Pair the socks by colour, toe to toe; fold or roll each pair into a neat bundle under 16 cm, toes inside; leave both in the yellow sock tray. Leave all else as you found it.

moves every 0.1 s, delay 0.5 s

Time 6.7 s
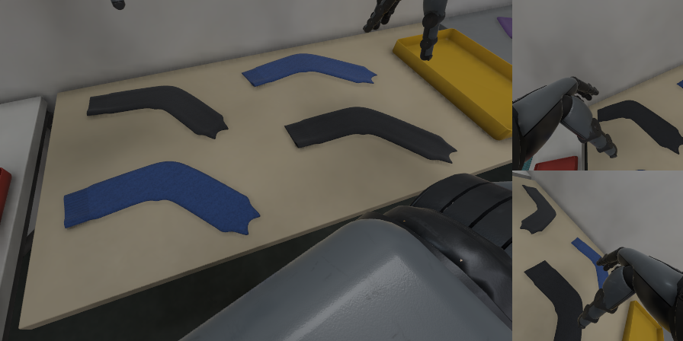C556 R565556360500600500447500585096t517487622i529606624m506607625r482607621e612569284 L445535358500600500553500416096t517513622i529394623m506393625r482393621e412511264 E467556

hold
R500498500 L500498500
R500494500e500494500 L500494500e500494500
R500489500e500489499 L500489499e500488500
R500484499e500484499 L500484499e499483500
R500479499e500480500 L500479499e500480500
R500475500e500477502 L500474500e502477500
R500474500e500477503 L500474500e502478500
R500477500e500479501 L500478500e501479500
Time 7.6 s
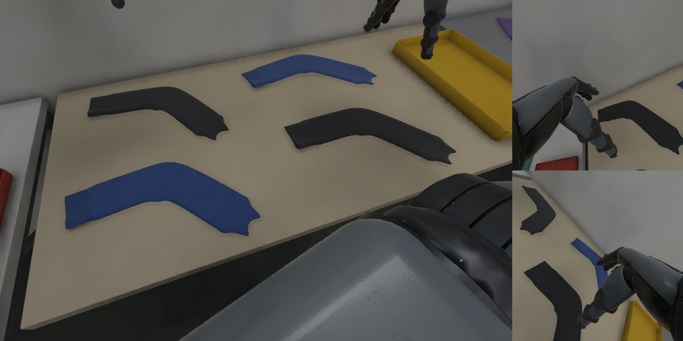C556 R565556360500600500447500585096t517487622i529606624m506607625r482607621e612568284 L445535358500600500553500415096t517513622i529394623m506393625r482393621e412511264 E467556

R500480500e500480500 L500480500e500480500
R500482500e500481499 L499481500e499481500
R499480500e500480499 L499481500e499480500
R499477500e500478500 L500478500e500478500
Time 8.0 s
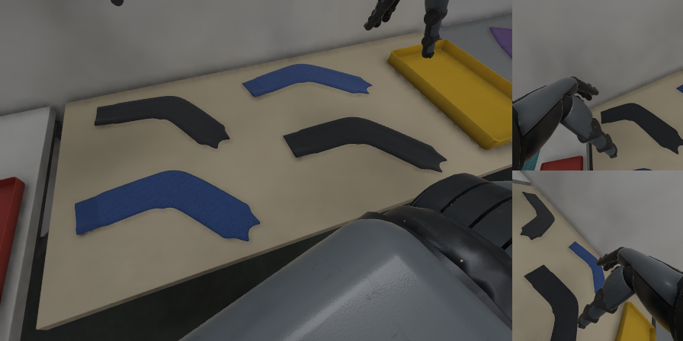C556 R565555360500600500447500585096t517487622i529606624m506607625r482607621e612568284 L445533358500600500553500415096t517513622i529394623m506393625r482393621e412511264 E467556

R500477499e500478500 L500477499e500478500
R500479499e500479500 L500478499e500479500
R500479500e500480500 L500479500e500479500
R500479500e500479500 L500480500e500479500
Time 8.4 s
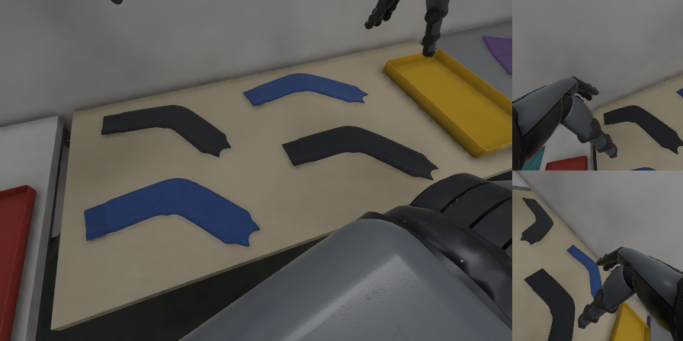C556 R565555360500600500447500585096t517487622i529606624m506607625r482607621e612568284 L445534358500600500553500415096t517513622i529394623m506393625r482393621e412511264 E467556

R500481500e500480499 L500481500e500480500
R500480500e500480500 L500480500e500480500
R500480500e500480500 L500480500e500480500
R500480500e500480499 L500480500e500480500
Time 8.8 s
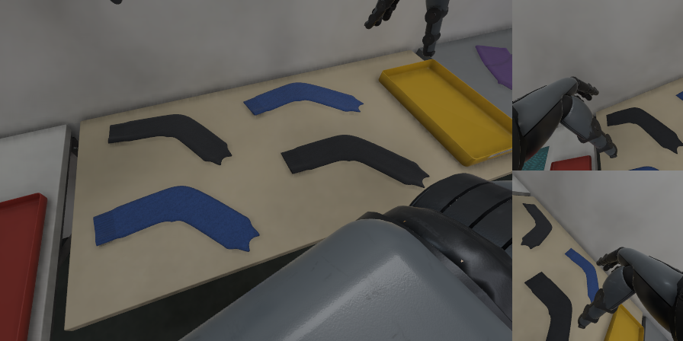C556 R565555360500600500447500585096t517487622i529606624m506607625r482607621e612569285 L445533358500600500553500415096t517513622i529394623m506393625r482393621e412512264 E467556

R500480499e500480499 L500480500e500480500
R500482499e500481499 L500482499e499481500
R500486500e500484497 L500486499e498483500
R500492500e500489498 L499491500e498489500
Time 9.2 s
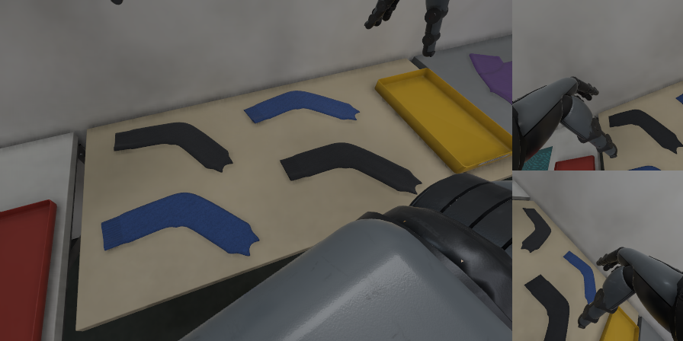C556 R565555360500600500447500585096t517487622i529606624m506607625r482607621e612569284 L445533358500600500553500415096t517513622i529394623m506393625r482393621e412512264 E467556

hold
L500500500
hold
hold
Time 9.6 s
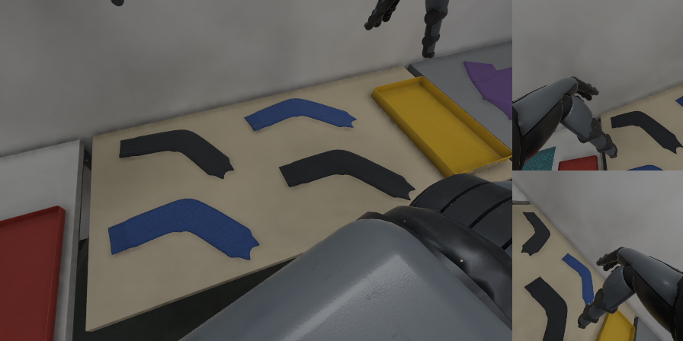C556 R565556360500600500447500585096t517487622i529606624m506607625r482607621e612568284 L445535358500600500554500416096t517513622i529394623m506393625r482393621e412511264 E467556

hold
B500500499
B500500494
B500500486
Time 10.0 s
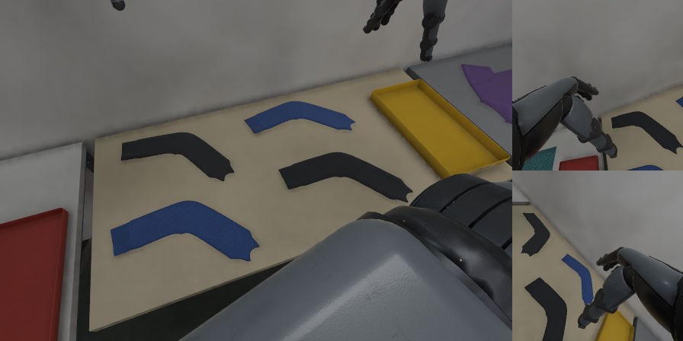C556 R565557360500600500447500585096t517487622i529606623m506607625r482607621e612569283 L445535358500600500553500415096t517513622i529394623m506393625r482393621e412511264 E467556

B500500477
L502500500 B500500468
B500500460
R502499499 L502499500 B500500453
B500500447
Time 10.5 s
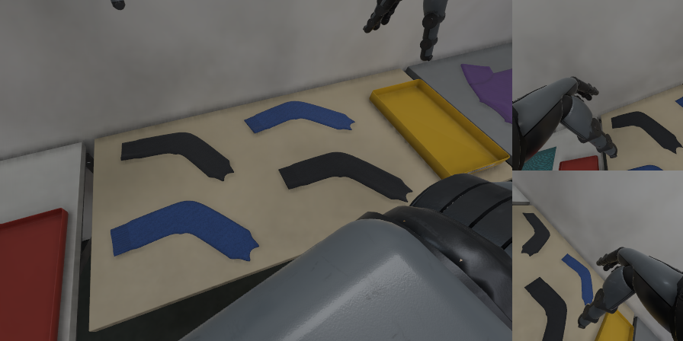C556 R565557360500600500447500585096t517487622i529606623m506607625r482607621e613569283 L445535358500600500553500415096t517513622i529394623m506393625r482393621e412511265 E467556

L501499500 B500500441
B500500435
R501500500 B500500430
B500500426
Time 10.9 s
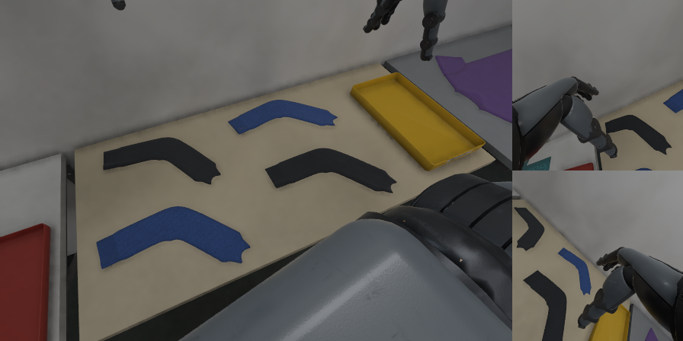C556 R565557360500600500447500585096t517487622i529606623m506607625r482607621e614569281 L445535358500600500553500415096t517513622i529394623m506393625r482393621e413511266 E467556

R501500499 B500500423
B500500420
B500500418
B500500418
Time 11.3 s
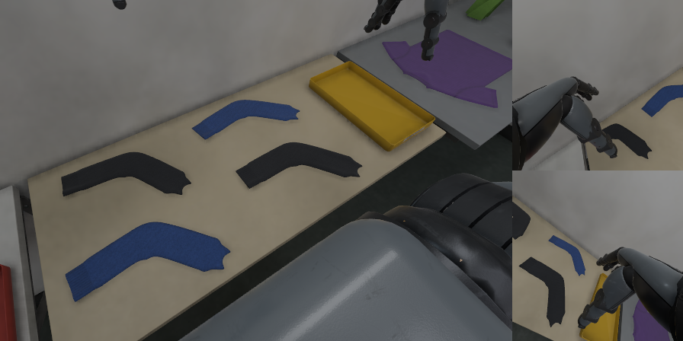C556 R566556360500600500447500585096t517487622i529606623m506607625r482607621e614569280 L445535358500600500553500415096t517513622i529394623m506393625r482393621e414511267 E467556

L501500500 B500500418
B500500419
B500500421
B500500425
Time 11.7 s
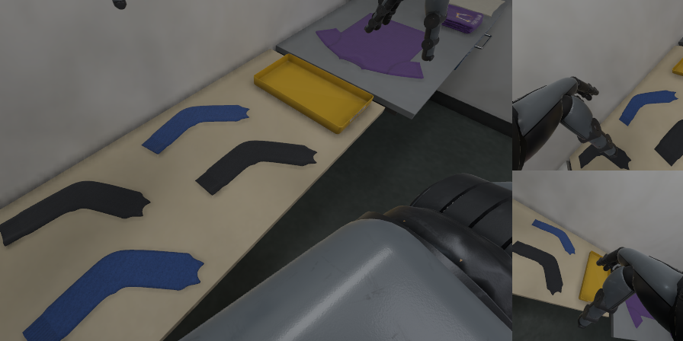C556 R566557360500600500447500585096t517487622i529606623m506607625r482607621e614569280 L445535358500600500553500415096t517513622i529394623m506393625r482393621e414511267 E467556

B500500429
B500500434
B500500439
L499500499 B500500446
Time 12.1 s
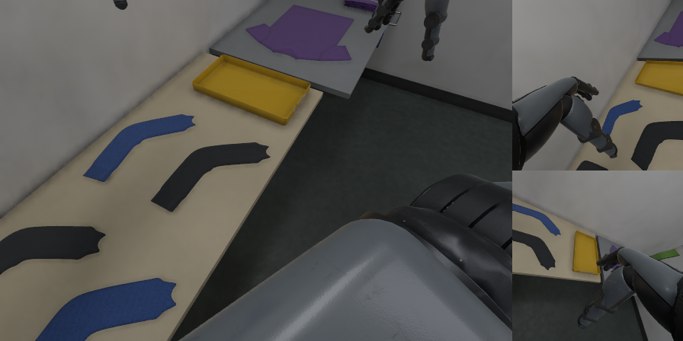C556 R566557360500600500447500585096t517487622i529606623m506607625r482607621e614569280 L446535359500600500553500415096t517513622i529394623m506393625r482393621e414511267 E467556

R499500500 L498500499 B500500453
B500500460
R498499500 B500500467
B500500476
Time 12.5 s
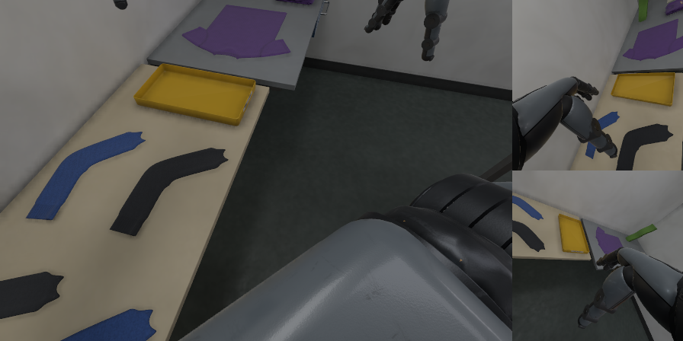C556 R566557360500600500447500585096t517487622i529606623m506607625r482607621e612569283 L446535359500600500553500415096t517513622i529394623m506393625r482393621e412511264 E467556

L499499499 B500500485
R498500500 L498499499 B500500493
L498500499 B506500498
B519500500
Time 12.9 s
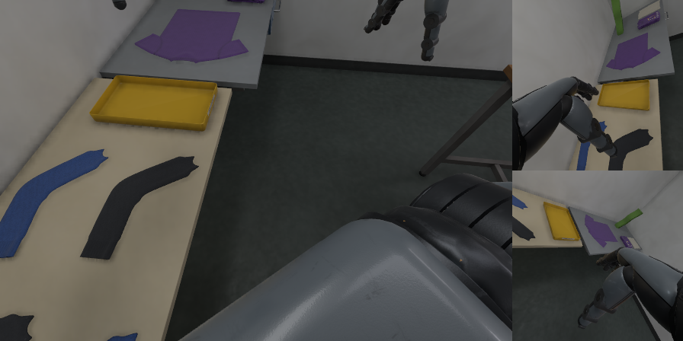C556 R566557360500600500447500585096t517487622i529606623m506607625r482607621e612569283 L445535358500600500553500415096t517513622i529394623m506393625r482393621e412511264 E467556

B534500501
B546500501
B552500501
B551500500
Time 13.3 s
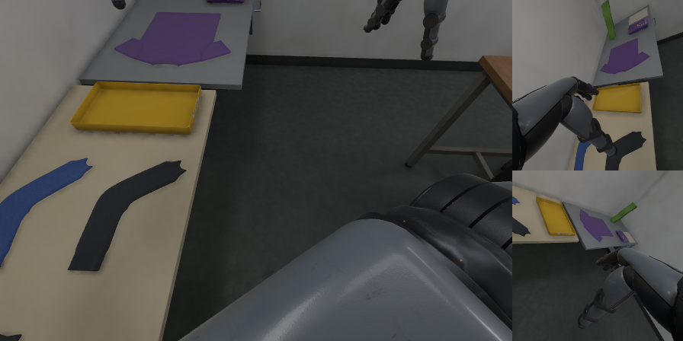C556 R565557360500600500447500585096t517487622i529606623m506607625r482607621e612569284 L445535358500600500553500416096t517513622i529394623m506393625r482393621e411511265 E467556

B543500500
B531500500
B515500500
B503500505
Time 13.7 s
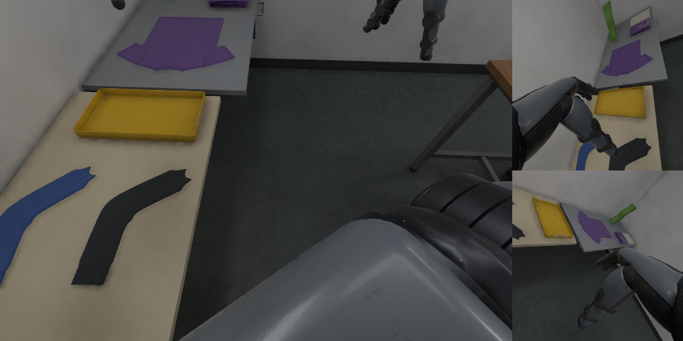C556 R565556360500600500447500585096t517487622i529606623m506607625r482607621e610569286 L445535358500600501553500416096t517513622i529394623m506393625r482393621e410511267 E467556

B499500515
B499500529
R497500501 L496501500 B500500542
R495500503 L494502502 B500500553
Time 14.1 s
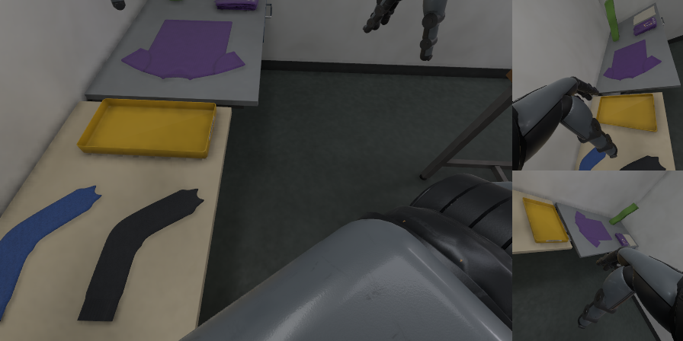C556 R565557360500600500447501585096t517487622i529606623m506607625r482607621e613569282 L445536358500600500553500415096t517513622i529394623m506393625r482393621e413511263 E467556

B500500562
R498499499 B500500568
L501498497 B500500572
L500499498 B500500574
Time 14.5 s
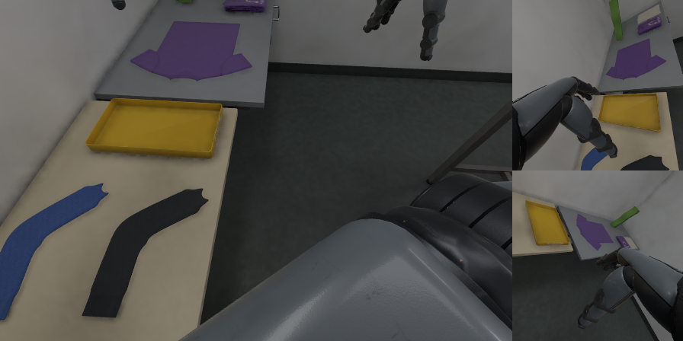C556 R565557360500600500447499585096t517487622i529606623m506607625r482607621e610569286 L445535358500600500553501415096t517513622i529394623m506393625r482393621e410511263 E467556

B500500575
B500500574
B500500569
B500500563
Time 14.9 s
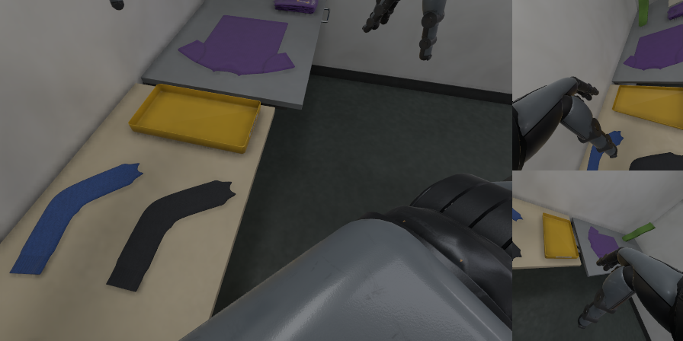C556 R565557360500600500447500585096t517487622i529606623m506607625r482607621e613568283 L445535358500600500554500416096t517513622i529394623m506393625r482393621e412511263 E467556

B500500554
L502499499 B500500543
R502500500 B500500531
L502500501 B500500519
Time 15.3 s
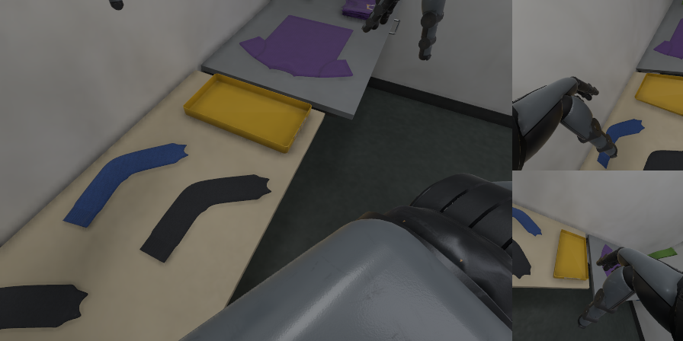C556 R565557360500600500447500585096t517487622i529606623m506607625r482607621e612568284 L444535358500600500553500415096t517513622i529394623m506393625r482393621e412511263 E467556

L502500501
R502500499 L502500500
L502499500
hold
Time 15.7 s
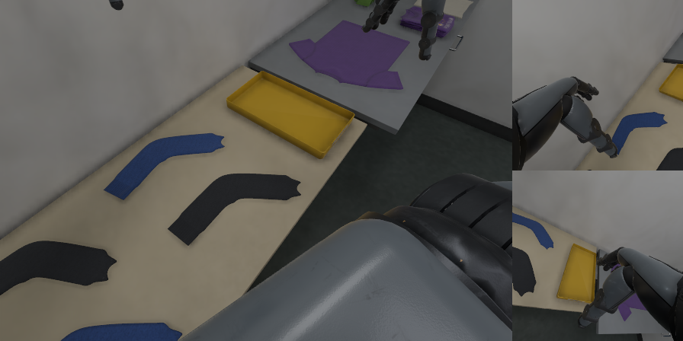C556 R565556360500600500447500585096t517487622i529606623m506607625r482607621e612568285 L444535358500600500553500415096t517513622i529394623m506393625r482393621e411511263 E467556

hold
hold
E503500
E521502
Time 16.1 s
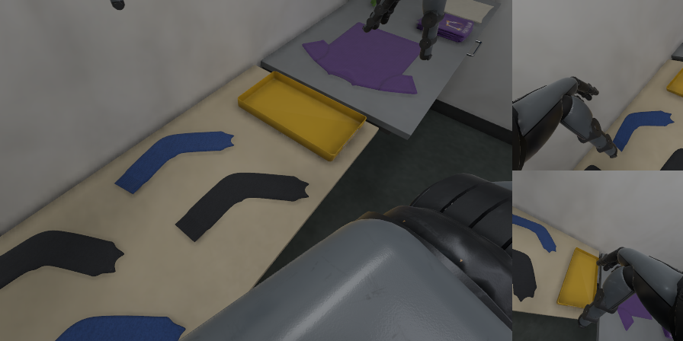C556 R565556360500600500447500585096t517487622i529606623m506607625r482607621e612569284 L445535358500600500553500415096t517513622i529394623m506393625r482393621e412511264 E467556

E552506
E585509
E609512
E615512
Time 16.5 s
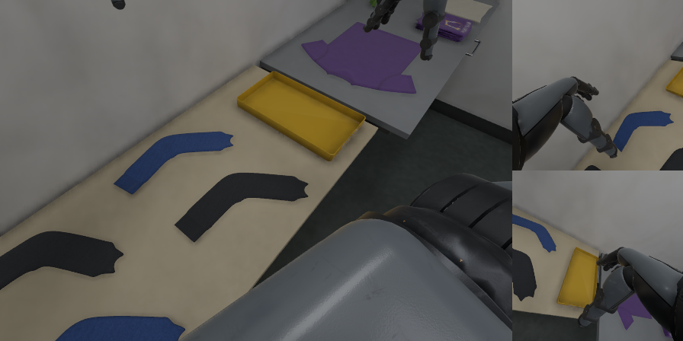C556 R565556360500600500447500585096t517487622i529606623m506607625r482607621e612569284 L445535358500600500553500415096t517513622i529394623m506393625r482393621e412511264 E467556

E603511
E574508
hold
hold
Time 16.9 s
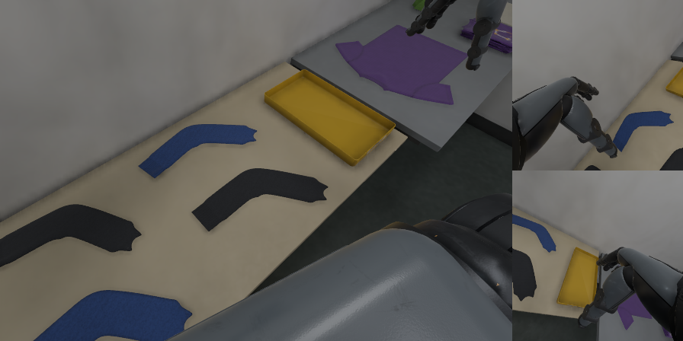C557 R594556341500600500469500595096t517487622i529606623m506607625r482607621e622568256 L477534368500600500532500405096t517513622i529394623m506393625r482393621e422511285 E481557

hold
hold
hold
hold
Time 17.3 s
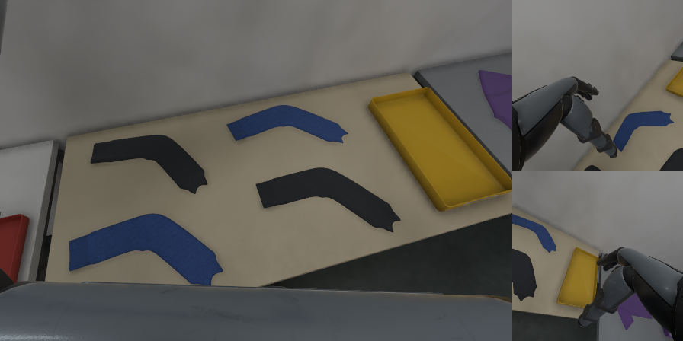C560 R629555297500600500508500600096t517487622i529606623m506607625r482607621e622567208 L532534367500600500493500400096t517513622i529394623m506393625r482393621e449510311 E504560

hold
L500500499
L502502498499500499500
L505504496497501496500
L509507493495501494500
L512509490493501492500e498504502
L515510486490501489500e496505502
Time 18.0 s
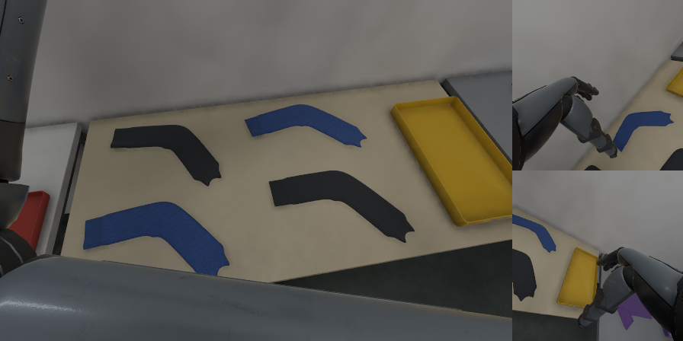C560 R633555290500600500514500599096t517487622i529606623m506607625r482607621e620567201 L540534365500600500487500401096t517513622i529394623m506393625r482393621e454510314 E507560

L517510482488500486500e495508504
L520511479485500484500e495511505
L522509476482499482500e494513505
L523506473479498480500e494515506
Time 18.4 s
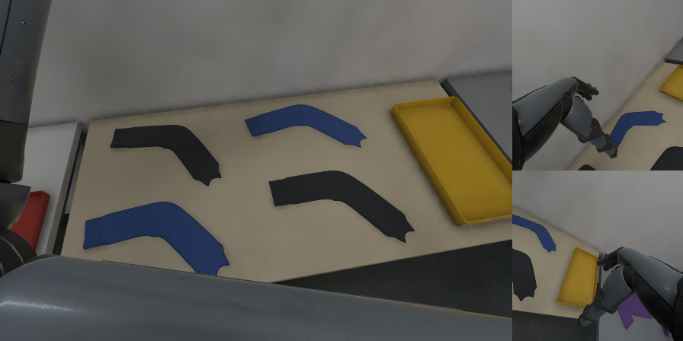C560 R633555290500600500514500599096t517487622i529606623m506607625r482607621e620567201 L543536363507600494485495401096t517513622i529394623m506393625r482393621e453512315 E507560

L524502471476497479500e494516506
L523497471472495478500e491517505
L521490472468493477500e491519505
L519482476465490477500e491521505
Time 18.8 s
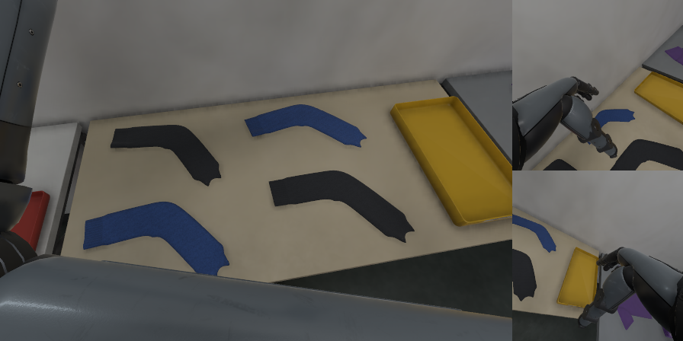C560 R633555290500600500514500599096t517487622i529606623m506607625r482607621e620567201 L552540354528593475482479404096t517513622i529394623m506393625r482393621e451516317 E507560

L516474481462489477500e489520504
L511466488458487477500e487518503
L506459497456486478500e487515502
L501454507454485479500e487512501
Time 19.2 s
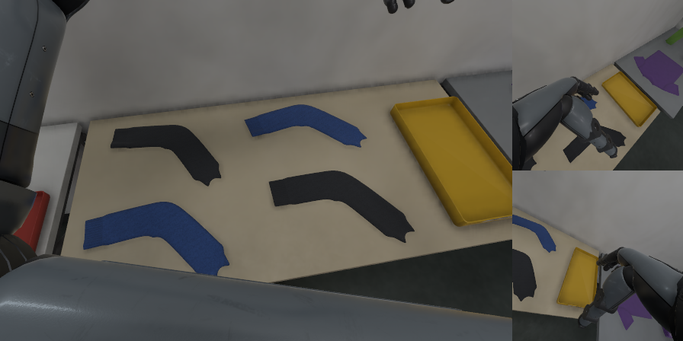C560 R633555290500600500514500599096t517487622i529606623m506607625r482607621e620567201 L563539340556563446476450417096t517513622i529394623m506393625r482393621e448524319 E507560

L495452517452484481500e486509500
L490455526449484483500e483510499
L485461535447485484500e485508499
L481468543445485484500e484507498
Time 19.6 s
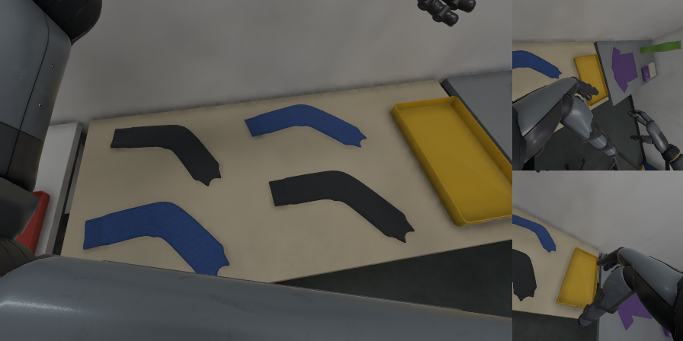C560 R633555290500600500514500599096t517487622i529606623m506607625r482607621e620567201 L570527333577512437468422446096t517513622i529394623m506393625r482393621e444529320 E507560

L478473548444484484500e486506498
L474476550443484484500e487507498
L470478548444484484500e488506498
L468485542445484485500
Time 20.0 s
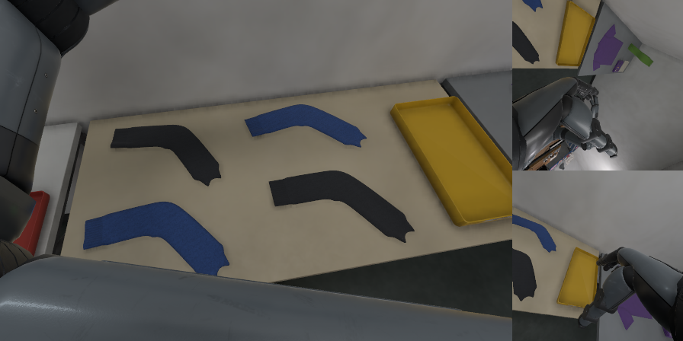C560 R633555290500600500514500599096t517487622i529606623m506607625r482607621e620567201 L569504340583453471451413499096t517513622i529394623m506393625r482393621e438533320 E507560

L469495532447486487500e489501497
L471506522450488490500e489503497
L474519514451490493500e492505498
L475531508452490496500e492506498
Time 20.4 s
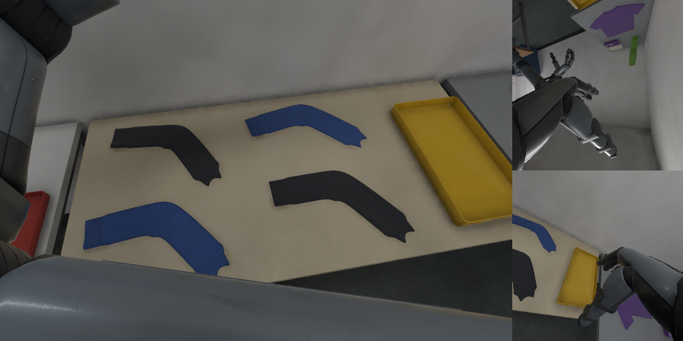C560 R633555290500600500514500599096t517487622i529606623m506607625r482607621e620567201 L559491363568438539428449547096t517513622i529394623m506393625r482393621e432535319 E507560

L475544504454491499500e489509497
L474553499456491501500e490512497
L472559494457491504500e489512496
L472560489460493506500e489512497
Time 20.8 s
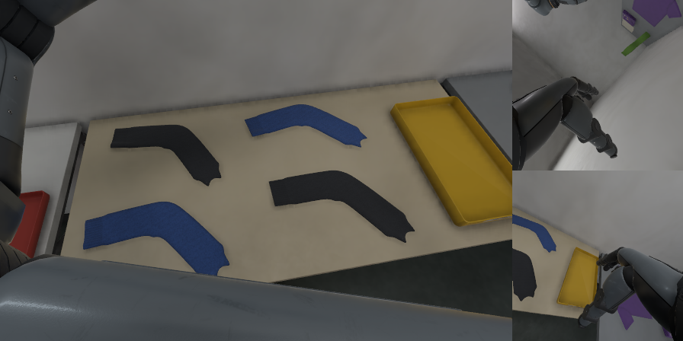C560 R633555290500600500514500599096t517487622i529606623m506607625r482607621e620567201 L545490380547481586413506549096t517513622i529394623m506393625r482393621e427536318 E507560

L473557483463494507500e490513496
L474552479466494508500e492514496
L475545476470496509500e493513496
L477538475473497509500e493510496
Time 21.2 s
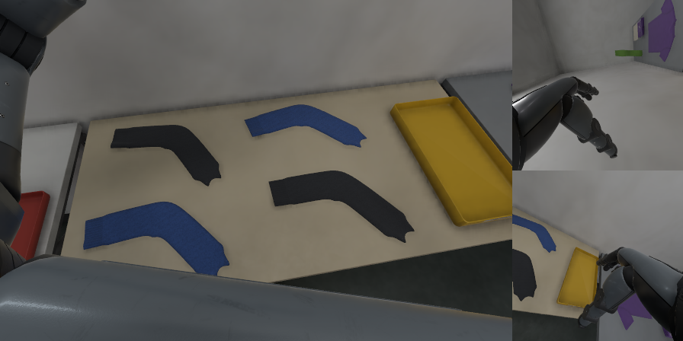C560 R633555290500600500514500599096t517487622i529606623m506607625r482607621e620567201 L532515381533549580408535516096t517513622i529394623m506393625r482393621e421542317 E507560

L479532475477498508500e493508496
L482525477481499508500e495506497
L484519480484499507500e495504497
L487514483487499505500e497504498
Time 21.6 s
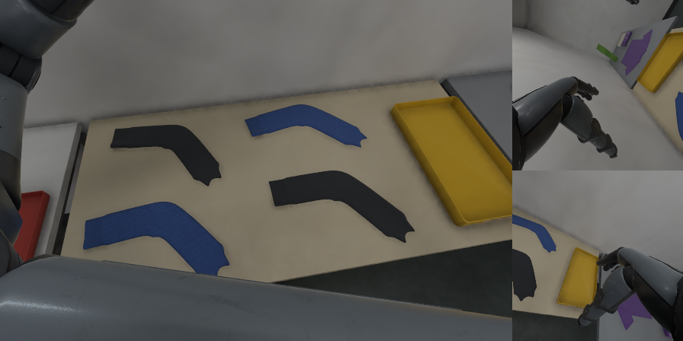C560 R633555290500600500514500599096t517487622i529606623m506607625r482607621e620567201 L521538374522584549405529492096t517513622i529394623m506393625r482393621e418547315 E507560

L490510487490500504500e497503498
L493506491493500503500e499503499
L496503496497500502500
L499501499499500501500
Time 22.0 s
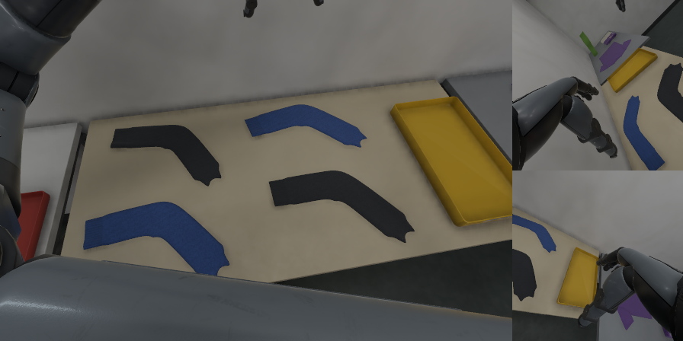C560 R633555290500600500514500599096t517487622i529606623m506607625r482607621e620567201 L510554360508599514402510482096t517513622i529394623m506393625r482393621e414552313 E507560

hold
hold
R494503504500499500500t500501500i500499500m500499500r500499500 L495503501t500499500i500501500m500501500r500501500
R487507510500498500500t500506502i499494501m500493500r501493500 L488507502t500494502i499506501m500507500r501507500
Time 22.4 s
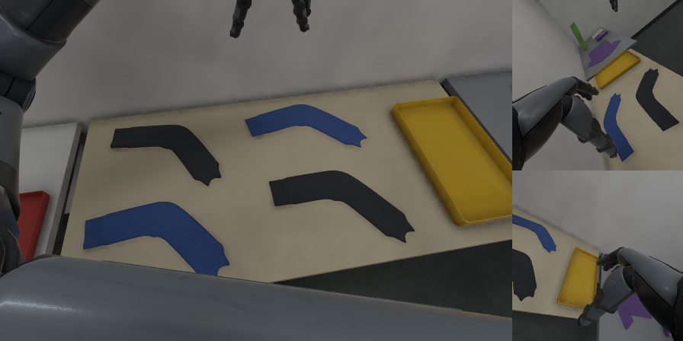C560 R633555290500600500514500599096t517487622i529606623m506607625r482607621e620567201 L506558355503600501402503480096t517513622i529394623m506393625r482393621e413553312 E507560

R481511517500496500500t500511502i499489501m500488500r501488500 L481511503t500489501i499511501m500512500r501512500
R477515523500495500500t500514501i499486501m500488500r501489500 L476514503t500486501i499514501m500512500r501512500
R475518530500494500500t500513500i499488500m500488500r501489500 L471517504t500487500i499512500m500512500r501512500
R474521536501493500500t500509499i499489500m500488500r501488500 L467520505t500489500i499512500m500512500r501512500
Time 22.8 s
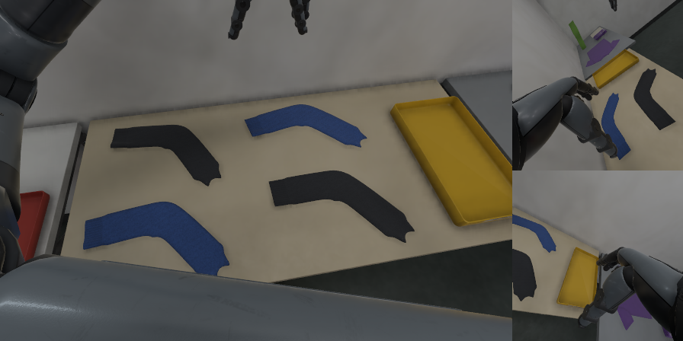C560 R632556290500600500513500599096t517488622i529605624m506607625r482607621e620567201 L505559355502600500402502480096t517512622i529394624m506393625r482393621e412553312 E507560

R473522539501492500500t500510500i499489500m500488500r501489500 L466522505t500488500i499511500m500512500r501512500
R473523539501492500500i500495500m500489500r501489500 L466522504t500494500i500505500m500511500r501510500
R473523538501493500500t500506500i500495500m500495500r500495500e509479518 L466521505t500496500i500505500m500505500r500505500
R471523537501493500500i500497500m500497500r500496500e509475519 L466522505t500497500m500503500r500503500
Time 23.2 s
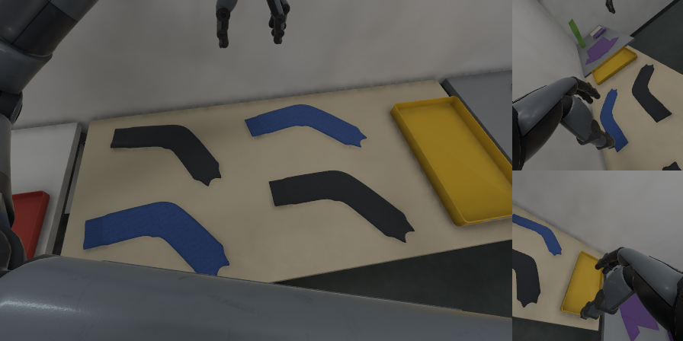C560 R624561298500600500507500600077t517500624i528592625m506594625r483594621e621567202 L497564356502600501402502480076t517500624i528408625m506405625r483406621e407556308 E507560

R469523535501493500500t500503500e507472524 L466522505t500497500
R467522533502493501500t500503500i500498500m500498500e505470524 L466521505i500502500m500502500
R468521528502493501500t500512499i499493499m500495499 L469520504t500488499i499508499m500505499
R468520523501494500500t500502500i500498500m500499500 L472519503t500497500i500502500m500501500
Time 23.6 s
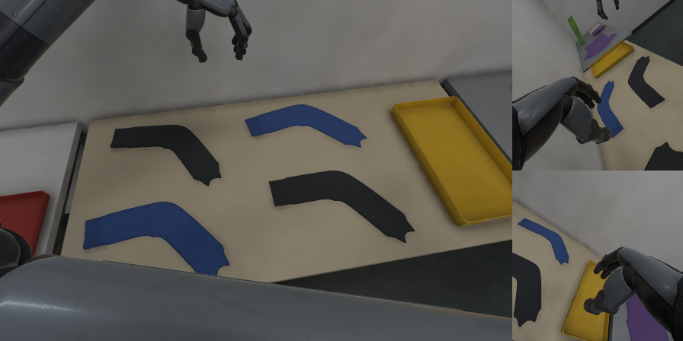C560 R611572318500600500494501600052t517512624i527581625m506579625r484580621e626558211 L480575359502600501402502480052t517488624i527419625m506421625r485421621e396560298 E507560

R471515518501495500500t500498500i500501500m500501500e497462524 L476515504t500501500i500498500m500499500
R476513513502496501500e500495519 L480514503
R478511512502497501500 L483511502
R477513511501497501500 L484510502
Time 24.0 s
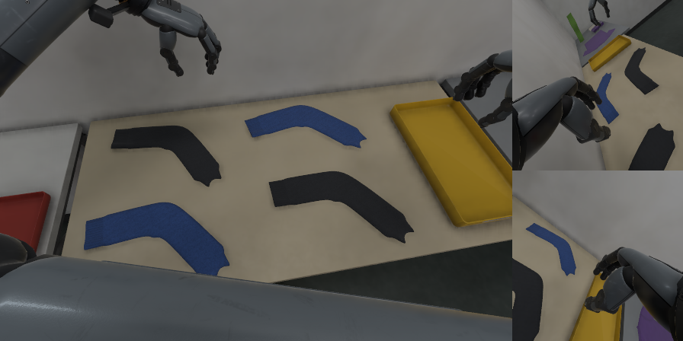C560 R597582332500600500483500599044t517517624i526577625m506577624r485578621e629543222 L465585361502600500402502480043t517483624i526424625m506423624r485422621e390562289 E507560

R469515511500495500500 L480514503
R458519511500494500500 L475518504
R451519510501494500500 L472519504
R450519508501494500500 L472519504
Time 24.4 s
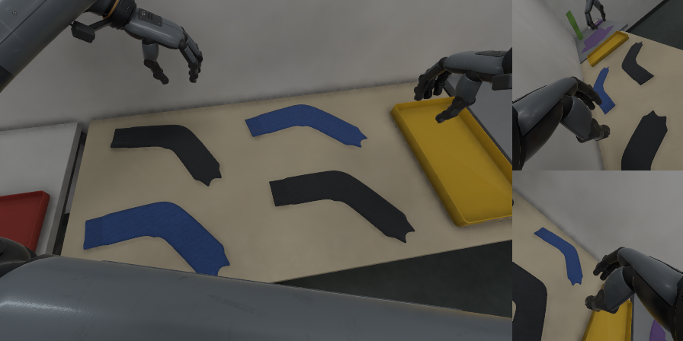C560 R585588338500600501476499597046t517516623i526577625m506578624r485578621e629539232 L456590362502600501402502480045t517484624i526422625m506422624r485422621e387563285 E507560

R451519505501494500500 L474518503
R452519503500495500500 L476517503
R452518502500495501500 L477517503
R451518501501495501500 L477517504
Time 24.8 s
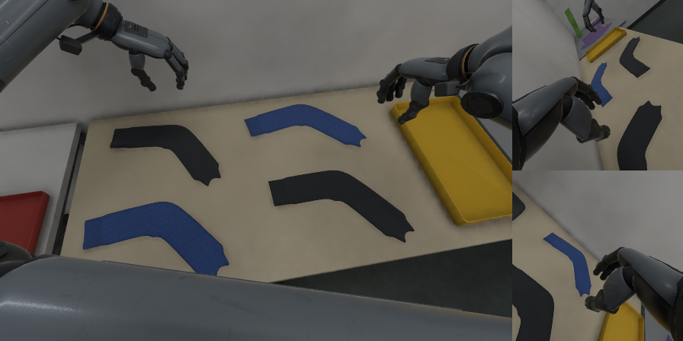C560 R571595343500600500470499595046t517515623i526577625m506578624r485578621e628552242 L447596364502600501402502480045t517484624i526422625m506422624r485422621e385563282 E507560

R451518499501495500500 L477517503
R451518498500495500500 L478517502
R452518497500495500500 L478517503e500501500
R451518497501495500500 L479517503
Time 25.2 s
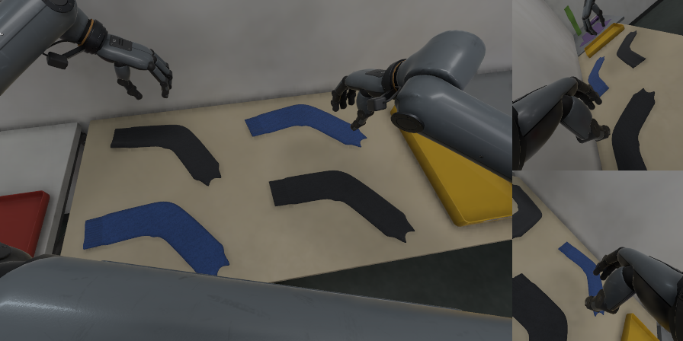C560 R549603345500600501462499592046t517515623i526577625m506578624r485578621e622567256 L436605365502600501402502480045t517484624i526422625m506422624r485422621e384565279 E507560

R451518497501495501500e472515521 L479517503
R452519496500495501500 L479518503
R452519495500496500500 L480519503
R452520495500496500500 L480519503
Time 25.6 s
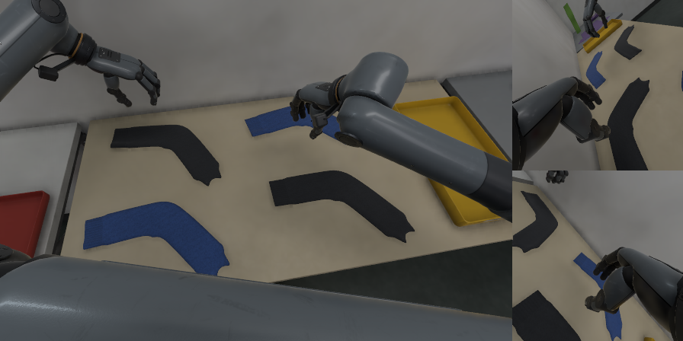C560 R525612345500600501454499589046t517515623i526577625m506578624r485578621e609580270 L424613367502600500402502480045t517484624i526422625m506422624r485422621e384567278 E507560

R453521496501496501500 L480520503500501500500
R454523497501496501500 L480521504
R455524498500496501500 L480523504
R456526498500496501500e465507509 L480526503
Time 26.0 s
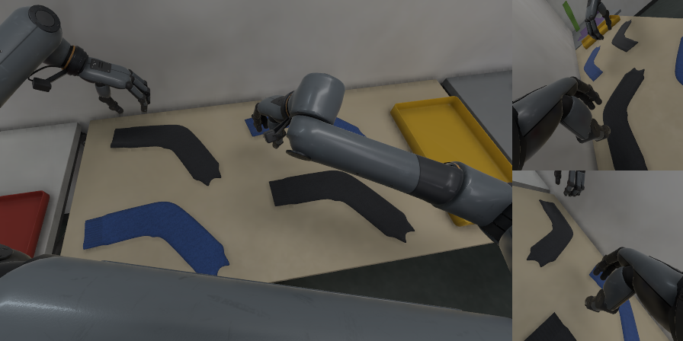C560 R506620343499600501449499586046t517515623i526577625m506578624r485578621e599585277 L416620368502600501402502480045t517484624i526422625m506422624r485422621e385568278 E507560

R460529499501496500500 L482528503
R465530500501497500500 L483529504
R474528501501498501500e476504501 L486527504
R483526502500498501500e484500502 L490525503
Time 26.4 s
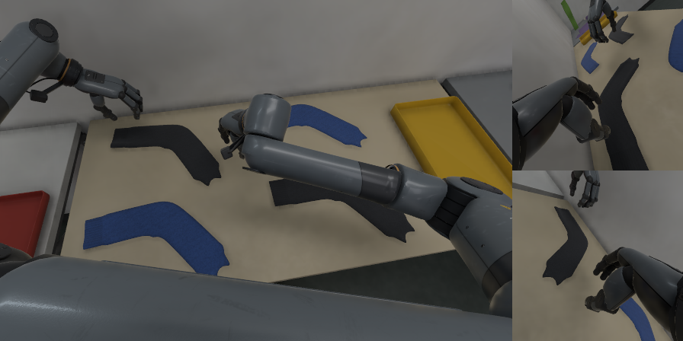C560 R485629342499600501443499582046t517515623i526577625m506578624r485578621e584591283 L407630370503600500402503481045t517484624i526422625m506422624r485422621e387572281 E507560

R492520502e491501501 L495519502
R497513501e495503499 L498512501
R499507501e498502498 L499506500
R500502500
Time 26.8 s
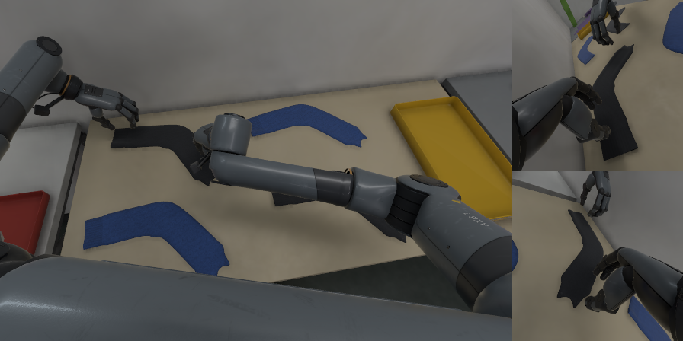C560 R467642341500600501439499579046t517515623i526578625m506578624r485578621e568594286 L400643371503600500402503481045t517484624i526422625m506422624r485422621e393575286 E507560

hold
hold
hold
R500501500 L500501500
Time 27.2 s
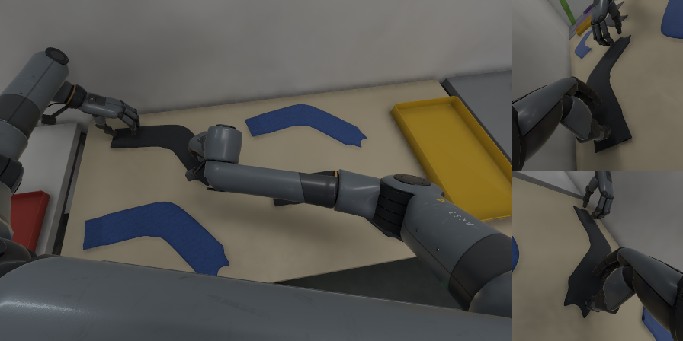C560 R464650342499600501438499578046t517515623i526578625m506578624r485578621e563595287 L397650372503600500402503481045t517484624i526422625m506422624r485422621e397577290 E507560

R500502500 L500502500
R500503500 L500502500
R500504500 L500503500
R500504500 L501503500
R501503500 L501503500
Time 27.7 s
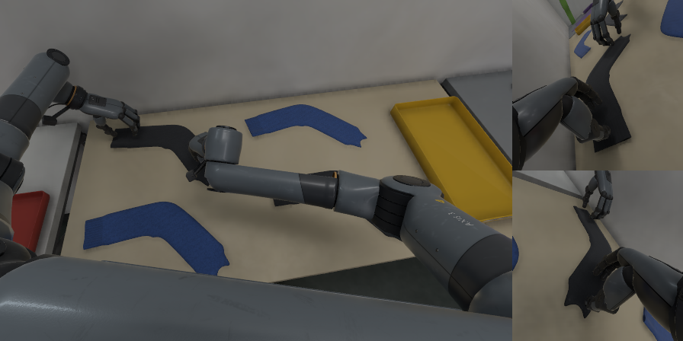C560 R464650342499600501438498578046t517515623i526578625m506578624r485578621e563595286 L397651372502600500402502481045t517484624i526422625m506422624r485422621e398578291 E507560

R501503500 L500503500
R500503500 L500503500
R500503499 L501503500
R500503500 L500503500
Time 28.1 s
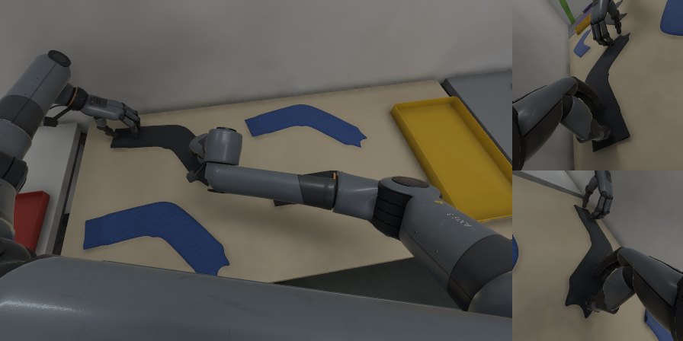C560 R463652342499600501438498578046t517515623i526578625m506578624r485578621e562596286 L397652372502600500402502481045t517484624i526422625m506422624r485422621e399578292 E507560

R500503500 L500503500
R500503500 L500503500
R501503500 L500503500
R500503500 L500503500
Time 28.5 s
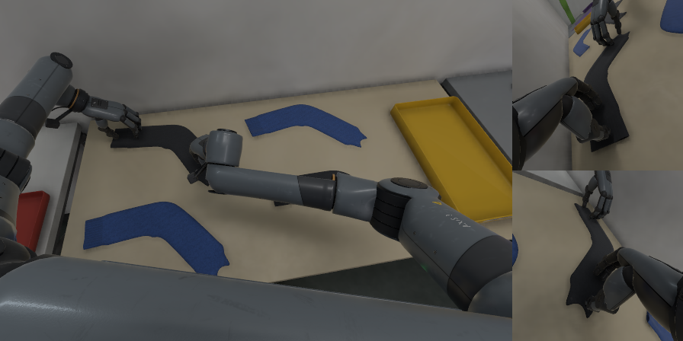C560 R463653342499600501438498578046t517515623i526578625m506578624r485578621e562596286 L397653372502600500402502480045t517484624i526422625m506422624r485422621e399578292 E507560

R500502500
hold
hold
hold
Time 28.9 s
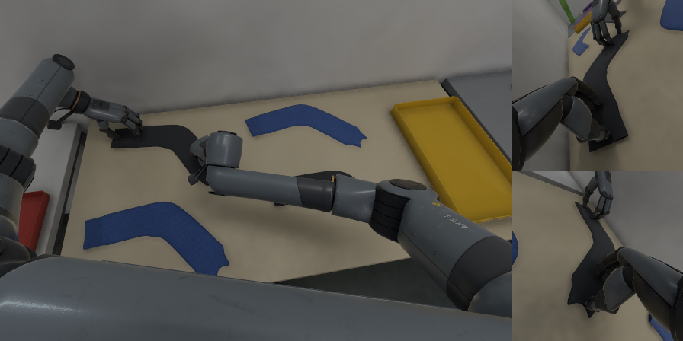C560 R463655342499600501438498578046t517515623i526578625m506578624r485578621e562596285 L397655372502600500402502481045t517484624i526422625m506422624r485422621e401579293 E507560

R500502500i500501500 L500502500
R500503500 L500503500
Rt499500500 L500504500
L500504500
R500503500 Lt499501500
hold
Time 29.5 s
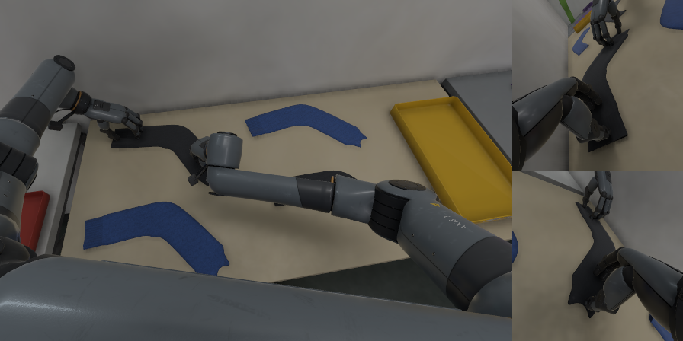C560 R463655342499600501438498578046t517515623i526577625m506578624r485578621e561597285 L397655372502600500402502480046t517484624i526422625m506422624r485422621e401579294 E507560

hold
R500504501t500504500i500496500m500496500r500495500 Lt500496500i500504500m500504500r500505500
R499504502t500505500i500495500m500495500 L501504500t500495500i500505500
R499504503r500495500 L502504500m500505500r500505500
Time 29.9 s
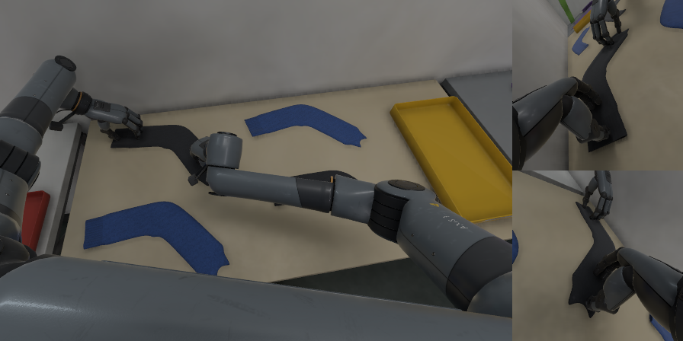C560 R463655343499600502438498578046t516516623i526578625m506578624r485578621e561597286 L397656373502600501402502481046t517484623i526422625m506422624r485422621e402579295 E507560

R499503503t501504500i500495500m500495500r500495500 L503504500t500496500i500505500m500504500r500505500
R499503503t501504500i500495500m500495500r500494500 L503504501t500496500i500505500m500504500r500505500
R498504503t501504500i500495500m500495500r500495500 Lt500496500i500505500m500504500r500505500
R498504503t500504500i500495500m500495500r500494500 L502504500t500495500i500505500m500504500r500505500
R499503503t500504500i500495500m500495500r500494500 L503504500i500505500m500504500r500505500
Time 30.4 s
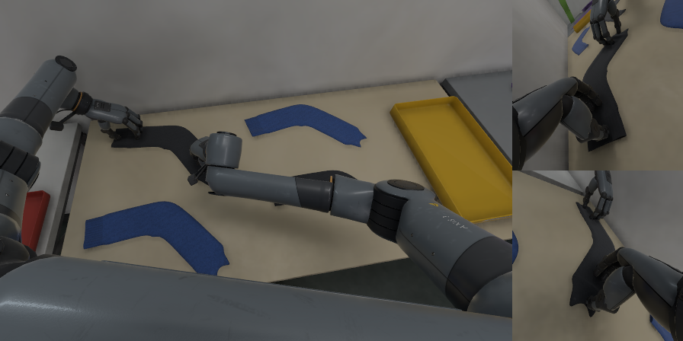C560 R463655343499600501438498578040t516518623i526574625m506574624r485573621e560597286 L398656373502600501402502481040t516482623i526426625m506426624r485426621e401579295 E507560

R499503503t500505500i500495500m500495500r501494500 L503504500t501495500i500505500m500504500r500505500
R498504503t500505500i500495500m500495500r501494500 L502504500t501495500i500505500m500504500r500505500
R499504503t500505500i500495500m500495500r501494500 L502504500t501495500i500505500m500504500r500505500
R499504503t500505500i500495500m500495500r501494500 L503504501t500495500i500505500m500504500r500506500
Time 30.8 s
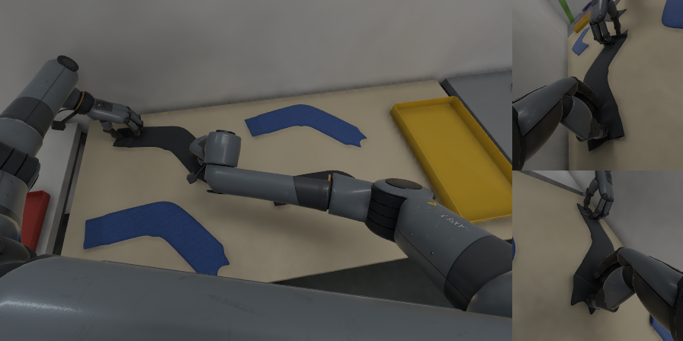C560 R462655344499600501438498578032t517521623i526569625m506569624r486568621e560596286 L398656373502600501402502481033t516480624i526431625m506430624r486432621e401579294 E507560

R499504503t500505500i500495500m500495500r501494500 Lt500495500i499505500m500504500r501506500
R499504503t501506500i499495500m500495500r501494500 L502504501t500494500i499506500m500504501r501506500
R499504503t501506500i499495500m500495500r501494499 L503504500t500494500i499506500m500504501r501506500
R498504503t500506500i499494500m500495500r501494499 L502504500t500494500i499506500m500505500r501506500
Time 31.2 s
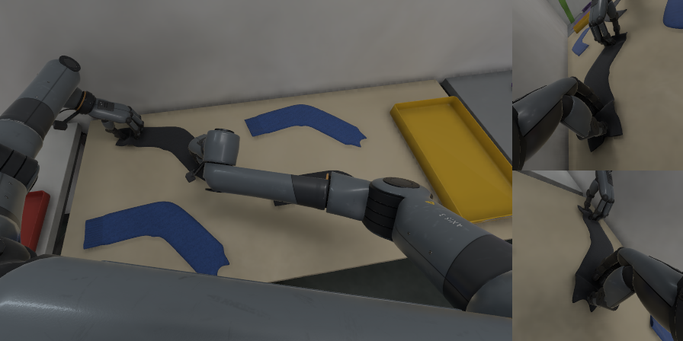C560 R461655345499600501438498578021t516525624i525563625m506562624r486559621e558596287 L400656373502600501402502481022t517475624i525437625m506436624r486439621e401580294 E507560

Rt500506500i499494500m500495500 L502504501t501494500i499506500m500505500r501506500
R499504503t500506500i499494500m500495500 L502504501t501494500i499507499m500505500
R499504503t500506500i499494499m500495500 L502504501t501493500i499506499m500505500
Rt500503499i500497499 Lt501492500m500506500
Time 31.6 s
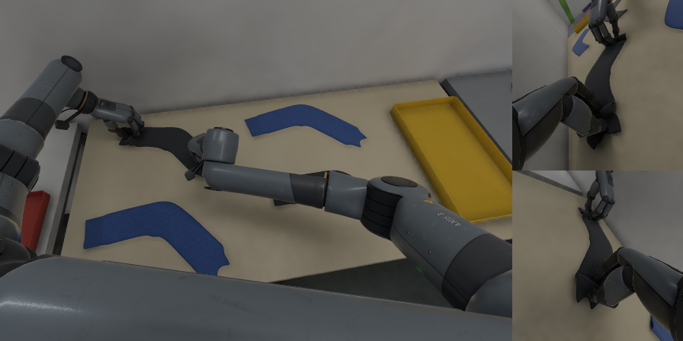C560 R461655346499600502438498578009t517531624i524557625m506557625r487552621e557596287 L401656373502600501402502481010t516469624i524443625m506441625r487446621e401580293 E507560

Rt502516495i499491497m500496498 L500505500t501497499m500506500
Rt504529488i499483493m500492495 Lt502484495i499509497m500504498
Rt506540480i498477488m500488493 Lt504470488i499517493m500508495
Lt506458480i498523489m500511494
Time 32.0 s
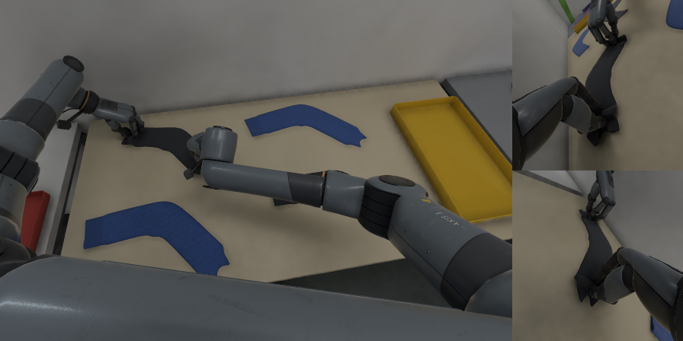C560 R460655347499600501438498578001t516534625i524551625m506552625r487548621e556595287 L402656374502600501402502481002t516466625i524449625m506447625r487452621e401580293 E507560

Rm500489494 Lt506458479i498523488m500511494
hold
Rt506538481
R500503501 L499504500
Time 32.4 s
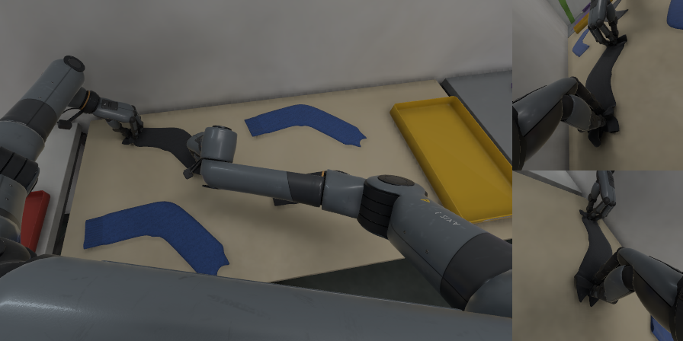C560 R460655347499600502438498578000t516535624i524550625m506551625r487548621e556595287 L402655374502600501402502481000t516465625i524450625m506449625r487452621e401580293 E507560

R500498501 L500499500
R501491501 L500492500
R502482500 L501483499
R503474499 L504475498
R506468497 L508468497
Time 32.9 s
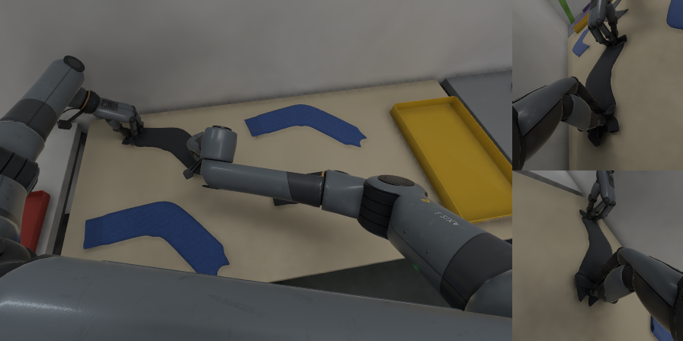C560 R460655347499600502438498578000t516537624i524551625m506551625r487548621e556595287 L402655374502600501402502481000t516464625i524450625m506449625r487452621e401580293 E507560

R510466496 L510466496
R512469495 L512470495
R513475496e516492504 L513475495
R511481496 L512481496
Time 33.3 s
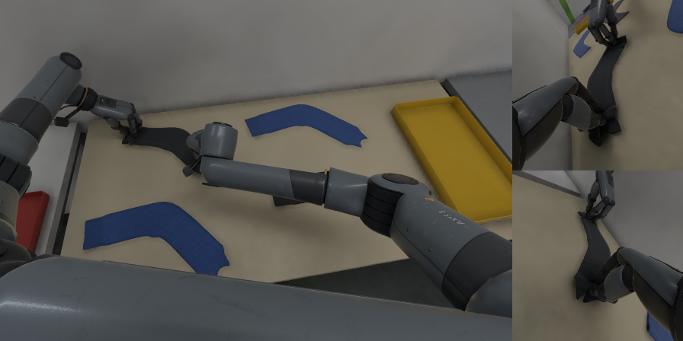C560 R461650346499600501438498578000t516537624i524551625m506551625r487548621e559594288 L403650373502600500402502480000t516464625i524449625m506449625r487452621e397579288 E507560

R509487497 L510487497
R505494498 L505493498
L501498499
R500500500
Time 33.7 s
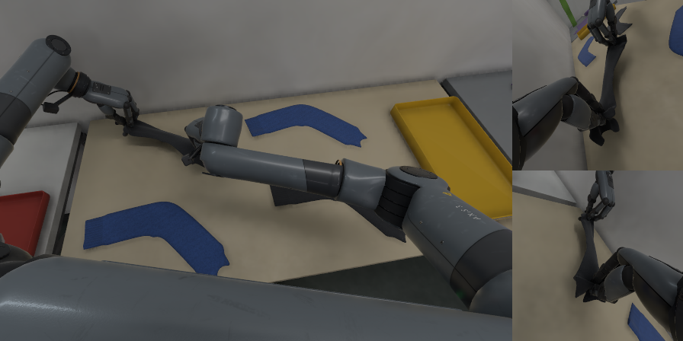C560 R465637345499600502438498578000t516537624i524551625m506551625r487548621e564592289 L407638372502600501402502480000t516464625i524449625m506449625r487452621e391576284 E507560

hold
hold
hold
hold
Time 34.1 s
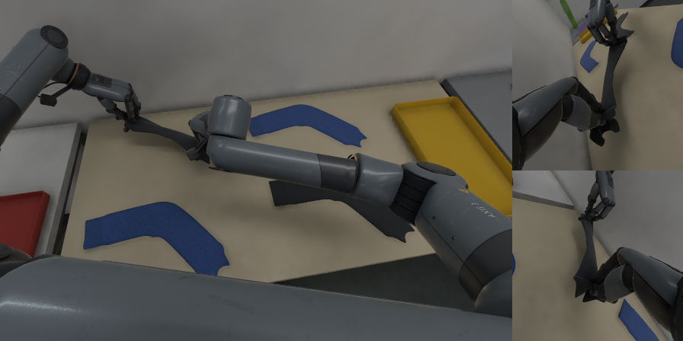C560 R468631343499600502438498578000t516537624i524551625m506551625r487548621e569590290 L410632370502600501402502480000t516464625i524449625m506449625r487452621e389575281 E507560

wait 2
R508500499 L509500499
R518499498 L518500497500499500500
R529499497500499500500 L528499496e497500495
R537499496 L536498495
R544499496500499500500 L543499493500499500500
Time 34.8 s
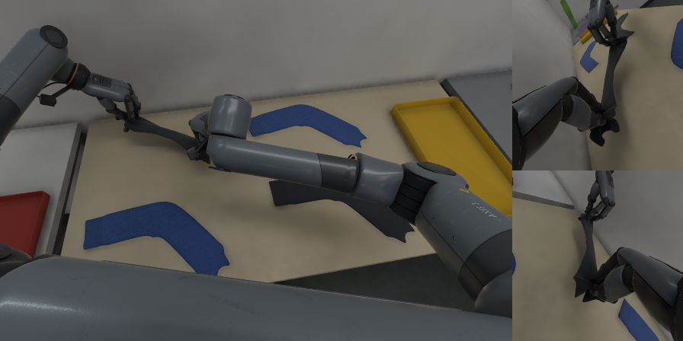C560 R469631343499600501438498578000t516537624i524551625m506551625r487548621e569590290 L411632370502600500402502481000t516464625i524449625m506449625r487452621e389575281 E507560

R550499495e544492482 L549500492
R552500494499499500500 L552499492500499500500
R553499495 L552498492500499500500
R553499495500499500500 L552498492
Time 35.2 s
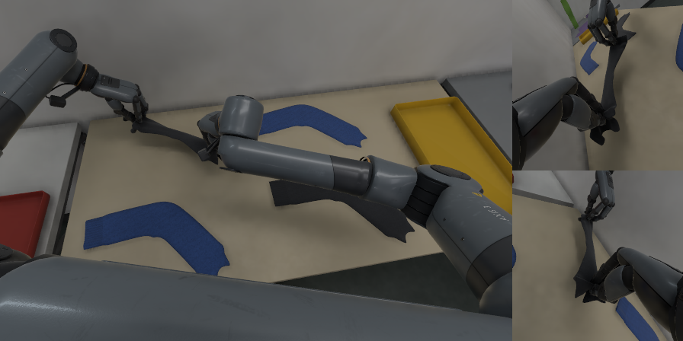C560 R476631343499600502438498578000t516537624i524551625m506551625r487548621e576590288 L418632369502600500402502480000t516464625i524449625m506449625r487452621e389575280 E507560

R552499494500498500500 L552499492501499499500
R552500494 L551500491501498499500
R553500494 L551500491500498500500
R553499494499499500500 L551499491
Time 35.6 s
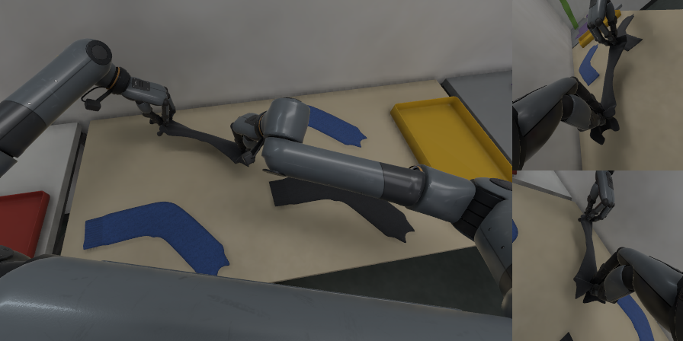C560 R497630341499600502436498577000t516537624i524551625m506551625r487548621e594587280 L438631366502600500402502478000t516464625i524449625m506449625r487452621e389577279 E507560

R553499494e527466472 L551499491500499500500
R553500494500499500500e523464473 L551500491
R552500493 L551500491501499499500
R552500493500499500500 L551500490
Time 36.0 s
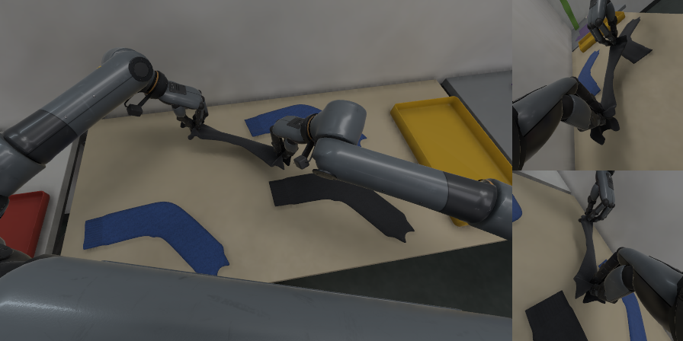C560 R523630338499600502435498576000t516537624i524551625m506551625r487548621e615577263 L464631362502600500403502476000t516464625i524449625m506449625r487452621e395583283 E507560

R553500493 L551499490500498500500
R553501492499499500500 L551500489500498500500
R552501491 L551501489
R552501491500499499500 L550502488501499500500
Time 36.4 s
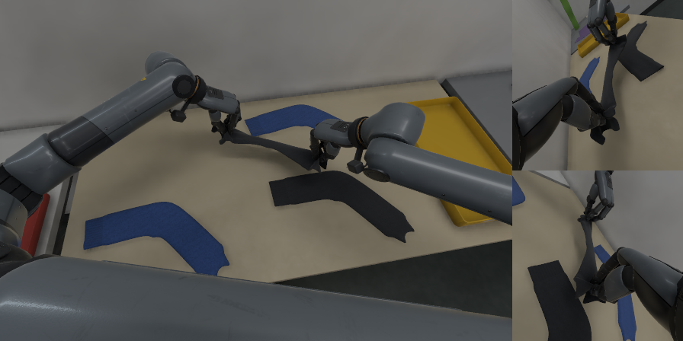C560 R546630335498600502433498575000t516537624i524552625m506551625r487548621e625562251 L487631358501600500403501475000t516464625i524449625m506449625r487452621e404588289 E507560

R552502489500499499500 L550502486
R549504484500499500500 L548504481501499499500
R543507479500499500500 L542508476
R521515469 L520515468500499500500
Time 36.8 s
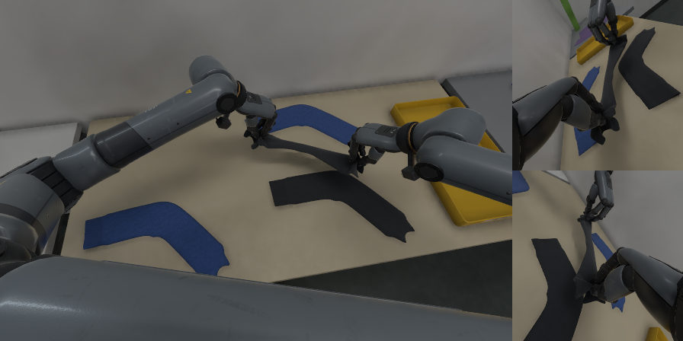C560 R570630331498600502432498573000t516537624i524551625m506551625r487548621e629547241 L510631353502600500404502472000t516464625i524449625m506449625r487452621e417593295 E507560

R498523461499499500500 L498523461
R487528461 L487528461
R487529467 L486530466
R492529477 L491529476500500499500
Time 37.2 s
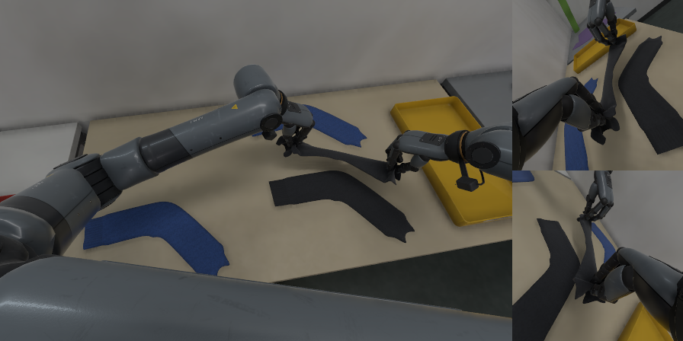C560 R592632325499600502431497572000t516537624i524552625m506551625r487548621e628537234 L532633346502600500404502471000t516464625i524449625m506449625r487452621e431597297 E507560

R496527486 L496527486
R498520493 L499520494
R499513497 L499513498
R499506499 L499506499
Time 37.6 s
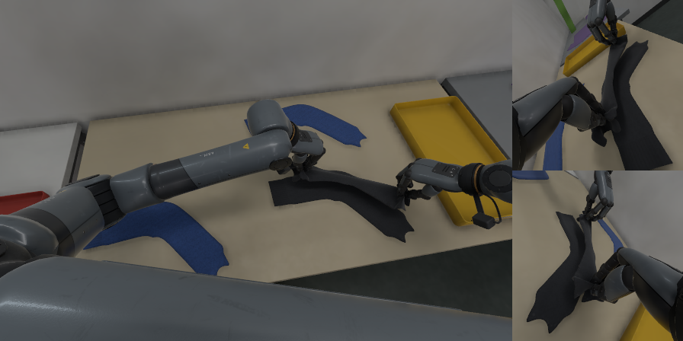C560 R592642310498600502430498572000t516537624i524552625m506551625r487548621e628535230 L532643330502600501405502470000t516464625i524449625m506449625r487452621e426604286 E507560

hold
hold
hold
hold
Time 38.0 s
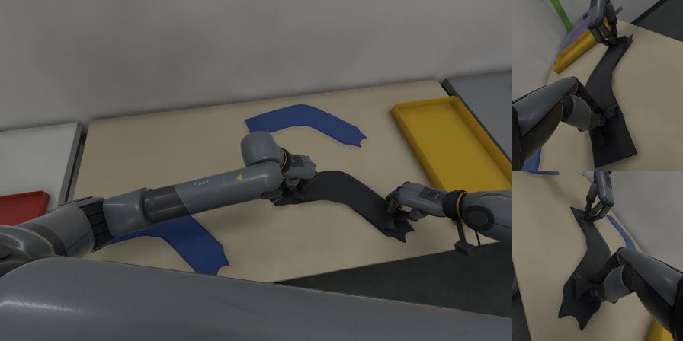C560 R590653304498600501430498572000t516537624i524552625m506551625r487548621e628540230 L530653325502600501405502470000t516464625i524449625m506449625r487452621e423606281 E507560

hold
R501500499t505532484i498480491m500492495r500503501 L498500500t505464483i498519491m500508495r500498500
R502500498t502512495i500498498m500506499r499509501 L497501499t502485494i500498500m500494499r499489501
R502500498t501486500i502520501m500517500r498527502 L497501499t501511499i502481501m500482501r498477502
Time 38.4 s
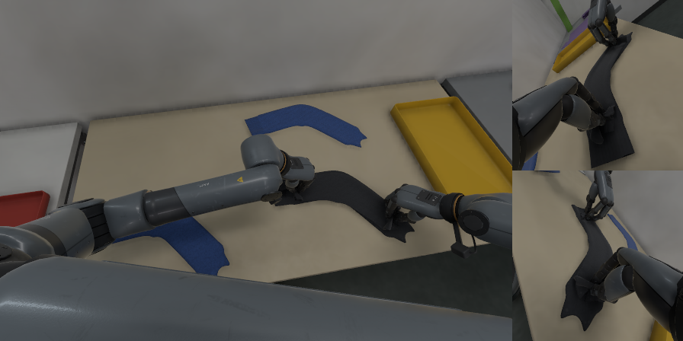C560 R590654304498600501430498572000t516537624i524552625m506551625r487548621e629541230 L530654325502600501405502470000t516464625i524449625m506449625r487452621e424606281 E507560

R502499498t501477500i502526499m500521500r498527500 L497500499t501522499i502476500m500479500r498478500
R502499498t501474500i503527499m500517500 L497499499t501528500i502478499m500484499r498480499
R502500498t500486500i501512499m500513500 L497499499t500516500m500488499r499489498
R503500498t500496500i500503500m500507500 L497500499t500504500
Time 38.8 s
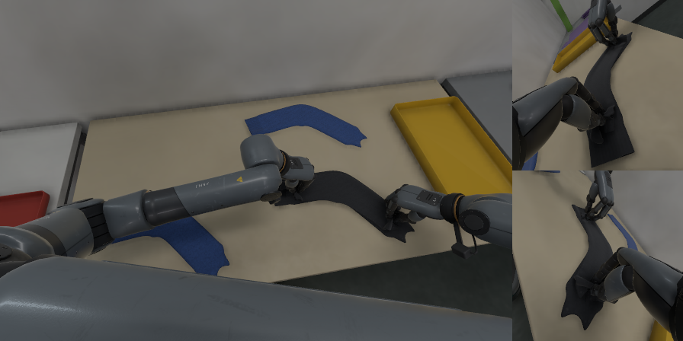C560 R590654304498600501430498572000t516538624i524552625m506553624r487551621e629540230 L529654324502600501405502470000t516463624i524448625m506447625r487449622e423606281 E507560

R503500498i500498500 L497500499
R502500498 L497500499
R502498498 L496499500
R501491501 L497492502
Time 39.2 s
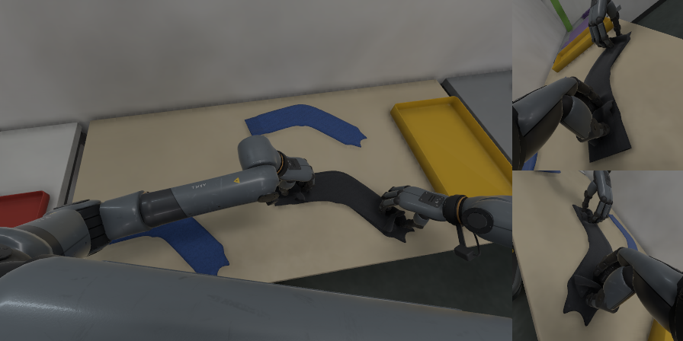C560 R591654303498600501430498572046t517515623i527580625m506575624r485577621e629540230 L528654324502600501405502470045t517486623i526423625m506426624r485423621e422606280 E507560

R498484506 L497483505
R496477514500499500500 L495476512
R495473522 L493473519
R493474533500498500500 L490473528
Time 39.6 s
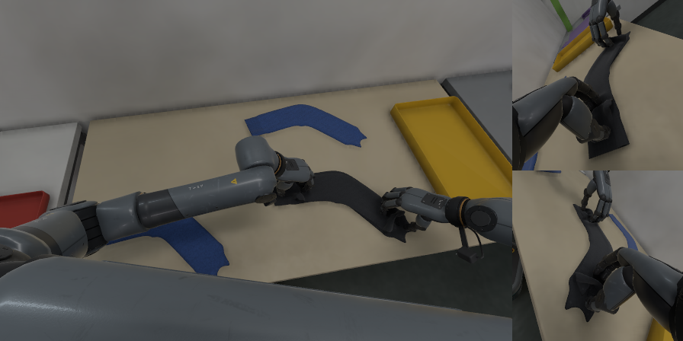C560 R592654302498600501430498572047t517515624i526578625m506578624r485578621e629539229 L527654324502600501405502470046t517485624i526422625m506422624r485422621e421606280 E507560

R491477543500497500500 L488476537500499501500
R490483550500496500500e502522524 L487483542
R490489552500496500500e501528529 L486489543500499500500
R490493553500496500500e498532532 L485494544
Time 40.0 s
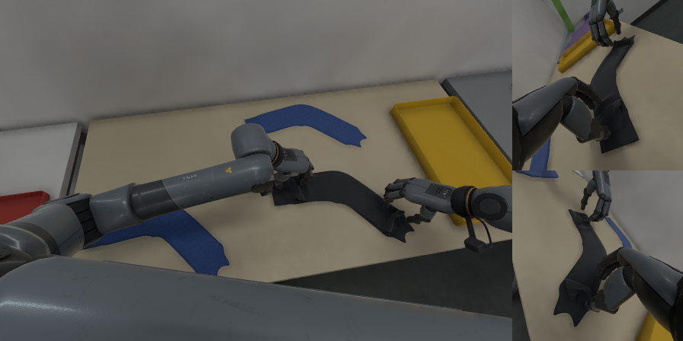C560 R591646306498600501430498571047t517515624i526578625m506578624r485578621e628535229 L525646328502600501405502470046t517485624i526422625m506422624r485422621e419604283 E507560

R490498552500497500500e494533535 L485497544500499500500
R489501552501496500500e489531540 L485501543500498500500
R490503552501496500500 L486504544
R490508552501497499500 L486509543500499500500
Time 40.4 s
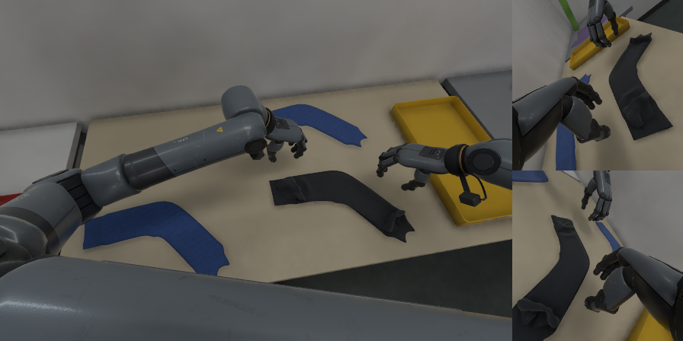C560 R588636325499600501426498568047t517515624i526578625m506578624r485578621e629540236 L519636344502600501405502469046t517485624i526422625m506422624r485422621e418597291 E507560

R491513550501497499500 L486514541
R492520544501497500500 L488521537501499500500
R493526536501497500500 L489526531
R495527525 L492527521
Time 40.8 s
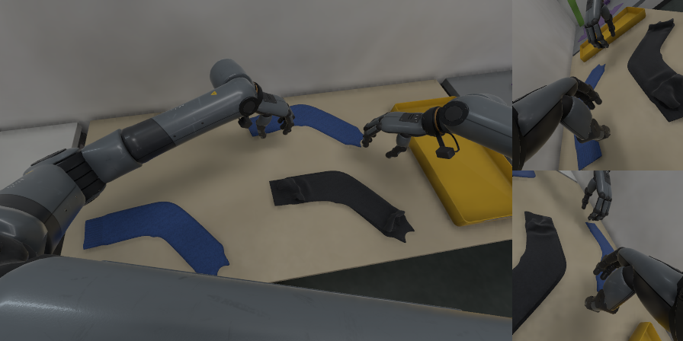C560 R583636351498600501422498563047t517515624i526578625m506578624r485578621e624558257 L512637365502600500405502467046t517485624i526422625m506422624r485422621e422590299 E507560

R498525515 L495525512
R500519507501500499500 L498519505
R500513502 L499512501
R500506500 L499506500
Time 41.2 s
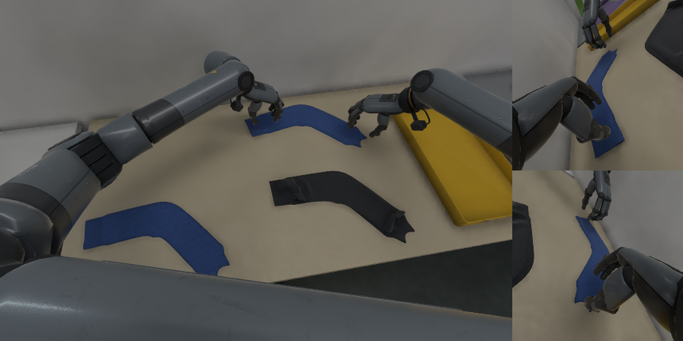C560 R579643369498600500419498559047t517515624i526578625m506578624r485578621e615567271 L507644380502600500406502466046t517485624i526422625m506422624r485422621e428588303 E507560

L500502500500499500500
L500500500
hold
hold
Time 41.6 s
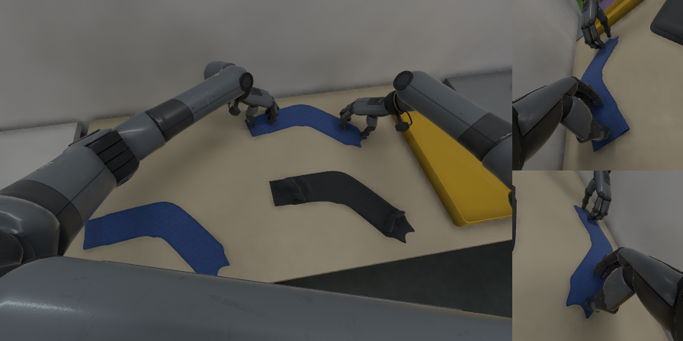C560 R578654375498600501419498558047t517515624i526578625m506578624r485578621e604575280 L505654385502600501406502466046t517485624i526422625m506422624r485422621e435589305 E507560

R500502500 L500501500
R500503500 L500503500
R500503500 L500503500
R500503500 L500503500
R500503500 L500504499
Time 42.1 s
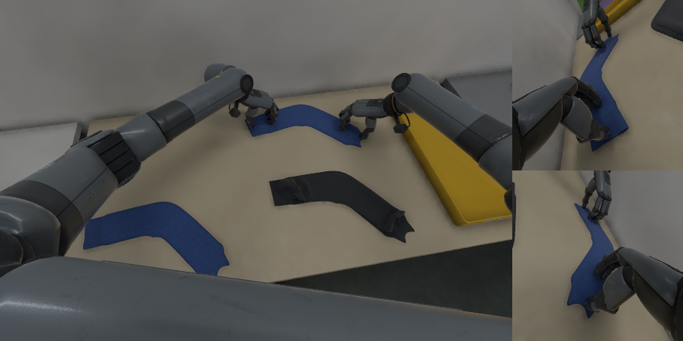C560 R578654375498600501419498558047t517515624i526578625m506578624r485578621e604575280 L505655385502600501406502466046t517485624i526422625m506422624r485422621e435589305 E507560

R500503500
Lt500499500
Li500501500
Rt500501500
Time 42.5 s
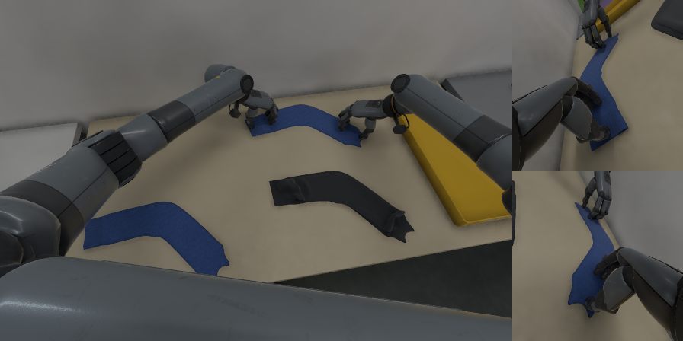C560 R578655375498600501419498558047t517515624i526578625m506578624r485578621e603576281 L505655386502600501406502465046t517485624i526422625m506422624r485422621e436589305 E507560

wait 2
R500502501t500503500i500497500m500497500r500497500 Lt500497500i500503500m500502501r500503500
R499503501t500505500i500495500m500495500r500495500 L501504501t500495500i500505500m500505500r500505500
R498503502r500495500 L502504501i500505500
R498503502t500505500i500495500m500495500r500494500 L502504501t500495500i499505500m500505500r500505500
R498504502t500504500i500495500m500495500r501494500 L502504501t501495500i499506500m500505500r500505500
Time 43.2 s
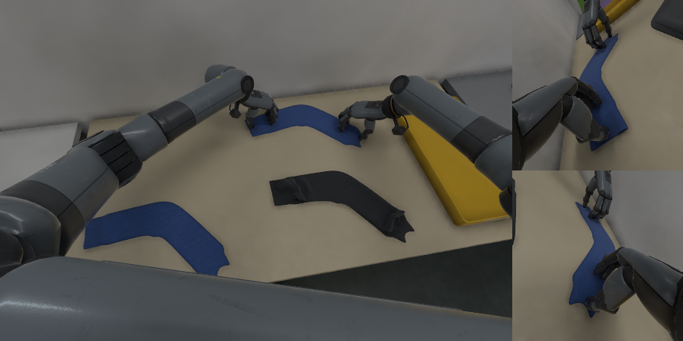C560 R578656376499600501419498558047t517515624i526578625m506578624r485578621e603576281 L506655386502600501406502465046t517485624i526422625m506422624r485422621e436589305 E507560

R498504502t500504500i500495500m500495500r501494500 L502504501i499506500m500505500r500505500
R498504502t500505500i500495500m500495500r501494500 L502504501t501495500i499506500m500505500r500505500
R498504502t500505500i500495500m500495500r501494500 L502504502t500495500i499506500m500505500r500505500
R498504502t500505500i500495500m500495500r501494500 L502504502t500495500i499506500m500505500r500505500
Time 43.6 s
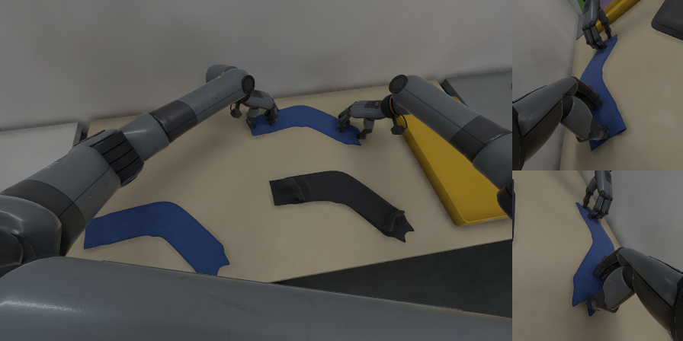C560 R577656376499600501419498558039t517518624i526574625m506574624r485573621e602576282 L506655386502600501406502466040t516482624i526427625m506426624r485426621e437589306 E507560

R498504502t500506500i500495500m500495500r501494500 L502505501t500495500i499507500m500505500r500505500
R498504502t501506500i500495500m500495500r501494500 L502505501t500495500i499507500m500505500r500505500
R498504502t501506500i499495500m500495500r501494499 L502504501t501494500i499507499m500505500r500505500
R498504502t501506500i499494500m500495500r501494499 L502505501t501494500i499508499m500505500r500505500
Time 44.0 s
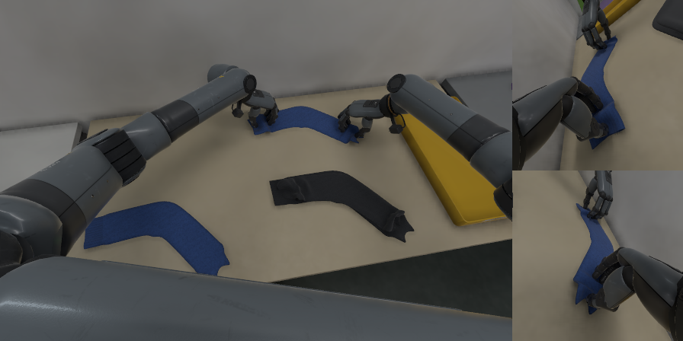C560 R576656377499600501419498558029t516522624i525567625m506567625r486564621e601576283 L507655387502600501406502466028t517478624i525434625m506433625r486433621e438588306 E507560

R498504502t500506500i499494500m500495500r501494500 L502505502t501494500i499507500m500505500r500505500
Rt500506500i499494500m500495500 Lt500494500i499506500m500505500r500505500
R499504502t500507500i499494500m500495500r500495500 L501504501t500494500i499507499m500505500r500505500
R498504502t500507500i499493500m500495500r500495499 L502504502t500494500m500505500r500505500
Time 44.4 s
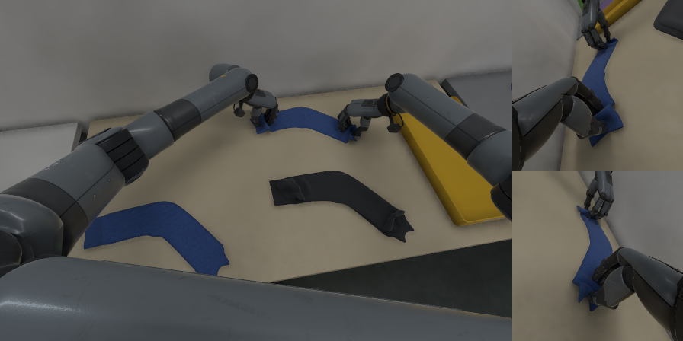C560 R575656378499600501419498558018t516527624i525562625m506561625r487557621e601576283 L509655387502600501406502466016t516473624i525442625m506439625r486439621e439588307 E507560

R498504502t500507500i499493499m500495500 L502504502t500493500m500505500r500505500
R498504502t500508499m500494499 L502505501t500497499m500506500r500505500
Rt500505498i500497499m500496499 L502505501t501489497i500505498m500502499r500504500
Rt502519493i499490496m500495497 Lt503475491i499513495m500506497
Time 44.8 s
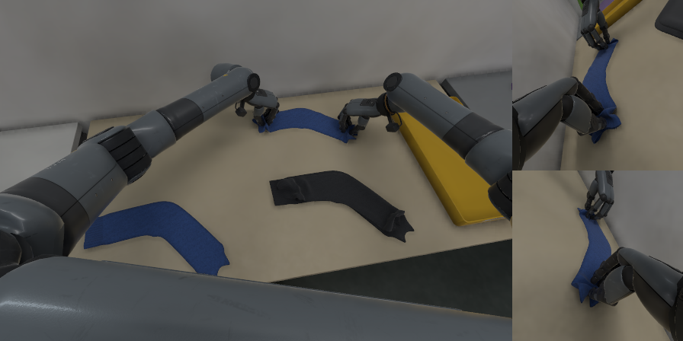C560 R575656378498600501419498558005t517534624i524555625m506555625r487551621e600576284 L509655387502600501406502466003t516467624i524449625m506445625r487445621e440588307 E507560

Rt504532486i499483492m500492495 Lt505463484i498519491m500508495
Rt506541480i498477489m500489494 Lt506459480i498522489m500510494
hold
hold
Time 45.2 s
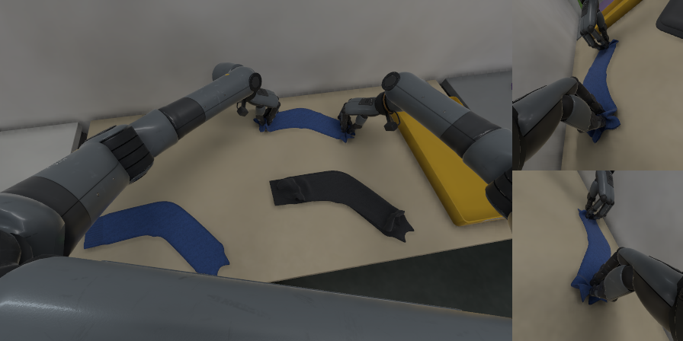C560 R574656379499600501419498558000t516536625i524551625m506551625r487548621e599576284 L510655388502600501406502466000t516467625i524451624m506450625r487451621e441588308 E507560

Rt506535481
hold
hold
hold
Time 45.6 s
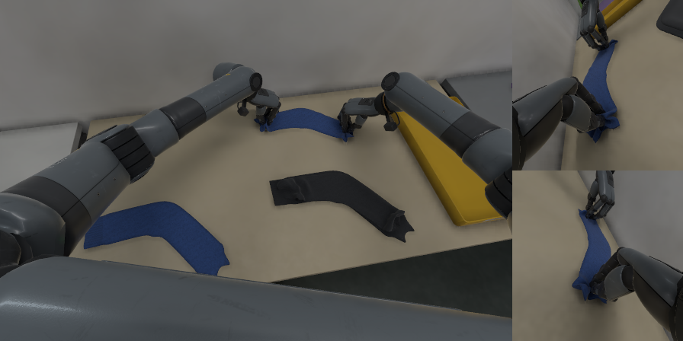C560 R574656379499600501419498558000t515541623i523547624m506552625r487547621e599576284 L511655388502600501406502466000t515465624i524451624m506450624r487452621e442588307 E507560

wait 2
R500498500 L499498500
R500491500 L499491500
R499482499 L498482500
R497474497 L497474497
R494468494 L494468494
R491465492 L492465492
R490469491 L490469491
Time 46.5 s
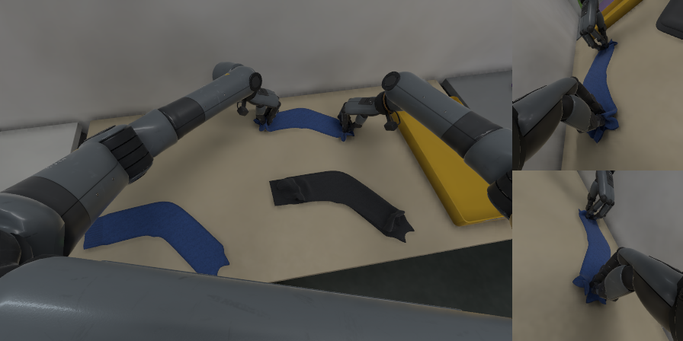C560 R574654378499600501419498558000t515541623i523547624m506552625r487547621e600575283 L510654387502600501406502466000t515464624i524451625m506450624r487452621e440587307 E507560

R490476491 L490476491
R491482492e509489495 L491483492
R493487494e506491497 L493487494
R496494497e503496498 L496494497
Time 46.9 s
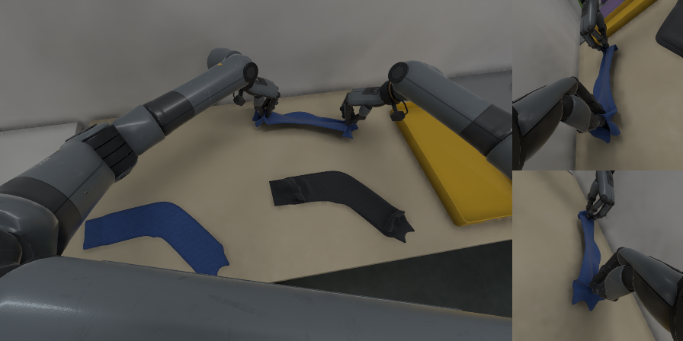C560 R571641376499600501419498558000t515542623i523546624m506553625r487547621e607570279 L508640385502600501406502466000t514464624i524451624m506450624r487452621e432586306 E507560

L499499499
Rt509530483
hold
hold
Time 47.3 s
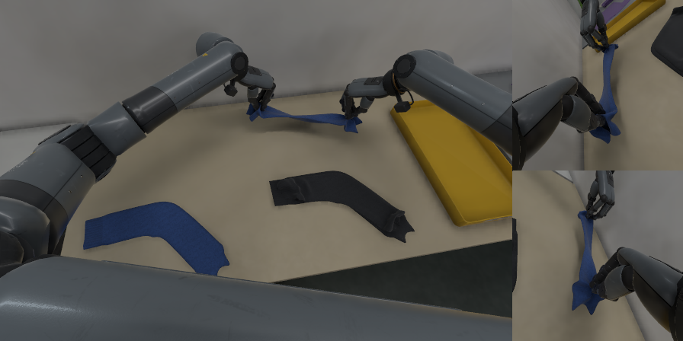C560 R568633373499600501419498558000t514542623i523546624m506553626r487547621e611566277 L504632382502600501406502465000t514464624i524451624m506450624r487452621e426585305 E507560

Rt505504499i500501500m500496498r500504500
hold
Rt505509497i500497498m500495497
Rt504515494i499492496m500494497
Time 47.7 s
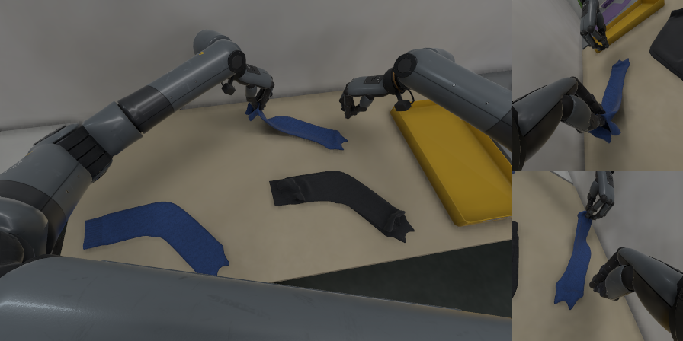C560 R567632372499600501419498558000t513546622i523546623m506552626r487547621e612565276 L504631381502600501406502466000t514464624i524451624m506450624r487452621e424585304 E507560

Rt504512495i500494497m500495497
Rt503507497i500497499m500497498
Rt502500499i500501500m500499499
Rt502499499i500501500
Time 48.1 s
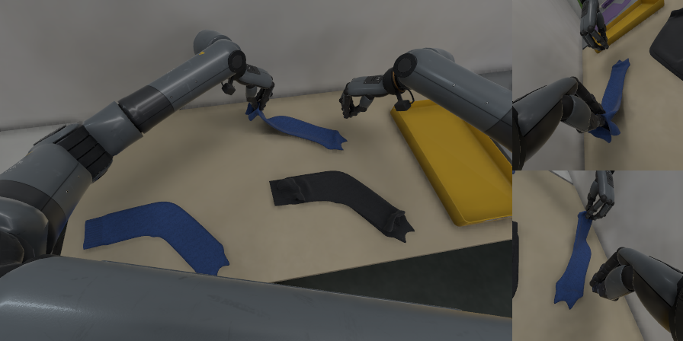C560 R567632372499600501419498558000t514544622i524549624m506552625r487551620e612565276 L504631381502600501406502466000t514464624i524451624m506450624r487452621e424585305 E507560

Ri500501500
hold
Rt501501500
hold
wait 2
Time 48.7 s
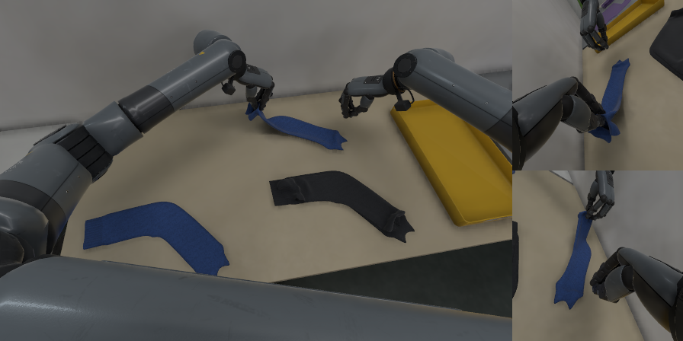C560 R567632373499600501419498558000t514542622i524551624m506553625r487551621e612565276 L504631381502600501406502466000t514464624i524451625m506450624r487452621e424585305 E507560

hold
hold
R500499500
hold
Rm500498499
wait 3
R494503497500498500500t501500500i500502501m500499500r500502501
R488508495500495500500t501490501i501511502m500509501r499510502
R487517495500495500500t500477502i502522502m500520501r499517501
R490525497500496500500t500474501i502524500m500523500r498519500
R493530498500497500500t501481500i502517499m500516499r499512499
R497530498m500509499r499510499
R498528499t501497500r499507499
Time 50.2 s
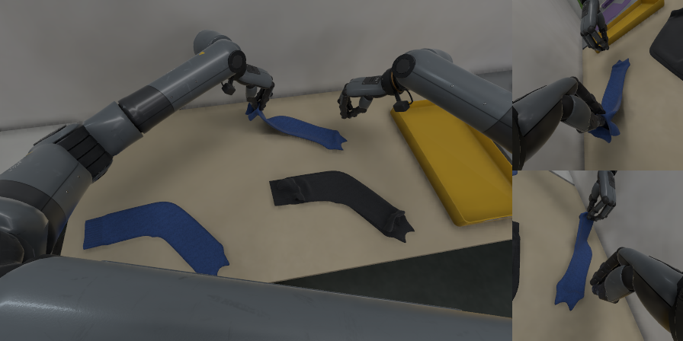C560 R564633372499600501417498555000t515540622i524555625m506554625r487554622e611566277 L504631381502600501406502466000t514464624i524451625m506450624r487452621e424585305 E507560

R499525499
R499519499
R499512500t501501500i500499499
hold
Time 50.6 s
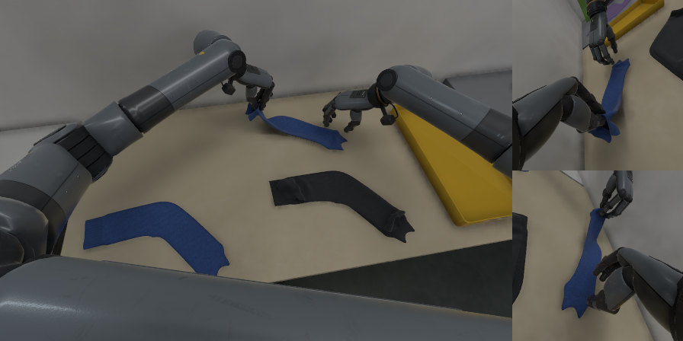C560 R561645370499600501414498551046t516515623i526578625m506577625r485573621e607572278 L504631381502600501406502466000t514464624i524451625m506450624r487452621e424585304 E507560

R501501499m500499500
R501500499
R500500500
hold
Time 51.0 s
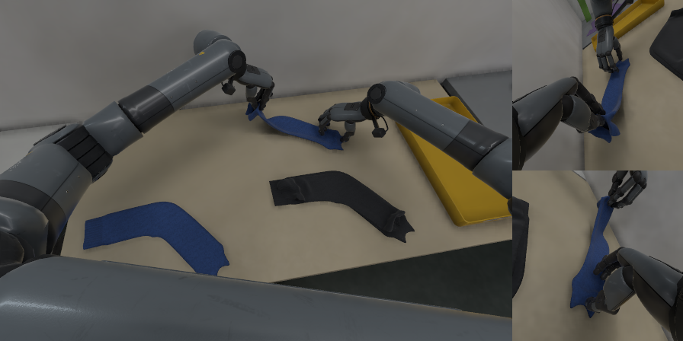C560 R561654370498600501414498551048t516514623i526578625m506579625r485578621e604576279 L504631381502600501406502466000t514464624i524451625m506449624r487452621e424585305 E507560

hold
R500500500
R500501500
R500503500
R500503499
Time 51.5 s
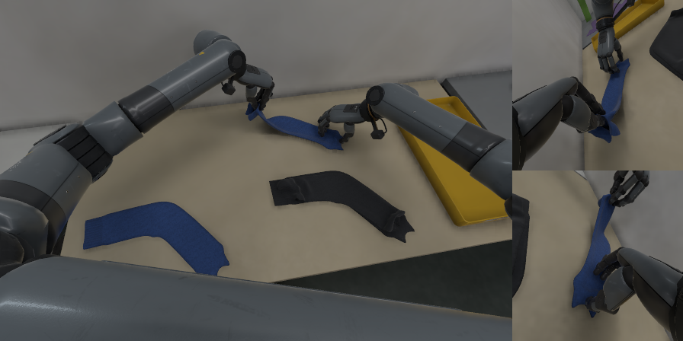C560 R561654370498600501414498552046t517515623i526578624m506578625r485578621e604577279 L504631381502600501406502466000t514464624i524451624m506449624r487452621e424585305 E507560

R500503499500499500500
R500503500
R500504500
Rm500501500
hold
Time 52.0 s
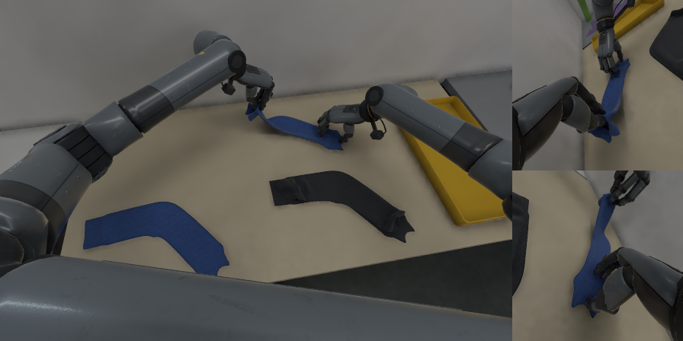C560 R561655370498600501414498552046t517515623i526578624m506578625r485578621e604577279 L504631381502600501406502466000t514464624i524451624m506449624r487452621e424585305 E507560

Rt500501501i500500501
Rm500501500
hold
R500504499t499501500
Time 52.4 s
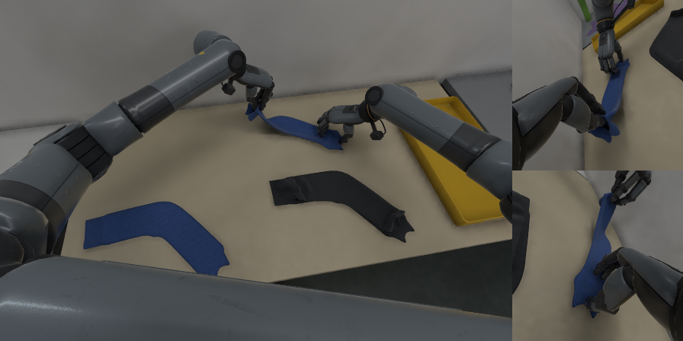C560 R561656371499600501414498551047t517515623i526578624m506578624r485578621e603577279 L504631381502600501406502466000t514464624i524451624m506449624r487452621e425585305 E507560

Rt499503500i500497500m500499500r500499500
R499504500t500506500i499494500m500495500r500496500
Ri499494499
R498504501t500506499i499493499m500495500r500495500
R498504501t500505499i499494499m500495500r500496500
R498503501t500505500i500496500m500495500r500496500 L500500501
R498503501i500496500m500495500r500496500
R498503501t501504500i500496500m500495500r500496500
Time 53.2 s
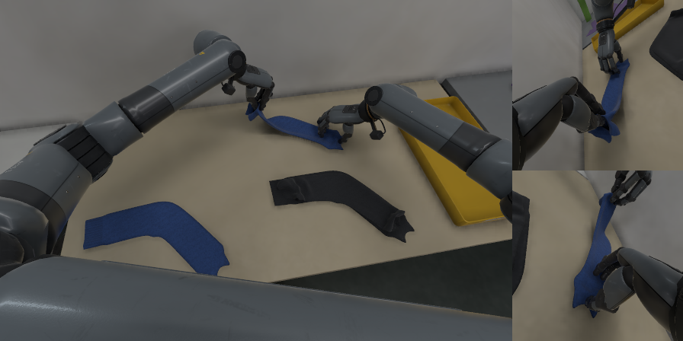C560 R560655371499600501414498551041t516517624i526574625m506575624r485576621e603577280 L504631381502600501406502466000t514464624i524451625m506449625r487452621e425585305 E507560

R498504501t501505500i500496500m500495500r500496500
R498504501t501506500i500496500m500495500r500496500
R497503501i500496500m500495500r500496500
Rt500505500i500496500m500495500r500496500
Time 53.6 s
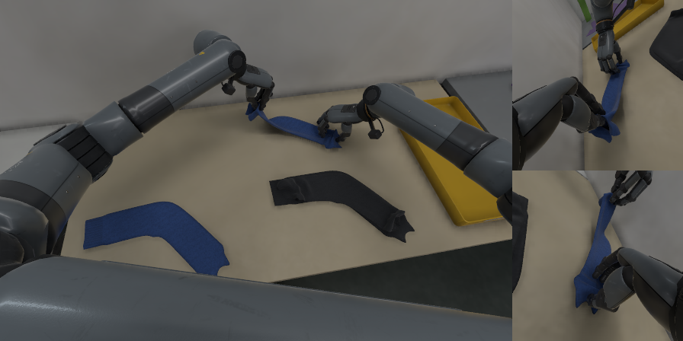C560 R560656371499600501414498551030t516522624i525567624m506569624r485571621e603577280 L504631381502600501406502466000t514464624i524451625m506449625r487452621e425585305 E507560

R497504501t500506500i500496500m500495500r500496500
R497503501t500506500i500496500m500495500r500496500
R497503501t500506500i500496500m500495500r500496500
Rt500506499i500496500m500495500r500496500
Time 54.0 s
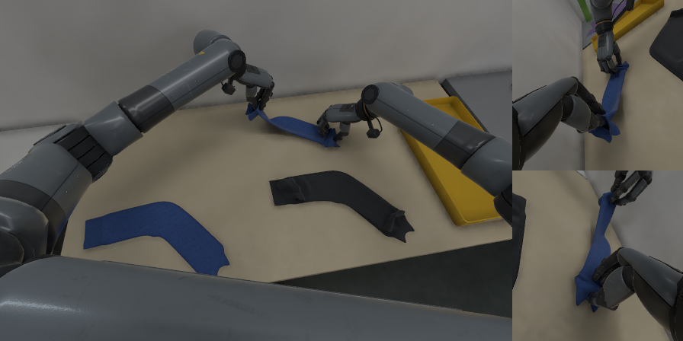C560 R559656372499600501414498551022t517525624i525563624m506564624r486566621e602578281 L504631382502600501406502466000t514464624i524451625m506449625r487452621e425585305 E507560

R498504501t500507499i500496500m500495500r500496500
R498504501i500496500m500495500r500496500
R498503501t500501500i500495500m500495500r500496500
Ri500495500m500494500r500496500
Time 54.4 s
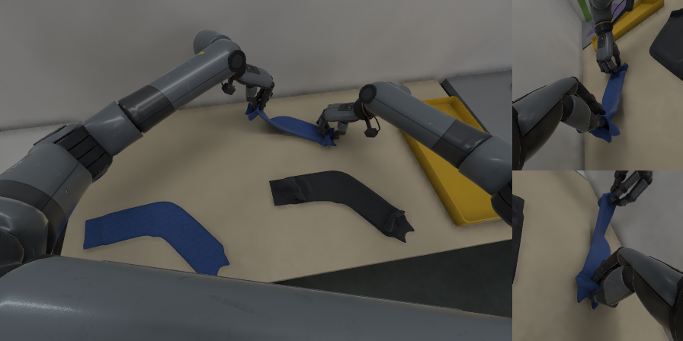C560 R558655373499600501414498551011t517530624i525558624m506558624r486561621e601578281 L504631382502600501406502466000t514464624i524451625m506449625r487452621e425585305 E507560

R499504500i499494499r500496500
Rt502516496i499493497m500496498r501493500
Rt503530489i499486493m500493495
Rt506542481i498480490m500490493
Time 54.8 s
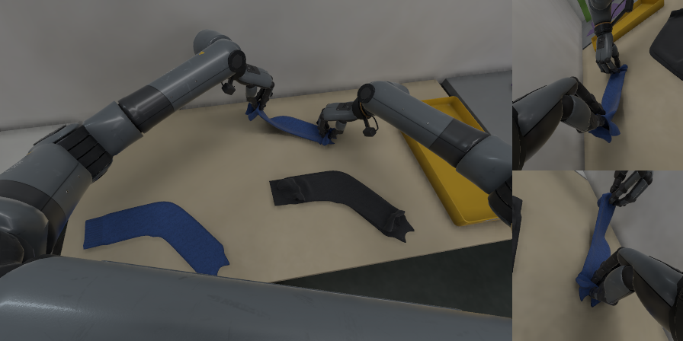C560 R557655373499600501414498551004t516533624i524554625m506552625r487556621e600578282 L504631382502600501406502466000t514464624i524451625m506449625r487452621e425585305 E507560

hold
Rt506540481
Rm500487493
Ri498479489
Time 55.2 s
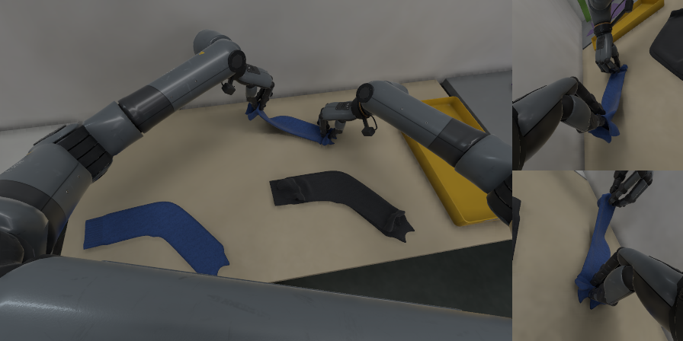C560 R556655373499600501414498551002t516531625i524550625m506549625r487550621e600578282 L504631382502600501406502466000t514464624i524451625m506449625r487452621e425585305 E507560

Rm500486493
hold
hold
hold
R500499500
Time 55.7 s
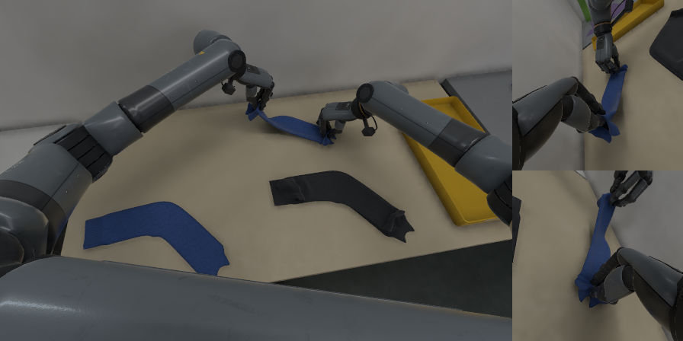C560 R556655373499600502414498551001t516534624i524551625m506551626r487547621e600578282 L504631382502600501406502466000t514464624i524451625m506449625r487452621e425585305 E507560

R500494500
R500487500t506540480
R500475499
R500465499
R500461499i498478489
R500463500
R500471501
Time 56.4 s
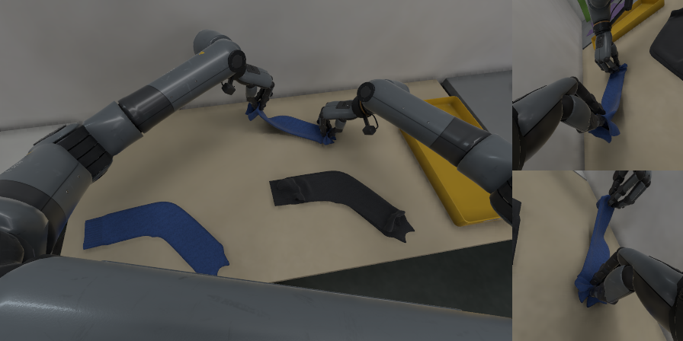C560 R556654373499600501414498551001t516534624i524551625m506552626r487547621e601577281 L504631381502600501406502466000t514464624i524451625m506449625r487452621e424585304 E507560

R499479500
R500488500
Re501495501
hold
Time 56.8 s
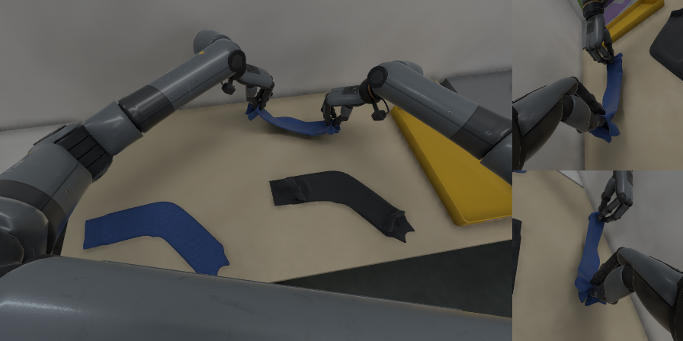C560 R556637373499600502414498551000t516534624i524551625m506552626r487547621e607570280 L504631381502600501406502466000t514464624i524451625m506449625r487452621e424585305 E507560

hold
hold
hold
hold
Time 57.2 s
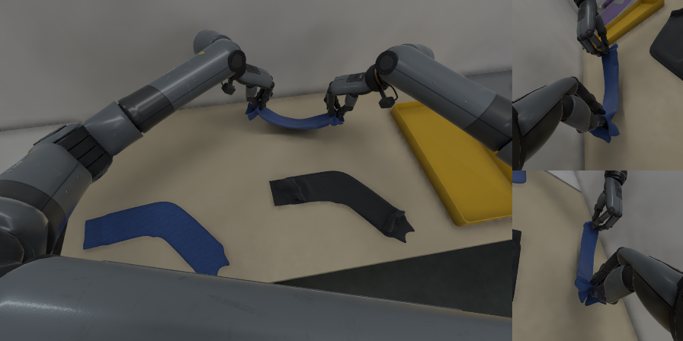C560 R556631373499600501414498551000t516534624i524551625m506552626r487547621e608568280 L504631381502600501406502466000t514464624i524451625m506449625r487452621e424585305 E507560

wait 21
R493499495 L493500495
R486499489500501500500 L485499490500501500500
R479500484500502500500 L476499485
R473499479 L470499481500501500500
R466499474500502500500 L463499478
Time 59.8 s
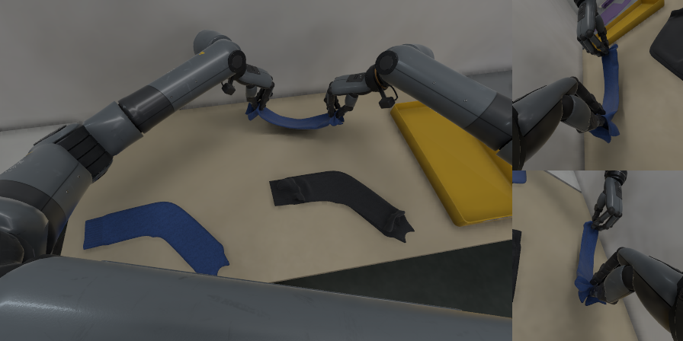C560 R556631373499600501414498551000t516534624i524551625m506552626r487547621e608567280 L504631381502600501406502466000t514464624i524451625m506449625r487452621e424585305 E507560

R463499472 L458499475499501500500
R460500470500502501500 L456499472499502500500
R460500470500502501500 L456499472
R460500469499502500500 L457499472
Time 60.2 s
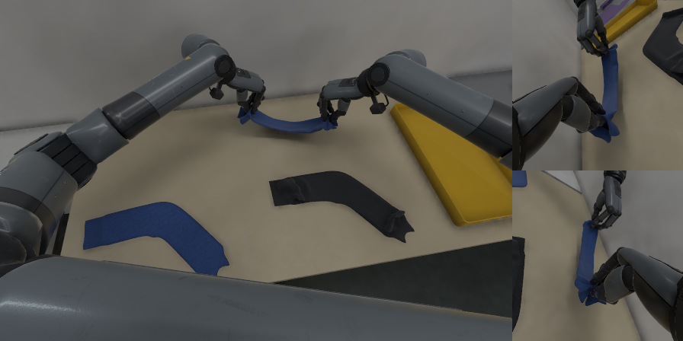C560 R548631366499600501415498552000t516534624i524551625m506552626r487547621e610568277 L494631375502600501406502467000t514464624i524451625m506449625r487452621e415586299 E507560

R461499469499502500500 L457500473499501500500
R461501469500502500500 L456500473499502500500
R461501469500502500500 L456500472
R461500469500502500500 L457500472499501500500
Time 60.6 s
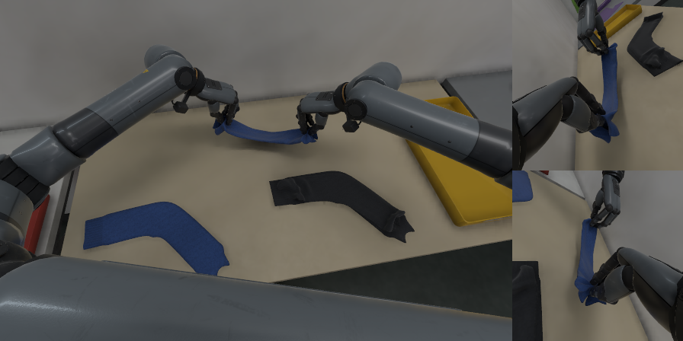C560 R533631355498600502417498555000t516534624i524551625m506552626r487547621e611569275 L478631365502600501405502468000t514464624i524451625m506449625r487452621e402585289 E507560

R461500469500502500500 L457500472499502500500
R462501468500502500500e482519504 L457500472
R462502468500502500500e480519504 L457501472499501500500
R462502468500502500500e476521504 L457501471
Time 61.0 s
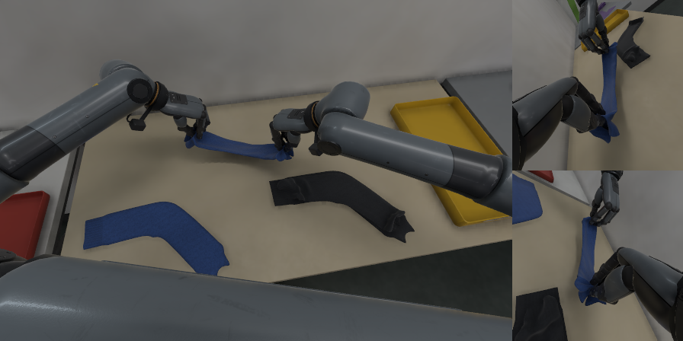C560 R513630340499600501419498558000t516535624i524551625m506552626r487547621e608577274 L456631352502600501405502470000t514464624i524451625m506449625r487452621e385577270 E507560

R462502467500502500500e474521503 L457501470499501500500
R463502467500502500500 L458502470499502500500
R464503466500502500500 L459503469
R465506464500502500500 L461506467500501500500
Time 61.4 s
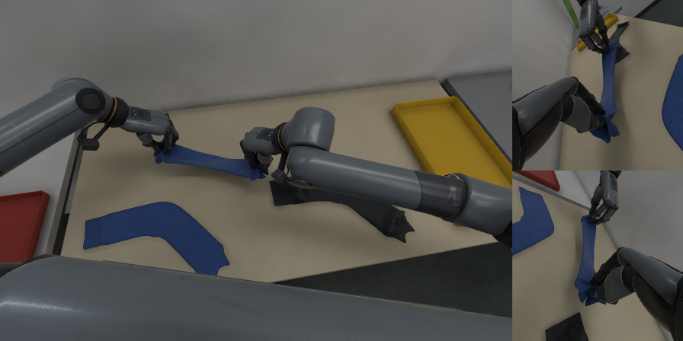C560 R496631326498600501421498561000t516535624i524551625m506552626r487547621e600586276 L437631339502600501404502472000t514464624i524451625m506449625r487452621e377567255 E507560

R469509462 L464509465
R478516459 L474516461
R486523458500500500500e489516485 L484523459
R491528462e493514484 L490528462
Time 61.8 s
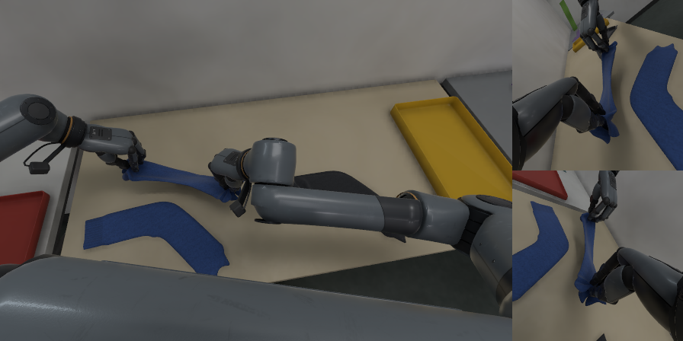C560 R480632312498600501423498564000t515535624i524551625m506552626r487547621e588596276 L419631326502600501404502474000t514464624i524451625m506449625r487452621e374560239 E507560

R493530468e495512483 L492530468
R495529477e496510486 L494528477
R497526486e498507489 L496525486
R499520493e499504493 L498519493
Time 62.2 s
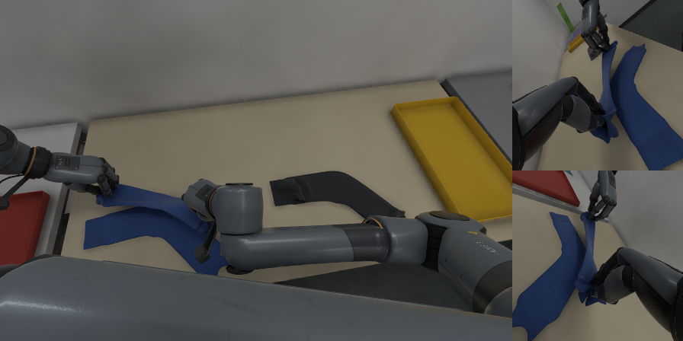C560 R469638294498600502424498565000t515535624i524551625m506552626r487547621e579604272 L407638309503600501403503474000t514463624i524451624m506449625r487452621e377561222 E507560

R500512498 L499512498
R501506499 L500506499
L500502500
hold
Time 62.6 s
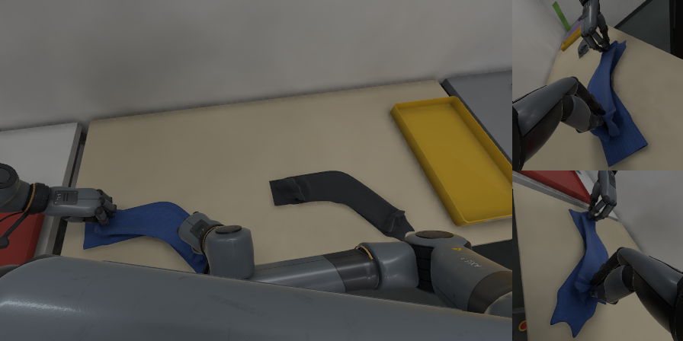C560 R467651283499600502424498565000t515535624i524551625m506552626r487547621e577608265 L404651298502600501403502474000t513462623i524451624m506448625r487452621e380563216 E507560

hold
hold
hold
R501501500t506539481i498479490r500501500 L499500500t509464482i498521489
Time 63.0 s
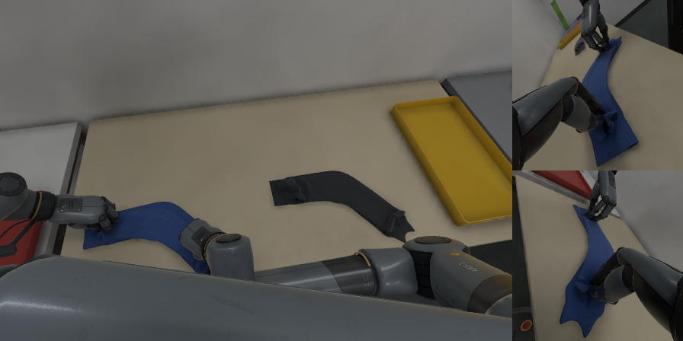C560 R466654283498600502424497565000t515535624i524551625m506552626r487547621e577609264 L404654298502600501403502474000t513462623i524451624m506448625r487452621e380565216 E507560

R502501499t504526489i499490495m500495495r499508501 L497500499t507477490i499510496m500503497r499493501
R503501498t502500498i501511501m500512500r498520502 L497500499t504503499i501487502m500488500r498479502
R504500498t501481500i502525500m500522500r497528500 L497500499t504522501i502476502m500476501r497470501
R503500498t501477500m500523499r498522500 L497500499t504525501i503471500m500479500r498479499
R502500498i502522498m500520498r499511499 L497500499m500485499
R502500498t500493500i501515498m500514498r500505499 L497500499t500508499i501490498m500494499r500496499
R502500498i501509498m500508498 L497500499t500501499
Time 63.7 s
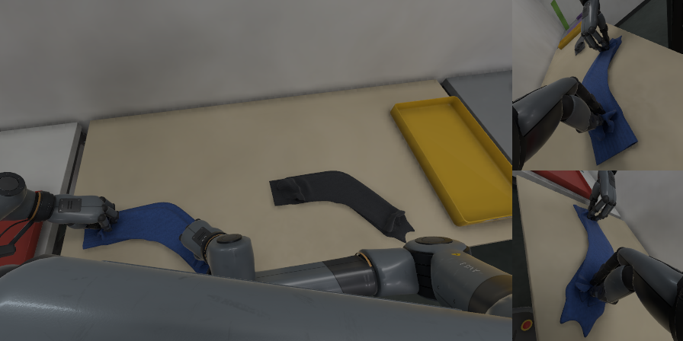C560 R467654282498600502424498565002t516537623i524554625m506556625r487556622e577609264 L403654297502600501403502474000t513462623i524450625m506445624r487445622e380565216 E507560

R502499498i500499500m500499500 L498500499
R502498498t500497500i500498501m500498501r500503500 L497499500
R500493500 L496492501
R498486502t500498500 L496484502
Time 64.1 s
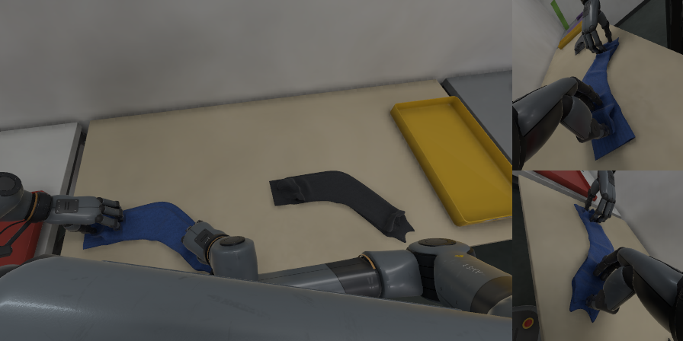C560 R468654281498600501424498565050t517515623i527581624m506581624r485577621e579609263 L402654297502600501403502474046t517485624i526422625m506423624r485423621e380565216 E507560

R494478505500499500500 L493477503500499500500
R490474509500498500500i500499500 L489470506500497500500
R485472513500496500500 L483465509499494500500e503500493
R480473517500494500500 L477462513499491501500e506511492
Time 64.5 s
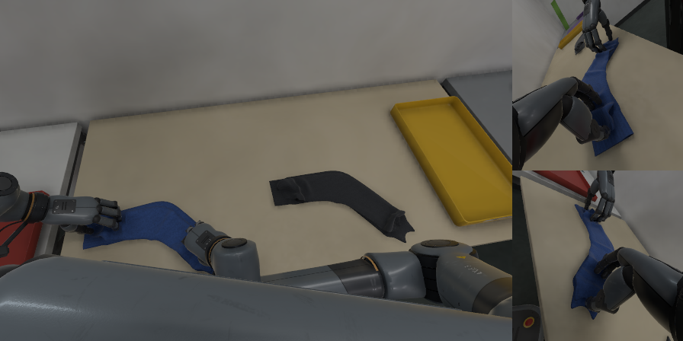C560 R469653281498600501424498565052t517513624i527582624m506582624r484580621e579608263 L400653297502600501403502474046t517484623i526422625m506422624r485422621e380564216 E507560

R476478520500492500500 L472464515500488501500e505512496
R475485522500491500500 L468468516500486500500e501506502
R477491521500490500500 L466473517499484500500e497499506
R480497518500489500500 L467476518499484501500e495496509
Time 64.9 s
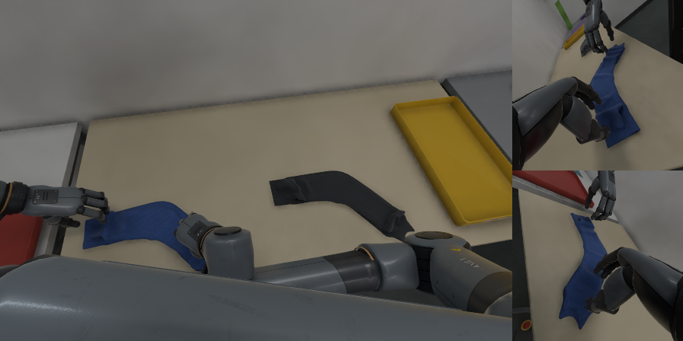C560 R465642284498600501422498562053t516513624i527581624m506582624r484581621e575607269 L395640299502600501405502469046t517484623i526422625m506422624r485422621e380562213 E507560

R483505515500489501500 L467478518500484501500e495495509
R487512513500490501500 L466479517500484501500
R490523510500491501500 L469481516500486501500
R492532508500492500500 L474485514500488501500
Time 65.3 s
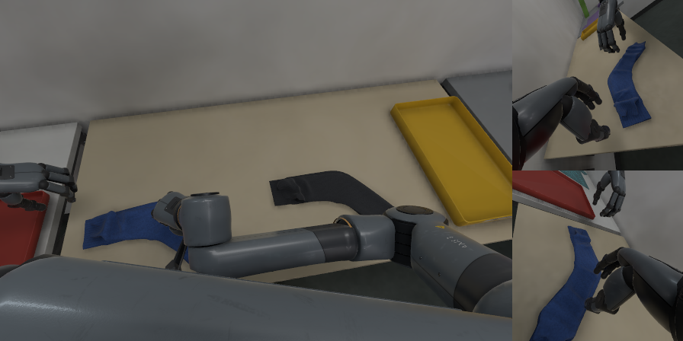C560 R454635293499600501414498551052t516513624i527581624m506582624r484581621e566602279 L382625306501600500413501450046t517484623i526422625m506422624r485422621e381565213 E507560

R494533505500495500500 L482491509500492501500
R497527503500498501500 L491496504
R499520501 L496498502500499500500
R500512500
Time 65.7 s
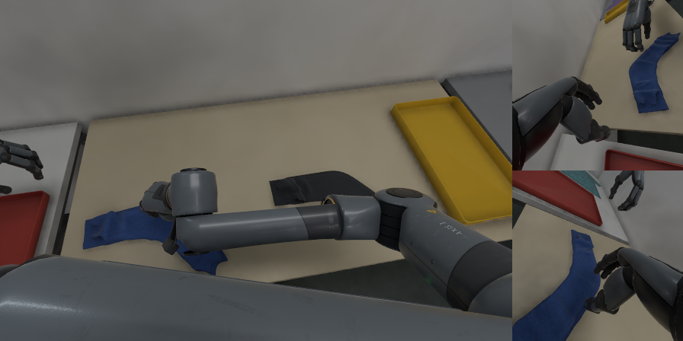C560 R448639299498600501408498538052t516513624i527581624m506582624r484581621e562599283 L369617313501600500426501433046t517484623i526422625m506422624r485422621e380563216 E507560

R500506500 L500500500
hold
hold
hold
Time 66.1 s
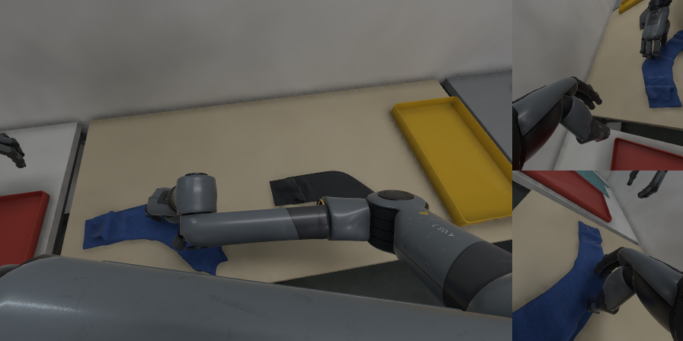C560 R446653301498600500405498532052t516513624i527581624m506582624r484581621e559600281 L362613316500600500433500426046t517484623i526422625m506422624r485422621e378562220 E507560

R501501500
R501502500
R500502500
R500502500
R500503500t501500500
Rm500499501
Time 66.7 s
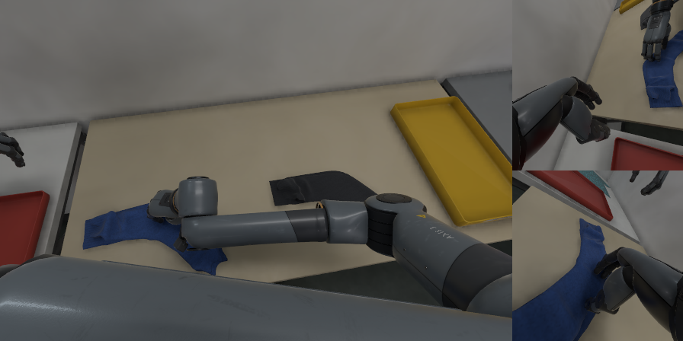C560 R446654301498600500405498532052t516513624i527581624m506581624r484581621e559601281 L362613316500600500433500426046t517484623i526422625m506422624r485422621e378562220 E507560

Ri500500501
R501503500
hold
Ri500501500
hold
Rt500505500i500495500m500494500r500495500
hold
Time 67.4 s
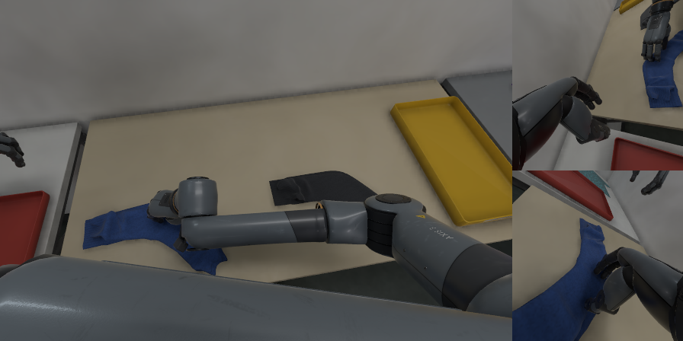C560 R445654301498600501405498532052t517512624i527580625m506581625r484581621e559601281 L362613316500600500433500426046t517484623i526422625m506422624r485422621e378562220 E507560

Rt500505500i500495500m500494500r500495500
Rt500505500i499494500m500494500r500495500
Ri499493500m500494500r500495500
Rt500505500i499493500m500494500r500495500
Rt501505500i499493500m500494500r500495500
Rt501505500i499493500m500495500r500495500
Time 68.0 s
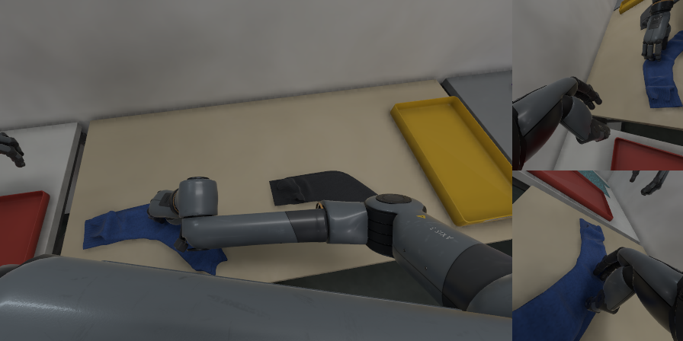C560 R445654301498600501405498532045t516515624i526576625m506575625r485576621e559601281 L362613316500600500433500426046t517484623i526422625m506422624r485422621e378562220 E507560

Rt500506500i499492499m500495500r500495500
Rt500506500i499492499m500495500r500495500
Rt500506500i499493500m500495500r500495500
Rt500506500i499495500m500495500r500495500
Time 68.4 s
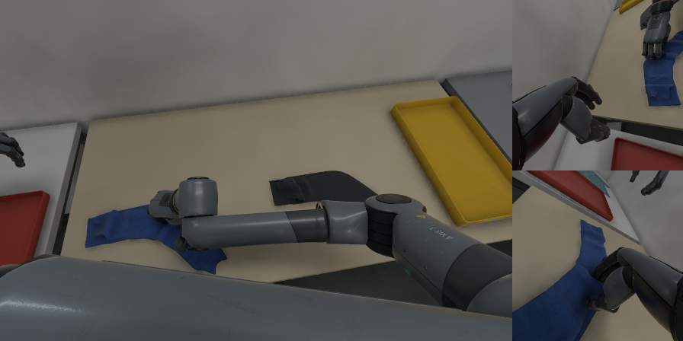C560 R445654301498600501405498532034t516518624i525569625m506568625r485570621e559601281 L362613316500600500433500426046t517484623i526422625m506422624r485422621e378562220 E507560

Rt501507500i499494500m500495500r500495500
Rt501507499i499493499m500495500r500495500
Rt500507499i499493499m500495500r500495500
Rt500507500i499493499m500495500r500495500
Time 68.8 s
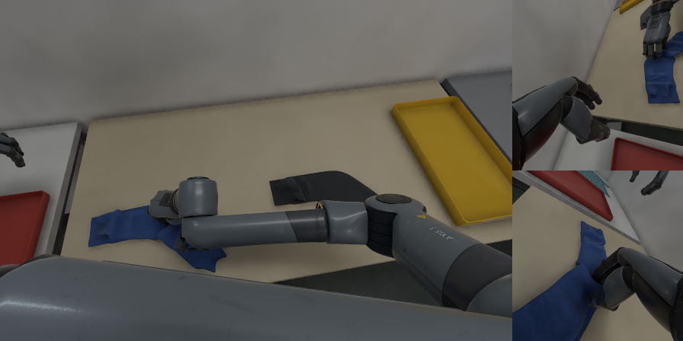C560 R445654301498600500405498532021t516523624i525560625m506562625r486564621e559601281 L362613316500600500433500426046t517484623i526422625m506422624r485422621e378562220 E507560

Rm500495500r500495500
Rt501502500i500494499m500495500r500495500
Rm500494500r500495500
Rt501512497i499494498m500497498r500495500
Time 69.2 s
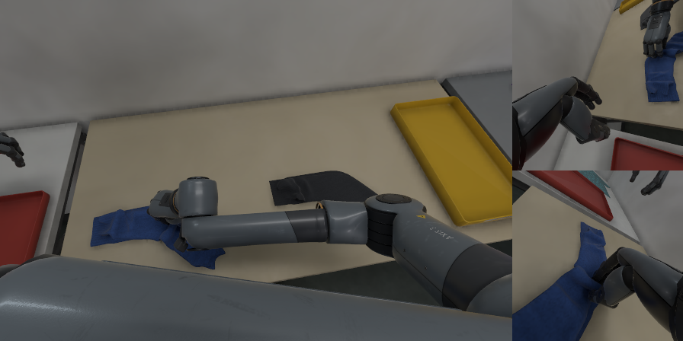C560 R445654301498600500405498532009t517529624i524554625m506556625r486557621e559601281 L362613316500600500433500426046t517484623i526422625m506422624r485422621e378562220 E507560

Rt503527491i499488495m500494496
Rt505539484i498481491m500491494
R501503500t506541481i498478489m500489494
hold
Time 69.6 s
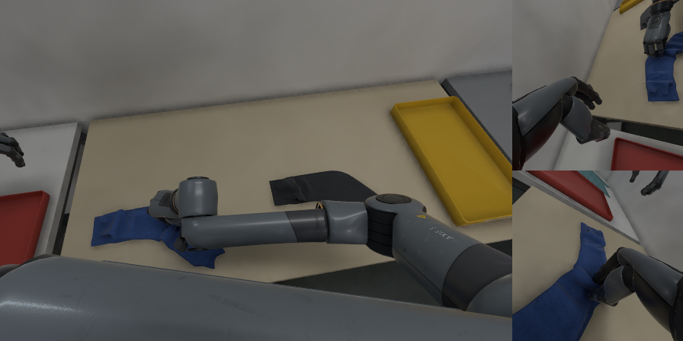C560 R445654301498600501405498532006t516529625i524551625m506552625r487552621e559601281 L362613316500600500433500426046t517484623i526422625m506422624r485422621e378562220 E507560

Rt506540481
hold
Rt506540481
R501497501
R504491503
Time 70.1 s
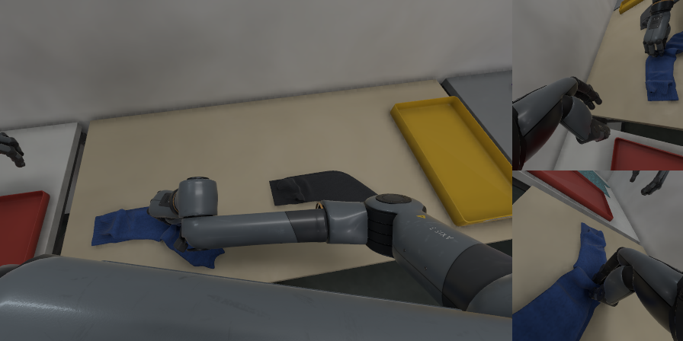C560 R445654301498600500405498532003t516532624i524550625m506552625r487549621e559601281 L362613316500600500433500426046t517484623i526422625m506422624r485422621e378562220 E507560

R507483505501500500500m500488494
R509475506501501500500t506540481
R511469507501502499500
R514465509501503499500
R517461512502504499500
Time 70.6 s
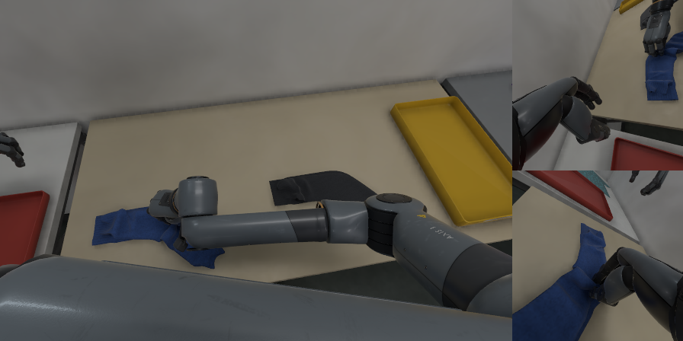C560 R446653301498600500405498532003t516532624i524550625m506552625r487549621e560600281 L362613316500600500433500426046t517484623i526422625m506422624r485422621e378562220 E507560

R520459514503506498500
R523458515504507497500
R524459516505508497500
R525461517505509497500
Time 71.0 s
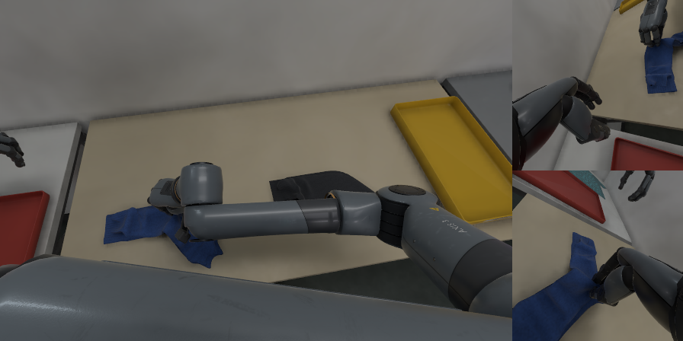C560 R451640304499600503406498535003t516532624i524550625m506552625r487549621e564597284 L362613316500600500433500426046t517484623i526422625m506422624r485422621e378562220 E507560

R527462518505510496500
R528463519506510495500e510482511
R528464519506511495500
R527467519505511495500t507541481
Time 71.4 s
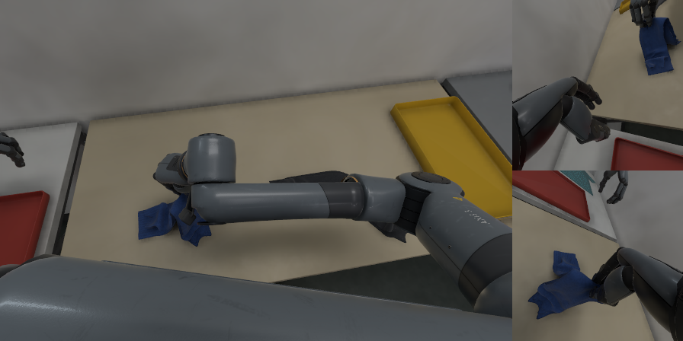C560 R461621311502600509410498544003t515532624i524550625m506552625r487549621e571592288 L362613316500600500433500426046t517484623i526422625m506422624r485422621e378562220 E507560

R525471518505511495500
R522475516505510495500i498477488
R519479513504508495500m500487493
R516483511503507496500
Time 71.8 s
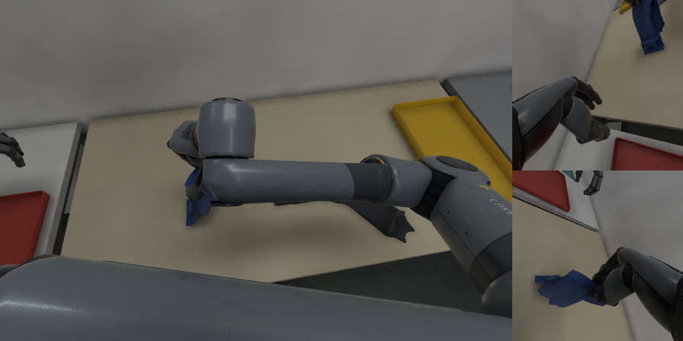C560 R472607318509598515417499556003t515532624i524550625m506552625r487549621e575587291 L362613316501600500433500426046t517484623i526422625m506422624r485422621e378562220 E507560

R512488508502505497500
R507492505501503498500
R503497502
hold
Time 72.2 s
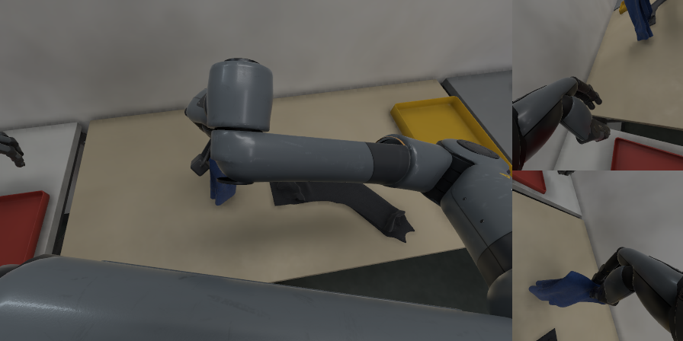C560 R484594326519596521428499569003t515532624i524551625m506552625r487549622e578580294 L362613316500600500433500426046t517484623i526422625m506422624r485422621e378562220 E507560

hold
hold
hold
hold
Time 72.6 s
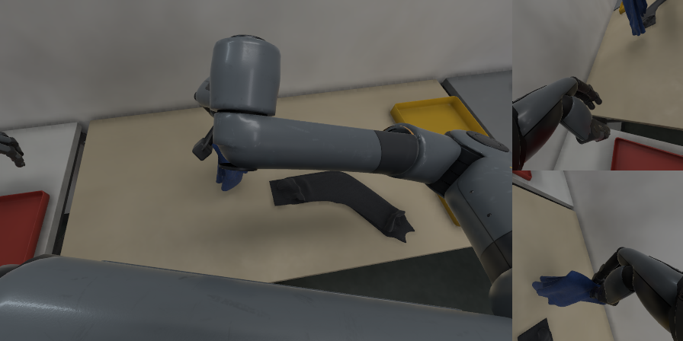C560 R488590329523595521431500573003t514532624i524551625m506552625r487549622e578578295 L362613316500600500433500426046t517484623i526422625m506422624r485422621e378562220 E507560

hold
hold
hold
hold
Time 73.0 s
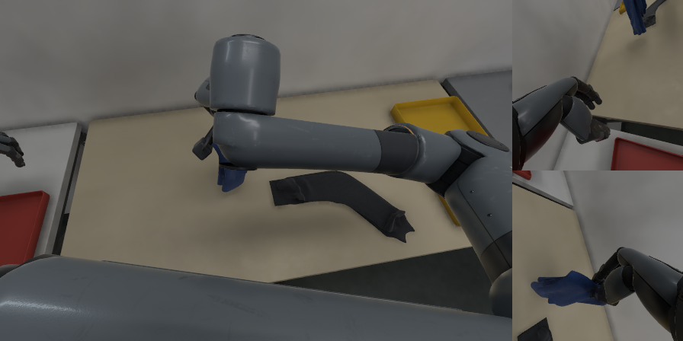C560 R488590329523595521431500573003t514532624i524550625m506552625r487549622e578578295 L362613316500600500433500426046t517484623i526422625m506422624r485422621e378562220 E507560

hold
hold
hold
hold
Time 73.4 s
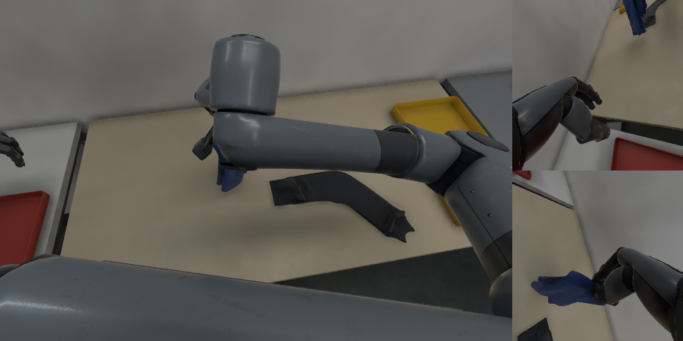C560 R488590329523595521431500573003t514532624i524550625m506552625r487549622e578578295 L362613316500600500433500426046t517484623i526422625m506422624r485422621e378562220 E507560

hold
hold
hold
hold
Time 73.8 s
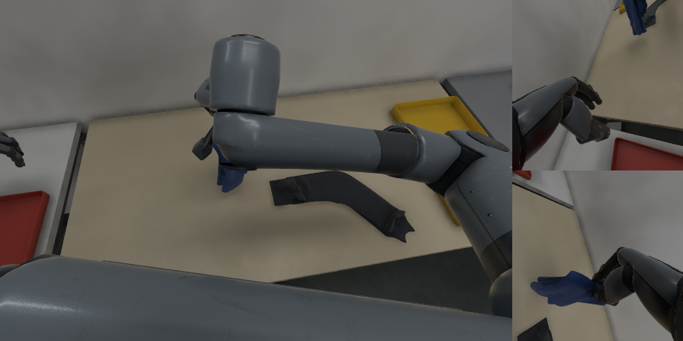C560 R488590329523595521431500573003t514532624i524550625m506552625r487549622e578578295 L362613316500600500433500426046t517484623i526422625m506422624r485422621e378562220 E507560

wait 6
R508499501500501500500
R517499503500502500500
R524499504501503499500
R529499504501503499500
R534499506500503499500
R538498507500504499500
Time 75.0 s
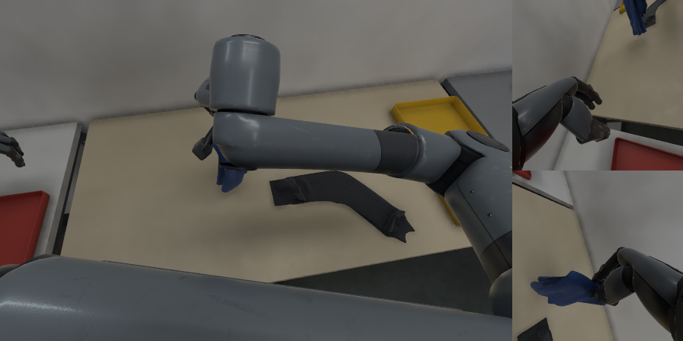C560 R489590329523595521432500573003t514532624i524550625m506552625r487549622e579578295 L362613316500600500433500426046t517484623i526422625m506422624r485422621e378562220 E507560

R544498508501505499500
R548499510501505499500
R550499510500505499500e534493473
R550498509500506499500
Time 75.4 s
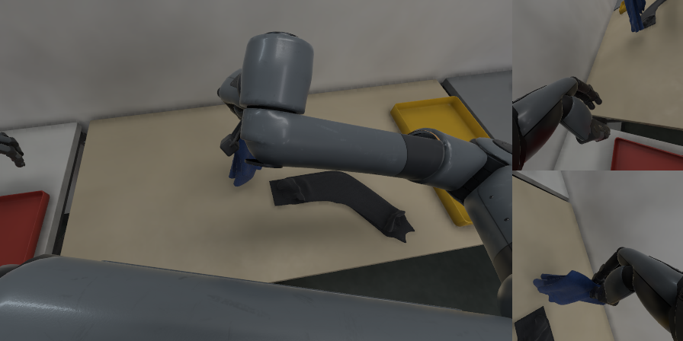C560 R502589331525595521435500576003t514532624i524550625m506552625r487549622e589578290 L362613316501600500433500426046t517484623i526422625m506422624r485422621e378562220 E507560

R550498509501506499500
R549498509501505498500
R549498509501505498500
R550498509501506499500
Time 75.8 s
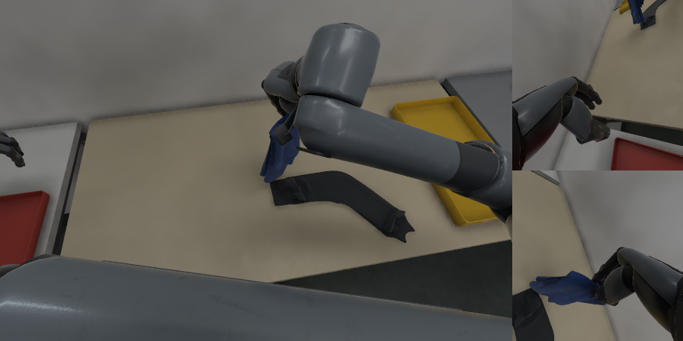C560 R522589335527594520441500581003t514532624i524550625m506552625r487549622e603577279 L362613316501600500433500426046t517484623i526422625m506422624r485422621e378562220 E507560

R550499508500506499500
R550499508500505498500
R550499507501505498500
R550498506501506499500
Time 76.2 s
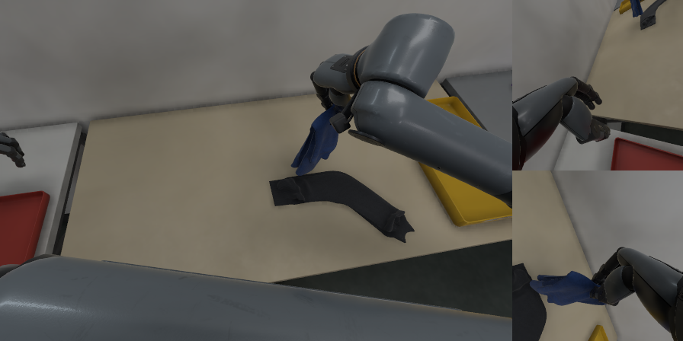C560 R544588339530593519448500585003t514532624i524550625m506552625r487549622e616574265 L362614316501600500433500426046t517484623i526422625m506422624r485422621e378562220 E507560

R550498506501506499500
R550499505501505499500
R551499505500505498500
R551499504500506498500
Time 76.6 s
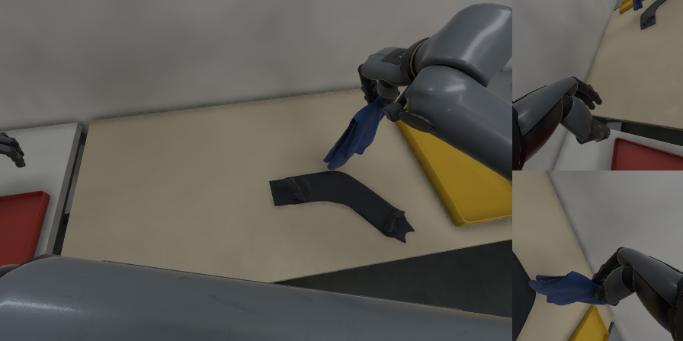C560 R567588343534593517455500589003t514532624i524550625m506552625r487549622e623568252 L362614316501600500433500426046t517484623i526422625m506422624r485422621e378562220 E507560

R550499504501506499500
R550499503501505499500
R551499503500505498500
R551500502500506498500
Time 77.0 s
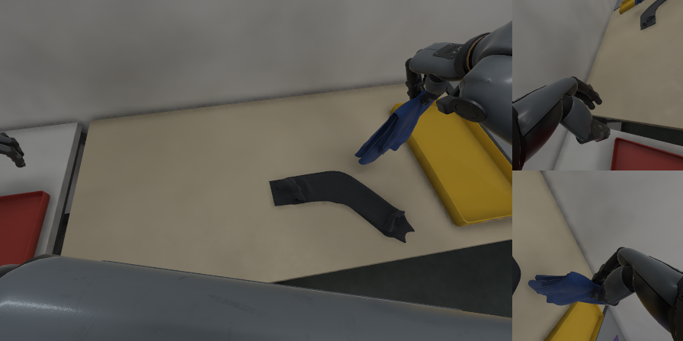C560 R586587345536592515461500592003t514532624i524550625m506552625r487549622e626564243 L362614316501600500433500426046t517484623i526422625m506422624r485422621e378562220 E507560

R550501502501506498500
R551501502501505498500
R551501502500505499500
R549505503500506499500
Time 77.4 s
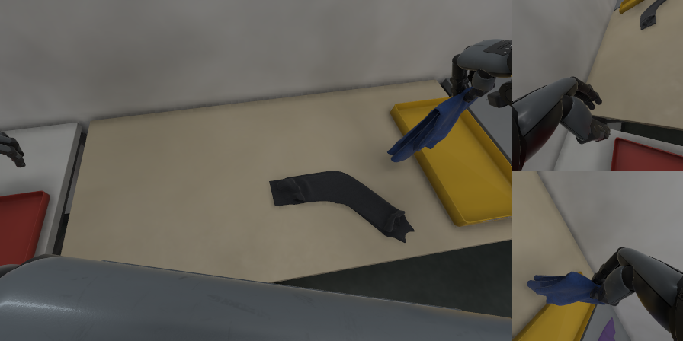C560 R612587346539591512469500595003t513532624i524550625m506552625r487549622e628560234 L362614316501600500433500426046t517484623i526422625m506422624r485422621e378562220 E507560

R546512508501505498500
R541521512500504498500
R529527517500503499500
R516531520501502499500
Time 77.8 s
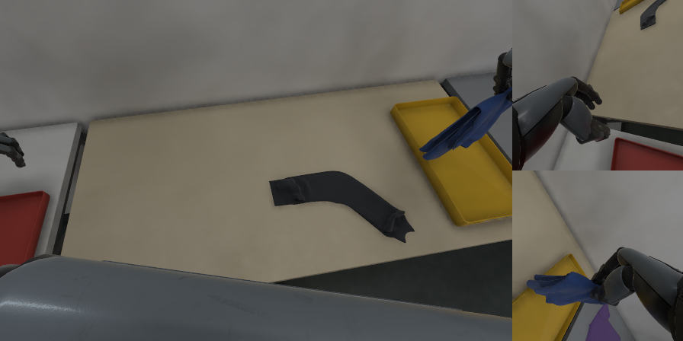C560 R632588347541591510476500597003t513532624i524550625m506552625r487549622e628559232 L362614316500600500433500426046t517484623i526422625m506422624r485422621e378562220 E507560

R506529519
R500525518500501499500
R496522519
R494520521
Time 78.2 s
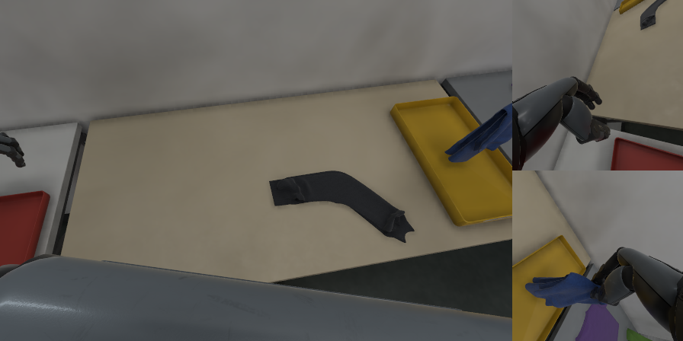C560 R651594351543590507483500599003t513532624i524550625m506552625r487549622e628561235 L362613316500600500433500426046t517484623i526422625m506422624r485422621e378562220 E507560

R495520522
R495520522
R495519521501501501500
R495519520500502501500t509541481
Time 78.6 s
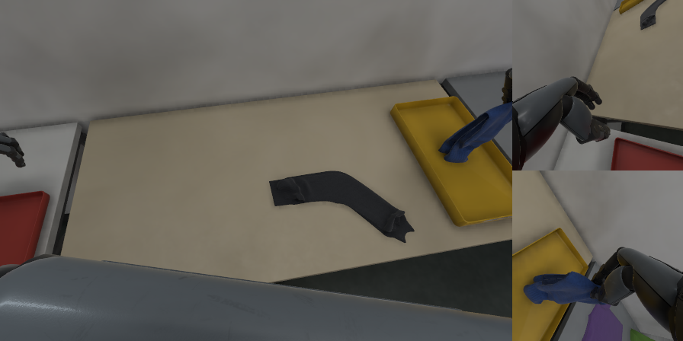C560 R654608360543590506485500599003t513532624i524550625m506552625r487549622e624569246 L362613316500600500433500426046t517484623i526422625m506422624r485422621e378562220 E507560

R496520519500502501500
R496522518500503503500
R497524515500505505500
R499523509500507506500
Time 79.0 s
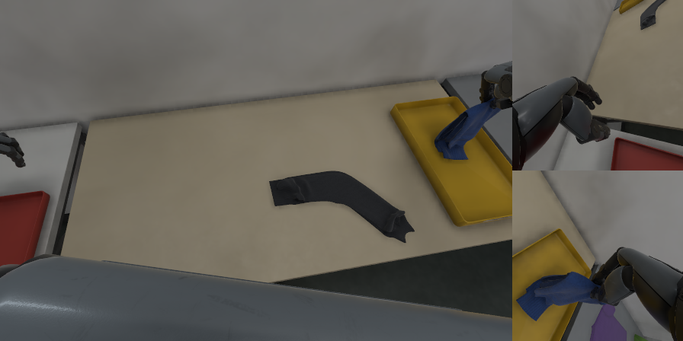C560 R652616369543590506485500599003t513532624i524550625m506552625r487549622e621573253 L362614316500600500433500426046t517484623i526422625m506422624r485422621e378562220 E507560

R501517495500509509500
R503511482500511511500
R506509475501512511500
R506510474501511511500 L500499499
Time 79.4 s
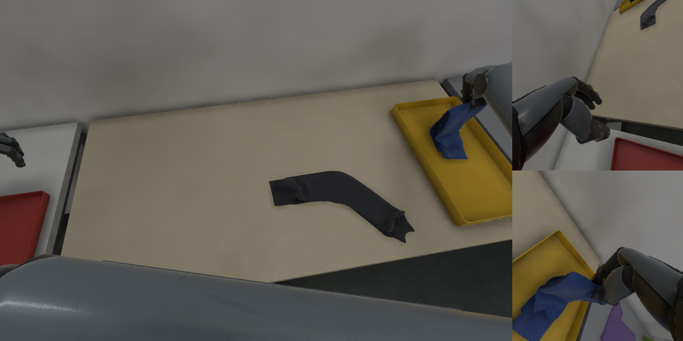C560 R650627378538592503491500600003t513532624i524550625m506552625r487549622e613578266 L362614316500600500433500426046t517484623i526422625m506422624r485422621e378562220 E507560

R506514475501510511500
R505517477501510510500
R504519480502509509500
R504519483502507507500
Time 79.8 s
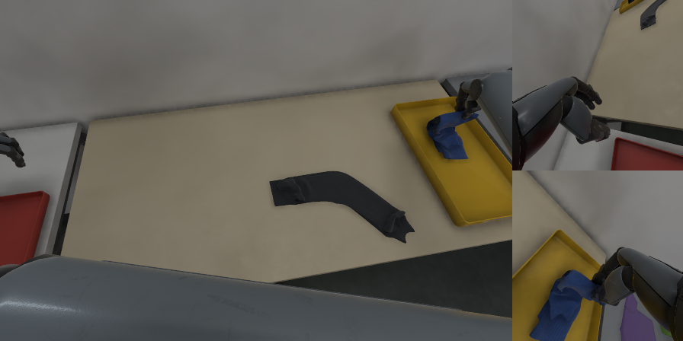C560 R650633372524597499507500600002t512532624i524549625m506552625r487549622e613581263 L362614316500600500433500426046t517484623i526422625m506422624r485422621e378562220 E507560

R503517487501506506500
R502514490501505505500
R501511493500503503500
R501508495500502502500
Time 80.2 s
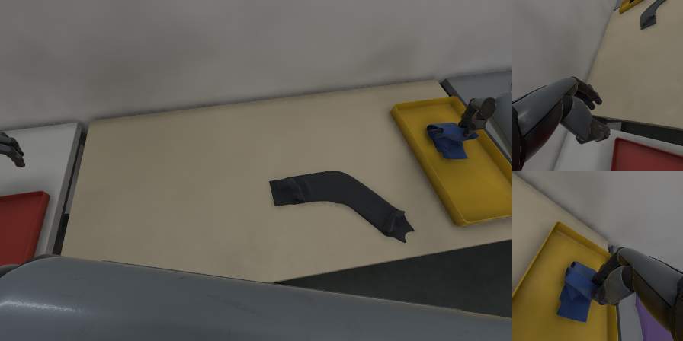C560 R652640362509600499522500598002t512532624i524549625m506552625r487549622e615584254 L362613316500600500433500426046t517484623i526422625m506422624r485422621e378562220 E507560

R501504498
hold
hold
R499500498t509539482i498479489m500488493
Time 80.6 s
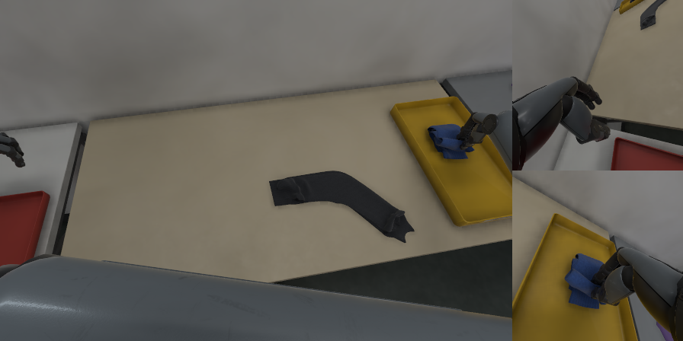C560 R653647357501600500529500596002t512532624i524549624m506552625r487549622e614587251 L362613316500600500433500426046t517484623i526422625m506422624r485422621e378562220 E507560

R499500497t507527490i499490495m500496497r499506501
R499500496t505502499i501511501m500512500r498520502
R499500496t505485500i502526501m500523500r498523501
R499500496t505480500i502524500m500520499r498523499
R499499497t502481500i502520499m500515499r499511498
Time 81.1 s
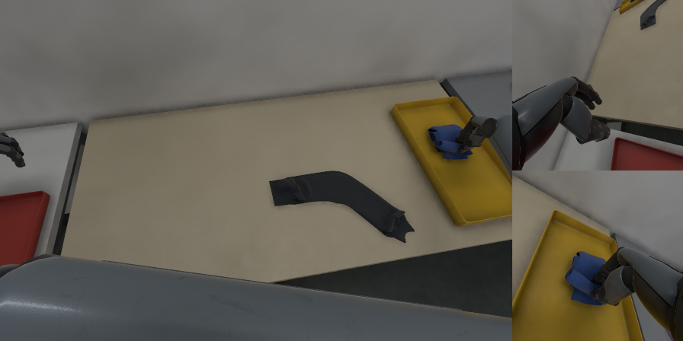C560 R653648357500600500530500596002t512532624i524549624m506552625r487549622e614587251 L362613316500600500433500426046t517484623i526422625m506422624r485422621e378562220 E507560

R499500497t500492499i501508499r499505498
R499500497t500499500
R499500497
R499499497t500499500i500501500m500501500r500502500
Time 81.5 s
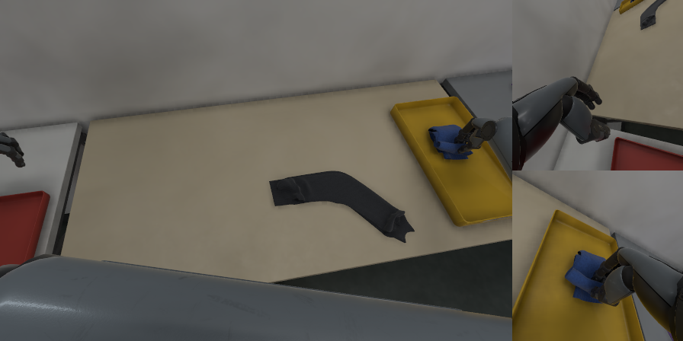C560 R652648355500600500530500596024t516527624i525566626m506568625r485570623e614587248 L362613316500600500433500426046t517484623i526422625m506422624r485422621e378562220 E507560

R496493496500499500500t500497500i500503500m500503500r500504500
R491486495500498500500r500503500e508493489
R484482493500494500500e509491484
R477481491500490501500
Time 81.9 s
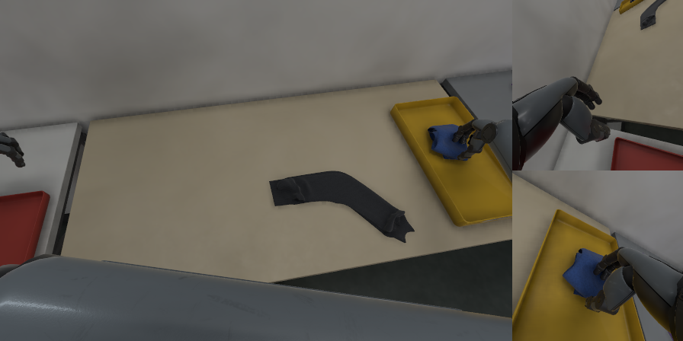C560 R652648354500600500530500596047t517515623i526578625m506578624r485578621e615587247 L362613316500600500433500426046t517484623i526422625m506422624r485422621e378562220 E507560

R471483489500486501500
R466487488500483500500
R465490488500483500500
R466493488500483501500
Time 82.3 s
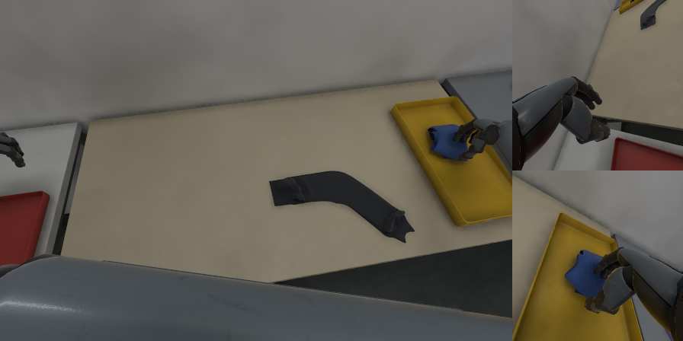C560 R650645352501600500528500596051t517513624i527580625m506581624r484581621e616586244 L362613316500600500433500426046t517484623i526422625m506422624r485422621e378562220 E507560

R467495488500482501500
R468497489500482501500
R468498489499482501500
R468498489500482501500
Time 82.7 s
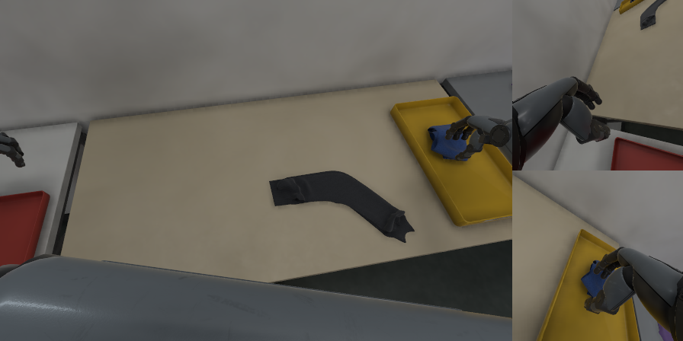C560 R636637347501600501505499600053t517512624i527581625m506581624r484581621e620582233 L362613316500600500433500426046t517484623i526422625m506422624r485422621e378562220 E507560

R468499489500483501500
R468500490500483500500
R468501490500482500500
R468502489500483501500
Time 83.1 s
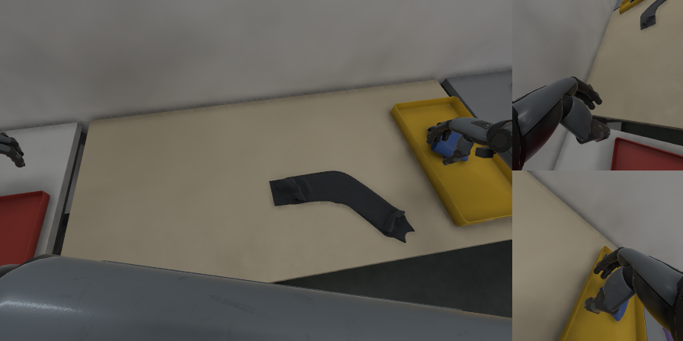C560 R621635342500600501479499598053t517512624i527581625m506581624r484581621e622579229 L362613316500600500433500426046t517484623i526422625m506422624r485422621e378562220 E507560

R469503489500483501500
R469504489499483501500
R468505489499483501500
R468507489500483500500
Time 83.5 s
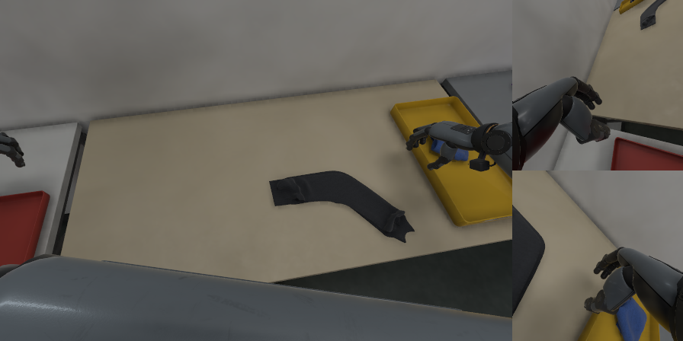C560 R607634337500600501454499589053t517512624i527581625m506581624r484581621e622578227 L362613316500600500433500426046t517484623i526422625m506422624r485422621e378562220 E507560

R468509489501483500500
R467513489500483501500
R469519489499484501500
R472523490500485500500
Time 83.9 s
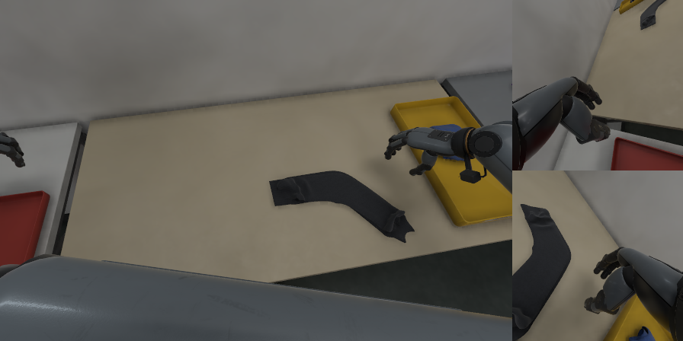C560 R595635333499600501434499576053t517512624i527581625m506581624r484581621e622579228 L362613316500600500433500426046t517484623i526422625m506422624r485422621e378562220 E507560

R479525492500489500500
R487524495500494501500
R493519497
R497513498500499500500
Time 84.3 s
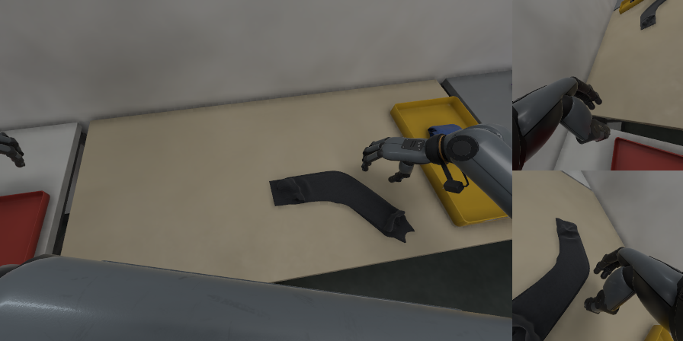C560 R578641327499600501415498553053t517512624i527581625m506581624r484581621e620583231 L362613316500600500433500426046t517484623i526422625m506422624r485422621e378562220 E507560

R500506499
hold
R500500500
hold
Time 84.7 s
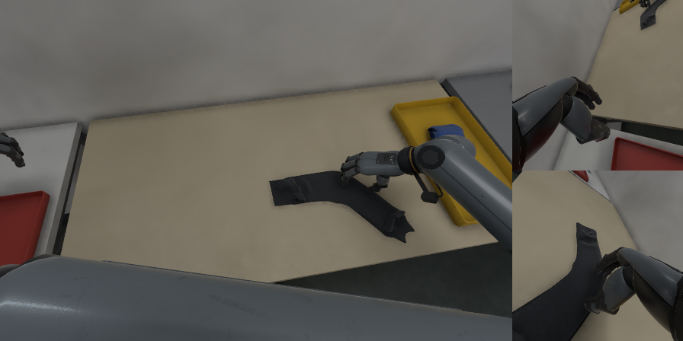C560 R570651324498600501409498541053t517512624i527581625m506581624r484581621e617587233 L362613316500600500433500426046t517484623i526422625m506422624r485422621e378562220 E507560

hold
R500501500
R500503500
R500503500
R500503500
R500503500
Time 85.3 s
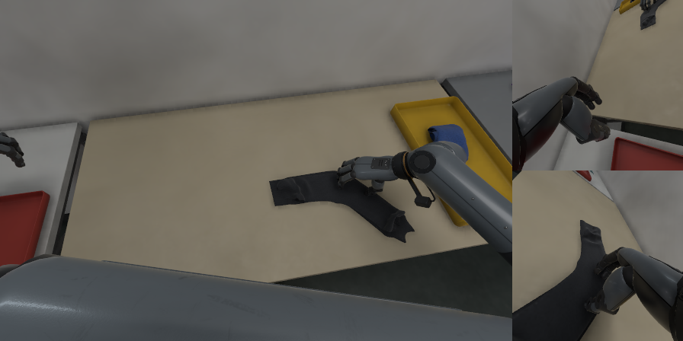C560 R570654324498600501408498540053t517512624i527581625m506581624r484581621e617588233 L362613316500600500433500426046t517484623i526422625m506422624r485422621e378562220 E507560

R500503500
hold
Rt500501500
hold
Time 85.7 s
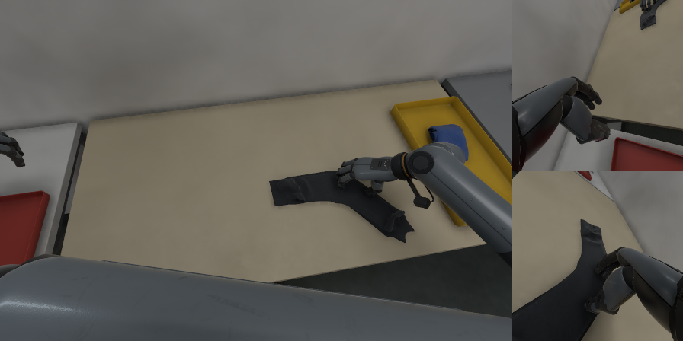C560 R570655324498600501408498540053t517512624i527581625m506581624r484581621e616588233 L362613316500600500433500426046t517484623i526422625m506422624r485422621e378562220 E507560

hold
Rt500506500i500495500m500495500r500495500
R500503500
Ri500495500r500495500
Rt500505500i500495500m500495500r500495500
Ri500495500r500495500
Rt500504500i500495500m500496500r500495500
Rt500504500i500495500m500496500r500495500
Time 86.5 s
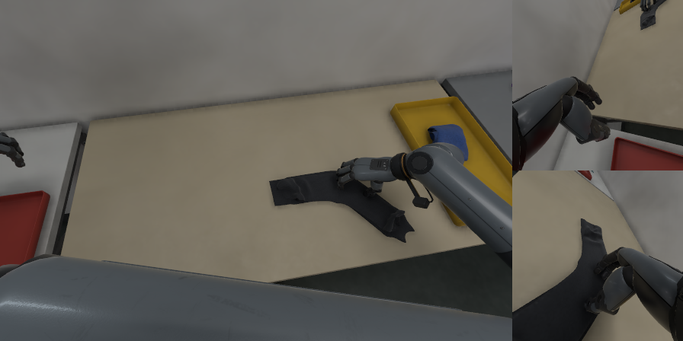C560 R570655324499600501408498540049t517514624i526579625m506579624r485579621e616589234 L362613316500600500433500426046t517484623i526422625m506422624r485422621e378562220 E507560

Rt500505500i500495500m500496500r500495500
Rt500505500i500495500m500496500r500495500
Rt500505500i500495500m500496500r500495500
Rt500505500i500495500m500496500r500495500
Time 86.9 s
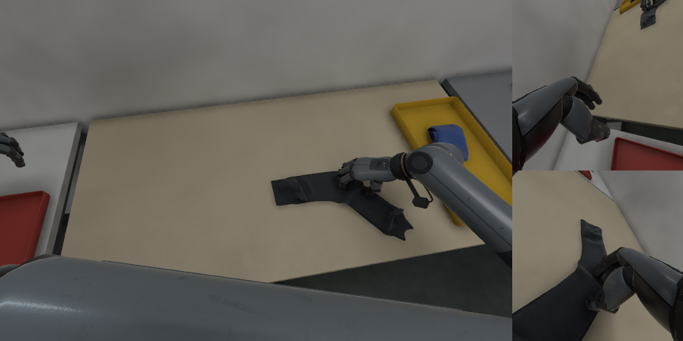C560 R570655324499600501408498540040t517517624i526573625m506574624r485572621e616589234 L362613316500600500433500426046t517484623i526422625m506422624r485422621e378562220 E507560

Rt501506500i499495500m500496501r500495500
Rt501506500i499494500m500496501r500495500
Rt501506500i499494500m500495500r500495500
R501503499t500506500i499494500m500494500r500495500
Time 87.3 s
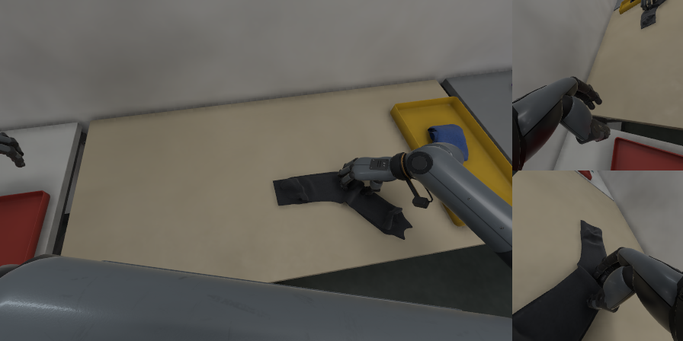C560 R570655324499600501408498540032t516520624i525568625m506569624r486566621e616589234 L362613316500600500433500426046t517484623i526422625m506422624r485422621e378562220 E507560

Rt500506500i499493500m500495500r500495500
Rt500507500i499493500m500495500r500495500
Rt500507500i499492500m500495500r500495500
Rt501508500i499492499m500495500r500495500
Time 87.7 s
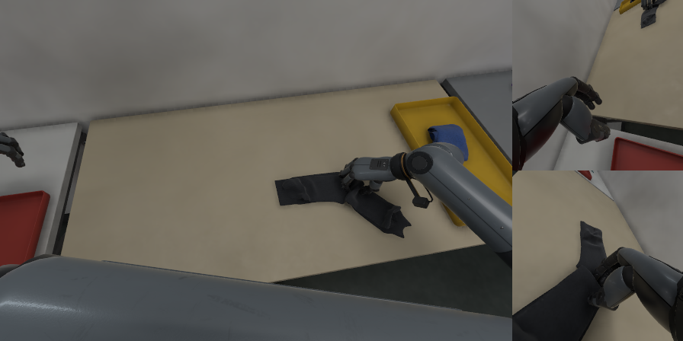C560 R570655325499600501408498540024t516524624i525563625m506565625r486561621e616589234 L362613316500600500433500426046t517484623i526422625m506422624r485422621e378562220 E507560

Rt501509499i499492498m500494500r500495500
Rt501504499m500494500r500496500
Ri500497499m500493499
Rt501513497i499494498m500497498
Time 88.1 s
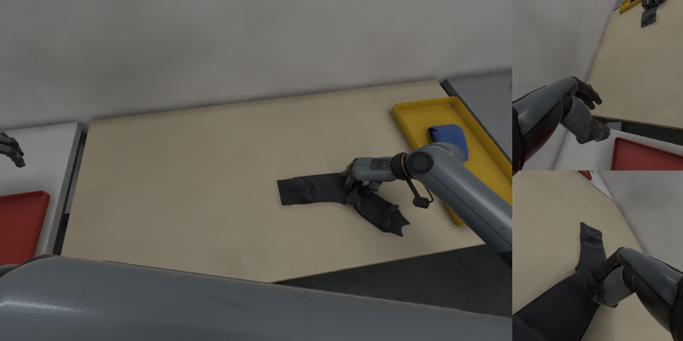C560 R570655324498600501408498540011t516530624i524556626m506558625r487554621e616588233 L362613316500600500433500426046t517484623i526422625m506422624r485422621e378562220 E507560

R501503500t503527491i499487495m500494496
Rt505539483i498480490m500491494
Rt506541480i498477489m500489494
hold
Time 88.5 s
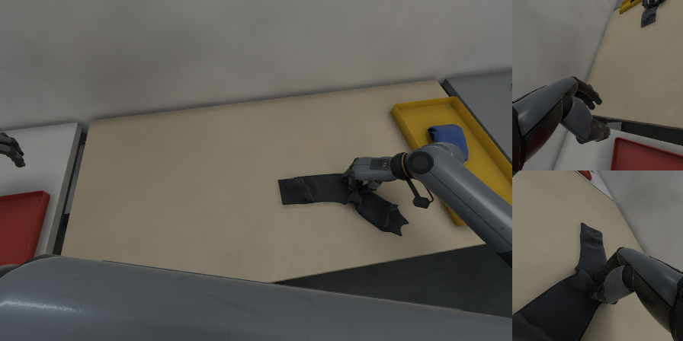C560 R570655324498600501408498540005t516531625i524551625m506552626r487548621e616588233 L362613316500600500433500426046t517484623i526422625m506422624r485422621e378562220 E507560

hold
Rt507540481
hold
R502497500m500488494
R504491499
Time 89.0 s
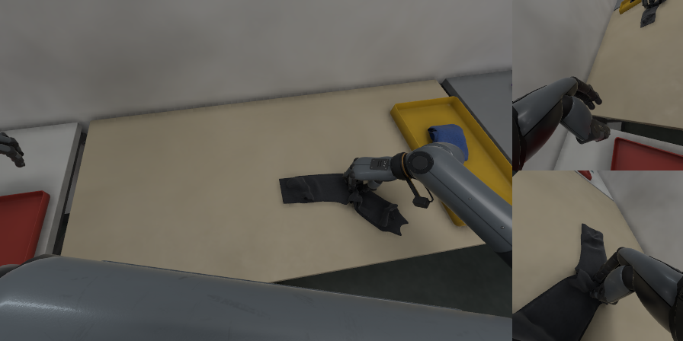C560 R570655325498600501408498540001t515534624i524551625m506553625r487548621e616589233 L362613316500600500433500426046t517484623i526422625m506422624r485422621e378562220 E507560

R507483498500501500500m500487493
R510476498
R513469498501502500500
R517464497502503499500
R521461496502504498500
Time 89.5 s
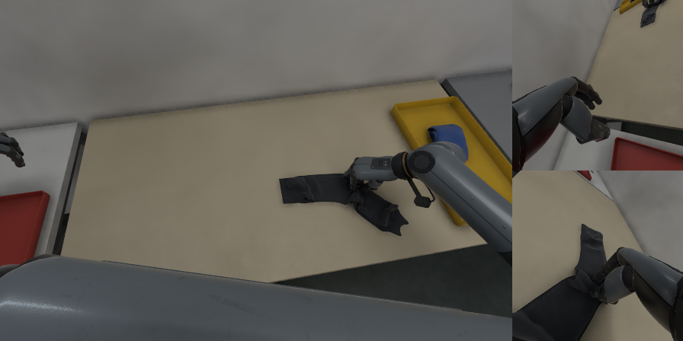C560 R571653324498600501408498540001t515535624i524551625m506553625r487548622e617587233 L362613316500600500433500426046t517484623i526422625m506422624r485422621e378562220 E507560

R524459496503505498500
R527458496504506498500
R529460495504507498500
R530461495504508497500
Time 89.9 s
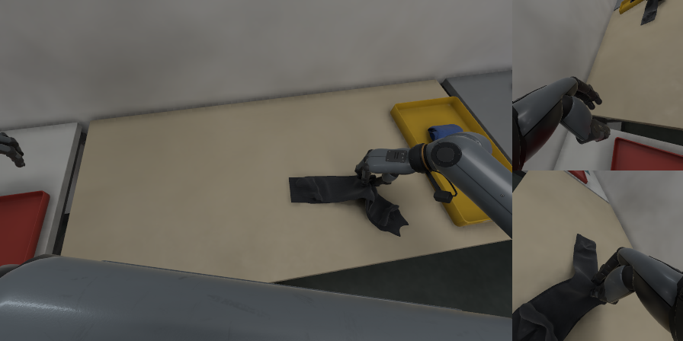C560 R575642323499600502410498543001t515535624i524551625m506553626r487548621e620583230 L362613316500600500433500426046t517484623i526422625m506422624r485422621e378562220 E507560

R531462495504509496500
R533464495505509496500
R534465494505510495500
R533467494505510495500
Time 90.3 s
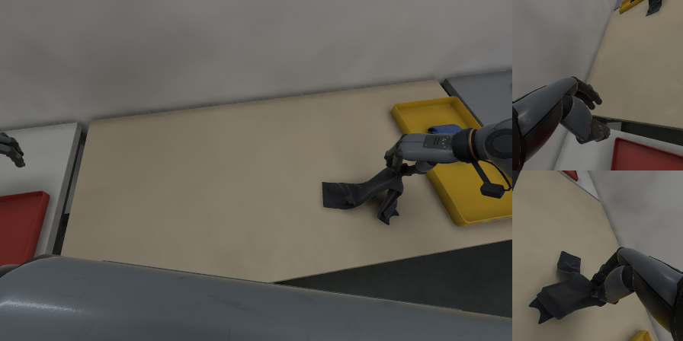C560 R588622321503600509414498551001t514535624i524550625m506554626r487548621e625569220 L362613316500600500433500426046t517484623i526422625m506422624r485422621e378562220 E507560

R531470495504509495500
R527475496503509495500
R523480497503508496500
R518485498503506496500
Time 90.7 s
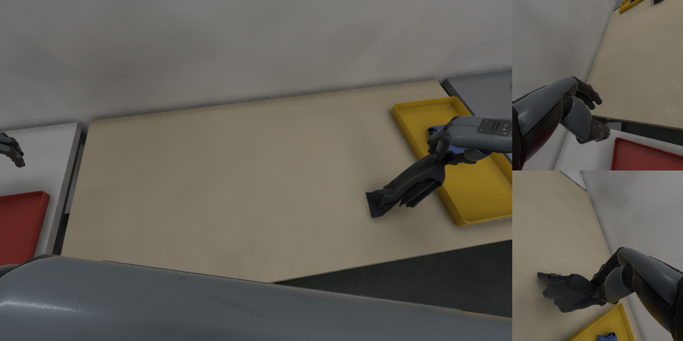C560 R601607319510598515421499562000t514535624i524550625m506554626r487548621e625564213 L362613316501600500433500426046t517484623i526422625m506422624r485422621e378562220 E507560

R514488498502504497500
R509492498501503498500
hold
hold
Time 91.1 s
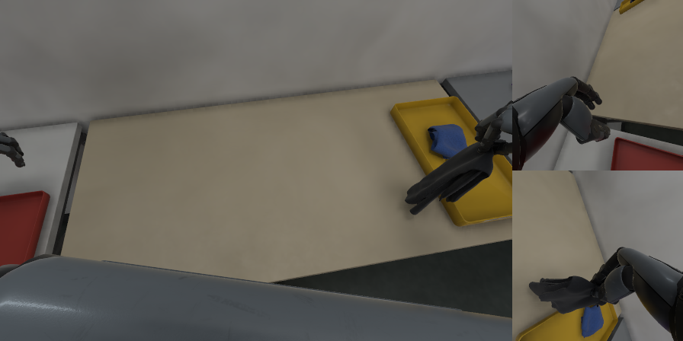C560 R616594317520596519432500573000t514535624i524550625m506554626r487548621e623565205 L362613316500600500433500426046t517484623i526422625m506422624r485422621e378562220 E507560

hold
hold
hold
hold
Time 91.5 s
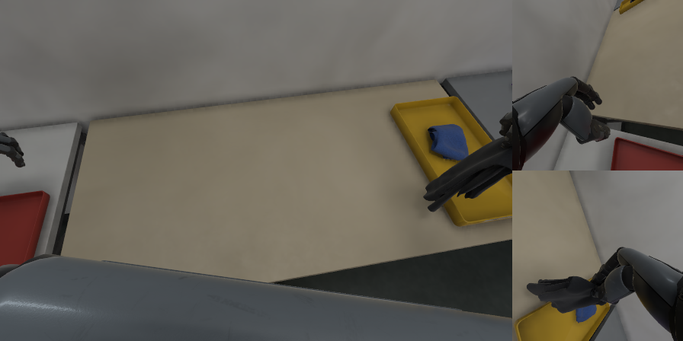C560 R620590316524595520435500576000t514535624i524550625m506554626r487548621e622565204 L362613316500600500433500426046t517484623i526422625m506422624r485422621e378562220 E507560

hold
hold
hold
hold
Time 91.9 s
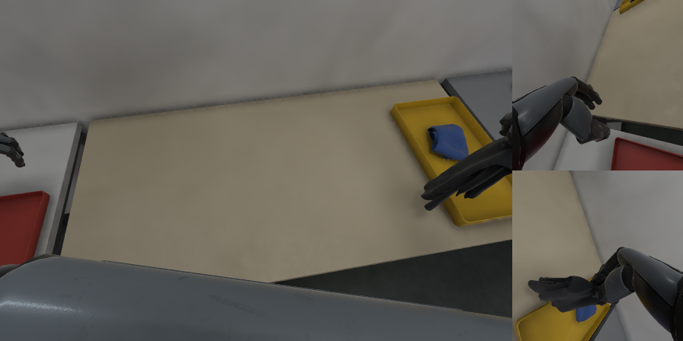C560 R620590316524595520435500576000t514535624i524550625m506554626r487548621e622565204 L362613316500600500433500426046t517484623i526422625m506422624r485422621e378562220 E507560

hold
hold
hold
hold
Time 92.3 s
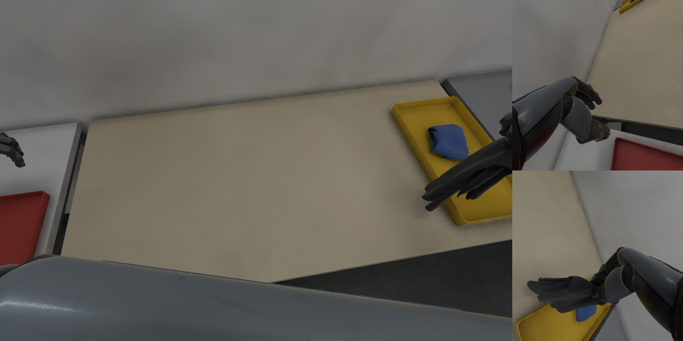C560 R620590316524595520435500576000t514535624i524550625m506554626r487548621e622565204 L362613316500600500433500426046t517484623i526422625m506422624r485422621e378562220 E507560

R508498499500503500500
R516496498501506499500
R521495497501508498500
R525495496501510498500
R530496496502512497500
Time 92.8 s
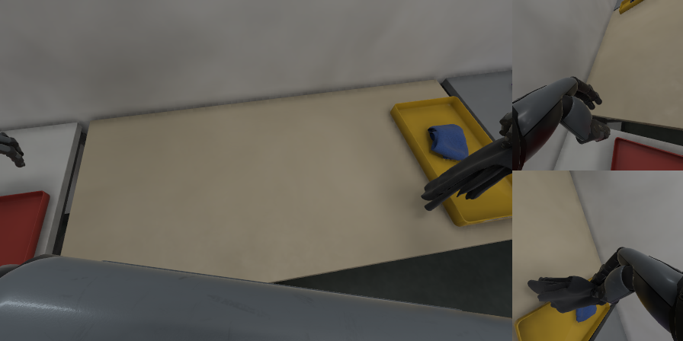C560 R620590316524595520435500576000t514535624i524550625m506554626r487548621e622565204 L362613316500600500433500426046t517484623i526422625m506422624r485422621e378562220 E507560

R534497495502513497500
R539499494502515496500
R543502495502517496500
R543511499501517496500e501497500
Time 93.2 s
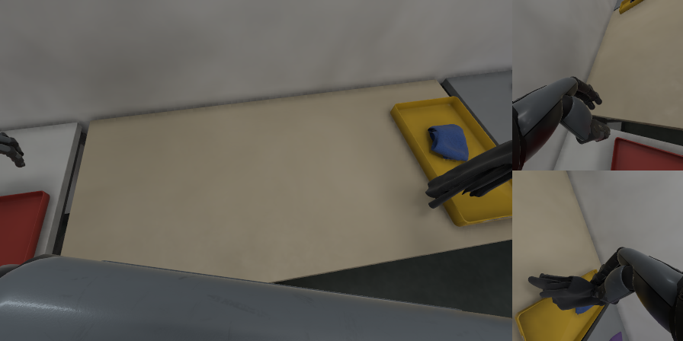C560 R627588315527594519443500582000t513535624i524550625m506554626r487548621e622565203 L362613316500600500433500426046t517484623i526422625m506422624r485422621e378562220 E507560

R540521504501516495500
R528528511501512496500t509539481
R515532517500508497500
R506531519500504498500
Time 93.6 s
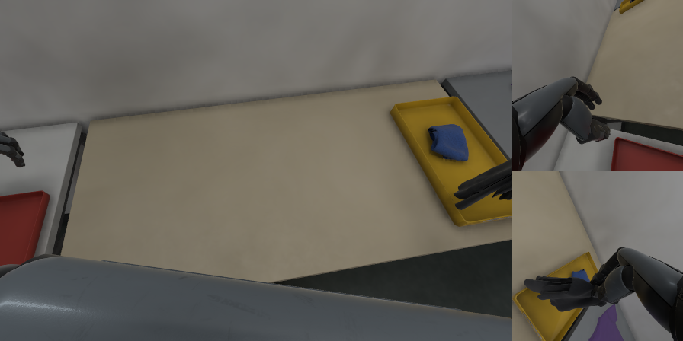C560 R644588313535592515462500592000t513535624i524550625m506554626r487548621e621566201 L362613316500600500433500426046t517484623i526422625m506422624r485422621e378562220 E507560

R500528519
R497523520
R495520521501500500500
R494519522
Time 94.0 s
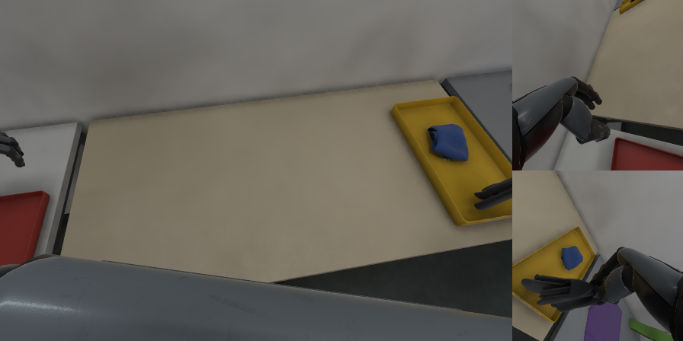C560 R658595314542591508481500598000t512536624i524549625m506554626r487548621e621566203 L362613316500600500433500426046t517484623i526422625m506422624r485422621e378562220 E507560

R495520522
R495520521500501500500
R495520521500502501500
R496520520500502502500
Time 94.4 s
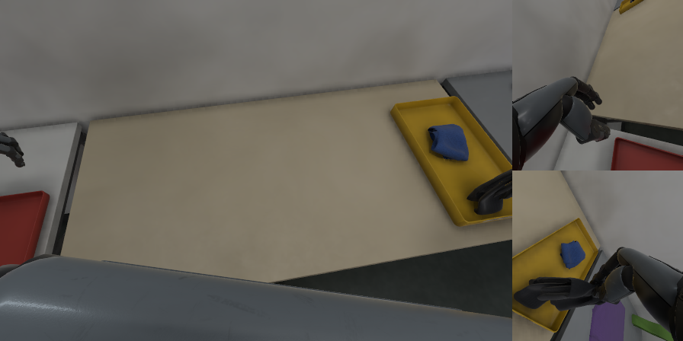C560 R659608323543590506485501599000t511536624i524549624m506554626r487548621e623568210 L362613316500600500433500426046t517484623i526422625m506422624r485422621e378562220 E507560

R496521518500502503500
R497523514500504505500
R498524509500507507500
R501518496500510509500
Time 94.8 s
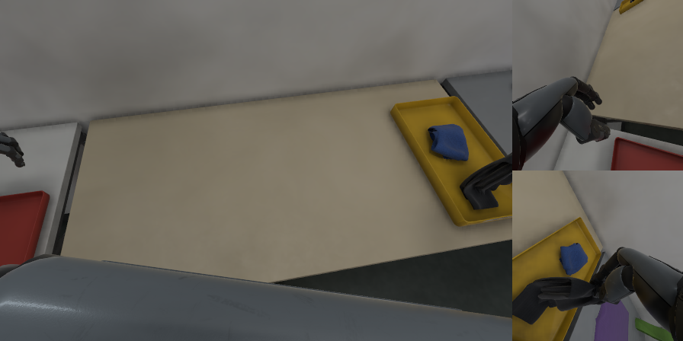C560 R657618333543590505486501599000t511536624i524549624m506554626r487548621e624573221 L362613316500600500433500426046t517484623i526422625m506422624r485422621e378562220 E507560

R503511483500511510500
R505509475501511511500
R506510473501511511500
R506514474501511511500
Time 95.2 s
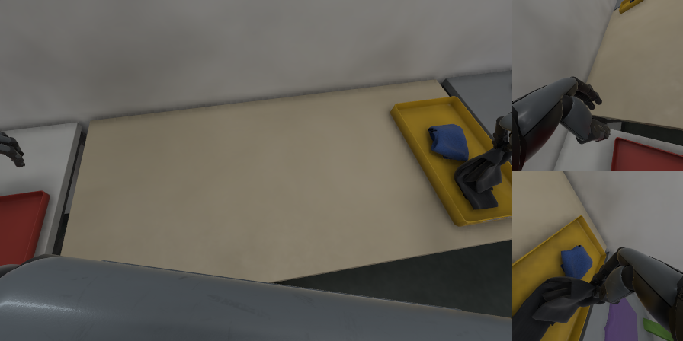C560 R655628341537593503492501600000t511536624i524548624m506554626r487548621e622579229 L362613316500600500433500426046t517484623i526422625m506422624r485422621e378562220 E507560

R505517477501510510500
R504519481501509508500
R504519484501507507500
R503517487501506506500
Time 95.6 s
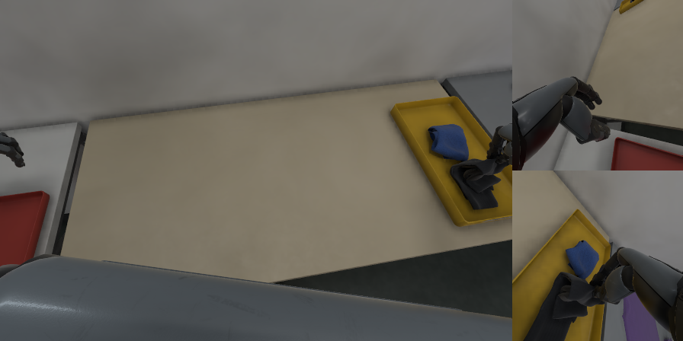C560 R656633335524597499506500600000t510536624i524548624m506554626r487548621e621581225 L362613316500600500433500426046t517484623i526422625m506422624r485422621e378562220 E507560

R502514490501505504500
R502511492501503503500
R501508495501502502500
hold
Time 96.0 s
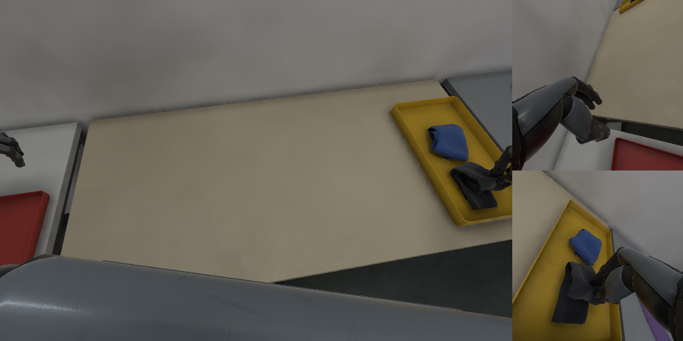C560 R658641323507600498523500597000t510536623i524548624m506555626r487548621e618584217 L362613316500600500433500426046t517484623i526422625m506422624r485422621e378562220 E507560

R500501499
hold
hold
R500500499
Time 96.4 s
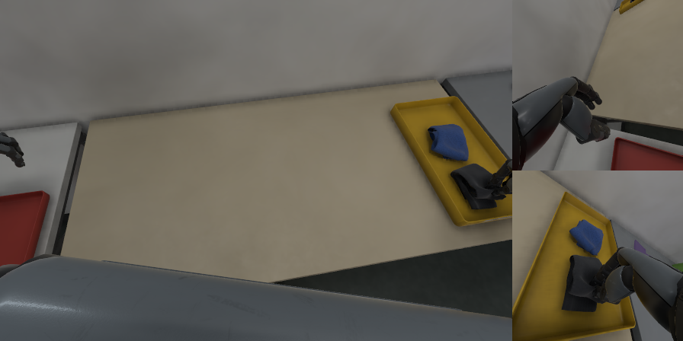C560 R659647319501600500529500596000t510536623i524548624m506555626r487548621e616586215 L362613316500600500433500426046t517484623i526422625m506422624r485422621e378562220 E507560

R499500497t510525490i499492496m500494496r499507501
R499500496t507499499i501513501m500511499r499516501
R499500497t507480501i503528501m500520499r498525501
R499500497t507476501m500518499r498524500
R499500497t503479500i502521499m500515499r499514498
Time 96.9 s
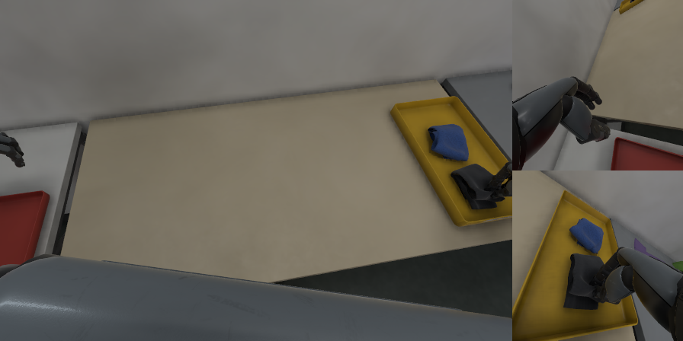C560 R659648319501600500529500596000t509536623i524548624m506555626r487548621e616586215 L362613316500600500433500426046t517484623i526422625m506422624r485422621e378562220 E507560

R499500497t501492499i501508499m500506499r499506498
R499500497t500499500m500502500
R499500496
R499499497t499501500
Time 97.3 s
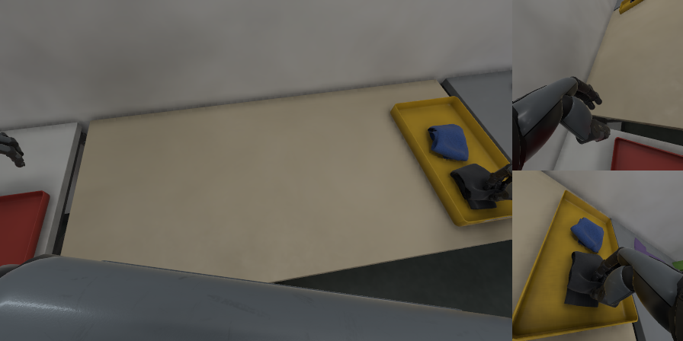C560 R658648317501600500529500596033t516522624i526570625m506572625r485572623e616586213 L362613316500600500433500426046t517484623i526422625m506422624r485422621e378562220 E507560

R499492499
R498483502500499501500
R494475506500496501500
R489470510500492500500
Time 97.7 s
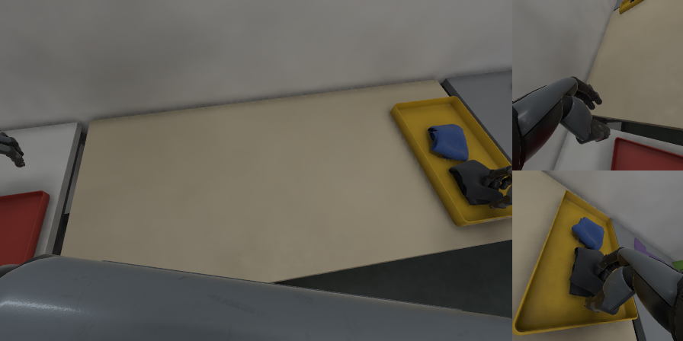C560 R658648316501600500529500596048t517514624i526578624m506578624r485578621e615586212 L362613316500600500433500426046t517484623i526422625m506422624r485422621e378562220 E507560

R482466517500488500500
R476466523500485500500
R475471526500483500500
R475476527500482501500
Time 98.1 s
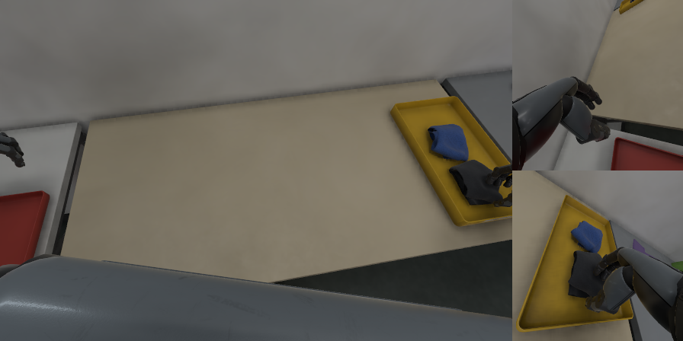C560 R657642316500600500528500596047t517515623i526578624m506578624r485578621e616584211 L362613316500600500433500426046t517484623i526422625m506422624r485422621e378562220 E507560

R474479526500482501500
R474481526500483500500
R475483526500483500500
R475484526500483500500
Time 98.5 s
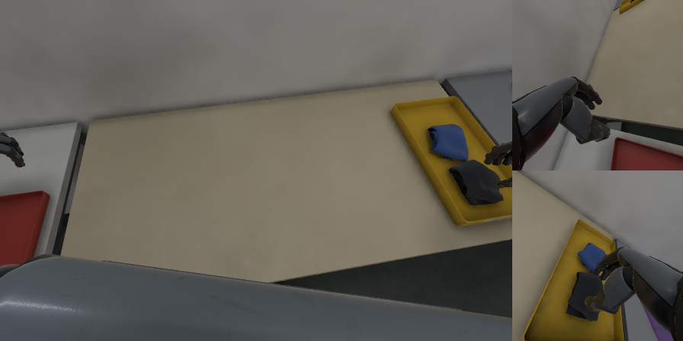C560 R648628324501600500509500600047t517515623i526578624m506578624r485578621e620578214 L362613316500600500433500426046t517484623i526422625m506422624r485422621e378562220 E507560

R474485526500483500500
R474487525500483501500
R476488524500483501500
R478489523500485500500
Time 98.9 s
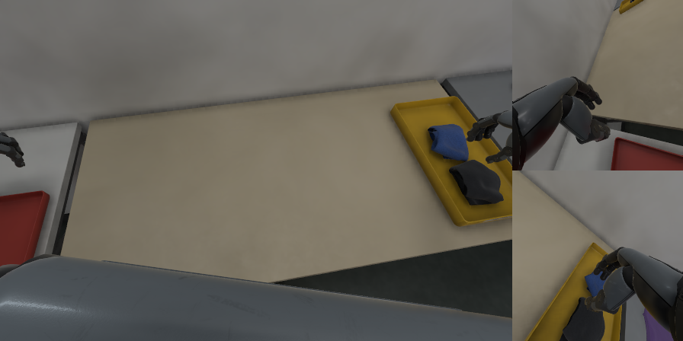C560 R635618337500600500478500598047t517515623i526578624m506578624r485578621e624575228 L362613316500600500433500426046t517484623i526422625m506422624r485422621e378562220 E507560

R481492519500488500500
R485494515501490500500
R490496510501493500500
R494497506500496500500
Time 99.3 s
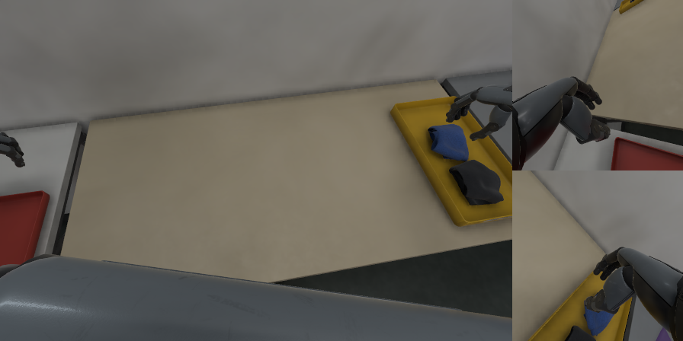C560 R625613347500600500456500590047t517515623i526578624m506578624r485578621e624574238 L362613316500600500433500426046t517484623i526422625m506422624r485422621e378562220 E507560

R497499503
hold
hold
hold
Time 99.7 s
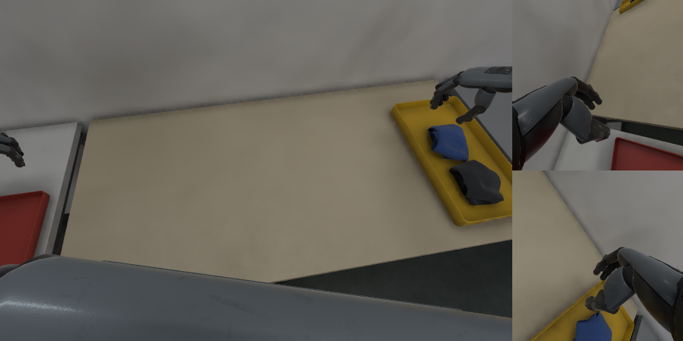C560 R617610355501600500440500580047t517515623i526578624m506578624r485578621e621574251 L362613316500600500433500426046t517484623i526422625m506422624r485422621e378562220 E507560

hold
R500499500
hold
hold
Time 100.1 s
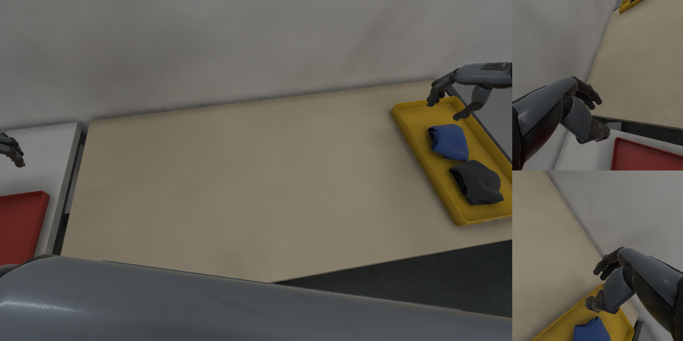C560 R617609356500600500439500579047t517515623i526578624m506578624r485578621e621574252 L362613316500600500433500426046t517484623i526422625m506422624r485422621e378562220 E507560

hold
hold
hold
hold
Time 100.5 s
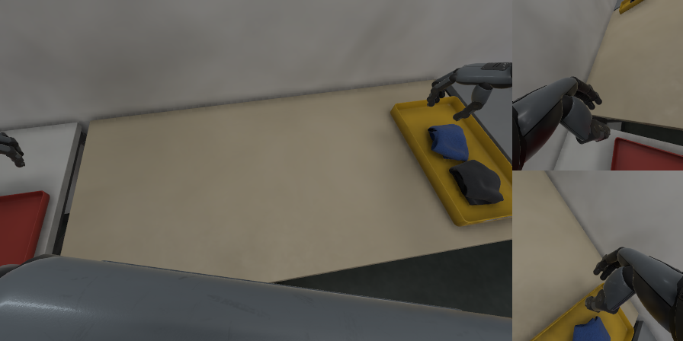C560 R617609356500600500439500579047t517515623i526578624m506578624r485578621e621574252 L362613316500600500433500426046t517484623i526422625m506422624r485422621e378562220 E507560

hold
hold
hold
hold
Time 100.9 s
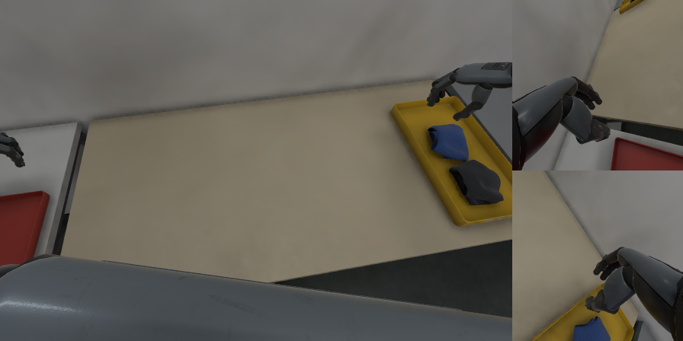C560 R617609356500600500439500579047t517515623i526578624m506578624r485578621e621574252 L362613316500600500433500426046t517484623i526422625m506422624r485422621e378562220 E507560

done
